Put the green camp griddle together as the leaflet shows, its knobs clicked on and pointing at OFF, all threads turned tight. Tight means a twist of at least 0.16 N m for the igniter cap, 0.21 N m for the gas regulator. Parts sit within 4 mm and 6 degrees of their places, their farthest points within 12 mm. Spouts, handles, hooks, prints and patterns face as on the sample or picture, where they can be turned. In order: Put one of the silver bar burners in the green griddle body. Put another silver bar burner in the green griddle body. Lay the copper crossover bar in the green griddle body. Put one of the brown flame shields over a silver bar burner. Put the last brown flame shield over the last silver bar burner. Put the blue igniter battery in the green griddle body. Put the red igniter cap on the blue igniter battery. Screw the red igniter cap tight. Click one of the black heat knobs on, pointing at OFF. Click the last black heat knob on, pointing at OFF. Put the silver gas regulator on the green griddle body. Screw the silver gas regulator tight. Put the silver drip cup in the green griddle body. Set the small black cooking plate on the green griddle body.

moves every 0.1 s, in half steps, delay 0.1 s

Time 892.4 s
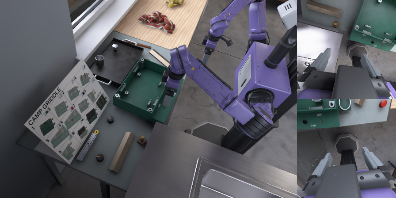C552 R606702485500600499529501596094e664630543 L545684397500600500528500596094e610650348

hold
B504500502
B515500507
B530500513
B543501519
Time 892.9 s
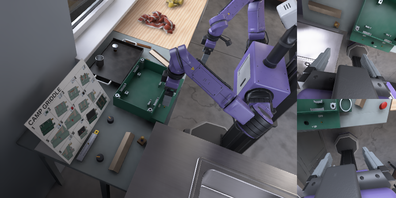C552 R603701485500600499528501596094e661630544 L543683396499600500527500596094e608650348

B553501524
L494504499 B559501526
B560501525
B556501525
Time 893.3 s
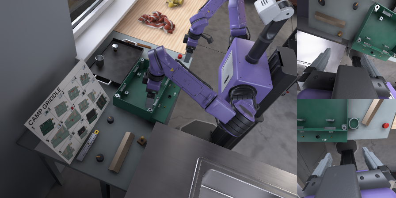C552 R576702485500600499521501598094e634630547 L523684392500600500520500598094e594650348

B549501522
B539501517
L504498501 B526501511
B511500505
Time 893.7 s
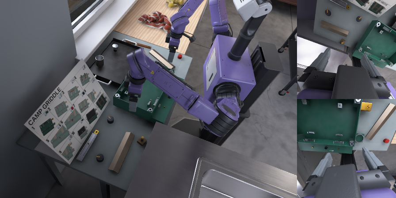C552 R555702483501600499515501599094e607630549 L507685387500600500514500599094e580650348

B506500507
B510500518
L500498498 B519501534
L491506496 B528501548
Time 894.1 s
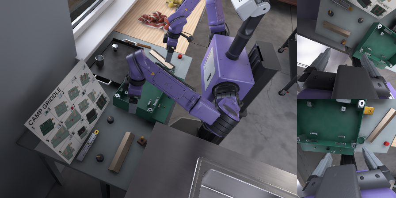C552 R552701481500600499511501599094e599630549 L507683383499600500511500599094e578650347

B535502558
L497502495 B540503566
B543503571
R503498497 B544503572
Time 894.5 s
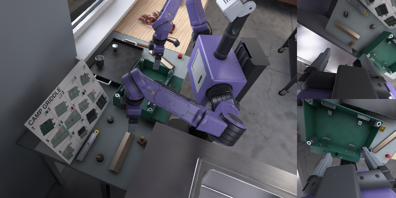C552 R532702465501600499493501600094e570630541 L506684360500600500492500600094e584650339

B544503573
B542503571
B539503565
B533502556
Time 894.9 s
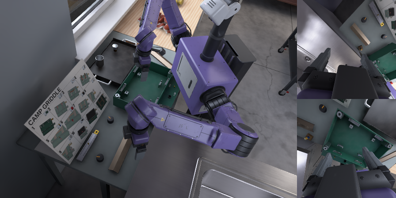C552 R513702442501600500472501596094e534630525 L511684334500600500471500596094e591650330

B527502545
L503498505 B520501532
B512501519
R501500504
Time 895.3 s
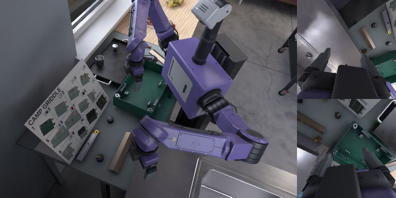C552 R506702427501600500460500592094e513630510 L516684320500600500459500591094e598650325

L501498506
R503498505 L501496504
hold
hold
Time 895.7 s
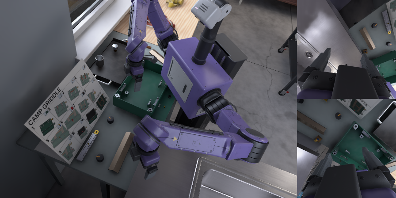C552 R506701427501600500460501592094e512630509 L517684320500600500459500591094e598650325

hold
hold
hold
R495504513501520502500e491508512 L487514511500516500500
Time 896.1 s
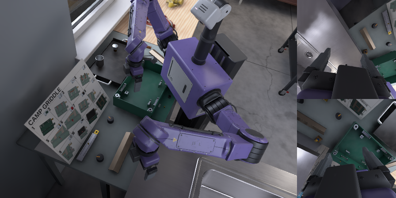C552 R506701427501600500460501591094e512630509 L516684320500600500459500591094e598650325

R486508525501540506500e480520524 L472532522500532500500
R478512540502564509500e478524538 L449556539500556500500
R473516553503580513500e477528544 L431574553500574500495
R469516558503592515500e488522542 L421586563500588500500
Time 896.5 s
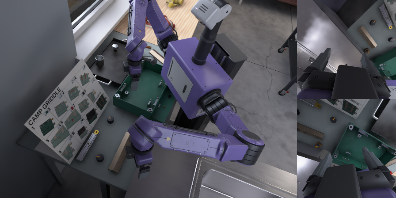C552 R504703430498600501481499598094e510633512 L512689324500600500477500597093e595651324

R468516562504596515500e488524542 L418592567500592500478
R468516562504598515500e497518538 L418594567500596500500
R468518562504600515500e497516538 L416594566500596502479
R470518565505600514500e498514533 L416594568501596502500
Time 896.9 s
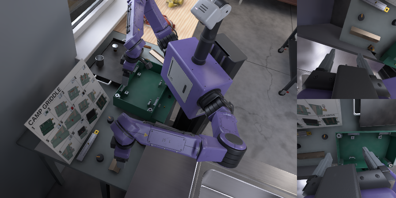C552 R499705440491599506532497595094e507636519 L499704334501600500526500597052e583657324

R472518565505600514496e490522533 L414594568501596502500
R472516565507598512500e491522529 L416596568500596502500
R474518566510598509493 L416596568500596502500
R474518566513598507500 L416596568500596500500
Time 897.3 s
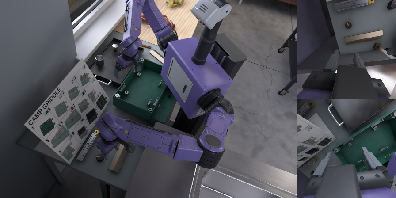C552 R494708450490598515577498564083e507639524 L486718344501600500571500571046e569664326

R476516566513598505494 L414594568500596500500
R476516564516598504500 L414594568502598500500e414570551
R478516565516598502493 L414594568501598502500e416574558
R478518565516598500500 L416596568501596502500e418580567
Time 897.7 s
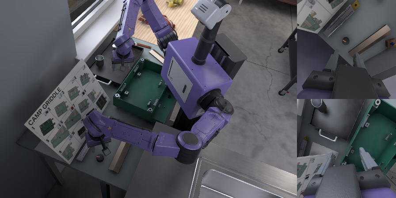C552 R490711461499597525599497515070e507641527 L472733354501600500597499525046e555674332

R479516563516598500493 L418594567500594502500e421576578
R479516561515598497500 L428582559500582502500e438564576
R480516559514600495497 L443564548500566502500e449552568
R480516557512598495500 L462542530500542502500
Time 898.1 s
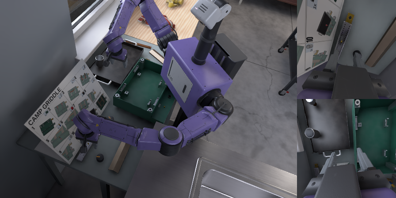C552 R487714470515594530593497462060e506644531 L460747364501600500597499477046e542686344

R480516555512598493500
R479516553511598490500
R478516550509598488500
R474516549505598487500
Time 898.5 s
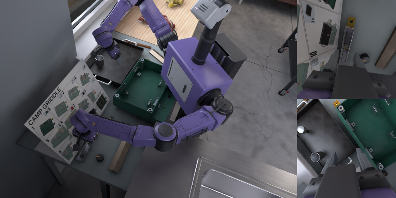C552 R483716479534591522559497420060e506649537 L457751367500600500593500464046e538690350

R472518547504598484500e511570564
R471518544502598484500e510596570
R471518542502598484500e513618573
R467516541502598484500e518634570
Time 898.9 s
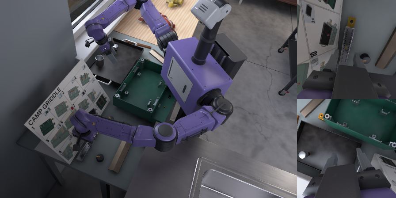C552 R479719486548588501509496401060e507660547 L457751367500600500593500464046e538690350

R461516540499598485500e528630562
R456516537497598485500e533622551
R449516533495598486500
R442518529493598488500
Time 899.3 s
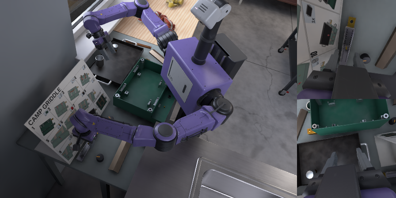C552 R473721492548583474457497410060e511680557 L456751367500600500593500464046e538690350

R434516525490598489500
R429516522488598491500e544580521
R423516520485598492500e542574514
R419516519485598494500e543574510
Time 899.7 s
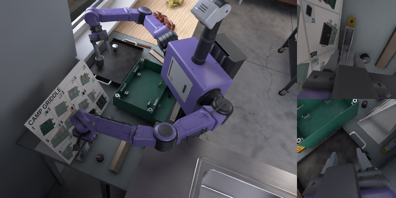C552 R462724496532579447417497445060e517695562 L456751367500600500593500464046e538690350

R417514521484600496500e546574507
R416514523484600496500e545574503
R416512525484598496500e541566500
R424510523484588496500e535552498
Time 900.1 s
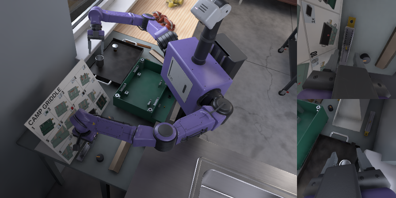C552 R449727500501574432400497496060e524706563 L457751367500600500593500464046e538690350

R435508521488574497500e529538499
R457506514492550498500
hold
R491502502498512500500
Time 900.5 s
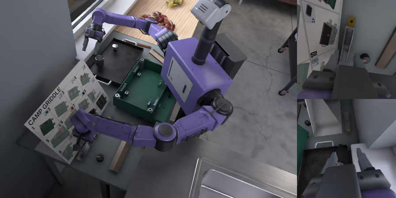C552 R440728503476570432406500533060e529713563 L457751367500600500593500464046e538690350

hold
hold
hold
L502514500
L504528501
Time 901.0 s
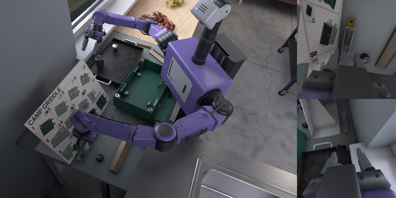C552 R439728503474570433407500536060e530714563 L456751367500600500593500464046e538690350

L504540501
L502546500
L500546498
L500542500
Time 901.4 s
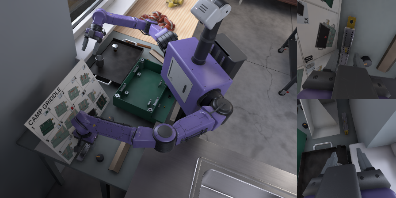C552 R439728503474570433407500536060e530714563 L457756367500600500593500464046e538692350

L500530500
hold
hold
L500502498500502502460
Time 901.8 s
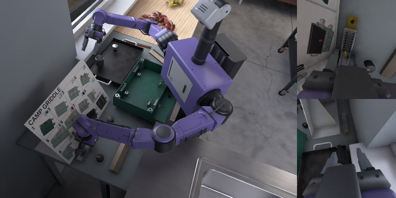C552 R439728503474570433407500536060e530714563 L457761367500600500593500464046e538694350

L500500498500502500460
L500500498500500500460
L500500500500500500490
L500500500500500500490
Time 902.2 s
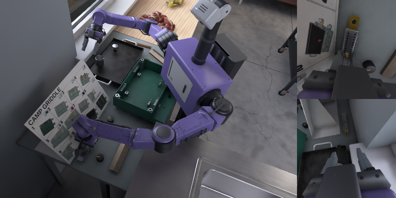C552 R439728503474570433407500536060e530714563 L457762367500600500593500464029e538695350

L500500500500500500490
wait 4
L501478502
L506456508500496500500
L521426524500486500500e516460475
L541408545500474500500e520444468
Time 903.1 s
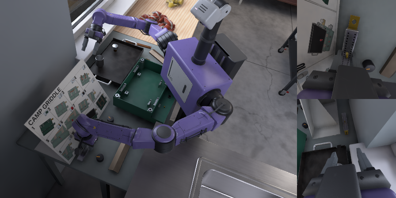C552 R439728503474570433407500536060e530714563 L457759367500600500593500464029e538693350

L556392565500462500500e527430465
L569384579500454500500e528422470
L577390589500448498500
L584404595500442498500
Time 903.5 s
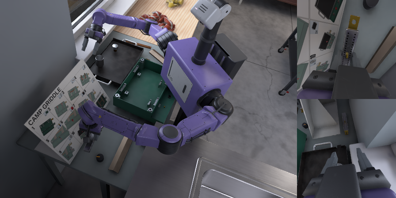C552 R439728503474570433407500536060e530714563 L464744376499600499598501480029e542683344

L592430605500438498500
L600454613500432498500e519426507
L607476621502428499500e515432514
L610490623502426499500e510436525
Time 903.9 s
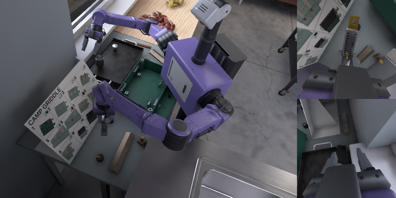C552 R439728503474570433407500536060e530714563 L477731392499600499599501513029e546670343

L611498628502424499500e506434536
L613500628500424498500e502432550
L613500628500424498500e501430562
L613502628500424498500e501428574
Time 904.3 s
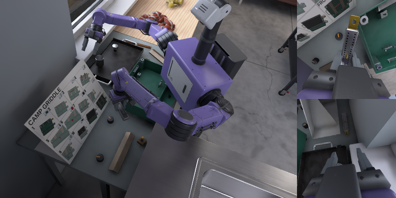C552 R439728503474570433407500536060e530714563 L494730411499600500586501551029e547660348

L611504626502424499500e502430585
R500498500 L608510623502426499500e503436591
L589526600502438499500e500454584
L566544574500454500500e493476572
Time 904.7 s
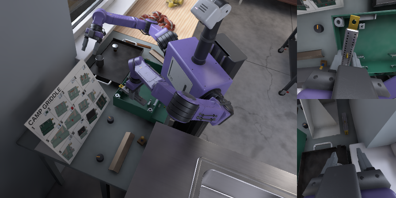C552 R439728503474570433407500536060e530714563 L511730431500600499559501581029e548649360

L541560545500472500500
L521562524
L508548508
hold
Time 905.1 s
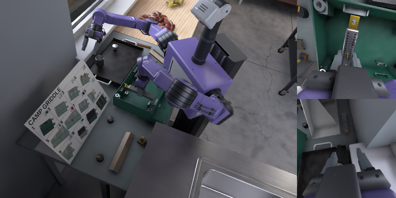C552 R439728503474570433407500536060e530714563 L519738440500600499542501591029e546646370

hold
hold
hold
L500512500
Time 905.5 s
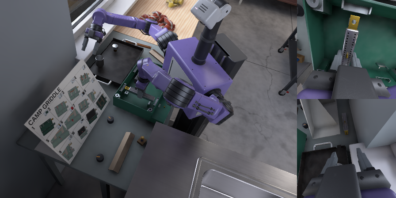C552 R439728503474570433407500536060e530714563 L520742441500600499541501591029e545647371

L500526500500500498500
L500532500
L500530500
L500528500e489516502
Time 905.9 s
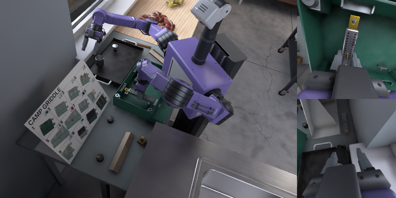C552 R439728503474570433407500536060e530714563 L520745441501600499541500591029e544649372

L500526500e489516502
L500526500
L500522500
L500516500
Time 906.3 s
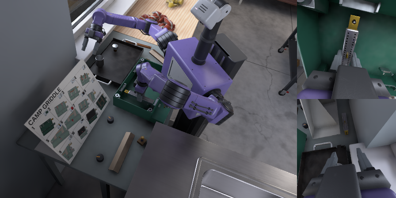C552 R439728503474570433407500536060e530714563 L520750441501600499541500591029e542651373

hold
hold
hold
hold
R491504479507500498497 L500502498500500500513
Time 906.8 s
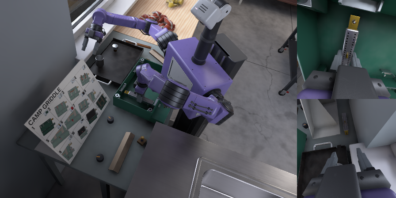C552 R439728503474570433407500536060e530714563 L520751441500600500541500591029e541652373

R480506456516500494500 L502498499
R468508428527502490497e429394497 L500480498
R460508410534502488493 L500456498500498500500
R458510401538502487500 L501434494500496500500
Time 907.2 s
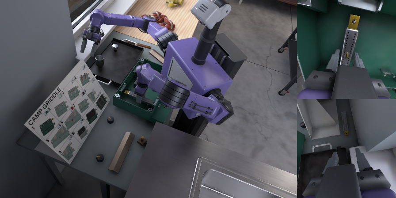C552 R436729498476574438407500536054e525707563 L520751441500600500541500591042e542651373

R455510398539502485497 L504420483500492500500e532466469
R455514396538504487500e391330399 L506416448500480500500
R454518394534504488500 L511414414500466498500
R458524393527502490500 L514416384500454498500
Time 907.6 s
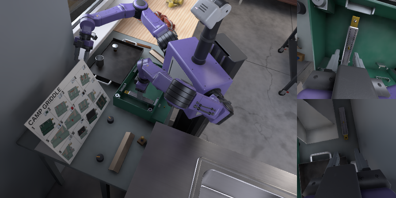C552 R429731483483588455407501537047e508678555 L520739438500600500537500593042e547646369

R461532396520500493500 L518414368500446500500e609456397
R466540401 L519416361500444500500
R469548406507500498500 L520418359500442500500
R470552410 L521428355500442498500e628488412
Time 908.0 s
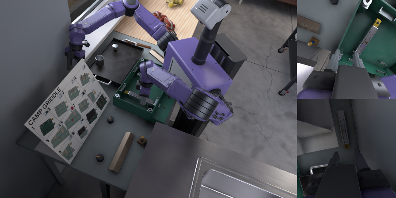C552 R423735467487594467407500538047e494666536 L522726419500600500512500599042e562639353

R470554412500500500500 L521438353500440498503e627500420
R472550419 L523454347499438498500e621514424
R474546428 L522468343499436498505e617524432
R478540437 L522482341498434500500e609542432
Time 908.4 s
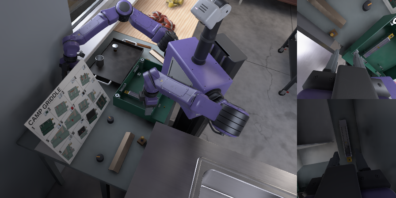C552 R418743454488594469408500538047e487668523 L525716396500600501480499598045e583638339

R480536446 L523492339498434500503e600566428
R487526462 L522498334498432500500e591590423
L522502332499432498500e583606428
L522504332499432498500e576608440
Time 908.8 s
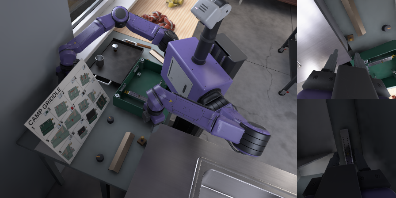C552 R415749445488594469407500538047e483671514 L528713371499600501447499585050e599647327

L522504332499432498500e569604453
L522502332498432500500e562602464
L523504331498432500500e551588475
L523506331497432497500e543572484
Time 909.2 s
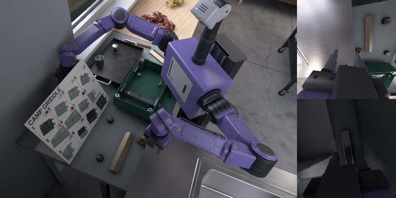C552 R414750444487594468408500538047e482672513 L531713345499600502420498560050e611664318

L523506331497432497500
L523506331499432498500
R500500500 L523508331499430498500
L523510331498430500500
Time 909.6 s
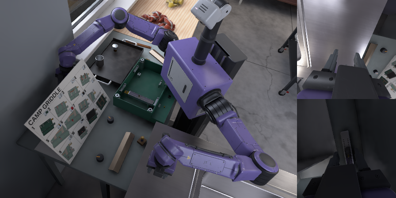C552 R414750444487594468408500538047e482672513 L534713319499600501404499528050e617674316

L523512331498432500500
L522512332496432499500
L523512339497436497500
L519510363497444497500e467484498
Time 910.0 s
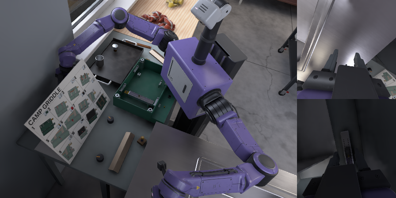C552 R414750444487594468408500538047e482672513 L538715293499600502400499492050e617675316

L516508391496456499500
L511506429496470501500
hold
L502500484
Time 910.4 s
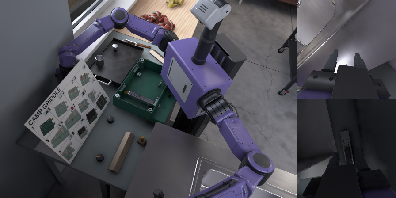C552 R414750444487594468408500538047e482672513 L540716275500600501406500466050e613673316

hold
hold
hold
hold
R499514504
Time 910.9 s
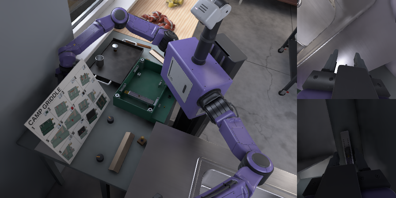C552 R414750444487594468408500538047e482672513 L540717273499600500407499463050e612672316

R500528508
R500542508
R499546506
R500546502
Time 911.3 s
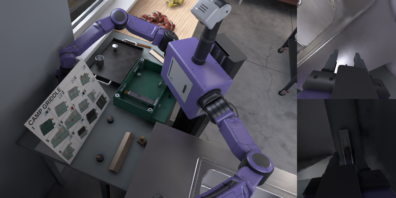C552 R414754445487594468407500538047e482673513 L540717273499600499407499463050e612672316

R500542500
R502532500
hold
hold
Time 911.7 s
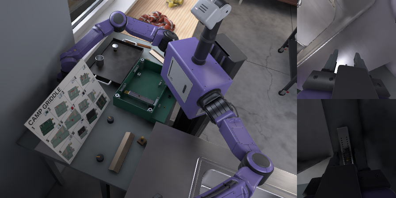C552 R414760445487594468408500538047e481677512 L540717273499600499407499463050e612672316

R500502500500502500460
R500500500500502500460
R500500500500500500460
hold
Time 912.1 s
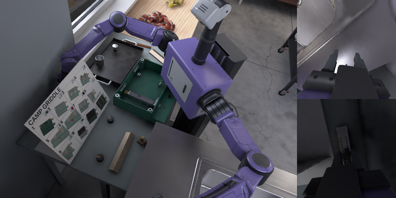C552 R414761445487594468408500539029e481677512 L540717273499600499407499463050e612672316

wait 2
R500482502
R501464504
R505444514
R510432527
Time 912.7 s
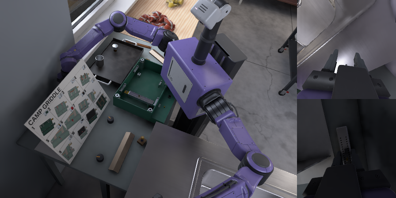C552 R414759445487594468408500538029e481676512 L540717273500600500407499463050e612672316

R518424545
R523420559
R528424573
R532428582
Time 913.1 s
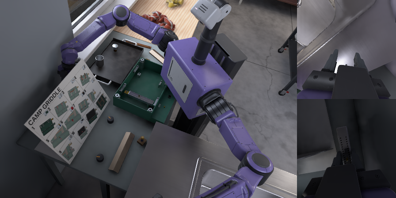C552 R416748451487594468408500538029e485670520 L540717273500600500407499463050e612672316

R534434589
R535440593
R537448595
R538458598
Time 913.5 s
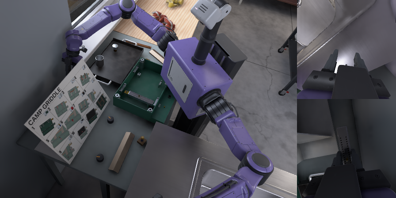C552 R421737464487594468408500538029e492667533 L540717273500600500407499463050e612672316

R539470600
R540480605
R540486606
R542490607502500500500
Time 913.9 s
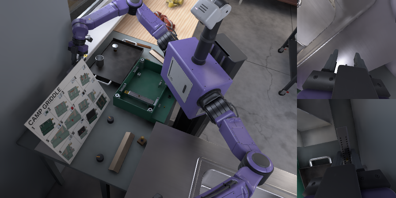C552 R427731479487594468408500538029e502669546 L540717273500600500407499463050e612672316

R542492605e563596571
R541494603
R537496591
R531496577500502498500e540590528
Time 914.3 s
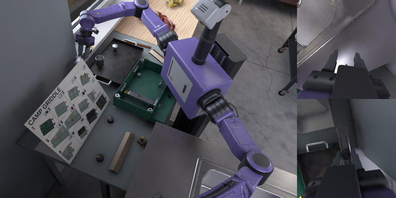C552 R434730496486594468408499538029e512683558 L540717273499600500407499463050e612672316

R520498552
hold
hold
hold
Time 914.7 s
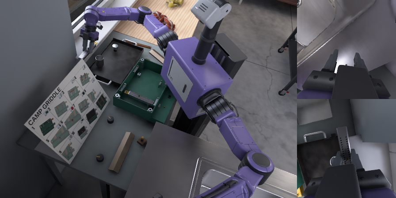C552 R437729506487594468408500538029e517694562 L540716273500600499407499463050e612672316

hold
hold
hold
B500500499
B496500494
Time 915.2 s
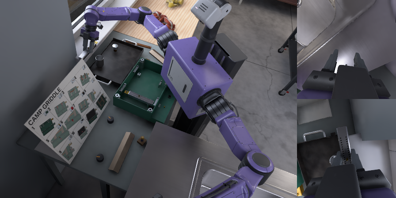C552 R438729506487594468408500539029e517694562 L540717273500600499407499463050e612672316

B490500484
R503498503 B483500474
R504498507 L503496505500500500500 B476500468
B470501460
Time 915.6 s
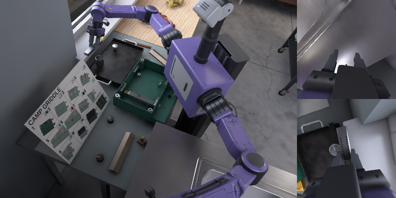C552 R447730520485594470411500546029e528694568 L531717279500600500405500470050e608672316

R503496503 L502498500 B465501452
R504496501 L500498500 B460501445
B457501439
R504498501 B454502431
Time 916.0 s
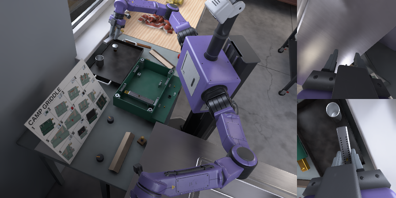C552 R477730549480594473420500560029e562695581 L518717297500600500401500487050e600672320

R504498501 L500498502 B453502426
L500500502 B452502425
B453502425
B454502426
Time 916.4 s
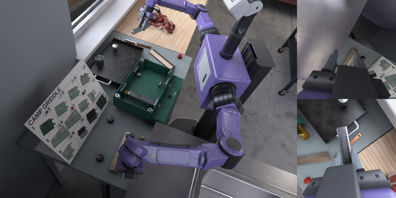C552 R522730579474594478436500577029e612695591 L506716324500600500400500510050e590672328

B457502430
B461502435
B465501442
L499502498 B470501452
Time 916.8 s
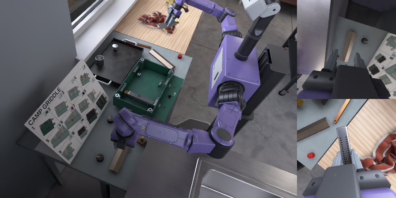C552 R569729596470594484453500588029e660695589 L500716351500600500405500530050e583672337

L499502496 B477500461
R496498499 B484500471
R494500499 B490500482
L497502497
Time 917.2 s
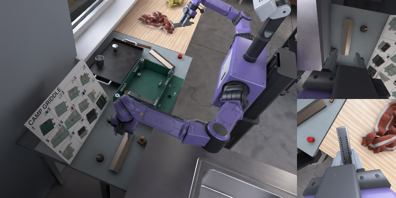C552 R592729601468594487462500593029e686695584 L499716363499600500408500540050e580672343

R494500499 L499502496
hold
hold
hold
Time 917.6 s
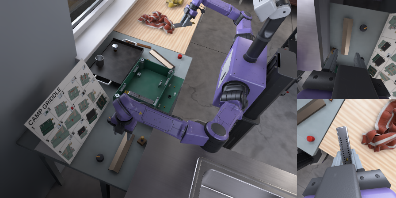C552 R592729601468594487463500593029e688695583 L498717364500600500408500540050e580672343

L502498500
hold
hold
hold
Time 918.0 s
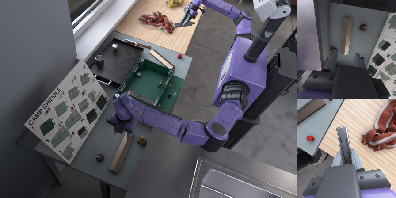C552 R593729601468594487463500593029e689695583 L498717364500600500408500540050e579672343

hold
R491496479500488500500
R480494454500476500500
R463492417500456500500
R449490387500442500500
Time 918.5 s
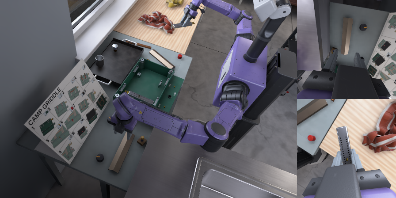C552 R592729599469594486459500591029e688693584 L498716364500600500409500540050e579672343

R440488364500430500500e442412509
R437488353500424500500
R436490349498420500500
R434492346498418500500
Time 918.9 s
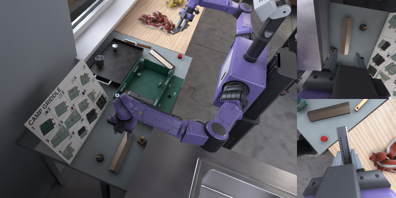C552 R583727580476594477431500572029e680680585 L498716364500600500409500540050e579672343

R434494346498418501500
R434496346498418501500
R436498349498420501500
R436500349498420500500
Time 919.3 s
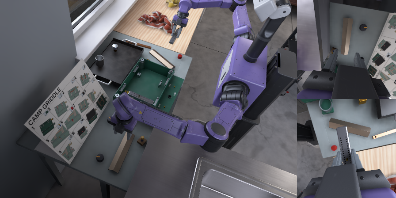C552 R573726557488594469407500536029e663667583 L498717364500600500408500540050e579672343

R436500349498420500500
R436500349498418501500
R435500351498418501500
R435502351498418501500
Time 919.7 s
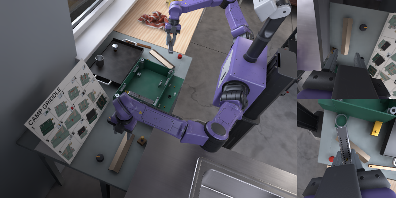C552 R563726534503594466400501493029e641660575 L498717364500600500408500540050e579672343

R437504353498420501500
R437508353500420500500
R436514355500420500500
R436518357500420500500
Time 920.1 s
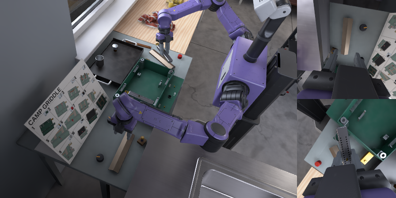C552 R553727512517594470413501451029e619659560 L498717364500600500408500540050e579672343

R435522359498420501500
R436524363498424501500
R450532385498438501500
R463540415500454502500
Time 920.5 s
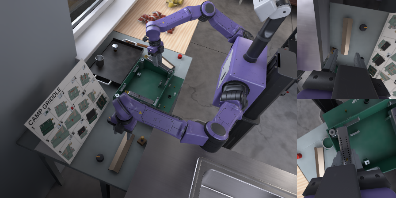C552 R542730490528594480441501419029e602664536 L498717364500600500408500540050e579672343

R479550450500472502500
R489554477
R496542493
hold
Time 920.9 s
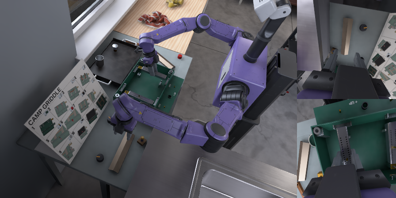C552 R538737479531594486459500409029e596672521 L498717364500600500408500540050e579672343

hold
hold
hold
hold
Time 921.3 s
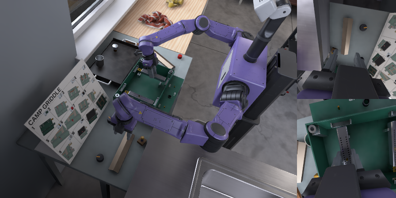C552 R538740479531594486459500409029e596674521 L498717364500600500408500540050e579672343

R502514500
R504526501499502498500
R504534501
R502530500
R502528500
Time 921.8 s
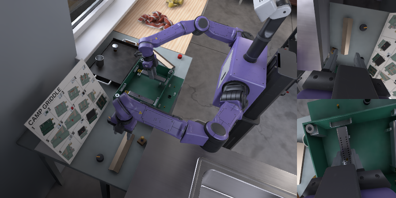C552 R538743479532594486459500409029e595676521 L498717364500600500408500540050e579672343

R500526500
R500526500
R502524500
R502518499
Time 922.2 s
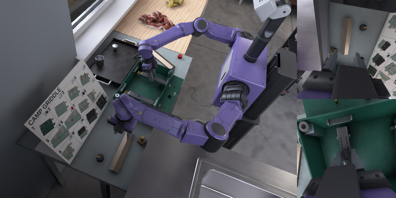C552 R538748479531594486458500409029e595678521 L498716364500600500409500540050e579672343

hold
hold
hold
hold
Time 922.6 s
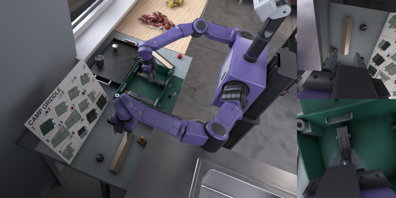C552 R538750480532594485458500409029e595679521 L498717364500600500409500540050e579672343

R502502499500500500513
hold
hold
hold
R500486500
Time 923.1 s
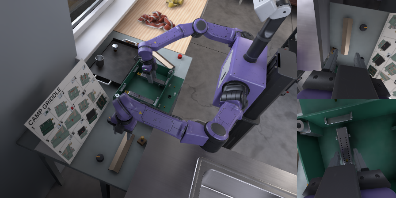C552 R538750479532594485458500409042e595680521 L498717364500600500408500540050e579672343

R500466500
R501440502
R504422507
R513412530503498505500
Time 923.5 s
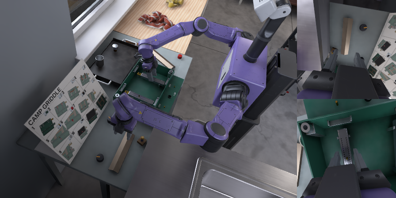C552 R538745479532594485458500409042e595677522 L498717364500600500408500540050e579672343

R522410561506496510500
R520424597508496516494
R507450631509494523500
R493476655510494527494e555450598
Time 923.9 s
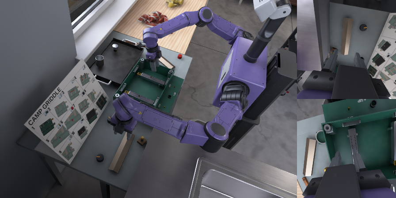C552 R540732489526596489460500408036e599667530 L498717364500600500408500540050e579672343

R482492667511492530500
R477498671513492532496
R475498671513492532500
R473500672513492532500
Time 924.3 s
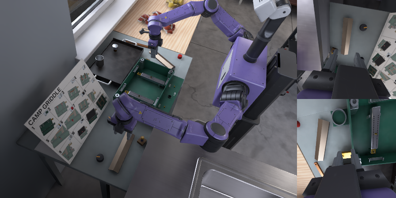C552 R538730515510599495464499407027e608660545 L498717364500600500409500540050e579672343

R471498672513492532500
R469500671513494532500
R467498671512494534500
R462504664512494534500
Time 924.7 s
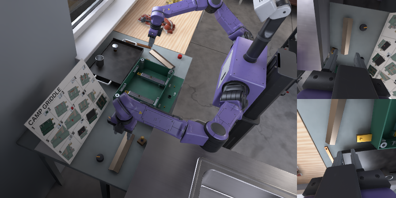C552 R533730542493600502467499405027e617660557 L498717364500600500408500540050e579672343

R458514655511494531500
R451532634510494527500
R443554610509494523500
R431580580508496518500
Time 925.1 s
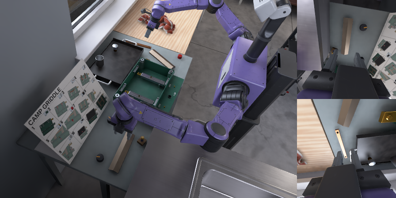C552 R526733566476597506471499404027e622664565 L498716364500600500409500540050e579672343

R424604551506496516500
R425610529
R435600515502498509500
R452574505
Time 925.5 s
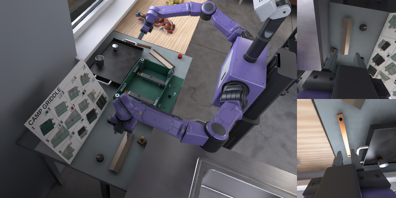C552 R515748575469595509473500404027e615676564 L498717364500600500408500540050e579672343

R471546501
hold
hold
R499502498
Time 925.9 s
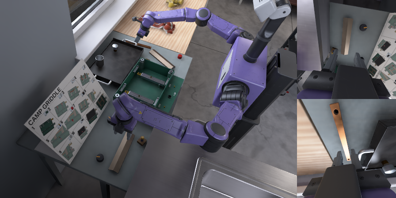C552 R511755575467594509473500404027e609684559 L498717364500600500409500540050e579672343

hold
R500500498
R502506500
R504516501
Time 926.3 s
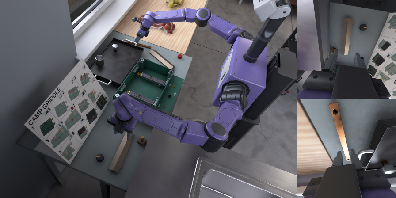C552 R510755575467594509473500404027e609684559 L498717364500600500409500540050e579672343

R503528503
R503534503
R501530502
hold
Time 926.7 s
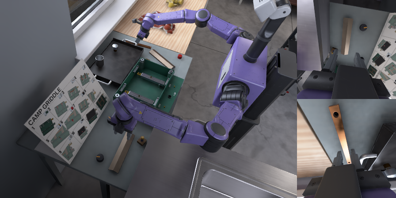C552 R511759576467594509473500404027e609686559 L498717364500600500409500540050e579672343

hold
hold
R500500498500500500473
hold
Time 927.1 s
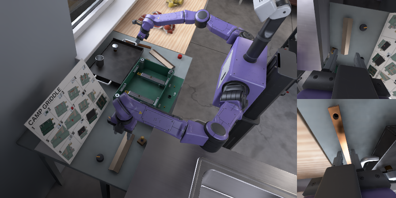C552 R511761576467594509473500404027e609687559 L498717364500600500408500540050e579672343

hold
R502500500
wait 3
R502480500
R504458499
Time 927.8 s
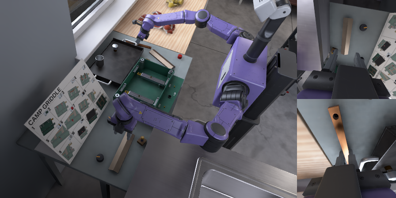C552 R511761575467594509473500404015e609687559 L498717364500600500408500540050e579672343

R520426493500498500500
R541404485500494500500
R559386477500490500500
R568382467500486500500
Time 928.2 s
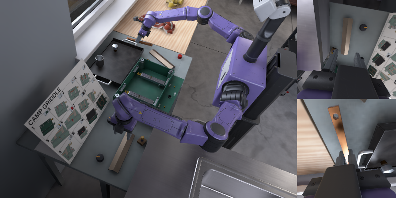C552 R513752575467594509474500403015e613680562 L498717364500600500408500540050e579672343

R566390448500480498500
R559408426500472498500e560432523
R545434398499464498500e541448510
R532458376499456498500e521462499
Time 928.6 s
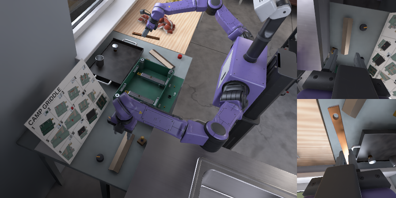C552 R523735568466594506483500401015e624668569 L498716364500600500409500540050e579672343

R521478355498450500500
R513490343500446500500
R511496336500444500500
R510498334500444500500
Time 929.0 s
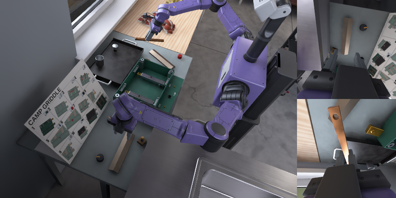C552 R527730547466594497508500400015e626663568 L498716364500600500408500540050e579672343

R507500335498444500500
R503500334498444500500
R499500335498444500500
R495500334500444500500
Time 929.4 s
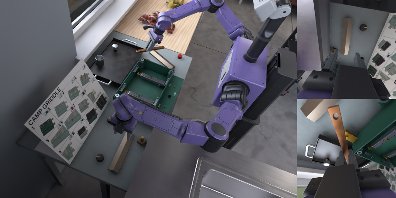C552 R528729521468594487538500407015e620662563 L498717364500600500408500540050e579672343

R493502334500444500500
R491502335500444500500
R491506335498444500500
R490508337498446500500
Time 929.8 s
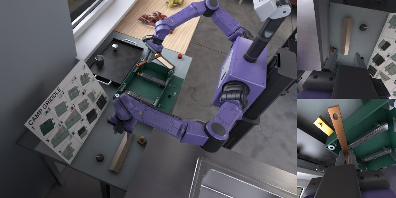C552 R527730495474594479564500423015e610663552 L498717364500600500408500540050e579672343

R490512339498446500500
R490514345500448500500
R492524372500456502500
R494534406500468502500
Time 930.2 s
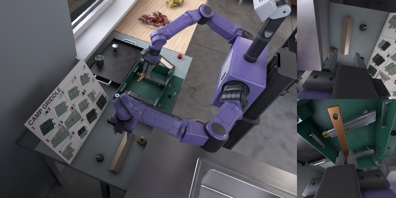C552 R525731470483594472584499446015e600668536 L498717364500600500408500540050e579672343

R497548446
R498552475
R500542492
hold
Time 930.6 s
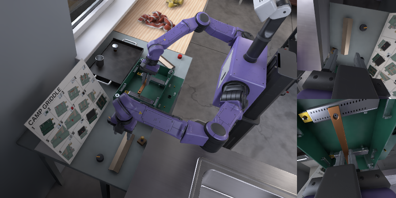C552 R524738458486594469591500458015e597674527 L498717364500600500408500540050e579672343

hold
hold
hold
R500506502
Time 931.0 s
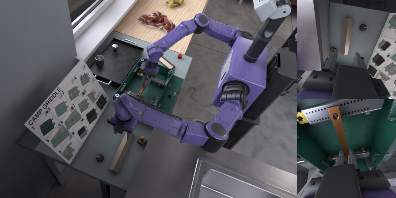C552 R524741457486594469591500458015e596675526 L498717364500600500408500540050e579672343

R499510504
R499516504500498500500
R500520502
R500520502
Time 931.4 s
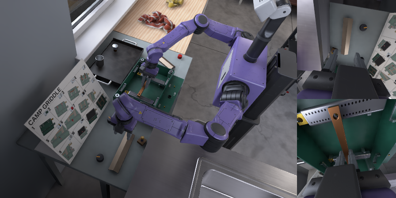C552 R524742458486594469591500458015e596676526 L498717364500600500408500540050e579672343

R500518500
R500512500
hold
hold
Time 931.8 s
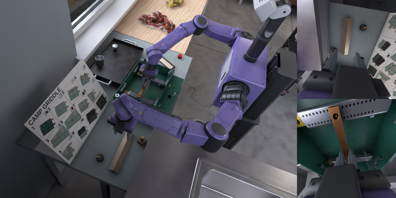C552 R524745457486594469591500459015e596678526 L498717364500600500408500540050e579672343

hold
hold
R502502500500500500513 L503524505500498500500
R501498502 L504550509500498500522
R501482502 L508592518500496500500
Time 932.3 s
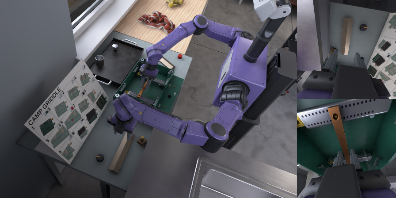C552 R524745458486594469591500459028e596678527 L499718364500600500408500540053e579672343

R502460507502498500500 L511622523500494500500
R512446528504490499500e512460517 L514644528500492500500
R524442555507480498500 L513648530500492500500
R538444589511468497500 L514630528500492500500
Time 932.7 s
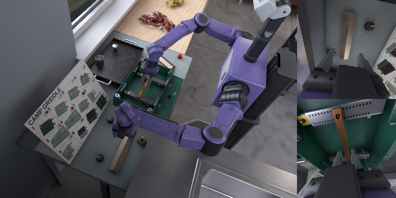C552 R525740460487594470592500461028e596675528 L500737368500600500407500537072e580676342

R548448617514458495510 L511602523
R556456633515452496500 L507564514
R560468642517448496517 L504532507
R563480647519446496500
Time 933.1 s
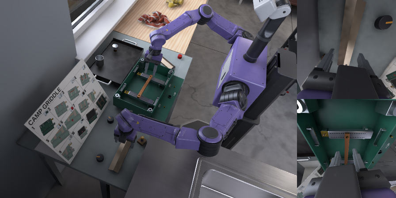C552 R532732477494596474598501482050e601668538 L501752371500600500406500534072e578679342

R563490649519446496500 L502504500
R562498651521446499500
R562500651520444501500
R562498653520444501500
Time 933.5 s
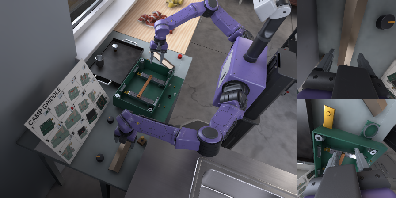C552 R542730500501599483599501511051e610663552 L502753371500600500406500534072e578679342

R562494653518444502500
R558490650518446502500
R556488643517448504500
R547488620516456504500
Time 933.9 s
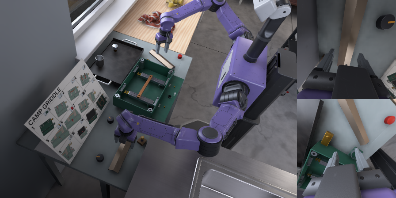C552 R551729523502600493592501540051e622660563 L502753371500600500406500534072e578679342

R537488595512466503500
R525492559508478502500
hold
hold
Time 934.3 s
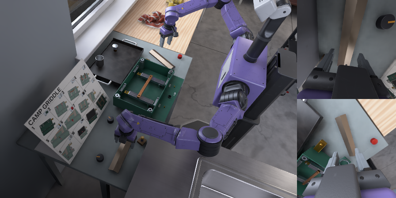C552 R556728538500600499583501555051e632658570 L502753371500600500406500534072e578679342

R501500504
hold
hold
L501516502
L501534502e498508501
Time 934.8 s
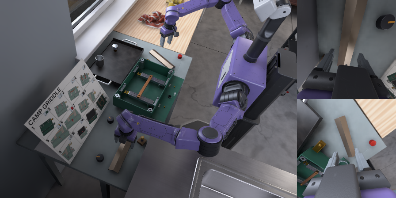C552 R557728539500600500583500556051e633658570 L502753371500600500406500534072e578679342

Re499492496 L502548500e493512504
L500550500
L500536500
hold
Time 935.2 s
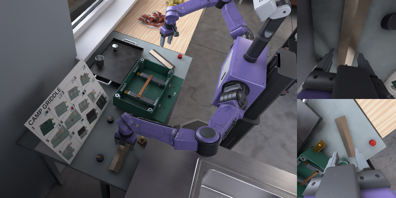C552 R557727539500600500583500556051e633657570 L502760372500600500406500534072e577681343

hold
L500502500500498500496
hold
L500500500500500500496
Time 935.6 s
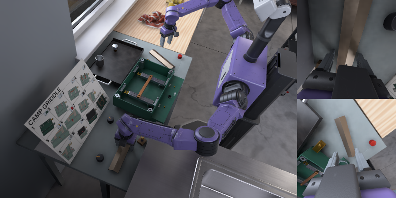C552 R557728539500600500583500556051e633657570 L502762372500600500406500534068e576681343

hold
L500500500500500500496
hold
L500500500500500500496
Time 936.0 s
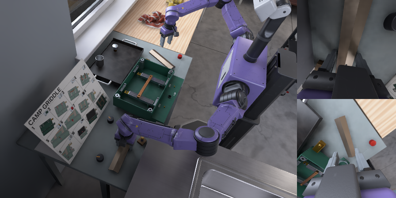C552 R557728539500600500583500556051e633657570 L502762372500600500406500534060e576681343

hold
L500500500500500500496
hold
L500498500500500500496
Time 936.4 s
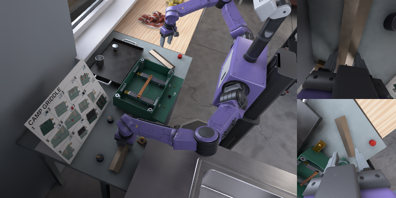C552 R557728539500600500583500556051e633657570 L502762372500600500406500534052e576681343

hold
L500498500500500500496
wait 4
L501478502500502500500
L502454507500506500500
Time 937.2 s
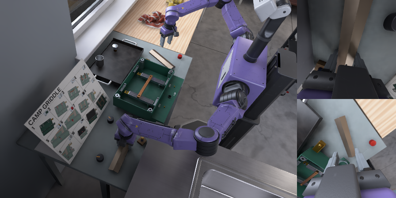C552 R557728539500600500583500556051e633657570 L502762372500600500406500534050e576681343

L508422525500518500500
L516400545500532500500
L523380565500544500500
L528372579500554500500
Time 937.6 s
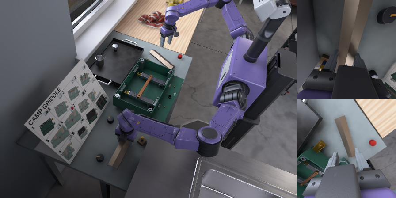C552 R557728538500600500583500556051e633657570 L503753374500600500409500541050e578680342

L531380592500564500500e495468511
L535400603498572500500e487464519
L540432617498582500500
L543460628498590500500
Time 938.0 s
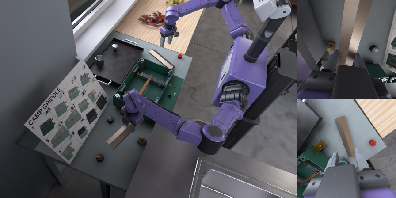C552 R557728539500600500583500556051e633657570 L507734388500600500426499567050e578675343

L547482637500596498500
L548494639500598498500
L548502641500598498500e455476557
L548508641500598500500
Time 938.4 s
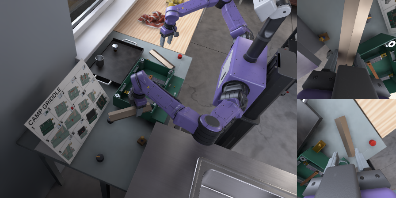C552 R557728539500600500583500556051e633657570 L514729408500600499468501595050e573668350

L548514641502598500500
L545520636502594500500
L538528608502574499500
L526536572502550499500
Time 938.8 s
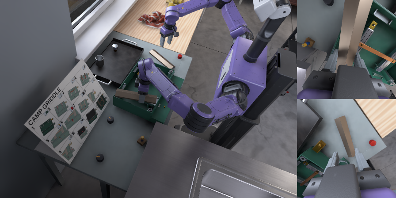C552 R557728539500600500583500556051e633657570 L521731430500600499520501598050e566665360

L513530538502528500500
hold
hold
hold
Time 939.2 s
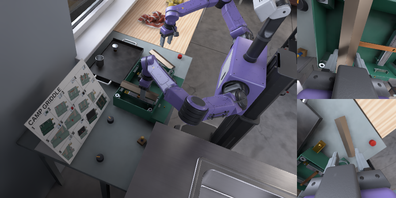C552 R557728539500600500583500556051e633657570 L524735439500600500541500591050e562665366

L500500500500500500500
L500500500
hold
L500506498
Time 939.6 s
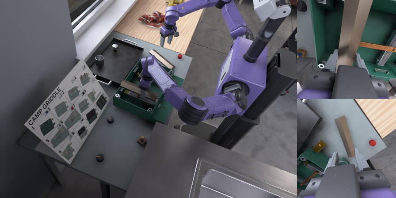C552 R557728539500600500583500556051e633657570 L524736439500600500542500591050e562665366

L503512497501498502500
L503524497e498516491
L503532497e495520495
L500534498
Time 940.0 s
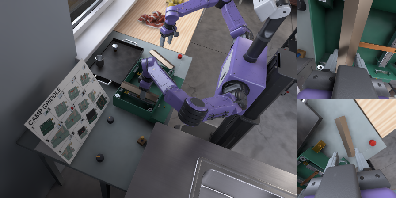C552 R557728539500600500583500556051e633657570 L524738439499600500541500591050e562666365

L500532500
L500522500
hold
hold
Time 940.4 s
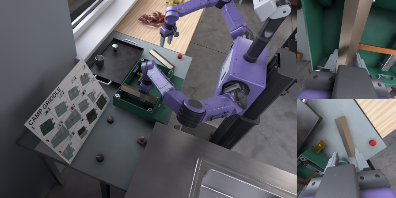C552 R557728539500600500583500556051e633657570 L524743439499600500541500591050e561668365

hold
R503514497500498500500 L500502500500500500512
R508534492500494500522 L500498500
R513564487500490500500 L500478500
R519586482500488500500 L500456498
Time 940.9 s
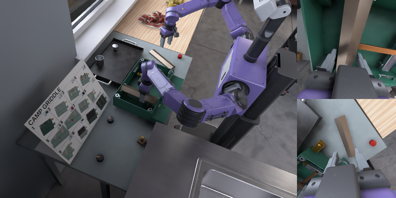C552 R557729538500600500582500557060e633658570 L525743439500600500541500591062e561669366

R522602477500486500500 L500436484
R523606475500484500500 L499426463500496500500
R520592478500486500500 L497422427500494500500e541498440
R517572481500490500500 L497426392500492500490e554514421
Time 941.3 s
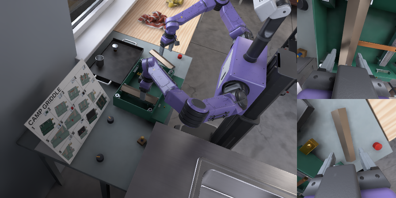C552 R560744535500600500578500563073e631663571 L524735437499600500541500591062e563666363

R509544488 L498444366500492500500e566536405
L498466347500490500497e573554402
L498484339499490498500e576568407
L498496337499490498500e576582418
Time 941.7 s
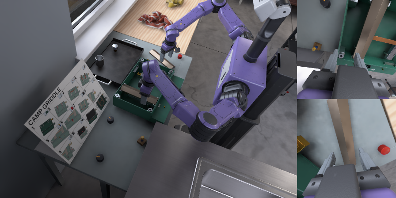C552 R562753533500600500575500566073e629666572 L524725418499600501537500593050e573670349

L498508337499490498500
L497516343499490498500
L498520364496490499500
L499518393496492499500
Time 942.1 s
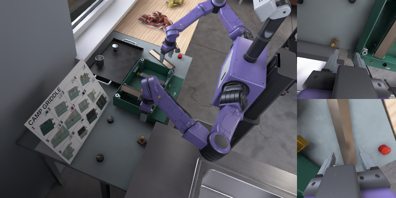C552 R562753533500600500575500566073e629667572 L523725393499600501531499595050e585683337

L500514432
L500508465
hold
hold
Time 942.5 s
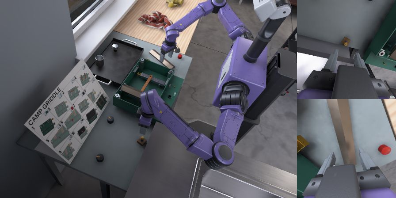C552 R562753533500600500575500566073e629667572 L523727380500600500528500596050e591691334

hold
L500500498
R502504500
R504518501
R505534503
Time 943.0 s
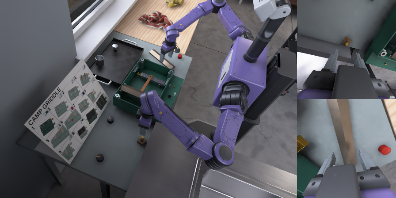C552 R562754533500600500575500566073e629667572 L523728379500600500528500596050e591692333

R503546503
R501548502
R502538500
hold
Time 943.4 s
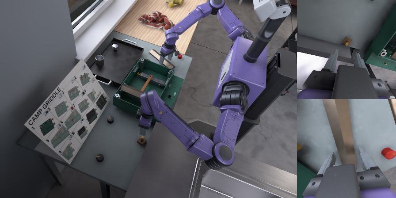C552 R563760533501600500575500566073e628669572 L523728379500600500528500596050e591692333

hold
R500502500500500502496
hold
R500500500500500500496
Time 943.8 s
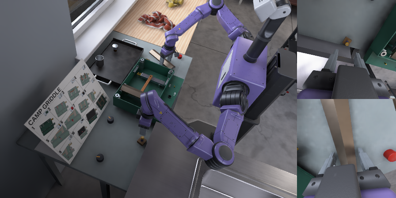C552 R563762533500600500575500566069e627670572 L523728379500600500528500596050e591692333

hold
R500500500500500500496
hold
R500500500500500500496
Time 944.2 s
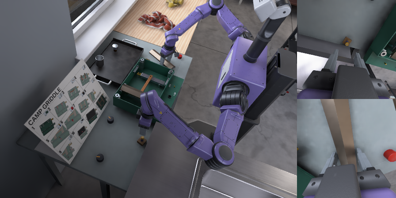C552 R563762533500600500575500566061e627670572 L523728379500600500528500596050e591692333

hold
R500498500500500500496
hold
R500498500500500500496
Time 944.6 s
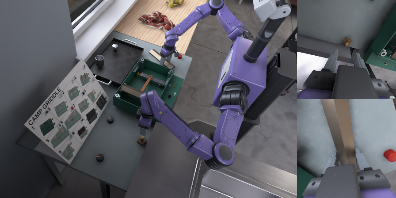C552 R563762533500600500575500566053e627670572 L523728379500600500528500596050e591692333

hold
R500500500500500500496
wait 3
R500480500
R500458498
R499424496
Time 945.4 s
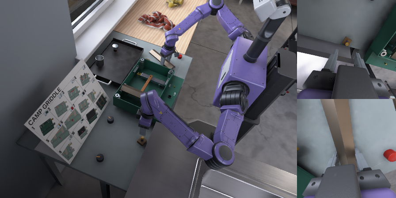C552 R563762533500600500575500566050e627670572 L523728379500600500528500596050e591692333

R498398491502498500500
R496378483502496500500
R492370473500494500500
R486382455500490500500
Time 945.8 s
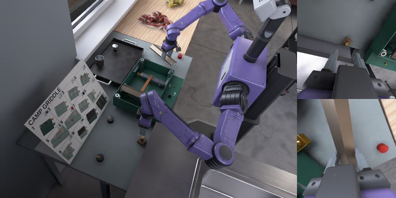C552 R562748532500600500574500567050e630664572 L523728379500600500528500596050e591692333

R477402435500486500500
R467436408500480500500
R458462385500474500500
R452482367500470500500
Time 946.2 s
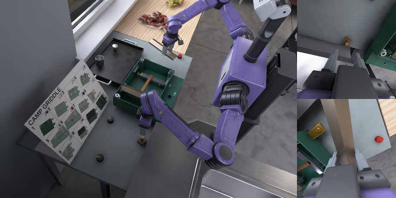C552 R559731523500600500570500572050e628657566 L523727379500600499528501596050e591692333

R448494358500468500500
R447500353500468500500
R447506353500468500500
R450514358500468502500
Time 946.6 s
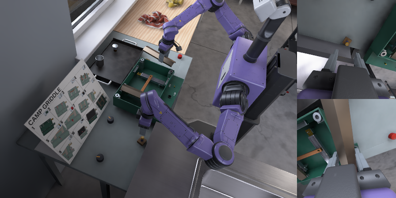C552 R551729502501600501557499582050e615656553 L523728379500600499528501596050e591692333

R454522367498472501500
R465532399498478501500
R477536435498486501500
R487530468500492502500
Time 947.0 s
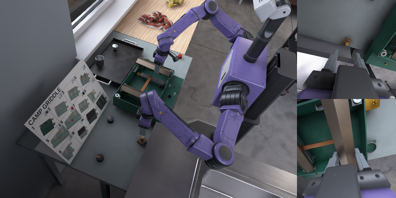C552 R544732481501600501543499590050e604660536 L523728379500600500528500596050e591692333

hold
hold
hold
hold
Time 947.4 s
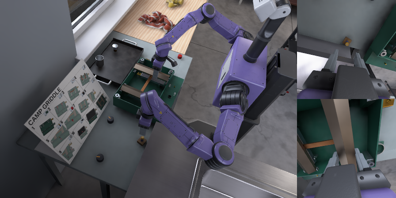C552 R542736477500600500540500592050e602662533 L523728379500600500528500596050e591692333

R501506502500502502500
R501514504
R501524504
R501532502
R502534500
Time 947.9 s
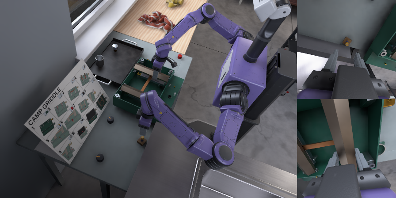C552 R542738478499600500541500591050e602663534 L523728379500600500528500596050e591692333

R500532500
R500522500
hold
hold
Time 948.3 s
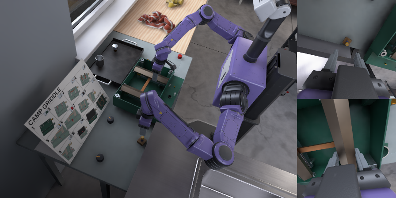C552 R542743478499600500541500591050e601666534 L523728379500600500528500596050e591692333

hold
R500502500500500500512 L500518500
R500500500 L500538500500500500486
R500480500 L500566500
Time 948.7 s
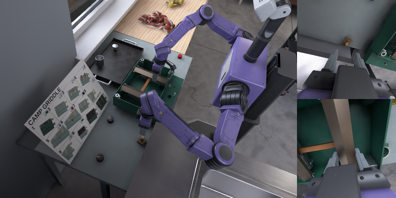C552 R542743478500600500541500591062e601666534 L523728379500600500528500596050e591692333

R501458502502502500500 L500584500
R510442517502504500500 L500586500
R523438534500510500500 L500572500
R545446569500518500500 L502548500502500500500
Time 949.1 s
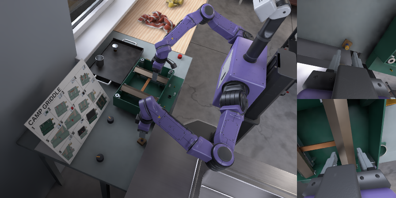C552 R542738478500600501542500591062e602664534 L523739379500600499528500596036e592694333

R565454598498526500496
R580462620500532500500e584458611
R588466630500534500493e598462612
R591468633500534500500
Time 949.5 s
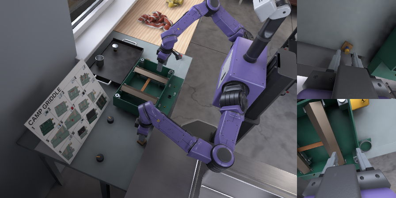C552 R551731491499600500552500585058e610657547 L523745379500600500528500596036e593695333

R591468633500536498500
R591468633500536498500
R593468636500536498500
R593468636500536498500
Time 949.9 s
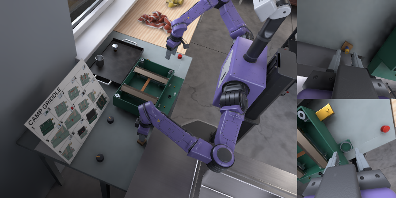C552 R564725512499600500567501574051e628653564 L523746379500600500528500596036e593695333

R593468636500536498500
R591468633500536498500
R586470628500534498500
R574474611500528498500
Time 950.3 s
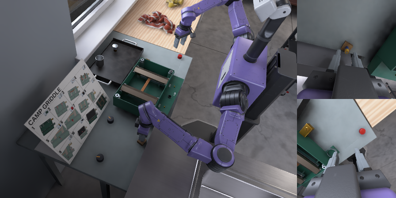C552 R579720533499600500580501559051e651655576 L523745379500600500528500596036e593695333

R559480586500522498500
R538488555500514498500
hold
hold
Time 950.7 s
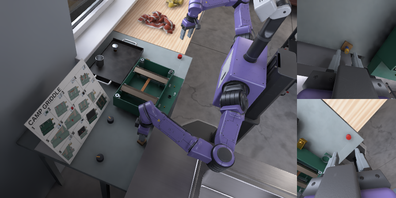C552 R589717548499600499588501548051e667661581 L523745379500600500528500596036e593695333

hold
hold
L500510500
L501522502
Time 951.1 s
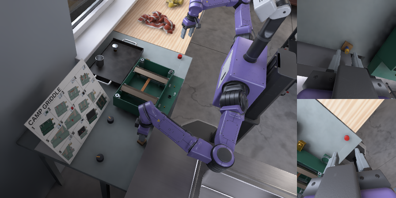C552 R590716549500600500588500547051e668662581 L523745379500600500528500596036e593695333

L502532500
L500532500
L500524500
hold
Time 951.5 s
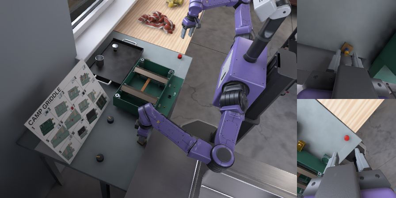C552 R590716549500600500588500547051e668662581 L523750379500600500528500596036e593696333

hold
L500502500500500500496
L500500500
L500500500500500500496
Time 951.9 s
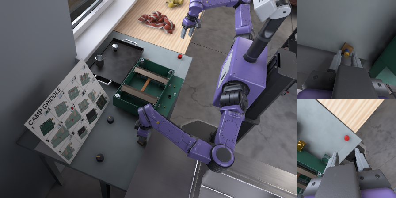C552 R590716549500600500588500547051e668662581 L523751379500600500528500596032e593696333

hold
L500500500500500500496
hold
L500500500500500500496
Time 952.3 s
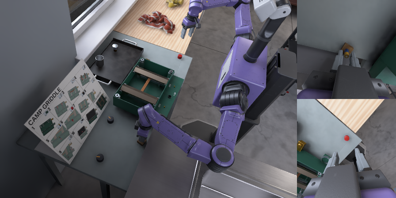C552 R590716549500600500588500547051e668662581 L523751379500600500528500596024e593696333

hold
L500498500500500500496
hold
L500498500500500500496
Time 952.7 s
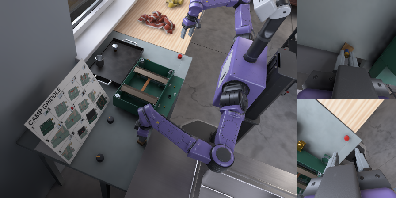C552 R590716549500600500588500547051e668662581 L523751379500600500528500596016e593696333

L500500500
L500500500500500500496
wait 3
L500478500
L501454504
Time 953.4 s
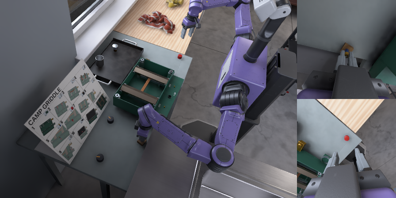C552 R590716549500600500588500547051e668662581 L523751379500600500528500596013e593696333

L497428520
L494412540500502500500
L490396566498504500500
L487386587500504500500
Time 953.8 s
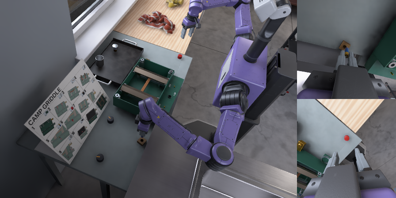C552 R590716549500600500588500547051e668662581 L523740382500600500528500596013e591693333

L490380602500506500500
L496384610
L517404617500506500500
L543430621500506500500
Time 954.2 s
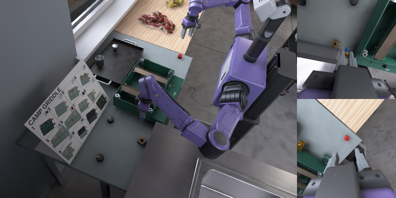C552 R590716549500600500588500547051e668662581 L521722398500600500531500595013e582679339

L571460624500508500500e474442539
L593482624502510499500e479454536
L609498621502510499500e481458537
L618510617502510499500e480458540
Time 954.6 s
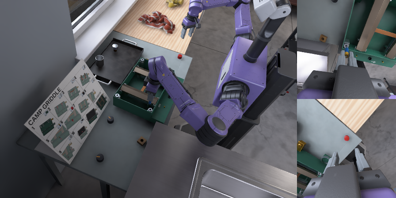C552 R590716549500600500588500547051e668662581 L532715417500600499535501594013e577667347

L617530611e477460546
L615550604502508499500e469468552
L606570596502508499500
L597582585502508499500
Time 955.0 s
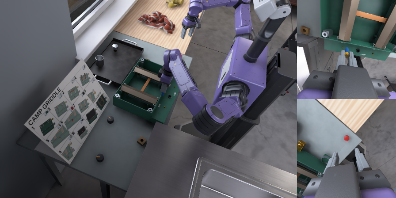C552 R590716549500600500588500547051e668662581 L549720435500600499539501592013e573660354

L573584563
L548574540
L524550520
L510528509
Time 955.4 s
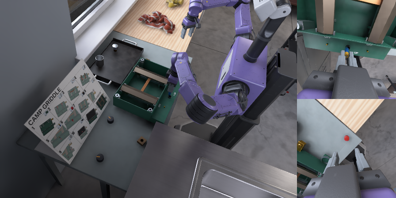C552 R590716549500600500588500547051e668662581 L560732445500600499542501591013e568657363

hold
hold
hold
hold
L500506498498500501500
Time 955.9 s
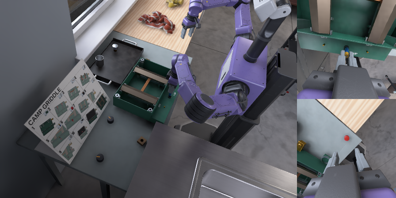C552 R590716549500600500588500547051e668662581 L561734446500600500542500591013e566658364

L502514499498498501500e494506507
L502522499e492508506
L502530499498498501500e490510508
L500538498e487514509
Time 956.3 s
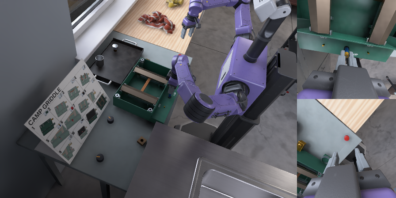C552 R590716549500600500588500547051e668662581 L561736445500600499541501591013e566659365

L500544498
L500544500
L500538500
L502526500
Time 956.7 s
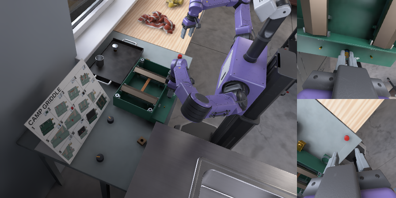C552 R590716549500600500588500547051e668662581 L561743445499600498541502591013e564661366

hold
hold
L500502500
hold
hold
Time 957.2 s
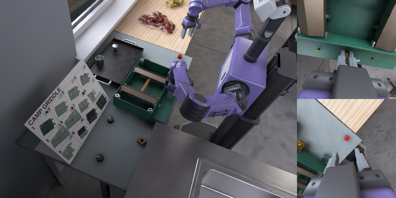C552 R590716549500600500588500547051e668662581 L562745445499600498541502591013e563662367

R500524500500496500500 L500500500500500500513
R500550500500490500503 L500498500
R500592500500482500500 L500480500
R500622500500474500500 L497460495
R500642500500470500500 L481444477500496500500e526494461
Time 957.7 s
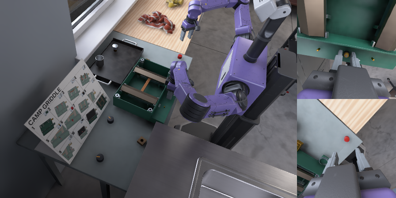C552 R590723549500600500586500551054e667664582 L562745445499600498541502591026e563661367

R502648500500468500500 L462438452500492500500e536510437
R500630498500472500500 L440434424500486500500
R501604496500476500500 L427436404500484500500
R501566496 L417440391500482498500
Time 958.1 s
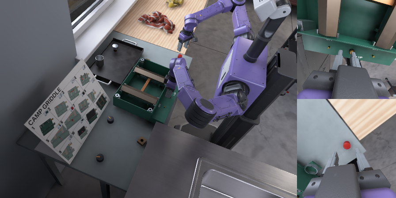C552 R590745550500600500577500564054e663669584 L557736440499600499537502593026e568662359

L415446385500480498510
L409456381498480500500
L408468379498480500517e539558448
L405480376498480500500
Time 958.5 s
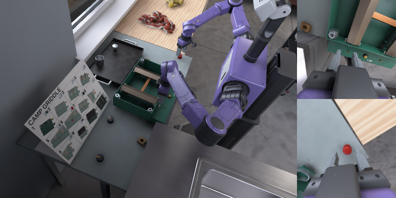C552 R590753549500600500573500569054e661671584 L544727422500600500528500596036e577669346

L403492374498478500505
L404498372498478501500
L404500372498478501500
L404500372500478502500
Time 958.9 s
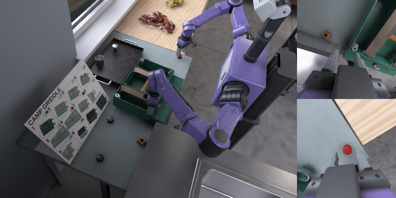C552 R590753549500600500573500569054e661671584 L529724403500600500517500599050e582677340

L402500371500478500500
L402502371500478500500
L402504371498478501500
L402506371498478501500
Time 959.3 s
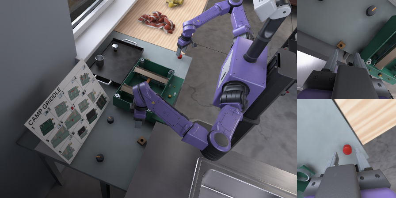C552 R590753549500600500573500569054e661671584 L513724384501600501505499600050e583679338

L404508372498478501500
L403512374498478501500e458478537
L406512378498480501500
L420512396497482503500
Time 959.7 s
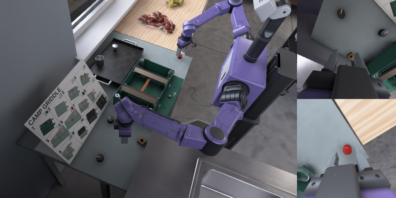C552 R590753549500600500573500569054e661671584 L498725364501600501494499600050e579676342

L437508419497486503500
L461504449
hold
L490500489
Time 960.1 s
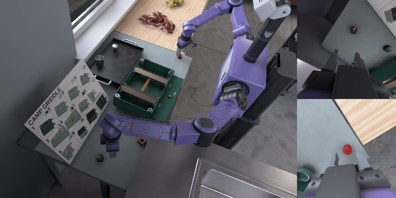C552 R590753549500600500573500569054e661671584 L488727350501600500485500599050e571674349

hold
hold
hold
R501516502
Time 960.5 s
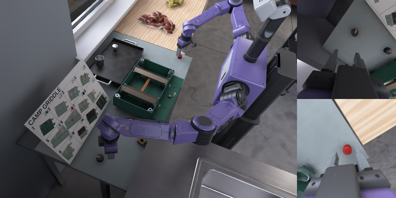C552 R590753549500600500573500569054e661671584 L487727348500600499485500599050e571674350

R503532503
R505544503
R503546503
R502534500
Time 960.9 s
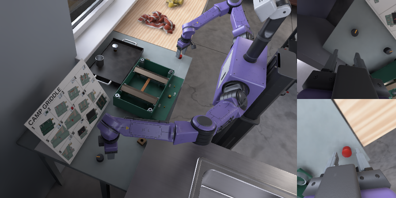C552 R590758549500600500573500569054e660672584 L487727348500600499485501599050e571674350

hold
hold
R500502500500500500460
R500500500500500500460
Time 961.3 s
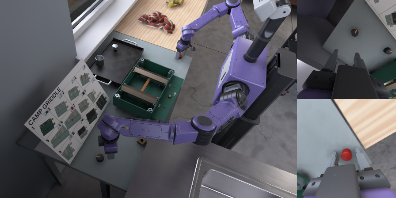C552 R591761549500600500573500569053e659673584 L487727348500600499485501599050e571674350

R500500500500500500461
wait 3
R500480498500498500500
R498458493
R493434471500492500500
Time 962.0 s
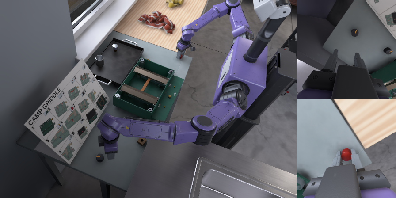C552 R591761549500600500572500569030e659673584 L487727348500600499485501599050e571674350

R486418447500486500500
R478404421500480500500
R474396403500476500500
R471396392500474500500
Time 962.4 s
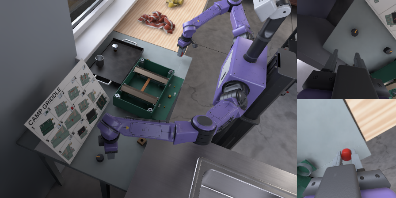C552 R589749543500600500568500573030e657668583 L487727349500600499485501599050e571674350

R471404384500472500500
R471422376498470500500
R466440368498466500500
R462464359498464500500
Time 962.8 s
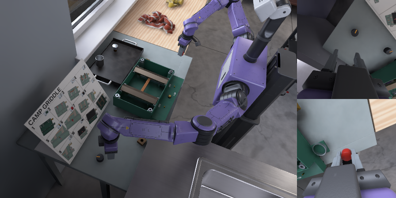C552 R584734526500600501557499582030e647657576 L487727348500600499485501599050e571674350

R460482350498462500500
R459494346498462500500
R460498342498462500500
R458500342498460500500
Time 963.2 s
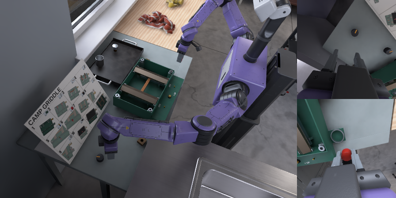C552 R578729504500600501540499592030e630652564 L486727348500600499485501599050e571674350

R458502342498460500500
R458502342498460501500
R458504342498462501500
R458504344498462501500
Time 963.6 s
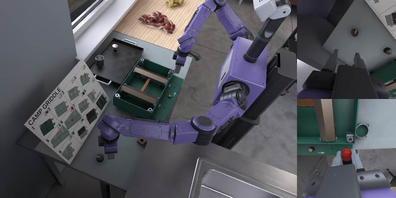C552 R571729479501600501519499598030e614651547 L486727348500600499485501599050e571674350

R459510348498462501500
R463534363498466501500
R470558386498472501500
R478570421498480501500
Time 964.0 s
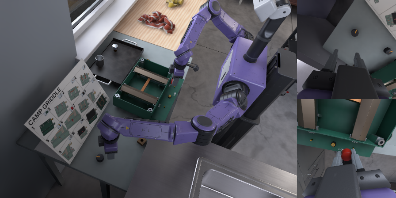C552 R564730456501600501499499600030e604655526 L486727348500600499485501599050e571674350

R487568454
R493548480
hold
R498512500
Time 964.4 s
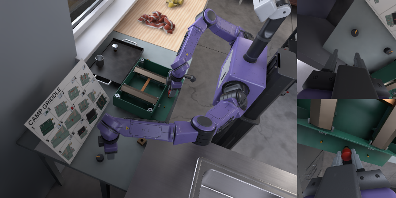C552 R562740445500600500490500600030e599662517 L486727348500600499485501599050e571674350

hold
hold
hold
R500504502
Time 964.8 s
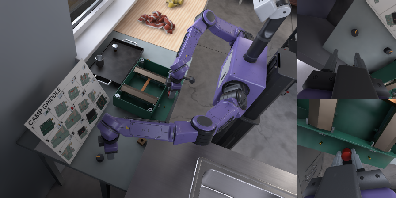C552 R562742445500600500490500600030e599663517 L486727348500600499485501599050e571674350

R499508504500502500500
R499512504
R500514502
R500514502
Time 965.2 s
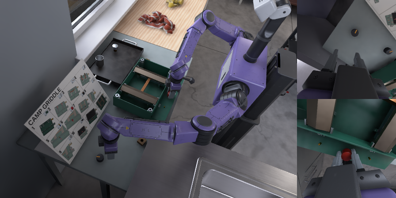C552 R561743446500600500491500600030e599664517 L487727348500600499485501599050e571674350

R502514500
R502510500
hold
hold
R500506500500546500500
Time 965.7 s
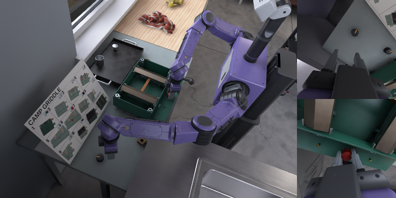C552 R562744446500600500491500600030e598664517 L487727348500600499485501599050e571674350

R500506500500592500500
R500506500500630500500e501496494
R500506500500646500500
R500506500498652500500
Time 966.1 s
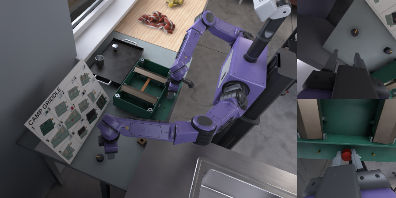C552 R562745446500600500527500596030e598664516 L487727348500600499485501599050e571674350

R500506500498654501500
R500506500498654501500
R500506500498654501500e502494499
R500506500498654501500
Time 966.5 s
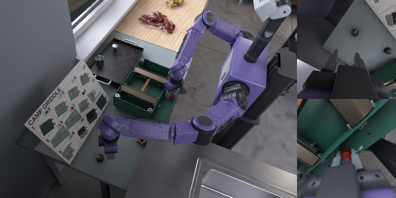C552 R562745446500600501589499546030e598664516 L487727348500600499485501599050e571674350

R500506500500654502500
R500504500500654502500
R500504500500654502500
R500504500500654502500
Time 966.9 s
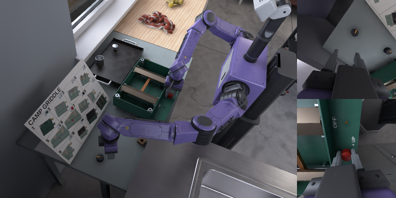C552 R562745446501600500594499465030e599663515 L487727348500600499485501599050e571674350

R500504502499656504500e503490497
R500504502499656504500
R500504502501654502500
R500504502501654502500
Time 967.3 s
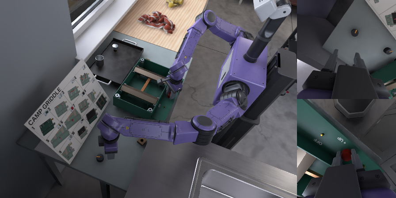C552 R562745446501600500537500407030e599662515 L487727348500600499485501599050e571673350

R500504502500654502500
R500504502500654502500e504490491
R500504502500654500500
R500504502500654500500
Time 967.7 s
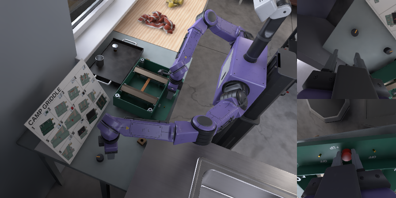C552 R562745446500600500457500410030e599661515 L487727348500600499485501599050e571673350

R500504502500656502500
R500504502500656502500e507486489
R500504502500654502500
R500502502500654502500
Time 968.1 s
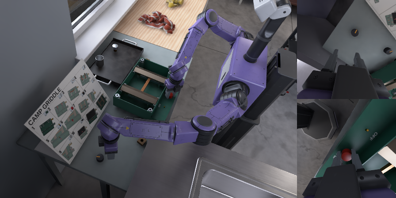C552 R562745446500600500404500471030e600660514 L487727348500600499485501599050e571674350

R500502502500646502500
R500502502500608502500
R500502502500564502500
hold
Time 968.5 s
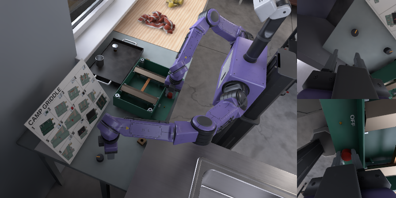C552 R562745446500600500411500546030e601658512 L487727348500600499485501599050e571674350

hold
hold
hold
R500502502502454500510
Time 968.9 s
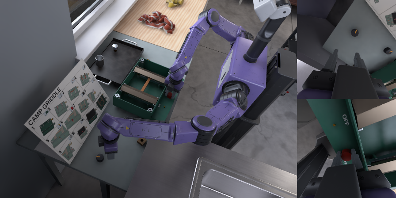C552 R562745446500600500417500556030e601658512 L487727348500600499485501599050e571674350

R500502502502406500500
R500502500502368500500
R500500500500352500500e497506505
R502500500500348500500
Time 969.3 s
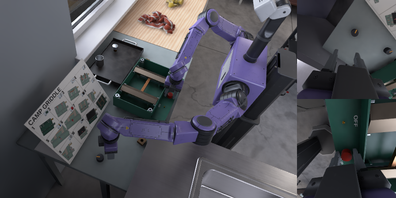C552 R561745446500600500403500522040e601659513 L486727348500600499485501599050e571674350

R502500500500346500500
R502500500502344500500
R500500500502344500500
R500498500502344500500
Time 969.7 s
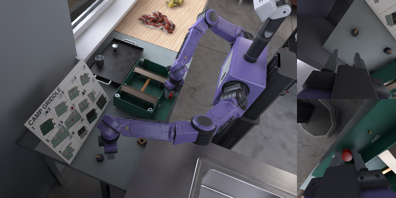C552 R562745446500600500418500443040e600660514 L487727348500600499485501599050e571673350

R500498500500346500500
R500500500500344498500
R500500500500344498500e498506501
R500500500500344500500
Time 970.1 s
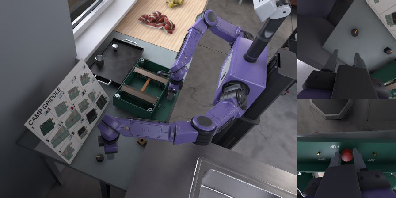C552 R562745446500600500488500401040e599662515 L487727348500600499485501599050e571673350

R500500500500344500500
R500500500500344500500
R500500502502344500500
R500500500502346500500
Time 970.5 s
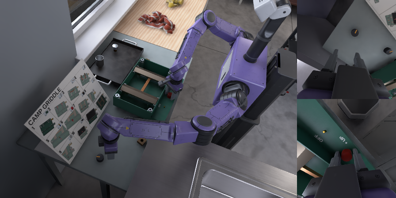C552 R562745446500600500567500425040e599663516 L487727348500600499485501599050e571674350

R500500500502346500500
R500500500500344498500e500500500
R500500500500344498500
R500498500500344498500
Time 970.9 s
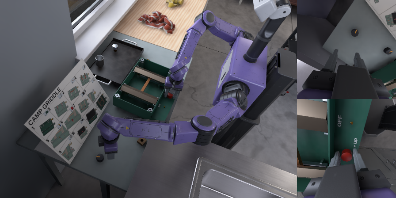C552 R561745446500600500600500500040e599664516 L486727348500600499485501599050e571674350

R502500500502352500500
R502500500500392500500
R502500500500436500500
hold
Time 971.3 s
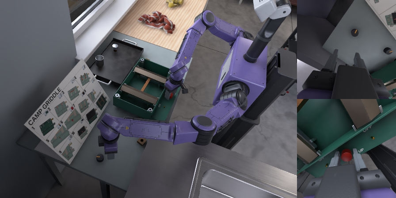C552 R562745446500600500571500571040e598664516 L486727348500600499485501599050e571673350

hold
hold
hold
R500500500500548500460
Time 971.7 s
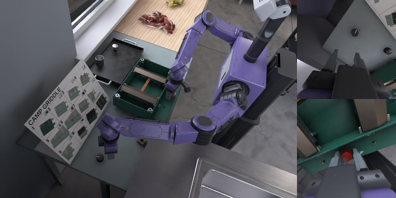C552 R562745446500600500562500579040e598664516 L486727348500600499485501599050e571673350

R500500500500594500500
R500500500500632500500
R500500500500648502500e503492495
R500500500500654502500
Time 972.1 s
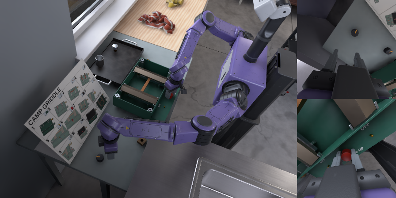C552 R562745446500600500586500551030e598664516 L487727348500600499485501599050e571673350

R500500500500656502500
R500500500500656502500
R500500500500654502500
R500500500500654502500e505490497
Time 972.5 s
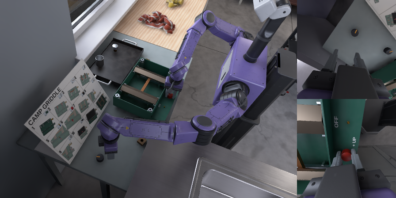C552 R562745446500600501595500470030e599664515 L486727348500600499485501599050e571674350

R500500500500656502500
R500500502500656502500
R500500502500656502500
R500500502499656504500
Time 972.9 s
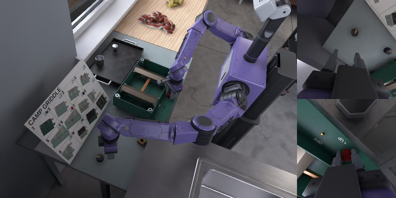C552 R562745446501600500541500409030e599663515 L486727348500600499485501599050e571674350

R500500502500656502500e505488495
R500500502500656502500
R500500502500656502500
R500500502501656502500
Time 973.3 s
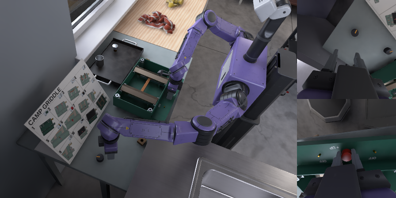C552 R562745446501600500459500409030e599661514 L487727348500600499485501599050e571674350

R500500502501656502500
R500500502501656502500
R500500502501656502500e507484489
R500500502501656502500
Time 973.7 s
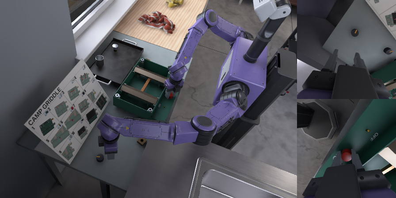C552 R562745446501600500405501470030e600660514 L487727348500600499485501599050e571674350

R500500502501648502500
R500500502501608502500
R500500502501562502500
hold
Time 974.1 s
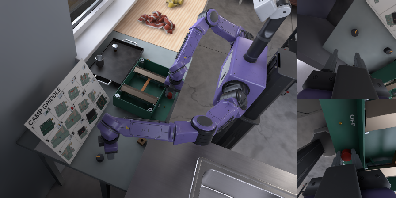C552 R562745446501600500411501546030e601659512 L487727348500600499485501599050e571673350

hold
hold
hold
R500500502501454502510
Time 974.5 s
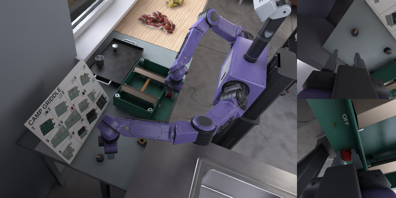C552 R562745446501600500417501556030e601658512 L487727348500600499485501599050e571673350

R500500502501406502500
R502500500502368500500
R502500500502354500500e497506503
R500500500502348500500
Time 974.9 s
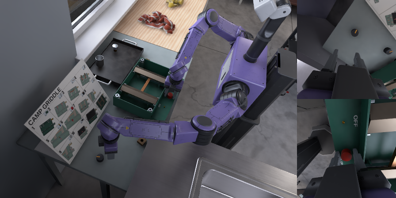C552 R561745446500600500402500522040e600659513 L486727348500600499485501599050e571673350

R500500500500346500500
R500500500500346500500
R500500500500346500500
R500500500502346500500
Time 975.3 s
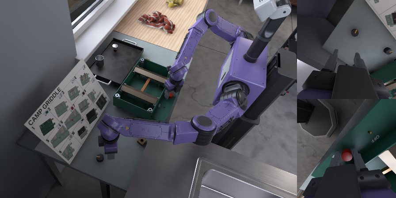C552 R562746446500600500418500443040e600661514 L486727348500600499485501599050e571673350

R500500500502344500500
R500498500502344500500e498504500
R500498500502344499500
R500500500502346499500
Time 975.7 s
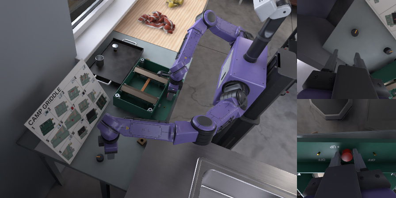C552 R562746446500600500487500401040e599662515 L486727348500600499485501599050e571673350

R500500500500346498500
R502500500500346498500
R502500500500346500500
R502500500500344500500
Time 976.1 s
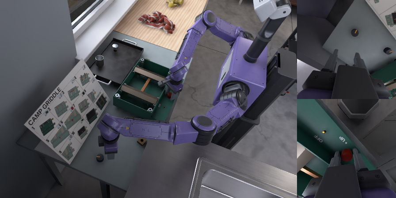C552 R561746446500600501565500424040e599663515 L486727348500600499485501599050e571674350

R500500500500344500500e500500500
R500500500500344498500
R500500500502346500500
R500500500502346500500
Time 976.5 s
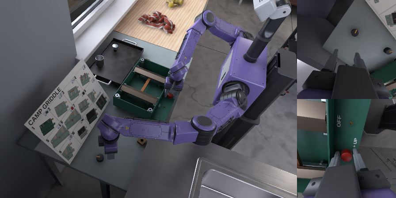C552 R562746446500600500600500499040e599664516 L487727348500600499485501599050e571674350

R500500500500352500500
R500498500500392498500
R500498500500436498500
hold
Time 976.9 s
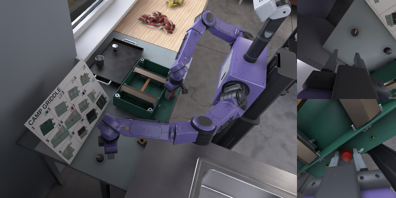C552 R562746446500600500572500569040e598664516 L487727348500600499485501599050e571674350

hold
hold
hold
R500500502500548502460
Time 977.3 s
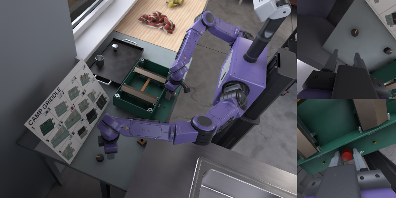C552 R561745446500600500563500578040e598665516 L486727348500600499485501599050e571674350

R500500502500594502500
R500500502500632502500e503492497
R500500500500648502500
R500500500500652502500
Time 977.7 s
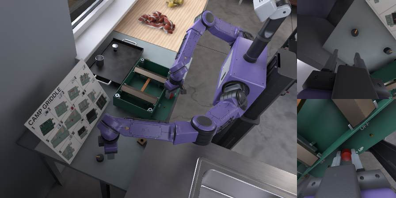C552 R562745446500600500587500549030e598664516 L487727348500600499485501599050e571674350

R500500500500654502500
R500500500500654502500
R500500500500656502500e502494499
R500502502499656504500
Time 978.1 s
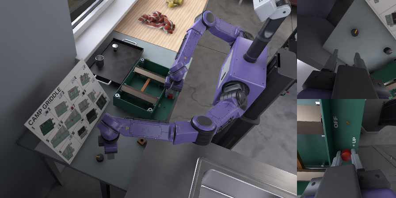C552 R562746446501600501595499469030e599664515 L486727348500600499485501599050e571674350

R500502502499656504500
R500502502499654504500e505488497
R500502502500654502500
R500502502501656502500
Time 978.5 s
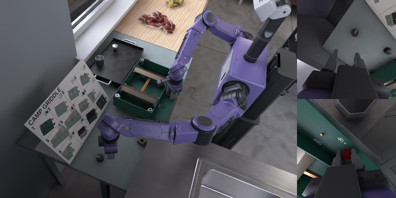C552 R562746446501600500540500408030e599663515 L487727348500600499485501599050e571674350

R500502502501656502500
R500502502501656502500
R500502502501654502500e505488489
R500502502500654502500
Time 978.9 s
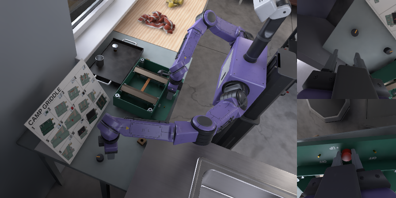C552 R562746446500600500458500409030e599662515 L487727348500600499485501599050e571674350

R500502502500656502500
R500502502500656500500
R500502502500656500500e507486489
R500502502500656502500
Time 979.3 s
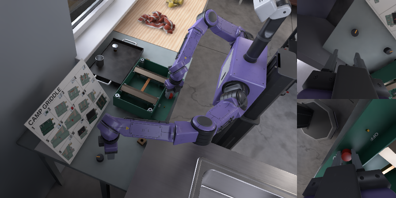C552 R562746446500600500404500471030e600660514 L487727348500600499485501599050e571674350

R500502502500648502500
R500502502500608502500
R500502502500562500500
hold
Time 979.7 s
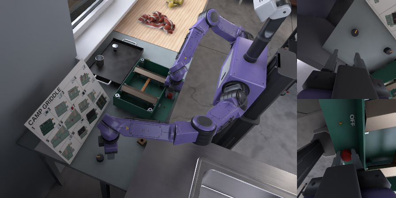C552 R562746446500600500412500547030e601658512 L487727348500600499485501599050e571674350

hold
hold
hold
R500500502502452500511
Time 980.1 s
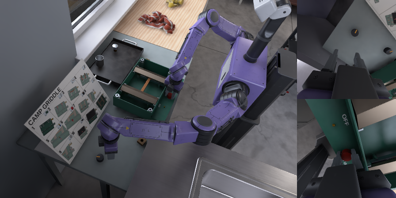C552 R562746446500600500418500557030e601658512 L487727348500600499485501599050e571674350

R500500502502402500500
R500500502502362500500
R500500500500344500500
R502500500500340500500
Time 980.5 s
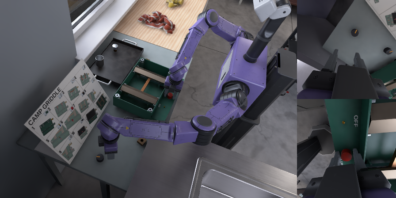C552 R561746446500600501402500521041e600659513 L486727348500600499485501599050e571674350

R502500499500338500500e497508505
R500500500500338500500
R500500500502336500500
R500500500502336500500
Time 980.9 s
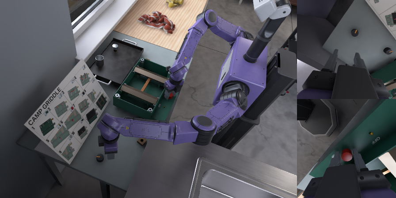C552 R562746446500600500421500439041e600661514 L486727348500600499485501599050e571674350

R500500500502338500500
R500500500502338499500
R500498500500338498500e498504501
R500498500500338498500
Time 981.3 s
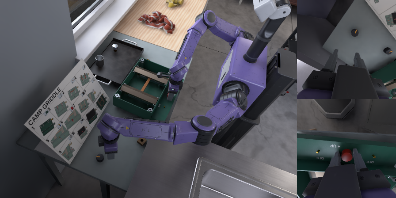C552 R562746446500600501497501400041e599663515 L486727348500600499485501599050e571674350

R502500500500338498500
R502500500500336500500
R500500500500336500500
R500500500500336500500
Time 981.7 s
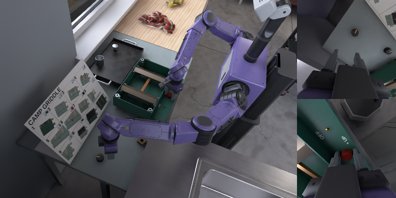C552 R562746446500600500575500434041e599663515 L487727348500600499485501599050e571674350

R500500500502338500500
R500500500502338500500e500500500
R500500500502338500500
R500500500502336499500
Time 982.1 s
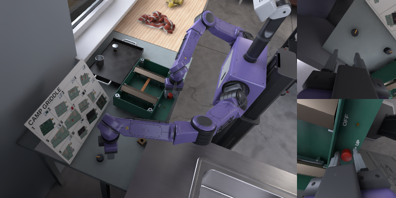C552 R562746446500600500599500517041e598664516 L486727348500600499485501599050e571674350

R500500500500336498500
R500500500500336498500
R501500502500346498500
R502500500502386500500
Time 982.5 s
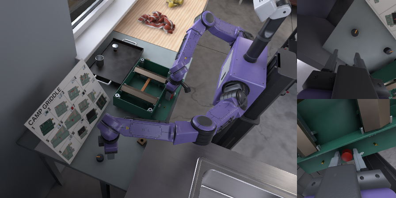C552 R561746446500600500549500587041e598665516 L487727348500600499485501599050e571674350

hold
R500500500500472500500
hold
hold
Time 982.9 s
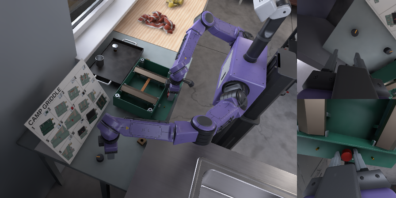C552 R562746446500600500503500600041e598665517 L487727348500600499485501599050e571674350

hold
hold
R500498500500546500460e503492497
R500500500500592500500
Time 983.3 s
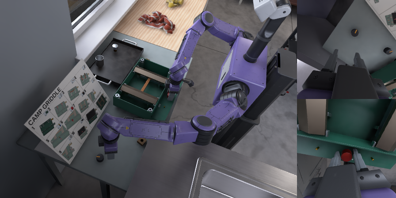C552 R562746446500600500501500600041e598666517 L486727348500600499485501599050e571674350

R500500500500628500500
R500500500500644502500
R500500500500650502500
R500500500500652502500e502494499
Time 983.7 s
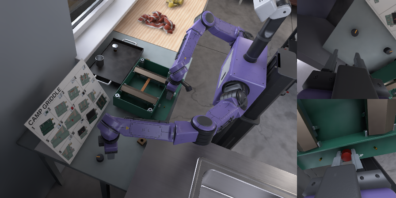C552 R562746446500600500555500584030e598665516 L487727348500600499485501599050e571673350

R500500500498652501500
R500500500498652501500
R500500500500652502500
R500500500500652502500e504492499
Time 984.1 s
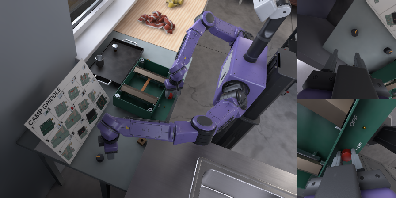C552 R562746446501600501599499517030e598664516 L486727348500600499485501599050e571673350

R500500500499652504500
R500500500499652504500
R500500500499652504500
R500500500501652504500
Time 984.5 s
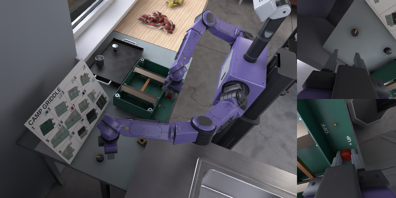C552 R562746446501600500579499439030e598664515 L486727348500600499485501599050e571674350

R500500502501652502500e503490495
R500500502501652502500
R500500502501652502500
R500500502501652502500
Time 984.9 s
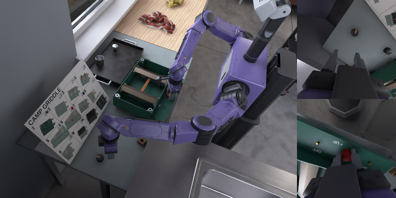C552 R562746446501600500509500400030e599663515 L486727348500600499485501599050e571673350

R500500502501652502500e506488491
R500500502501652502500
R500500502502652500500
R500500502502644500500
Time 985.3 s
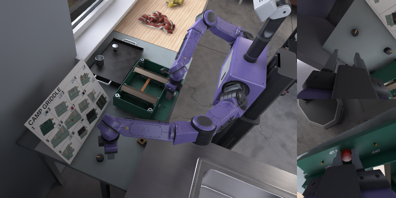C552 R562746446500600500433500426030e599662515 L487727348500600499485501599050e571674350

R500500502500606500500
R500500502500564500500
R502500500500530500500
hold
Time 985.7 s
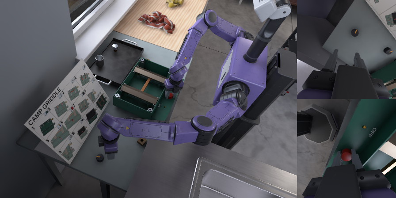C552 R561746446500600500403500478030e600661514 L487727348500600499485501599050e571674350

hold
hold
R500500498500506500514 L491514504
R500496498 L482534508500500500508
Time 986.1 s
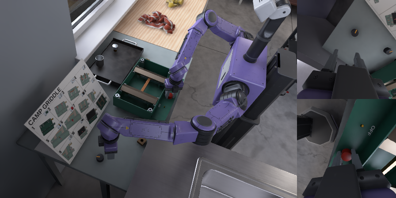C552 R561746446500600500402500482030e600661514 L486727348500600499485501599050e571674350

R500476500 L466562512
R499456504 L453586517
R496438524500500500500 L443600521
R493432548500496500500e524456539 L441604523
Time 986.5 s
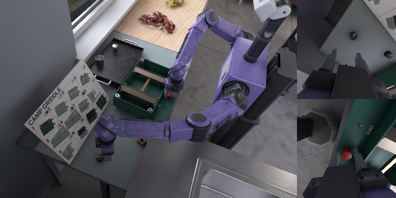C552 R562744446500600500401500484044e600660514 L482735350500600500485501599058e566676355

R487430585500492500500 L450592521
R486430618500488500500 L461572517
R483436640500486500500 L474546512501500502500
R482444652500486500503
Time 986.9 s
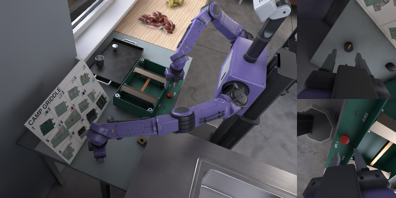C552 R560733456500600500402500481044e605653523 L474750353501600500485501599058e556685369

R482460658500484498500
R481472662502484499506
R481484664502484499500
R480492666502484499500
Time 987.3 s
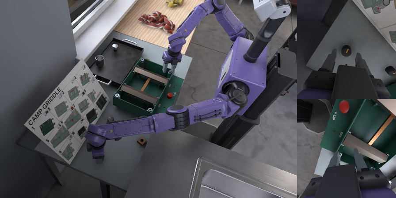C552 R557725480500600500404499473050e612649540 L472753354500600500485500599058e554690373

R480498668500484500500
R480500668500484500500
R480502668500484500500
R480502668502484499500
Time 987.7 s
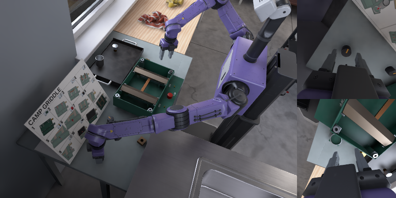C552 R554724506500600499407499464050e620650554 L472753354500600500485500599058e554690373

R480504668502484499500
R480508668502484499500
R478512668502484500500
R480514660502484500500
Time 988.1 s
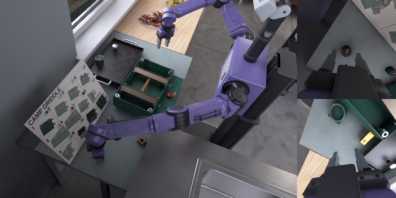C552 R550725532500600499410500456050e627653563 L472753354500600500485500599058e554690373

R483514638502486500500
R488510608
R494506568502494500500
R495502536
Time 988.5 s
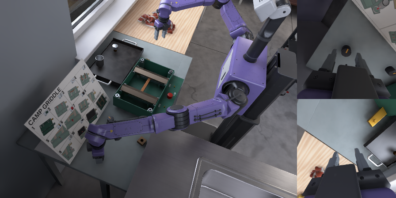C552 R548727555500600500414500449050e629657567 L472753354500600500485500599058e554690373

hold
R499500504
hold
hold
L502516500
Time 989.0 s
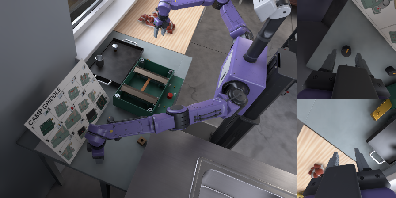C552 R547727559500600500414500448050e629658568 L472753354500600500485500599058e554690373

L504534501
L504548499
L502548499
L502534500
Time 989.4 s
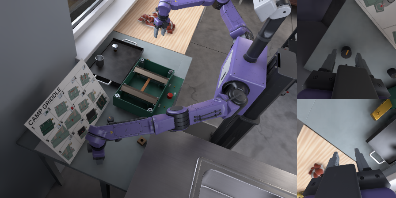C552 R547727559500600500414500448050e629658568 L473757354500600500485500599058e554691373

hold
L500508500
L500502500498500500460
L500500500498500500460
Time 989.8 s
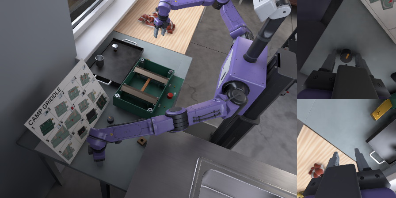C552 R547727559500600500414500448050e629658568 L473761354500600500485500599058e554693374

L500500500500500500460
L500500500500500500490
L500500500500500500490
L500500500500500500490
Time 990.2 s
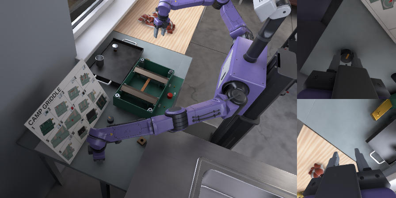C552 R547727559500600500414500448050e629658568 L473761354500600500485500599034e554694374

hold
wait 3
L502480500
L508458502
L522440510
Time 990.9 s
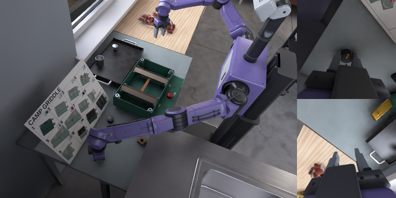C552 R547727559500600500414500448050e629658568 L473761354500600500485500599034e554694374

L542434521500502500500e552418406
L563430530500504498500
L582420543500508498500
L597408550500508500500
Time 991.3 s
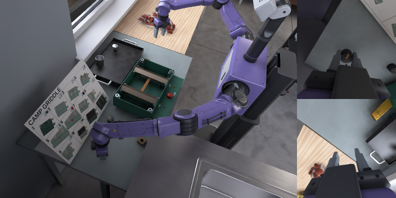C552 R547727559500600500414500448050e629658568 L478751356500600499485501599034e560681361

L610400557500510500500
L614398563502510499500
L615406567500510498500
L612418574500510498500
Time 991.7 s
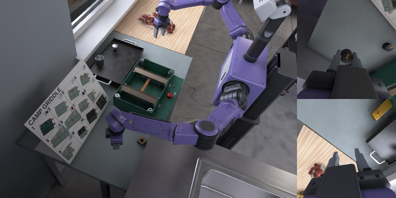C552 R547727559500600500414500448050e629658568 L493736364499600500490500599034e575676345

L609434584500510498500
L606450596500510498500
L603468609499512498500
L601482619499512498500e505508495
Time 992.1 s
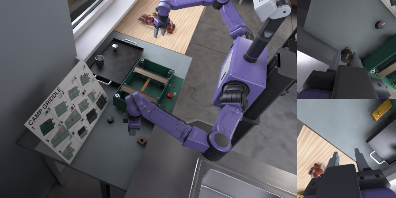C552 R547727559500600500414500448050e629658568 L511725377499600500495500600034e585680338

L599492627499512498500
L598498631500512498500
L597500635500512498500
L595500636502512499500
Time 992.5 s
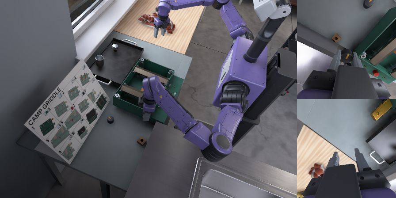C552 R547727559500600500414500448050e629658568 L526723396499600499502501600034e585680338

L592500638502512499500
L590504637502512499500
L590510637501512496500e451418575
L588520637501512496500e448422588
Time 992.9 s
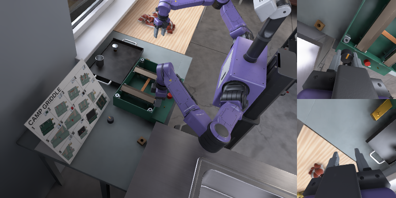C552 R547727559500600500414500448050e629658568 L540723418499600499508501600034e580669344

L586530636500512498500e444428602
L584540636502512499500e443438616
L584548636502512499500e442448628
L585554634502512499500e444460637
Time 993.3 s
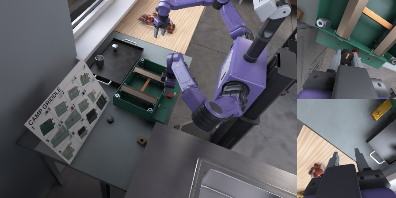C552 R547727559500600500414500448050e629658568 L554726439499600498514502599034e571657359

L582558629502510499500e449472644
L575560615502510499500e457486636
L555558585
L534554554502506499500
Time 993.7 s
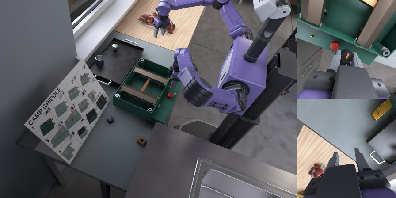C552 R547727559500600500414500448050e629658568 L566735458499600498520502598034e563651380

L518538527
hold
hold
hold
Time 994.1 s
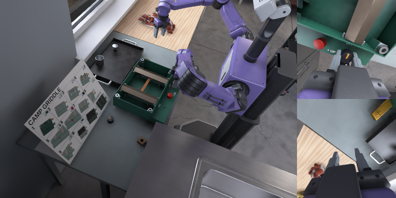C552 R547727559500600500414500448050e629658568 L570742465499600499522501597034e561652389

L500500502
hold
L500502500
L498508500500498500500
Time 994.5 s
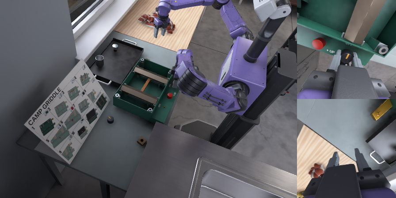C552 R547727559500600500414500448050e629658568 L570742465500600499522501597034e560652390

L499516498
L499522498
L500522498
hold
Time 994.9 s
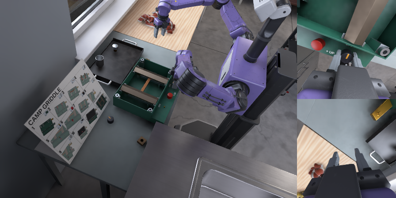C552 R547727559500600500414500448050e629658568 L570743465500600499521501598034e560652390

L500510502
hold
hold
L500500500502500500510
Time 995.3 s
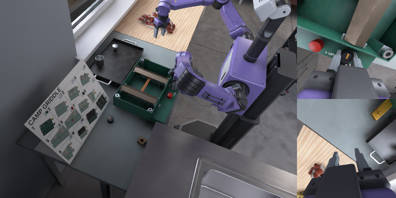C552 R547727559500600500414500448050e629658568 L570746465500600499521501598034e560653391

hold
hold
hold
L500496500
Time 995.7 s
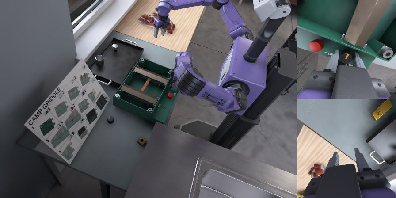C552 R547727559500600500414500448050e629658568 L570746465499600500521500598044e560653390

L500486500
L500476500e504496491
L500468500
L500468500
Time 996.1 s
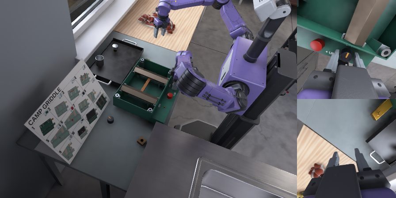C552 R547727559500600500414500448050e629658568 L570744465499600500521500598044e560653390

L500476500
hold
hold
L500498500500500498469
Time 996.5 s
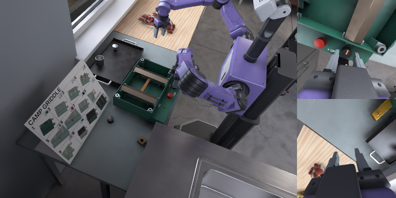C552 R547727559500600500414500448050e629658568 L570740465499600500521500598044e561651388

hold
hold
hold
L500502500
L500508500
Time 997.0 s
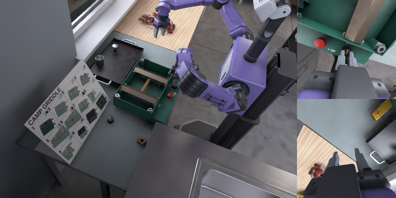C552 R547727559500600500414500448050e629658568 L570740465500600500521500598013e561652388

L500512500
L500512500
hold
hold
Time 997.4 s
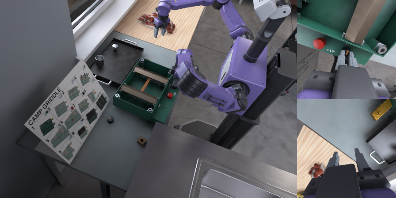C552 R547727559500600500414500448050e629658568 L570741465500600500521500598013e561652388

hold
L500512500
L500520500
L500528500
L500534498
L500534498
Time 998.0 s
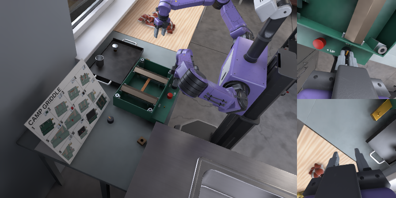C552 R547727559499600500414500448050e629658568 L570741465500600501521500598013e561652389

hold
hold
hold
L500512498498500500504e496508501
L499490498498500500515e501500494
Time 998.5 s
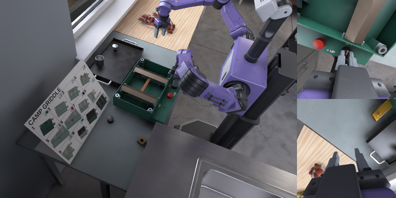C552 R548727559499600500414500448050e629658568 L570741465499600501521500598013e561652389

L489462493e510492478
L474436481500500500505e518484459
L447422464e521490437
R502498499 L420430448500500500508e519504422
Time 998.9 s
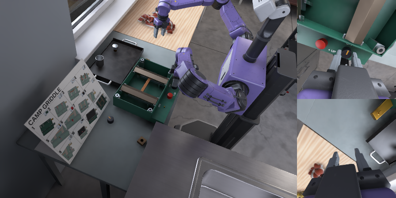C552 R547728560500600500414500448050e629658568 L568737464500600500521500598033e562651386

L391454432e514522417
L371476419500502500509e509536420
L361492413e507544428
L360498408498502500508e505546437
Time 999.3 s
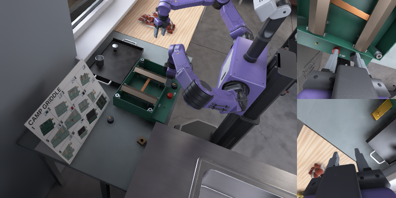C552 R547727559500600500414500448050e629658568 L554728455500600500521500598050e564653374

L358502408498502500500
L358502408
L356502407498502501500
L356502407e494532484
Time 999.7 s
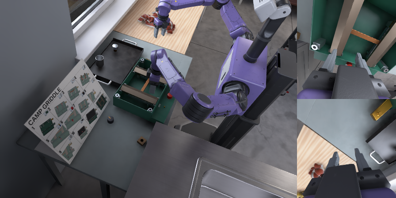C552 R547727559500600500414500448050e629658568 L532728441501600501523499597058e565660365

L356500407500502502500
L358504408500502502500
L359508410
L367516414500502502500
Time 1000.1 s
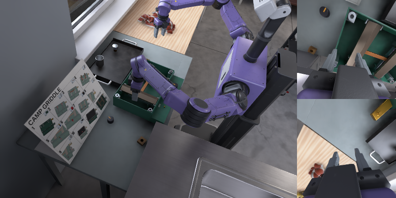C552 R547727559500600500414500448050e629658568 L509728427501600500524499597058e564665364

L379536423e469534534
L395558433e466542537
L414588446498502501500e466554537
L434610459
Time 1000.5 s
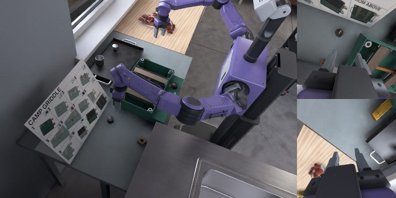C552 R547727559500600500414500448050e629658568 L490732415501600501524499597058e559669368

L453610472
L467596482
L482564489
L491536496
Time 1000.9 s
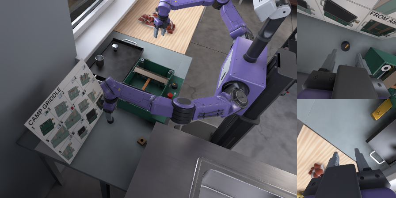C552 R547727559500600500414500448050e629658568 L481748409501600500525500597058e555678374

hold
hold
hold
hold
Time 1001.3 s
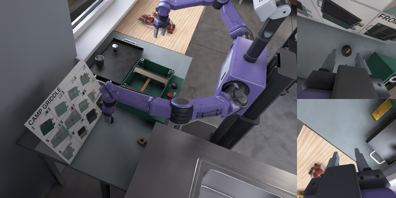C552 R547727559500600500414500448050e629658568 L480753408500600500525500597058e554679375

L502516500
L504534501
L504546501502500500500
L502548500
L500536500
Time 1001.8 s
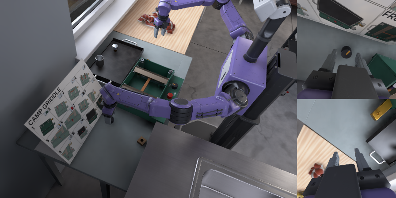C552 R547727559500600500414500448050e629658568 L480757408500600500525500597058e554681375

hold
hold
L500502500500500502460
L500500500500500500460
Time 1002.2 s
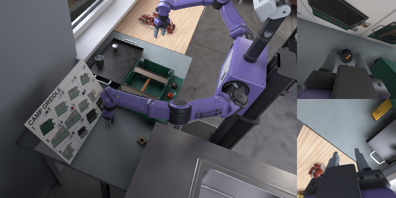C552 R547727559500600500414500448050e629658568 L480761408500600500525500597058e554683375

L500498500500500500460
L500498500500500500490
L500498500500500500490
L500500500500500500490
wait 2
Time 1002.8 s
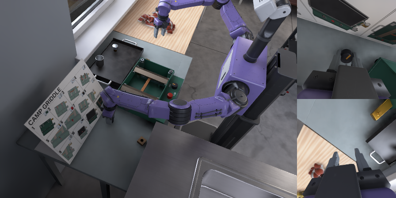C552 R547727559500600500414500448050e629658568 L480761408500600500525500597034e554682375

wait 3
L502478499e502496492
L509456496e511484478
L528430486500496500500e523468454
L549412477500494500500e537458433
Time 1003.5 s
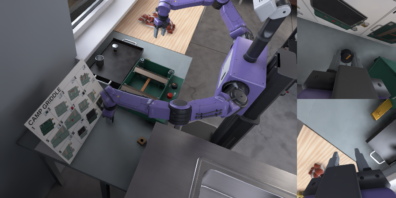C552 R547727559500600500414500448050e629658568 L480759408500600500525500597034e554682374

L572398466500490500500
L588390460500490500500
L600392462500488498500
L608400471499488498500
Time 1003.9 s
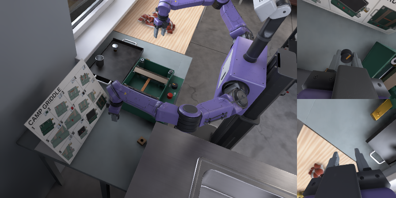C552 R547727559500600500414500448050e629658568 L489744404499600501521500598034e561675362

L619424494499484498500
L630450517499482498500e561510435
L639474540500480498500e552520445
L645488554500478498500e544524455
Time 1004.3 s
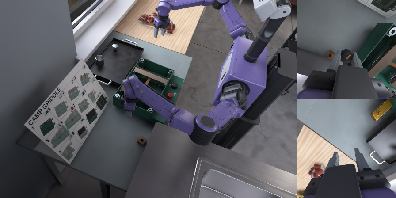C552 R547727559500600500414500448050e629658568 L507731401499600500513500599034e573672348

L648496561500478498500
L649500565501478496500
L648504567501478496500
L642510567500478498500
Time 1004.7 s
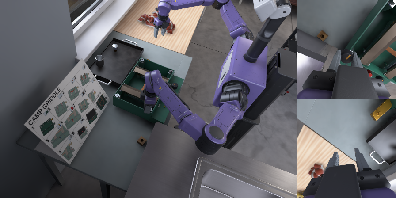C552 R547727559500600500414500448050e629658568 L529729410499600500502500600034e579676342

L619532570500482498500
L590556571500486498500
L556570557
L532570539500494498500
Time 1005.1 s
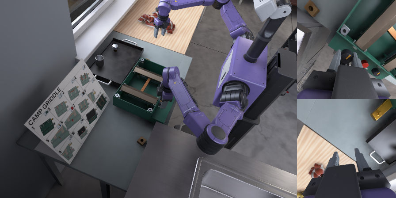C552 R547727559500600500414500448050e629658568 L549733421499600500491500600034e579674343

L516550520
hold
hold
hold
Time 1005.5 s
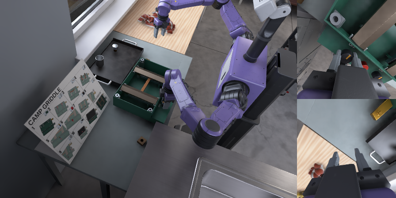C552 R547727559500600500414500448050e629658568 L552742426500600500489500599034e575672346

hold
L500508500e499510498
L502514500
L502520500
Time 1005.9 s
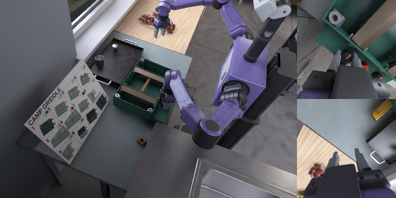C552 R547727559500600500414500448050e629658568 L553743426500600500489500599034e575673346

L502522500
hold
L500510500
hold
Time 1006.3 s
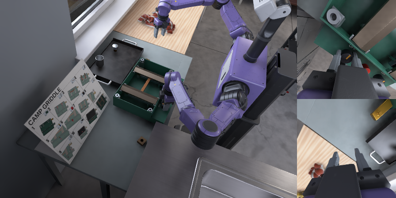C552 R547727559500600500414500448050e629658568 L553746426500600500489500599034e574674346

hold
hold
L500500500500500498510
hold
hold
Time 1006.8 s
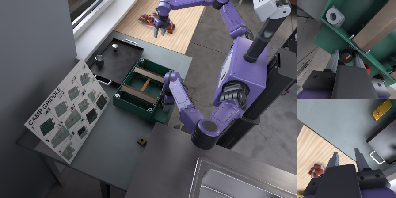C552 R547727559500600500414500448050e629658568 L553746426500600500489500599044e574674347

hold
L502494500
L502482500
L502472500
L500466500
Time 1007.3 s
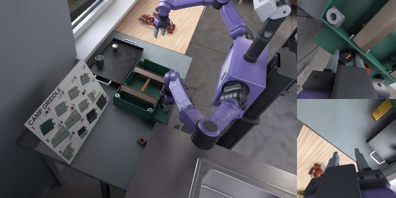C552 R547727559500600500414500448050e629658568 L553745426501600500489500599044e574674346

L500470500
L500480500
L500490500
hold
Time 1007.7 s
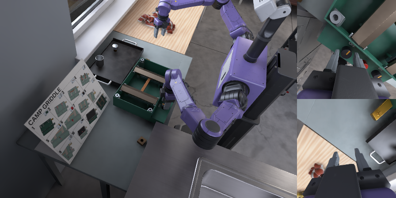C552 R547727559500600500414500448050e629658568 L553740426500600500489500599044e575673346

L500498500500500502469
hold
hold
hold
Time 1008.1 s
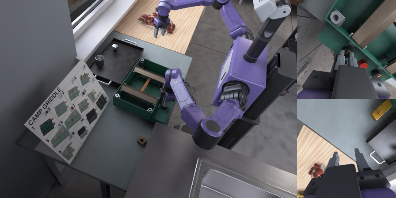C552 R547727559500600500414500448050e629658568 L553740426500600500489500599013e575672346

L500504500
L500510500
L500512500
hold
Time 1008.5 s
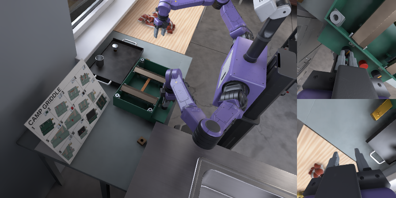C552 R547727559500600500414500448050e629658568 L553741426500600500489500599013e575673346

hold
hold
L500512500500500498500
L500520500
L500528500
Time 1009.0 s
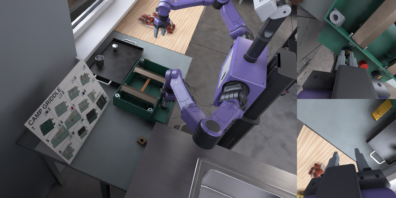C552 R547727559500600500414500448050e629658568 L553741426500600500489500599013e575673346

L500534500
L500536500
hold
hold
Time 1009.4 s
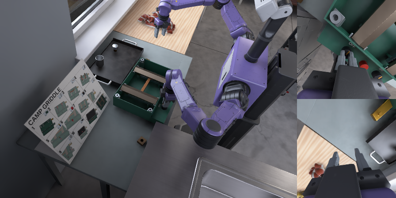C552 R548727559499600500414499448050e629658568 L553741426499600500489500599013e575672346

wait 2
L500514500500500498503
L500496502500500498515
L495474511
L489452520500504498500e492474515
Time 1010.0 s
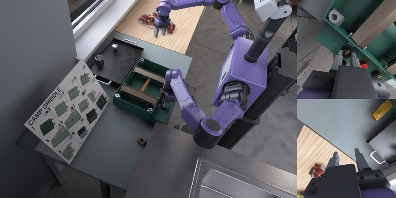C552 R548728560499600500414500448050e630658568 L553741427500600500489500599028e575672347

L476430548502508500500e474452547
L467424578500512500505e459434574
L454430606500516500500e449428601
L446442621500518500514e446434619
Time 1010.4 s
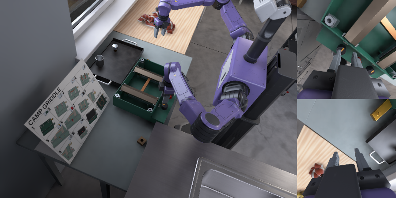C552 R547727559499600500414500448050e629658568 L550733432500600500492500600033e572666352

L444460630502518500500e446450629
L443476634502520500503e449468636
L442488638502520500500e451486641
L439496642502522500500e455502641
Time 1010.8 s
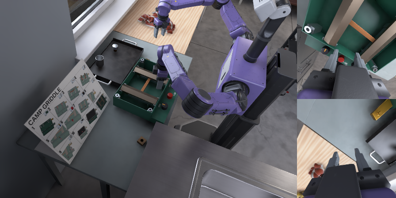C552 R547727559500600500414500448050e629658568 L541725451500600499502501600050e563657372

L436502643502520500500e463514643
L437506641502520500500e471524645
L438512637502520500500e479536645
L441516632501520502500
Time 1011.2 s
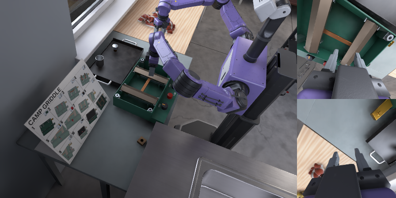C552 R547727559500600500414500448050e629658568 L531724473501600499513501599050e557657395

L450518611501518502500
L460516587501512502500
L475510554501508502500
hold
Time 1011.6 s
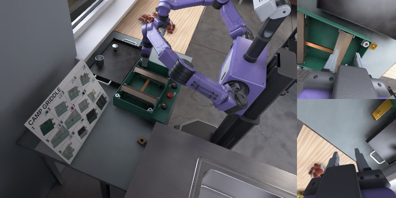C552 R547727560500600500414500448050e629658568 L523727492501600499523501597050e556664416

hold
hold
hold
hold
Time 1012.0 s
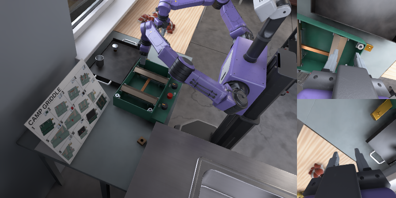C552 R547727559500600500414500448050e629658568 L522727495500600500524500597050e556665420

B503500502
B513500508
B527500517
B541501527
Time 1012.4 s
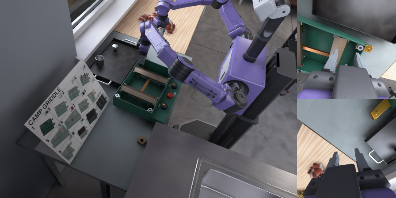C552 R544727559499600500415499448050e627658569 L519726495499600500523500597050e555665420

B552502534
R490504498 L492506498 B559502537
B562502538
B561503538
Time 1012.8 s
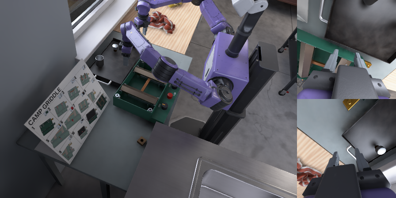C552 R511728555500600500420500440050e597658572 L493728489500600500514500599050e538665417

B556502535
B548502528
R504498499 B538501522
B525501515
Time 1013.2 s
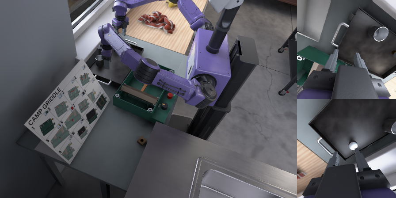C552 R480728547500600500427500432050e562658572 L468728479500600500504500600050e519665413

R508496502
hold
L508494502
hold
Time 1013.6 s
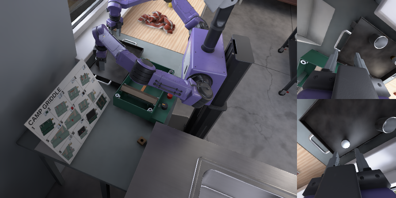C552 R475727546500600500428500431050e553658572 L464727477500600500502500600050e515665411

hold
hold
hold
hold
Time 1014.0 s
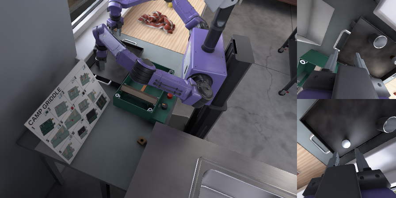C552 R475728546500600500428500431050e554658572 L464728478500600500503500600050e515665412

hold
hold
hold
R500506500500484500500
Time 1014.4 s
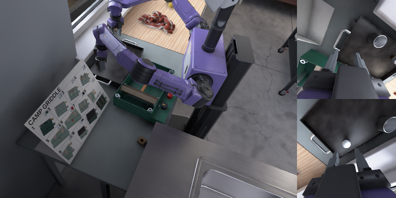C552 R475727546500600500428500431050e554658572 L464727478500600500503500600050e515665412

R500512500500464500503
R500520500500442500500
R500528500500426498510
R500532500500414498500
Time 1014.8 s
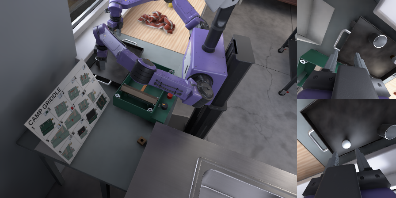C552 R475729546499600500443500418063e553659572 L464727478500600500503500600050e515665412

R498532500500410500500
R498532500500408500500
R498532500500408500500
R500532500500408500500
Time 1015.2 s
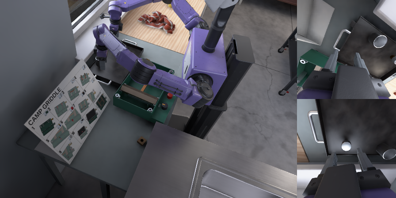C552 R475735546500600500488500401063e552661573 L464727478500600500503500600050e515665412

R498532500500410500500
R500530500500420500500
R500524500500434500500
R500514500500456500500
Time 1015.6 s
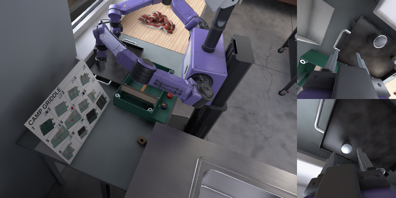C552 R475740546500600500534500406063e551663573 L464727478500600500503500600050e515665412

hold
hold
hold
R500500498
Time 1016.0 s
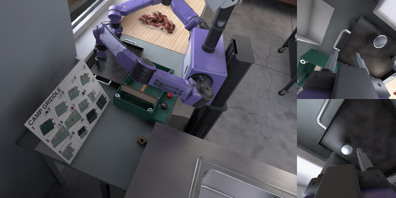C552 R475741546500600500548500412063e551664573 L464727478500600500503500600050e515665412

hold
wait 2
R502514500
R504526501
R504538501
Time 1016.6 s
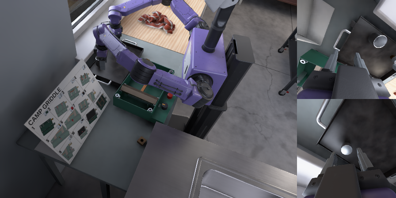C552 R475742546500600500548500412063e551665573 L464727478500600500503500600050e515665412

R502542500502498500500
R500542500
R500538500
R500526500500500500500
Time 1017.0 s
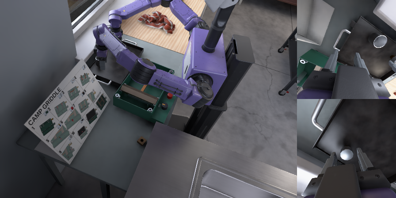C552 R475748546500600500548500412063e550667574 L464727478500600500503500600050e515665412

hold
hold
R500502500500500500460
R500500500500500500460
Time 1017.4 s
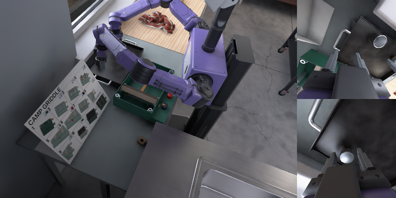C552 R475751546500600500548500412063e549669574 L464727478500600500503500600050e515665412

R500500500500500500460
R500500500500500500490
R500500500500500500490
R500500500500500500490
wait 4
R502480499500498500500
R507460496500490500500
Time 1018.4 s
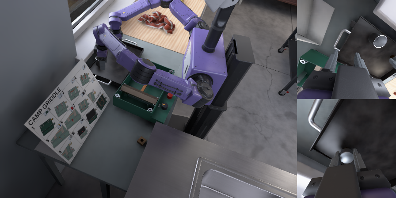C552 R475751546500600500548500412039e549669574 L464727478500600500503500600050e515665412

R521444489500468500500
R539438483500444500500
R555440476500422500500
R564444474500410500500
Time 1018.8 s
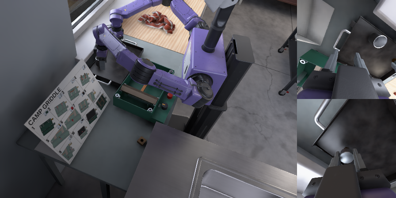C552 R477744545500600500559500420039e552665575 L464727478500600500503500600050e515665412

R569452471500404498500
R569462469500402498500
R569472469500402498500
R569482469500400498500
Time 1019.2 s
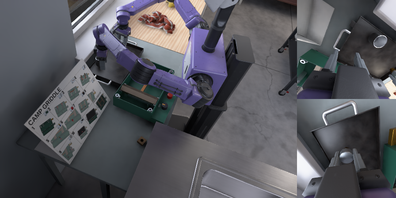C552 R488737541500600500591500458039e559660579 L464727478500600500503500600050e515665412

R569490469500400498500
R569496471500400498500
R569498471500402498500
R569498471500402498500
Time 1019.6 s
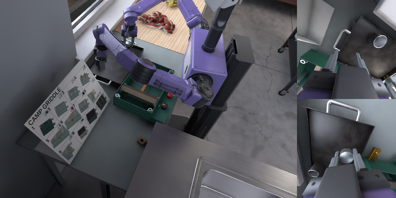C552 R498734536500600500599500511039e565658582 L464727478500600500503500600050e515665412

R569500469500402500500
R569500469500402500500
R569502469500400500500
R569504471502400499500
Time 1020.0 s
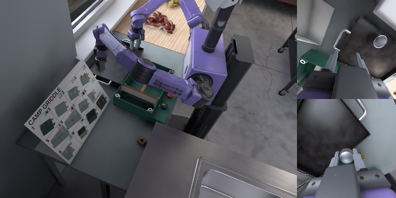C552 R509735531500600500580500560039e570658585 L464727478500600500503500600050e515665412

R569506471502400499500
R569508471502402499500
R567512469500402498500
R565516470500408498500
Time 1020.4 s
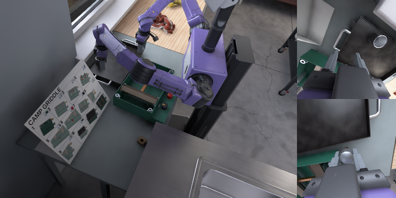C552 R520735527499600501537500593039e574658587 L464727478500600500503500600050e515665412

R551526477500428498500
R534532486500452500500
R518528492500474500500
hold
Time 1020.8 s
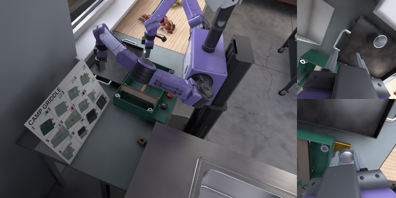C552 R528739523500600501495499600039e575658587 L464727478500600500503500600050e515665412

R502506499
hold
hold
R502504499500502500500
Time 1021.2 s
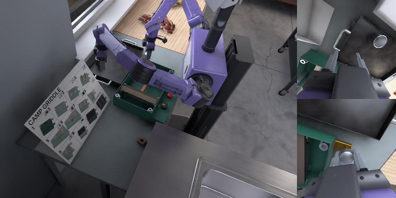C552 R529741522500600500490499599039e574659588 L464727478500600500503500600050e515665412

R502510499
R502514499498502500500
R502516499498502500500
hold
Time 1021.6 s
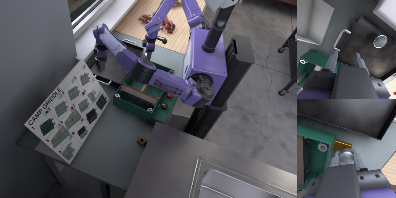C552 R530743522500600500491500600039e574659588 L464727478500600500503500600050e515665412

hold
hold
hold
R500504498500546500500
R500504498500594500500
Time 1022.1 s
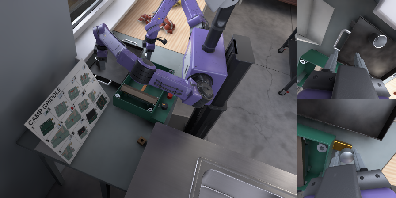C552 R530744522500600500491500600039e573660588 L464727478500600500503500600050e515665412

R500504498500632500500
R500502498498648500500
R500502500498654501500
R500502500498656501500
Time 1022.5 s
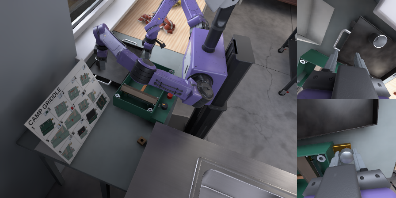C552 R530744522500600500546500589039e573660588 L464727478500600500503500600050e515665412

R500502500498658501500
R500502500498658501500
R500502500498658501500
R500502500497658503500
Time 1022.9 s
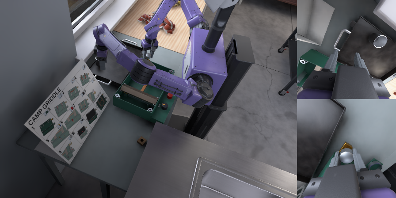C552 R530744522501600501597499525039e573662588 L464727478500600500503500600050e515665412

R502502500497658503500
R502502500499658504500
R502502500499656504500
R502502499500656502500
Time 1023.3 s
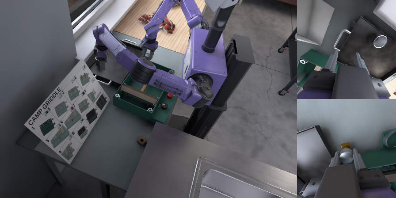C552 R529744522501600500583499444039e573664590 L464727478500600500503500600050e515665412

R502502499500658502500
R502502499500658500500
R502500499500658500500
R502500499500658500500
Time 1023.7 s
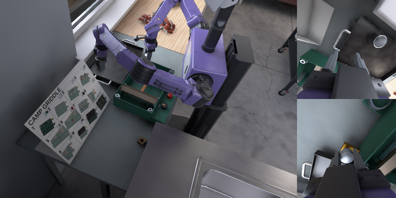C552 R529744522500600500513500401039e573666590 L464727478500600500503500600050e515665412

R502500499500656500500
R502500499498656500500
R502500499498656501500
R502500499498658501500
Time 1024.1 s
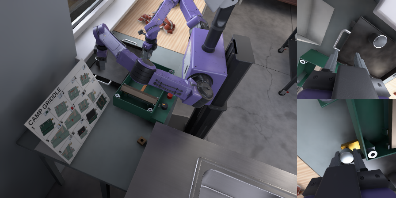C552 R529744522500600500434500425039e573668591 L464727478500600500503500600050e515665412

R502500499498658501500
R502500499498658501500
R500500498498658501500
R500500498497650503500
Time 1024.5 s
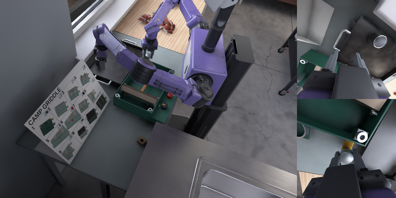C552 R530744522501600501400501499039e572670591 L464727478500600500503500600050e515665412

R500500498497610503500
R500500498500564502500
R500500498500528502500
hold
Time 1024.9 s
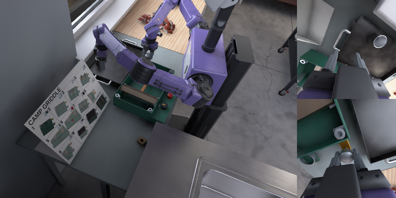C552 R530744522501600500420501560039e573672592 L464727478500600500503500600050e515665412

hold
hold
R500500498500454502510
R500500498501406502500
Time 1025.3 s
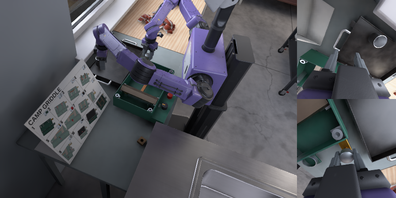C552 R530744522501600500423501564039e573672592 L464727478500600500503500600050e515665412

R500500498501368502500
R500500500502352500500
R500500500502348500500
R500500500502346500500
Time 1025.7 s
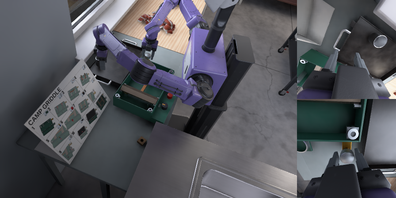C552 R530744522500600500401500511049e573670592 L464727478500600500503500600050e515665412

R500500500502346500500
R502500500502346499500
R500500500502346499500e500494500
R500500500502344499500
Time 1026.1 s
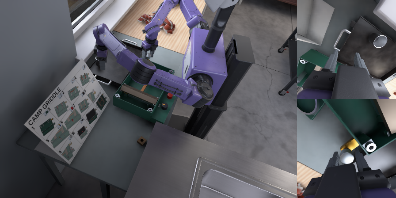C552 R530744522500600500425500434049e573668591 L464727478500600500503500600050e515665412

R500500500500344498500
R500500500500344500500
R500498500500346500500
R500498500502346500500
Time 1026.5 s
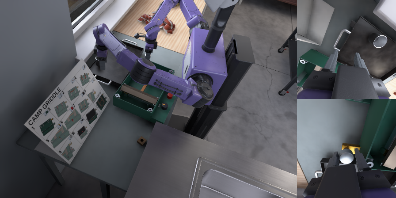C552 R530744522500600500500500400049e573667590 L464727478500600500503500600050e515665412

R500498500502346500500
R500500500502344500500
R500500500502344499500
R500500500502344499500
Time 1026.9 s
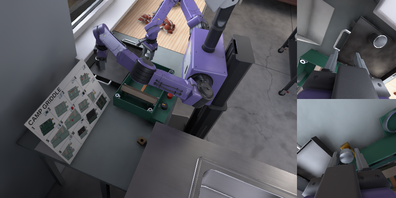C552 R530744522500600500574500433049e573664590 L464727478500600500503500600050e515665412

R500500500502346499500
R500500500500346498500
R500500500500346500500
R500500500500344500500
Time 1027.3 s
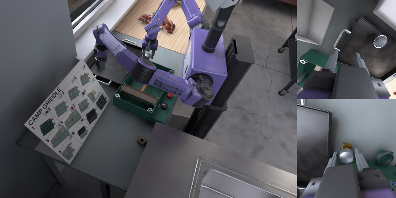C552 R530744522500600500599500511049e573662589 L464727478500600500503500600050e515665412

R502500500502344500500
R502500499502352499500
R500500500502392499500
hold
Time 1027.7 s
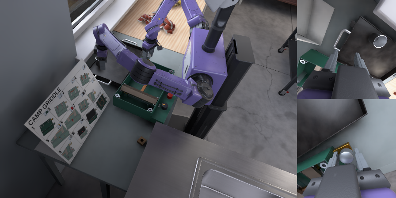C552 R530744522499600500559500581049e573660588 L464727478500600500503500600050e515665412

R500500500500474500500
hold
hold
hold
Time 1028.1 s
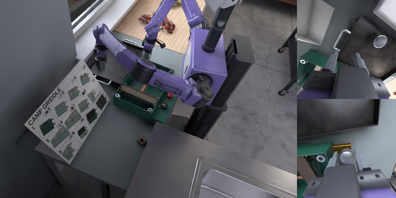C552 R530744522500600500535500594049e573660588 L464727478500600500503500600050e515665412

R500498500500546500460
R500500500500594500460
R500500500498632500460
R500500500498646501490
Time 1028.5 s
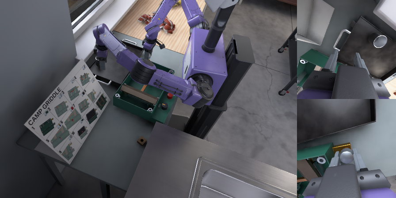C552 R530744522500600500551500586039e573660588 L464727478500600500503500600050e515665412

R500500500498652501490
R500500500498654501490
R500500500498656501500
R500500500498656501500
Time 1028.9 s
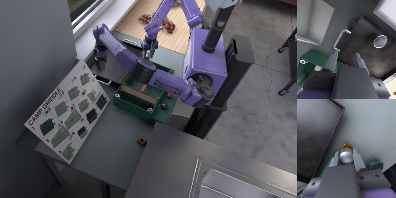C552 R530744522500600501597499523039e572661588 L464727478500600500503500600050e515665412

R502500500497654503500e505522512
R502500500499654504500
R502500500499654504500
R502500500500656502500
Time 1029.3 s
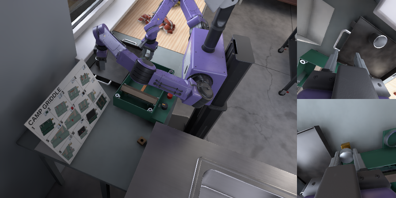C552 R529744522501600500582499443039e573664589 L464728478500600500503500600050e515665412

R502500500500656502500
R502500500500656502500
R502500499500654502500
R504500499500654502500
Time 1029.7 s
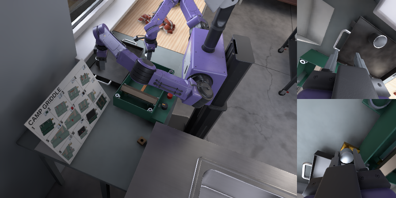C552 R529744522500600500511500401039e573666590 L464727478500600500503500600050e515665412

R504500499500654500500
R502500499498654500500
R502500499498656500500
R503500497498656501500
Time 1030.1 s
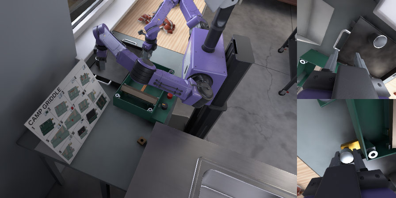C552 R529744523500600501434500425039e573668591 L464727478500600500503500600050e515665412

R503500497498656501500
R503500497498654501500
R501500496497654503500
R501500496497646503500
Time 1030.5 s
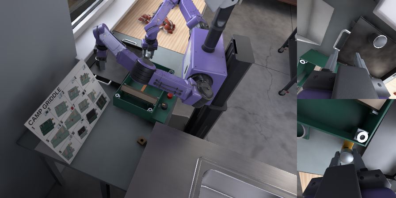C552 R530744523501600501400501499039e572670591 L464727478500600500503500600050e515665412

R501500496497608503500
R501500496497564503500
hold
hold
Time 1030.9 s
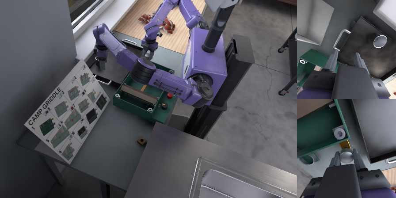C552 R530745523501600500420501560039e572672592 L464727478500600500503500600050e515665412

hold
hold
R501500496500452502510
R501500496501404502500
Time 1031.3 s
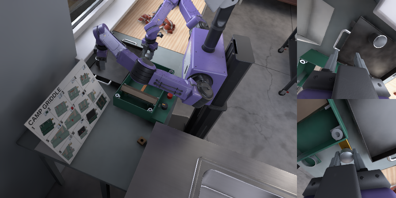C552 R530745523501600500423501564039e572672592 L464727478500600500503500600050e515665412

R500500498501366502500
R500500500502352500500
R500500502502348500500
R500498500502346500500
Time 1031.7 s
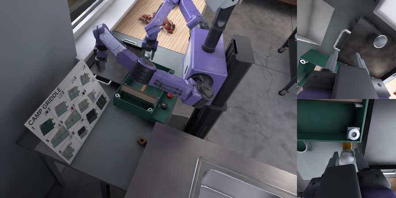C552 R530745522500600500401500510049e572670592 L464727478500600500503500600050e515665412

R500498500502346499500
R500498500502346499500
R500500500500346498500
R500500500500346500500
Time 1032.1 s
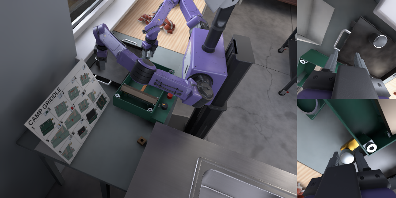C552 R530744522500600500426500433049e572668591 L464727478500600500503500600050e515665412

R500500500500346500500e502494499
R500500500502344500500
R500500500502344500500
R500500500502344500500
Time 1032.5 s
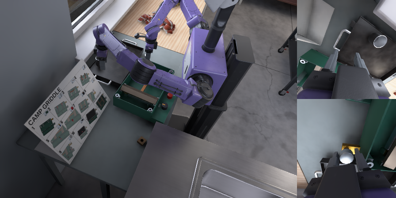C552 R530744522500600500500500400049e573666590 L464727478500600500503500600050e515665412

R500500500502346499500
R500500500502346499500
R500500500502346499500
R500500500500346498500
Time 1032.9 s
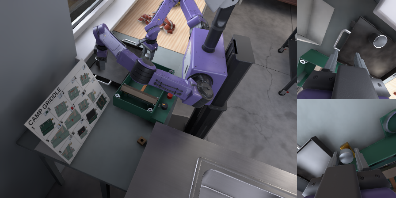C552 R530745522500600500575500433049e573664589 L464727478500600500503500600050e515665412

R500498500500344498500
R500500500500344500500
R500500500500344500500
R500500500502346500500
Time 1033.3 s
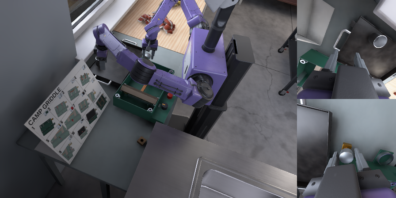C552 R530745522500600500599500511049e573662588 L464727478500600500503500600050e515665412

R500500500502346499500
R500500500502354499500
R500498500502392500500
R500500500500436500500
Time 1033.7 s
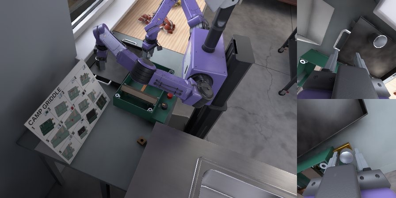C552 R530745522500600500559500581049e573660588 L464727478500600500503500600050e515665412

hold
hold
hold
hold
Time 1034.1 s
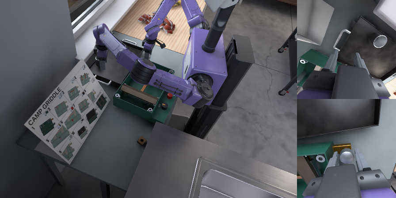C552 R530745522500600500534500594049e573659587 L464727478500600500503500600050e515665412

R500498500500548500460
R502498500500594500460
R500500500498632500461e500516508
R500500500498646501500
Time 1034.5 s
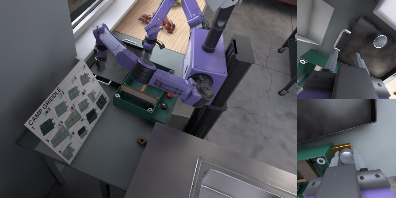C552 R530745522500600500551500586039e573660587 L464727478500600500503500600050e515665412

R500500500498652501500
R500500500498654501500
R500500500498656501500
R502500500498656501500
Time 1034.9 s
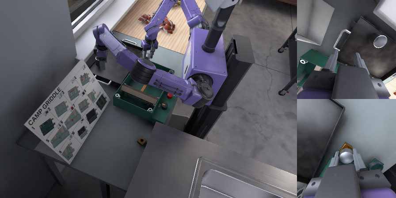C552 R530745522500600500597499523039e572662588 L464727478500600500503500600050e515665412

R502500500498656501500
R502500500500656502500
R502500499500654502500
R502500499500654502500
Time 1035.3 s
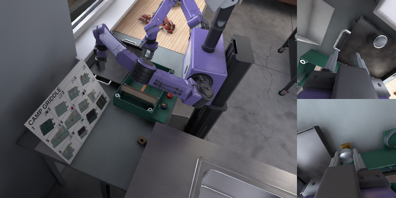C552 R529745522501600500582499442039e573664589 L464727478500600500503500600050e515665412

R502500499500654502500
R502498499500656502500
R502498499500656502500
R502498499500656502500
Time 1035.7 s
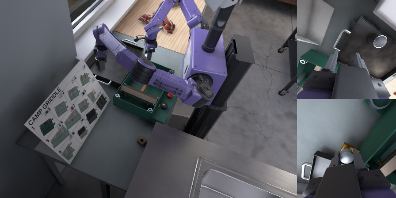C552 R529745522500600500512500401039e573666590 L464727478500600500503500600050e515665412

R502500499500654500500
R502500499498654500500
R502500499498654501500
R502500499498656501500
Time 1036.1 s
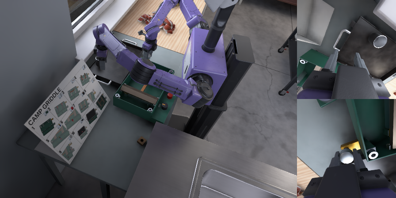C552 R529745522500600500434500425039e572668591 L464727478500600500503500600050e515665412

R502500499498656501500
R502498499498656501500
R500498498498654501500
R500498498497646503500
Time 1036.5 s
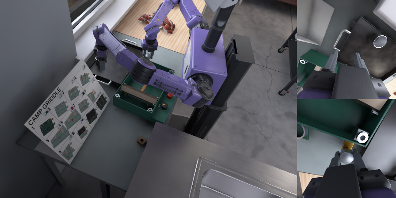C552 R530745522501600501400501500039e572670591 L464728478500600500503500600050e515665412

R500498498497608503500
R500498498499564504500
hold
hold
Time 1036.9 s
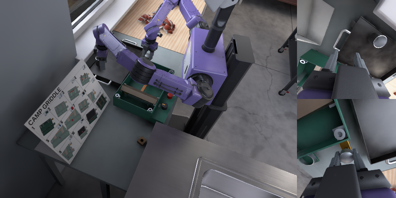C552 R530745522501600500420501560039e572672592 L464727478500600500503500600050e515665412

hold
hold
R500498498501452502510
R500498498501406502500e502496500
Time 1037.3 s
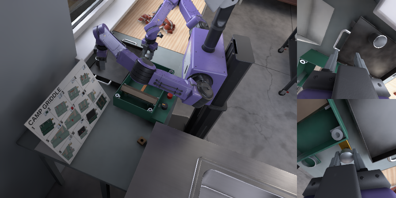C552 R530745522501600500423501563039e572672592 L464727478500600500503500600050e515665412

R500500498502368500500
R500500500502354500500
R500500500502348500500
R500500500502346500500
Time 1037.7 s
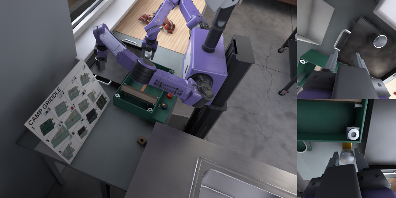C552 R530745522500600500401500511049e572671592 L464727478500600500503500600050e515665412

R500500500502346500500
R502500500502346499500
R500500500502344499500
R500500500502344499500
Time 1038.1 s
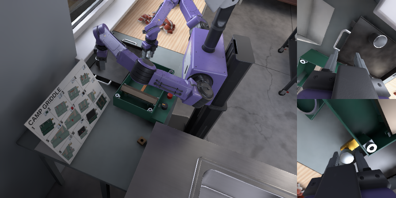C552 R530745522500600500425500434049e572668591 L464727478500600500503500600050e515665412

R500500500500346500500
R500500500500346500500
R500498500500346500500
R500500500502346499500
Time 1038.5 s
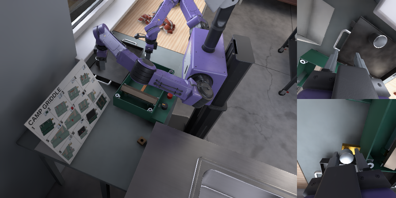C552 R530745522500600500500500400049e573666590 L464727478500600500503500600050e515665412

R500500500502344499500
R500500500502344500500
R500500500502344500500
R500498500500346500500e502494499
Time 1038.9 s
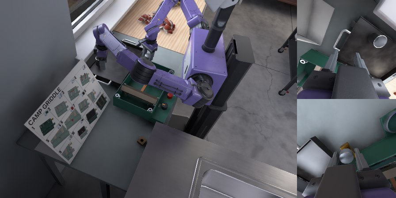C552 R530745522500600500574500433049e572664589 L464727478500600500503500600050e515665412

R502500500500346498500
R502500500502346499500
R500500500502346499500
R500498500502346500500
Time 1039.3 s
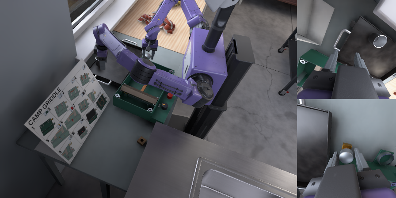C552 R530745522500600500599500511049e573662589 L464727478500600500503500600050e515665412

R500498500502346500500
R500500500500352498500
R500500500500392498500
R500500500500436500500
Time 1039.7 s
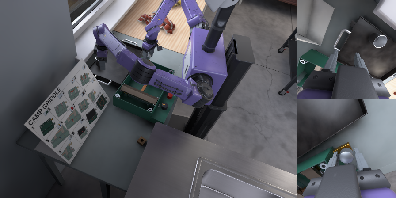C552 R530745522500600500559500581049e573660588 L464727478500600500503500600050e515665412

hold
hold
hold
hold
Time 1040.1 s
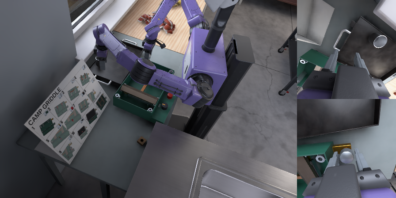C552 R530745522500600500535500594049e573660588 L464727478500600500503500600050e515665412

R500500500500548500460
R500500500500594500460
R500500500500632500490
R500500500498646500490
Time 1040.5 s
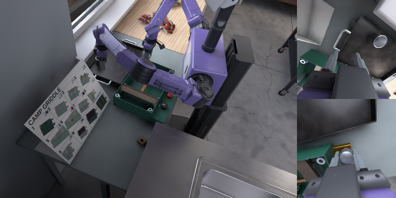C552 R530745522499600500552500586039e573660588 L464727478500600500503500600050e515665412

R500500500498652500490
R500500500498654500500
R500500500498654501500
R502500500498656501500
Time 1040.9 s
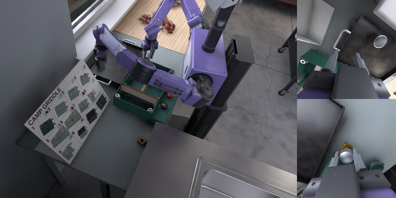C552 R530745522500600500597500522039e572661588 L464727478500600500503500600050e515665412

R502500500498656501500
R502500500498656501500
R502500500500654502500e500520508
R502500500500654502500
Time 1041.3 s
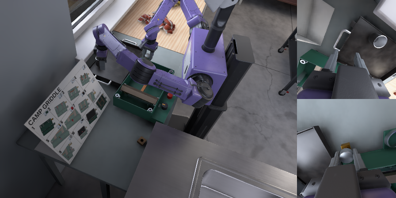C552 R529745522500600500582500442039e572663589 L464728478500600500503500600050e515665412

R502500500500654502500
R502500499500656502500
R502500499500656502500
R502500499498656501500
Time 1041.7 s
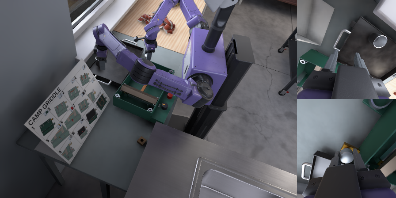C552 R529745522500600500512500401039e572666590 L464727478500600500503500600050e515665412

R502500499498654501500
R502500499498654501500
R502500499498654501500
R503500497498654501500
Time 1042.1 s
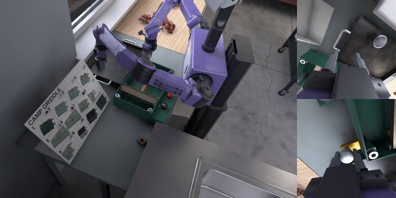C552 R529745523500600501434501425039e572668591 L464727478500600500503500600050e515665412

R503500497498654501500
R503500497497654503500
R501500496497656503500
R501500496497648503500
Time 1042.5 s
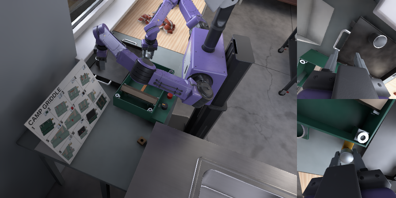C552 R530745523501600501400501499039e572670591 L464728478500600500503500600050e515665412

R501500496497608503500
R501500496499562504500
R501500496499526504500
hold
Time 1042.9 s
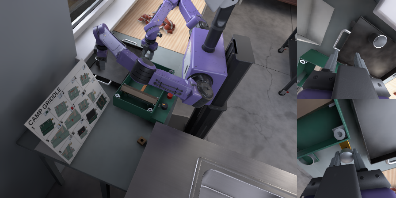C552 R530745523501600500420501560039e572672592 L464727478500600500503500600050e515665412

hold
hold
R500500498501450502510
R500500498501402502500
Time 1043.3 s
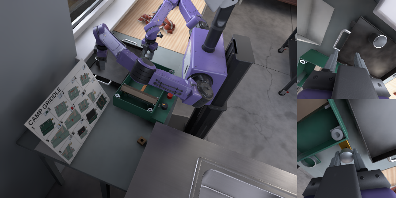C552 R530745523501600500422501563039e572672592 L464727478500600500503500600050e515665412

R500500498501362502500
R500498500500346502500
R500500500500340500500
R498498500502338500500
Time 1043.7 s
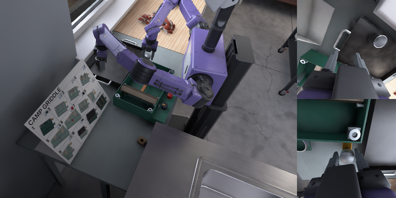C552 R530745522500600500400500508049e572671592 L464727478500600500503500600050e515665412

R500500500502338500500
R500500500502338500500
R500500500502338500500
R500500500502338500500
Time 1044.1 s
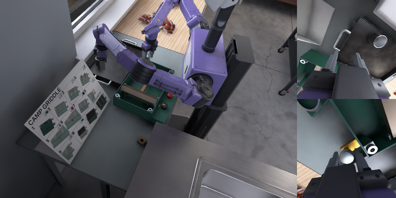C552 R530745522500600500430500428049e572668591 L464727478500600500503500600050e515665412

R500500500502338499500
R500500500502338499500
R500498500502338499500e500492498
R500498500500336500500
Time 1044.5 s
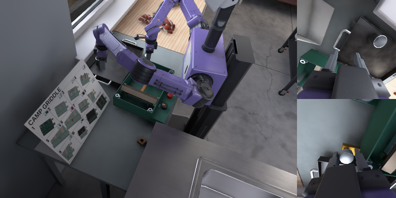C552 R530745522500600500511500401049e572665590 L464727478500600500503500600050e515665412

R500498500500336500500
R500500500500336500500
R500500500502338499500
R500500500502338499500
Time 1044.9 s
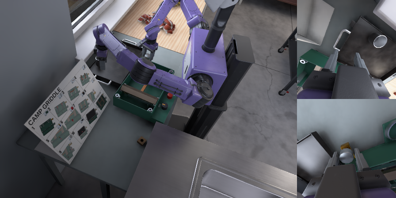C552 R530745522500600500584500446049e573664590 L464727478500600500503500600050e515665412

R500500500502338500500
R502500500502338500500
R502500500502338500500
R500500500502338499500
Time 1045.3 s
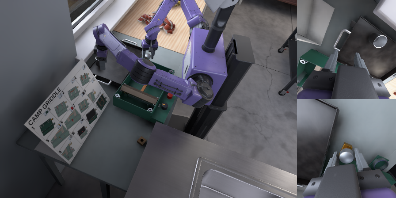C552 R530745522500600500595500530049e573662588 L464727478500600500503500600050e515665412

R500500500502338499500
R500500500502338499500
R500500500500338498500
R500500500500346498500
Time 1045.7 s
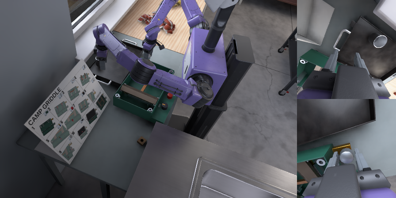C552 R530745522500600500538500593049e573660587 L464727478500600500503500600050e515665412

R500500500500386500500
R500498500500434500500
hold
R500500500502490500500
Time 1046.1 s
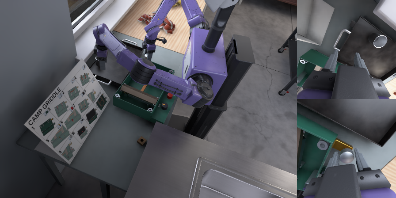C552 R530745522500600500471500596049e573658587 L464727478500600500503500600050e515665412

hold
hold
R500500498500546500460
R500500498498592500460
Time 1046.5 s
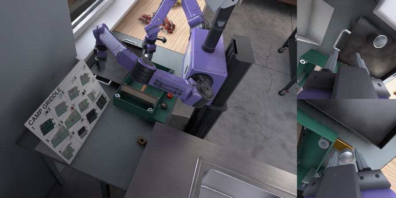C552 R530745522500600500467500594049e573658587 L464727478500600500503500600050e515665412

R500500500498630500460
R500500498498646501500
R500500498498652501500
R500500498498654501500
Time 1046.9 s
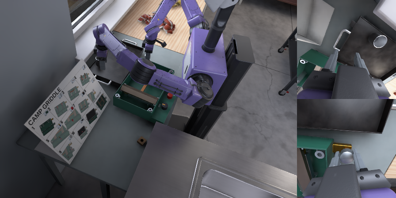C552 R530745522500600501523499597039e572659587 L464727478500600500503500600050e515665412

R500500498498654501500
R500500498497654503500
R500500498497654503500
R500500498497654503500
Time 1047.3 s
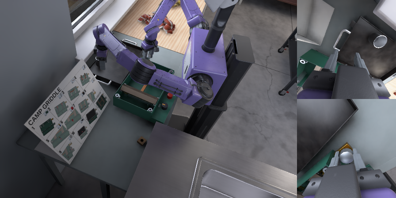C552 R530745522501600501587499549039e572660587 L464727478500600500503500600050e515665412

R500500500497654505500e507524514
R500500500497654505500
R502500499499654506500
R502500499499654504500
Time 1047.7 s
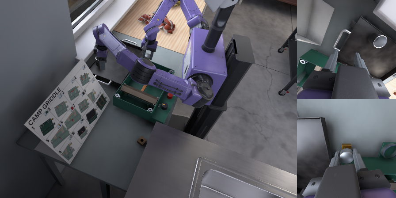C552 R530745522502600500595498468039e572663589 L464727478500600500503500600050e515665412

R502500499501654504500
R502500499501654504500
R502500499501654502500
R502500499501654502500
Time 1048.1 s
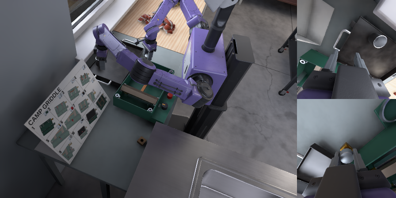C552 R529745522501600499540499408039e573666590 L464728478500600500503500600050e515665412

R502500499502654500500
R502500499500654500500
R502500499500652500500
R502500499500652500500
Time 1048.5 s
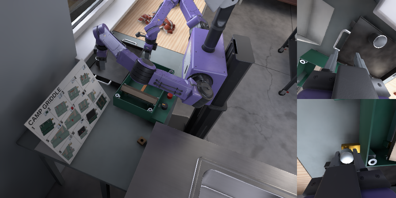C552 R529746522500600499459499409039e573668591 L464727478500600500503500600050e515665412

R502500499500654500500
R502500499498646500500
R502500499498610500500
hold
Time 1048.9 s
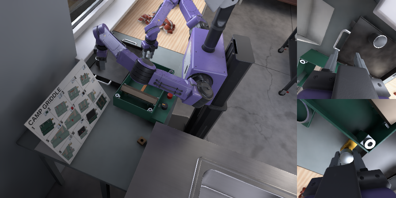C552 R530746522500600500406500467039e572670591 L464727478500600500503500600050e515665412

hold
hold
hold
hold
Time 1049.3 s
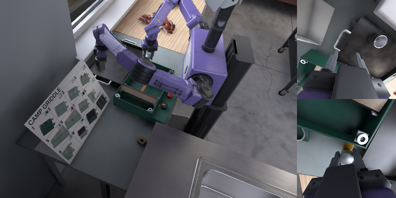C552 R530746522500600500400500491039e572670591 L464727478500600500502500600050e515665411

R501500504502508500513 L492504523501506506500
R501496504 L484508550501512515522
R500476502 L471510588502520527500
R500454502500502500500 L460510616504528536500e508528586
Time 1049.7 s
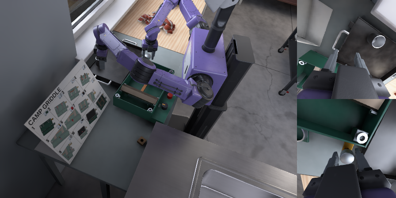C552 R530746522500600500400500494052e572670592 L463728481497600500505500600065e515665414

R496434507500492500500 L452520630506532543500
R492424515500478500500 L454534631509532541500
R482426531500452500500 L461546610508526535500
R473434545500428500500 L471548584508520527500
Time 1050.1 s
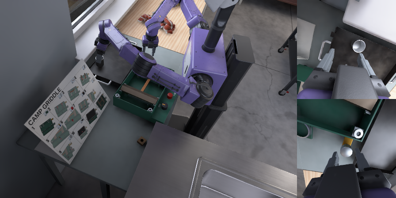C552 R529737523500600500400500491052e575668592 L456731499479598504520500598072e516671428

R466442554500412498500 L482536549506512518500
R463450559502404499493 L490520524
R463460561502402499500
R463470561502400500484
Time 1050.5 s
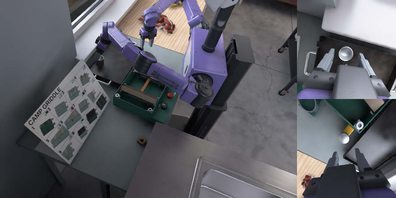C552 R525727531500600500413500451052e580666593 L453737509468594509528500596072e518676436

R464480563502400500500
R462488563500398500494
R464496563500398498500
R462498563502398499500
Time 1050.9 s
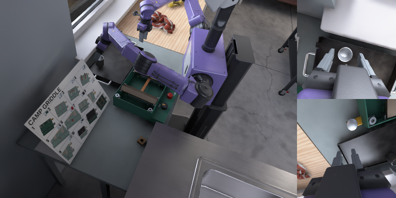C552 R519723540500600499451499413030e583666594 L453737510467594510529500596072e518676436

R463500561502400500500
R462500563502400500500
R462500563502400500500
R462502563502398500500
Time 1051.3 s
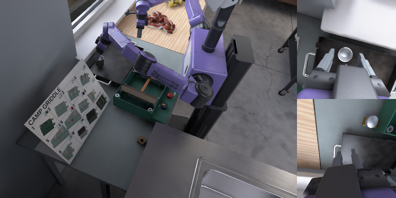C552 R513723550500600499503499400030e584666594 L452737510467594510529500596072e518676436

R462504563502398500500
R462506563500398500500
R462510563500400500500e490502498
R465512561500400500500e488504497
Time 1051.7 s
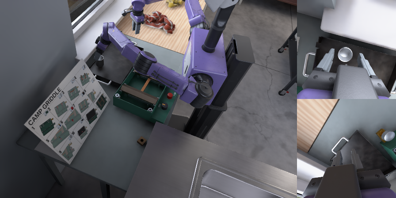C552 R507724560500600500555500416030e583665594 L453737510467594510529500596072e518676436

R468512554502410500500e488504497
R473510545502424500500
R482506531502448500500
R490504516
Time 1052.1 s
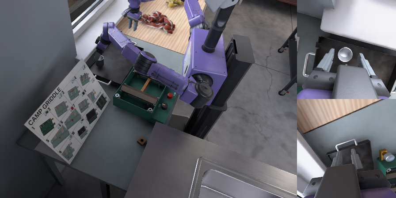C552 R501726569500600500588500453030e581665593 L452737510467594510529500596072e518676436

hold
hold
hold
hold
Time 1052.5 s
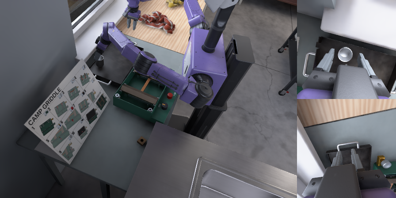C552 R500726571500600500593500464030e581665593 L452737510467594510529500596072e518676436

L502514499
L503526497
L503538495
L503542497
L502542499
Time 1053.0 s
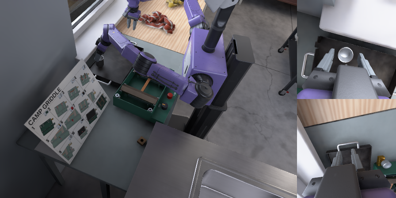C552 R500726571500600500593500464030e581665593 L453740509467594510529500596072e517677435

L502538499
L500528498
hold
hold
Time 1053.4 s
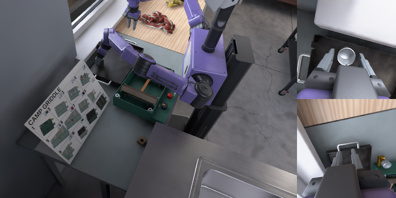C552 R500726571500600500593500464030e581665593 L453747509467594510529500596072e517679435

L500500500500500500497
L502500500500500500497
L502500500500500500497
hold
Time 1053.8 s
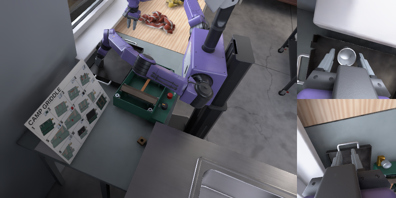C552 R500726571500600500593500464030e581665593 L453747509467594510529500596069e517679435

L500500500500500500497
hold
L500500500500500500497
hold
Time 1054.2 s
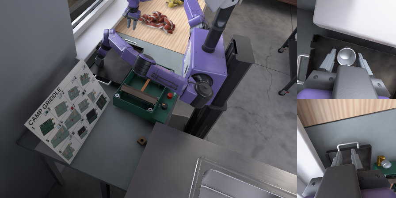C552 R500726571500600500593500464030e581665593 L453747509467594510529500596063e517679435

L500498500500500500497
hold
L500498500500500500497
L500500500
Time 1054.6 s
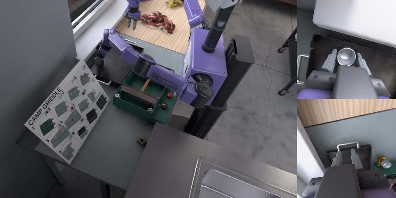C552 R500726571500600500593500464030e581665593 L453747509467594510529500596057e517679435

L500500500500500500497
hold
L500500498500500500497
hold
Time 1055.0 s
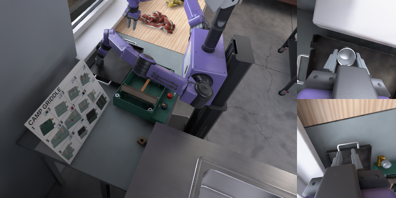C552 R500726571500600500593500464030e581665593 L453747509467594510529500596051e517679436

L500500498500500500497
L500500500
L500500500500500500497
L500500500500500500497
L500500500500500500497
L500500500500500500497
L500500500500500500497
L500500500500500500497
L500500500500500500497
L500496500500500500497
L502480500500502500497
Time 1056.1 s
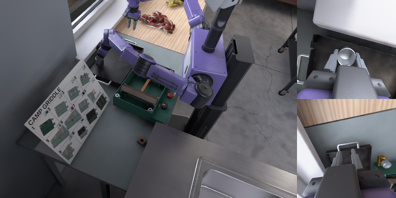C552 R500726571500600500593500464030e581665593 L453747509467594510529500596049e517679435

L509460504500504500497e500480490
L536442515500516500497e499464479
L568430527500528500497e499450471
L598424538500542500497e502440467
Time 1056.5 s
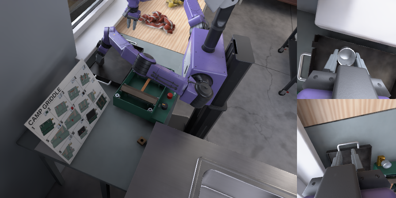C552 R500726571500600500593500464030e581665593 L455743510468594511531500595049e517677434

L618420547500550500497e506440468
L631426552500556500497e508446475
L639434554500558500497e510454484
L646450558500560500497e510468492
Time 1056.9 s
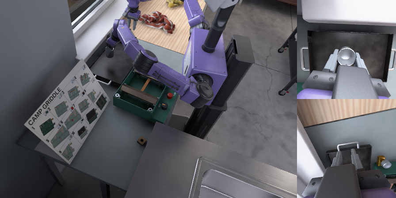C552 R500726571500600500593500464030e581665593 L471731517471594518553500585049e518667429

L650464559500562500497e510478502
L655480558498566500497e508490510
L657488557499568498497e506498516
L660496551499568498497e505504520
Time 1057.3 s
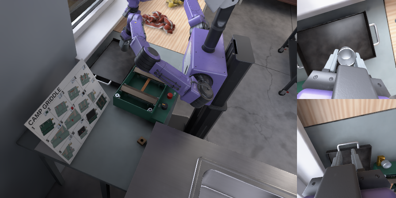C552 R500726571500600500593500464030e581665593 L494724526478594527578500563049e519663429

L664500546500568498497e506508524
L665502534500568500497e505510522
L662502521500568500497e504512519
L653508498500566498497e498514508
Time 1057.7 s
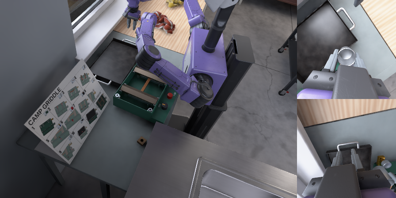C552 R500726571500600500593500464030e581665593 L519724533490594532595500530049e520664432

L642518473500562498497e490516491
L626530440500558498497e481516469
L613540414500552498497e475518451
L604546394500548498500e472522438
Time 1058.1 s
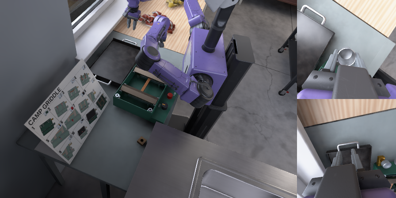C552 R500726571500600500593500464030e581665593 L542726531501594534600500496049e519666432

L599550382500546498500e473524434
L593552379498544500500e474526436
L586552385498540500500
L562554412498530500500
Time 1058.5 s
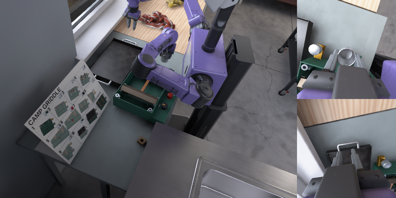C552 R500726571500600500593500464030e581665593 L558733514510594533596500470049e515669422

L541552442498520500500
L520538470
L509522488
hold
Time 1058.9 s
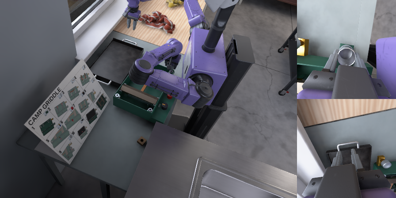C552 R500726571500600500593500464030e581665593 L567741503514594531591500457049e513672418

hold
hold
hold
L498506501500498500500
L497512503
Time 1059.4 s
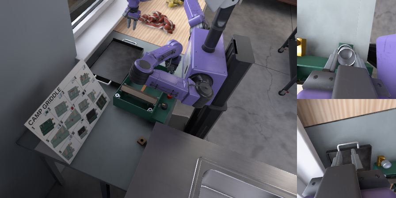C552 R500726571500600500593500464030e581665593 L567742503515594530590500457049e513673418

L498518501500496500500
L500520502e496514501
L500520500
L500520500
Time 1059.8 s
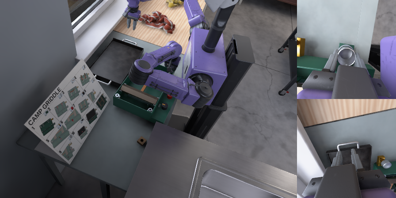C552 R500726571500600500593500464030e581665593 L567745503514594531591500458049e513674418

L500514500
hold
L500504500500500500497
hold
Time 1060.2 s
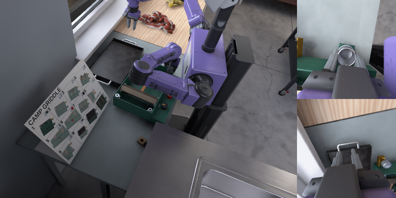C552 R500726571500600500593500464030e581665593 L567747503514594531591500459049e513675419

hold
L500502498500500500497
L500502498500500500497
L500502500500500500497
L500502500500500500497
hold
L500502500500500500497
L500502500500500500497
R492500492 L500502500500500500513
R475500477
R453502458501500502496 L500488500
R436504441501500504500 L500466500
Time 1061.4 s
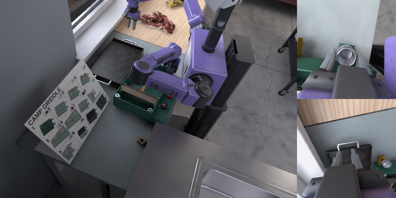C552 R499726570500600500593500464030e580665592 L567748503514594531591500459062e513676419

R426506431 L496440499500496500500e503472486
R423506428501500506500 L490422500500488500500
R421506427501500506495 L475416500498470500495
R421506425 L459426500494444499500
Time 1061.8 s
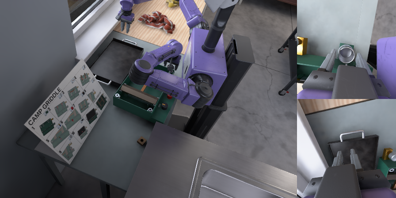C552 R488727561498600501593502464026e568662586 L566740503513594531592500461062e513672417

R419506425501502506500 L442444500490422498491e530416485
R419504425 L435468499490410498500e533424492
R419504427502502507495 L430486500489404495491e533432500
R419504427502500507500 L429496497489402495500e535438507
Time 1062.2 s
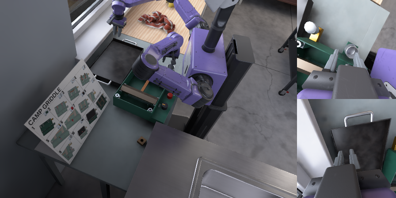C552 R476728550496600501593504463021e556662577 L559730503503595530600498495048e517659415

R422508430 L429498497489402495491e536442513
R431516438501500504500 L429500497491402496500e537446517
R442526449501500504500 L431500496491402496490e538450522
R455536464 L431500496491402496500e539454526
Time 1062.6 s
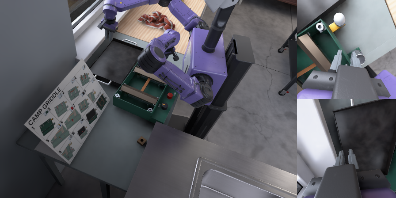C552 R464729539494600503593507463016e545663566 L547730503492597523588497547030e523650416

R468546480501500504497 L431498496491402494494e537462527
R479556493 L433498496491402494500e534468529
R486562499 L435498497494402492500e530474528
R487566501 L435500497494402492500e526480529
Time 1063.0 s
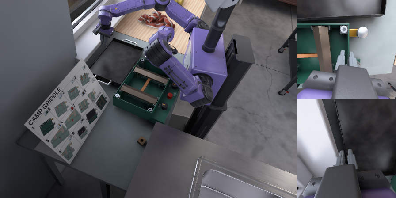C552 R458736534492600503593508463013e540668560 L537730502486598511552498585014e528644420

R489566502 L437500497496402491500e522486528
R491564504 L435500497498402489500e519490525
R493552502 L436502499500402490500e515494524
R495532503 L436504499502402490500e511498521
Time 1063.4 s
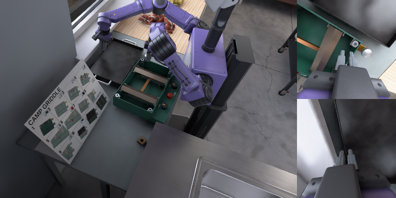C552 R456746535492600503593509463013e538673559 L526730501488599501501499600014e532641424

L438506499504402491500e507502522
L438506501506402491500e504504519
L438508501506402491500e502506519
L438510501506402491500e500508518
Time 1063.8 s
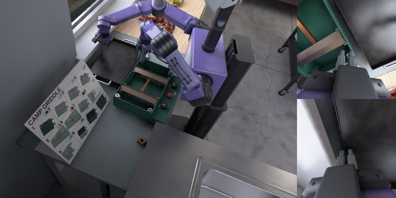C552 R455750535492600503593509463013e537676559 L516731501494600497449499586014e533641428

L442516502506410493500e498512518
L450524502505422495500
L463538501505442497500
L477554501
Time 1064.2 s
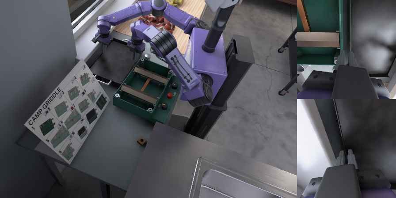C552 R455750535492600503593509463013e537676559 L507733502499600499414500551014e533643431

L490564500
L496568499
L500556500500498500500
L500536500
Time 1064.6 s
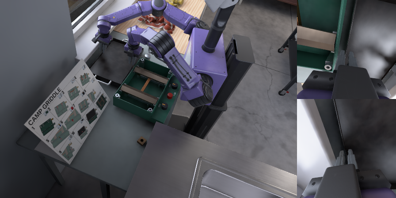C552 R455750535492600503593509463013e537676559 L504742502500600500407500537014e532646434

hold
hold
hold
hold
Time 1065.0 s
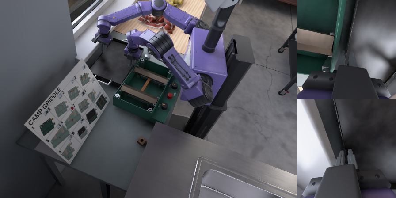C552 R455750535492600503593509463013e537676559 L504747502500600500407500537014e531648436

R498510500 L500512500e492508498
R496518499 L500522500
R496524501 L500532500
R496524501 L498534500
R498522501 L500534502
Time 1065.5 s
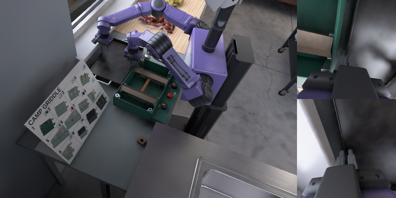C552 R455752535492600503593509463013e537677558 L504750502500600500407500537014e530650436

R500518500 L500530502
R500514500 L500522500
hold
hold
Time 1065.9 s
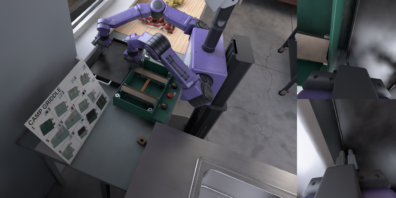C552 R455755535492600503593509463013e536679558 L504755502501600500407501537014e529652438

R500500500500500500487 L500500500502500500486
L502500500
hold
hold
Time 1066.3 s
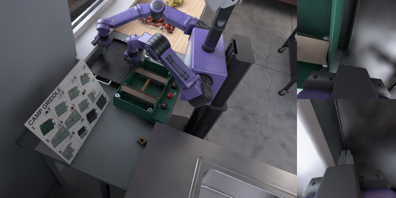C552 R454756536492600504592509463003e536679558 L504755502500600500407500537003e529652438

L500500502500500500500
R501500496
R499500498
hold
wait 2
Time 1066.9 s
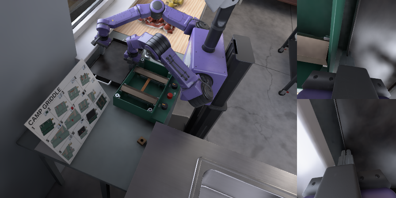C552 R454756536492600503592509463003e536679557 L504755502500600500407500537003e529652438

hold
R500490498 L500488500
R503476497 L502476500
R505458495 L504456499
R507434496 L509434498e510470478
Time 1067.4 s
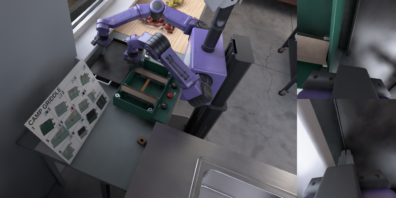C552 R454756536493600503593508463003e536679558 L504755502500600500407500537003e530652438

R510408494 L509410496
R510386494 L509394496
R507380498 L505378497
R504380499 L502376499e520460468
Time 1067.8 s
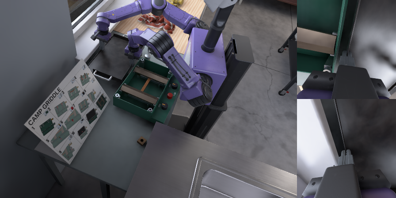C552 R455743535493600503593508463003e537673558 L505743502500600500407500537003e532647434

R504392499 L502386499
R505404497 L504402499
R505432497 L502428499
hold
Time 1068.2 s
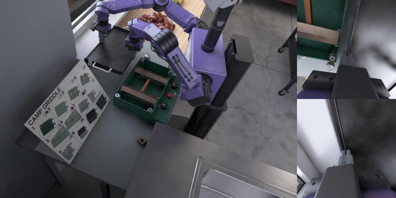C552 R455728535493600503592508463003e539666557 L505728502500600500407500537003e535641430

hold
R502486499 L502482500
hold
hold
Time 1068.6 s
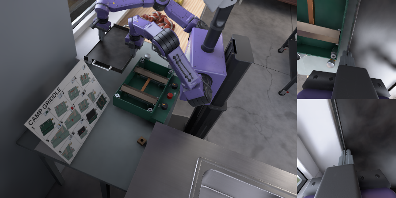C552 R455726535493600503592508463003e540665557 L505726502500600499407500537003e536640430

R513486499500506502500 L503486488502508500500
R520488503500514502500 L501486478502516500500
R532488506500526502500 L498488465502526500500
R544488506500534502500 L495488453502536500500
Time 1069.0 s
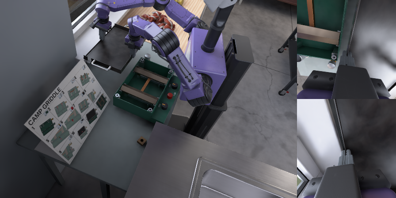C552 R456726536493600503591508458003e540665557 L505725500500600499409500541003e536639428

R556488507500542502500 L493488445502542500500e476500439
R565488505500546502500 L490486438502548500500e473506432
R569488504500550502500 L486486437502552499500e474508430
R574488501500550502500 L484486439502552499500e477510433
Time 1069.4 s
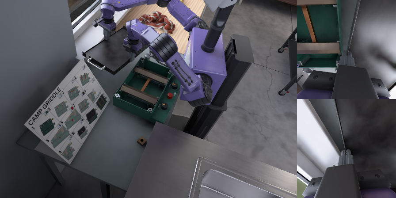C552 R463726538494600505578508438003e545662563 L503725491500600499421500561003e533639420

R577488498500550502500 L481486442502552499500
R578488494500550502500 L480488446502552500500
R581488489500550502500 L479488450502552499500
R582488485500550502500 L477488451502552499500
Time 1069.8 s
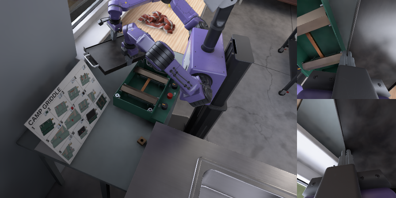C552 R474726538496600507557508419003e551659570 L499725482499600500442500581003e529641410

R583488481500552500500 L476488455500552498500e477528449
R584488477500550500500 L477488459500552498500e478530454
R585488473502550500500 L476488465500552498500e479530460
R586490469501550502500 L475488467500552498500
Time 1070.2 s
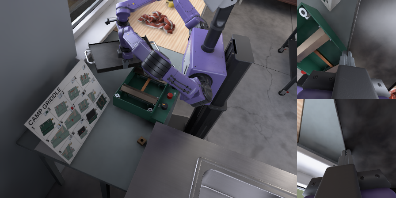C552 R487726535498600508531508405003e557657576 L494725475500600500468500595003e526644402

R587488465501550502500 L476488472500552500500
R586490459500552502500 L477488476500552500500
R587488457500550500500 L478488480500552498500
R584490452500550500500 L478488482500552498500
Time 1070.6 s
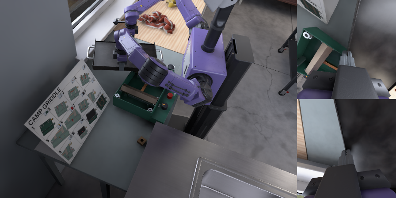C552 R500726530500600508503508400003e562656579 L489725470499600500497500600003e523649396

R583490448500550500500 L481488487500552498500e485530484
R582490444500550500500 L482488489500552500500e484530488
R581490439500550500500 L485488494500552500500e485528492
R579490437500550500500 L486488497500552500500e486524497
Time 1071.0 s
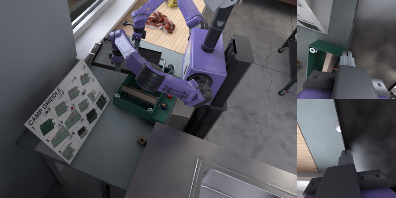C552 R512726522502600508474508404003e565656581 L485725468500600500525500597003e521653394

R576490432500550500500 L487488501500552500500e487522501
R575490430500550498500 L491488504500552500500e489520503
R572490425500552498500 L494488507500554500500e490518506
R570492422500550498500 L498488508500554500500e490516508
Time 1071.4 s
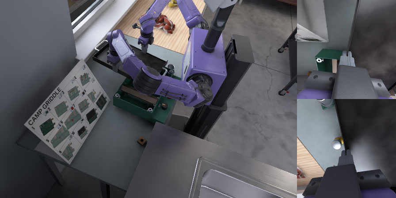C552 R524725512504600507447508415003e564655580 L482725468500600500552500585003e519658392

R567492420500550498500 L502488511500554500500e492514508
R563492417500550498500 L503486513500552500500
R560492414500550498500 L507488514500554500500
R556492413500552498500 L510488517500554500500
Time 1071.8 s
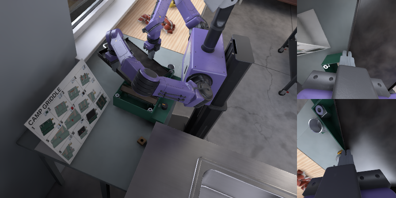C552 R533725500506600506425508434003e559654575 L481725469500600500575500567003e517661393

R553492410499552498500 L516488518500554500500
R551492409499552498500 L520486519500554500500
R545492406498552500500 L524486520500554500500e492514508
R542492405499550498500 L528486519500554500500
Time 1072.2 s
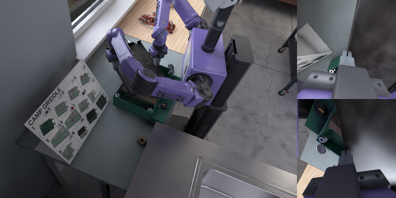C552 R541725486507600504409508459003e552652566 L482725472500600501591500542003e516663395

R538492404499550498500 L532488520500554500500
R535492406499550498500 L537488519500554500500
R531492405499552498500 L540488520500554500500
R527492406499552498500 L545486519500554502500
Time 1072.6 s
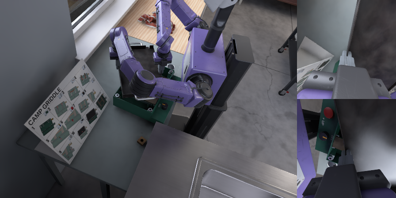C552 R546725471508600502401508486003e546651553 L486725475500600501599500515003e515665395

R523492405499552498500 L549488518498554500500e495514505
R520492408499550498500e504468408 L552488515500552500500e495512503
R518496418500544498500e564402390 L551490512498548500500e498512501
R511498429500540498500e603378383 L547494509500542500500e498508501
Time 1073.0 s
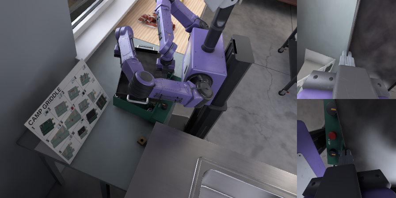C552 R549725457509600499402509515003e542649540 L493725477500600501599500486003e514667396

R507500438500534500500e609392389 L544494506500536502500e498506501
R503502445500530500500e594426401 L538496505498532501500e500504502
R499502454500526502500e571454419 L530498505498528501500e500504502
R498504467498520500500e552472437 L524502504498520500500e500502502
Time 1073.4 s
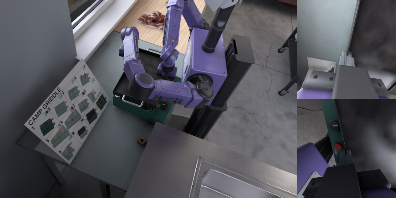C552 R551727447508600497406509534003e557633523 L499726478500600501594500466003e514670395

R499502479498512500500e533484457 L518500502498514500500e501500502
Le500500500
hold
hold
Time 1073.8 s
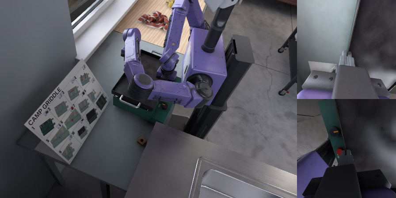C552 R550728444508600497409509541003e564629515 L501728479500600501591500460003e513671395

hold
R500492498
hold
R502494499 L504492499
R504500501500500500500 L506496501
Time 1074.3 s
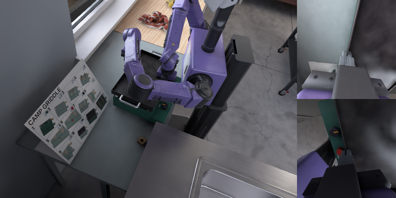C552 R550728444508600496409509541003e564629514 L501728479500600501591500459003e513671395

R504506501e502500492 L508502502
R504510501e503502488 L508506502
R504510501e503502488 L506508501
R502512500e501502488 L504508501498500500500
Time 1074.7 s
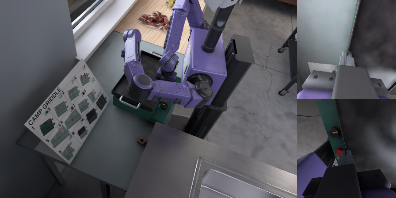C552 R550730444508600497409508542003e564629513 L502730479500600501591500459003e513672396

R502512500e499504487 L504508501
R502512500e499504487 L504510499
R502508500e498504491 L504506499
R502504500e498504493
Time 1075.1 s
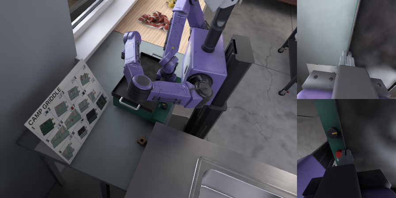C552 R550733444507600496409508542003e565629511 L502733479500600500591500459003e513673396

Re497504495
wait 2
R502498500
R502502500500498498519 L504502499500500500519
hold
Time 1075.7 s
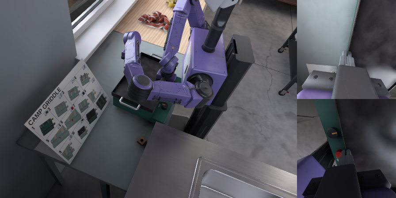C552 R550733444507600496409508542003e565629511 L502733479500600500591500459003e512674396

R504500501
L500502500
R502496500 L500498500
R500480500 L500482500
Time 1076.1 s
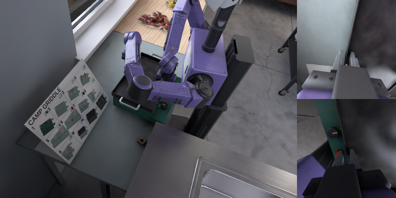C552 R551733444508600496409509541022e565629511 L502733479500600500591500459022e512674396

R500460500 L500462500
R500440502 L500442498
R500430510500498500500 L499432494
R498430533500488500500 L495432476500494500500
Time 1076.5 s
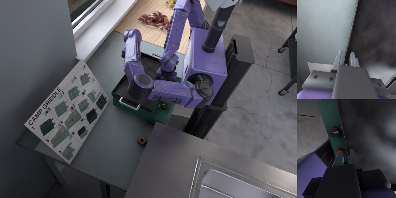C552 R551728444508600496409509541022e566628513 L502729479500600500591500459022e513671396

R496436559500478500506 L489436454500490500506
R496442585500470500500 L483442428500484500500e524476434
R493446603500462500514e506498619 L479444408500482500518e530482421
R493448616502458500500e508506628 L476446397500480498500e534486411
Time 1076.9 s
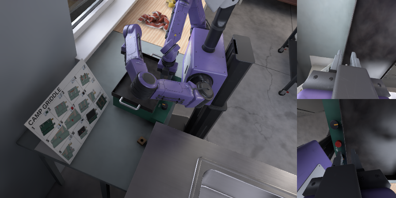C552 R550718451508600497406509533028e568625524 L501719473500600500593500463028e516665391

R492448619502456500512 L475446391500478500513e540484413
R491450621502456500500e516520629 L475448389498478500500e543486416
R492450619502458499507e518530628 L475450391498478500507e546488423
R494456608502462499500e521532610 L478456404499480498500e540492436
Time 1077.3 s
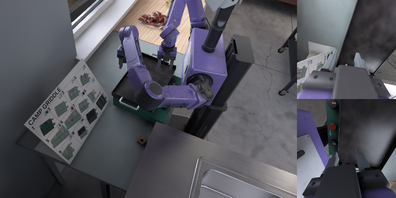C552 R549710469508600498401508510053e570626544 L497710457500600501596501473053e522663377

R495464589502468499500 L482464422499484498500
R496478559 L488476450
hold
R499496512502496500500
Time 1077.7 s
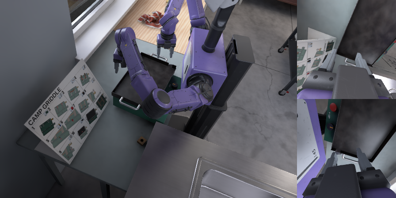C552 R548704484509600500401509492060e574631560 L494704444500600501598500482060e528662368

L499500496500498500500
hold
hold
hold
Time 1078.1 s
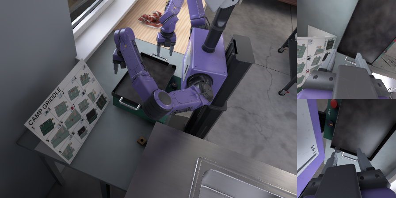C552 R548703485509600500401509490060e574631561 L493704442500600500599500484060e528662367

hold
hold
hold
hold
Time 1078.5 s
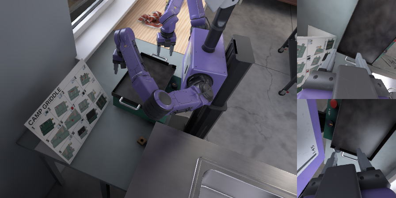C552 R548703485509600501401509490060e574631561 L493704442500600501599500484060e528662367

hold
hold
hold
hold
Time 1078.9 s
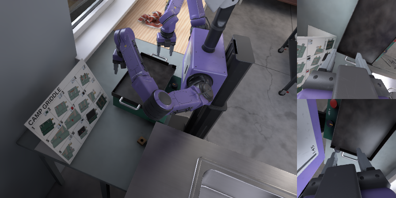C552 R548703485509600501401509490060e574631561 L493704442500600501599500484060e528662367

done
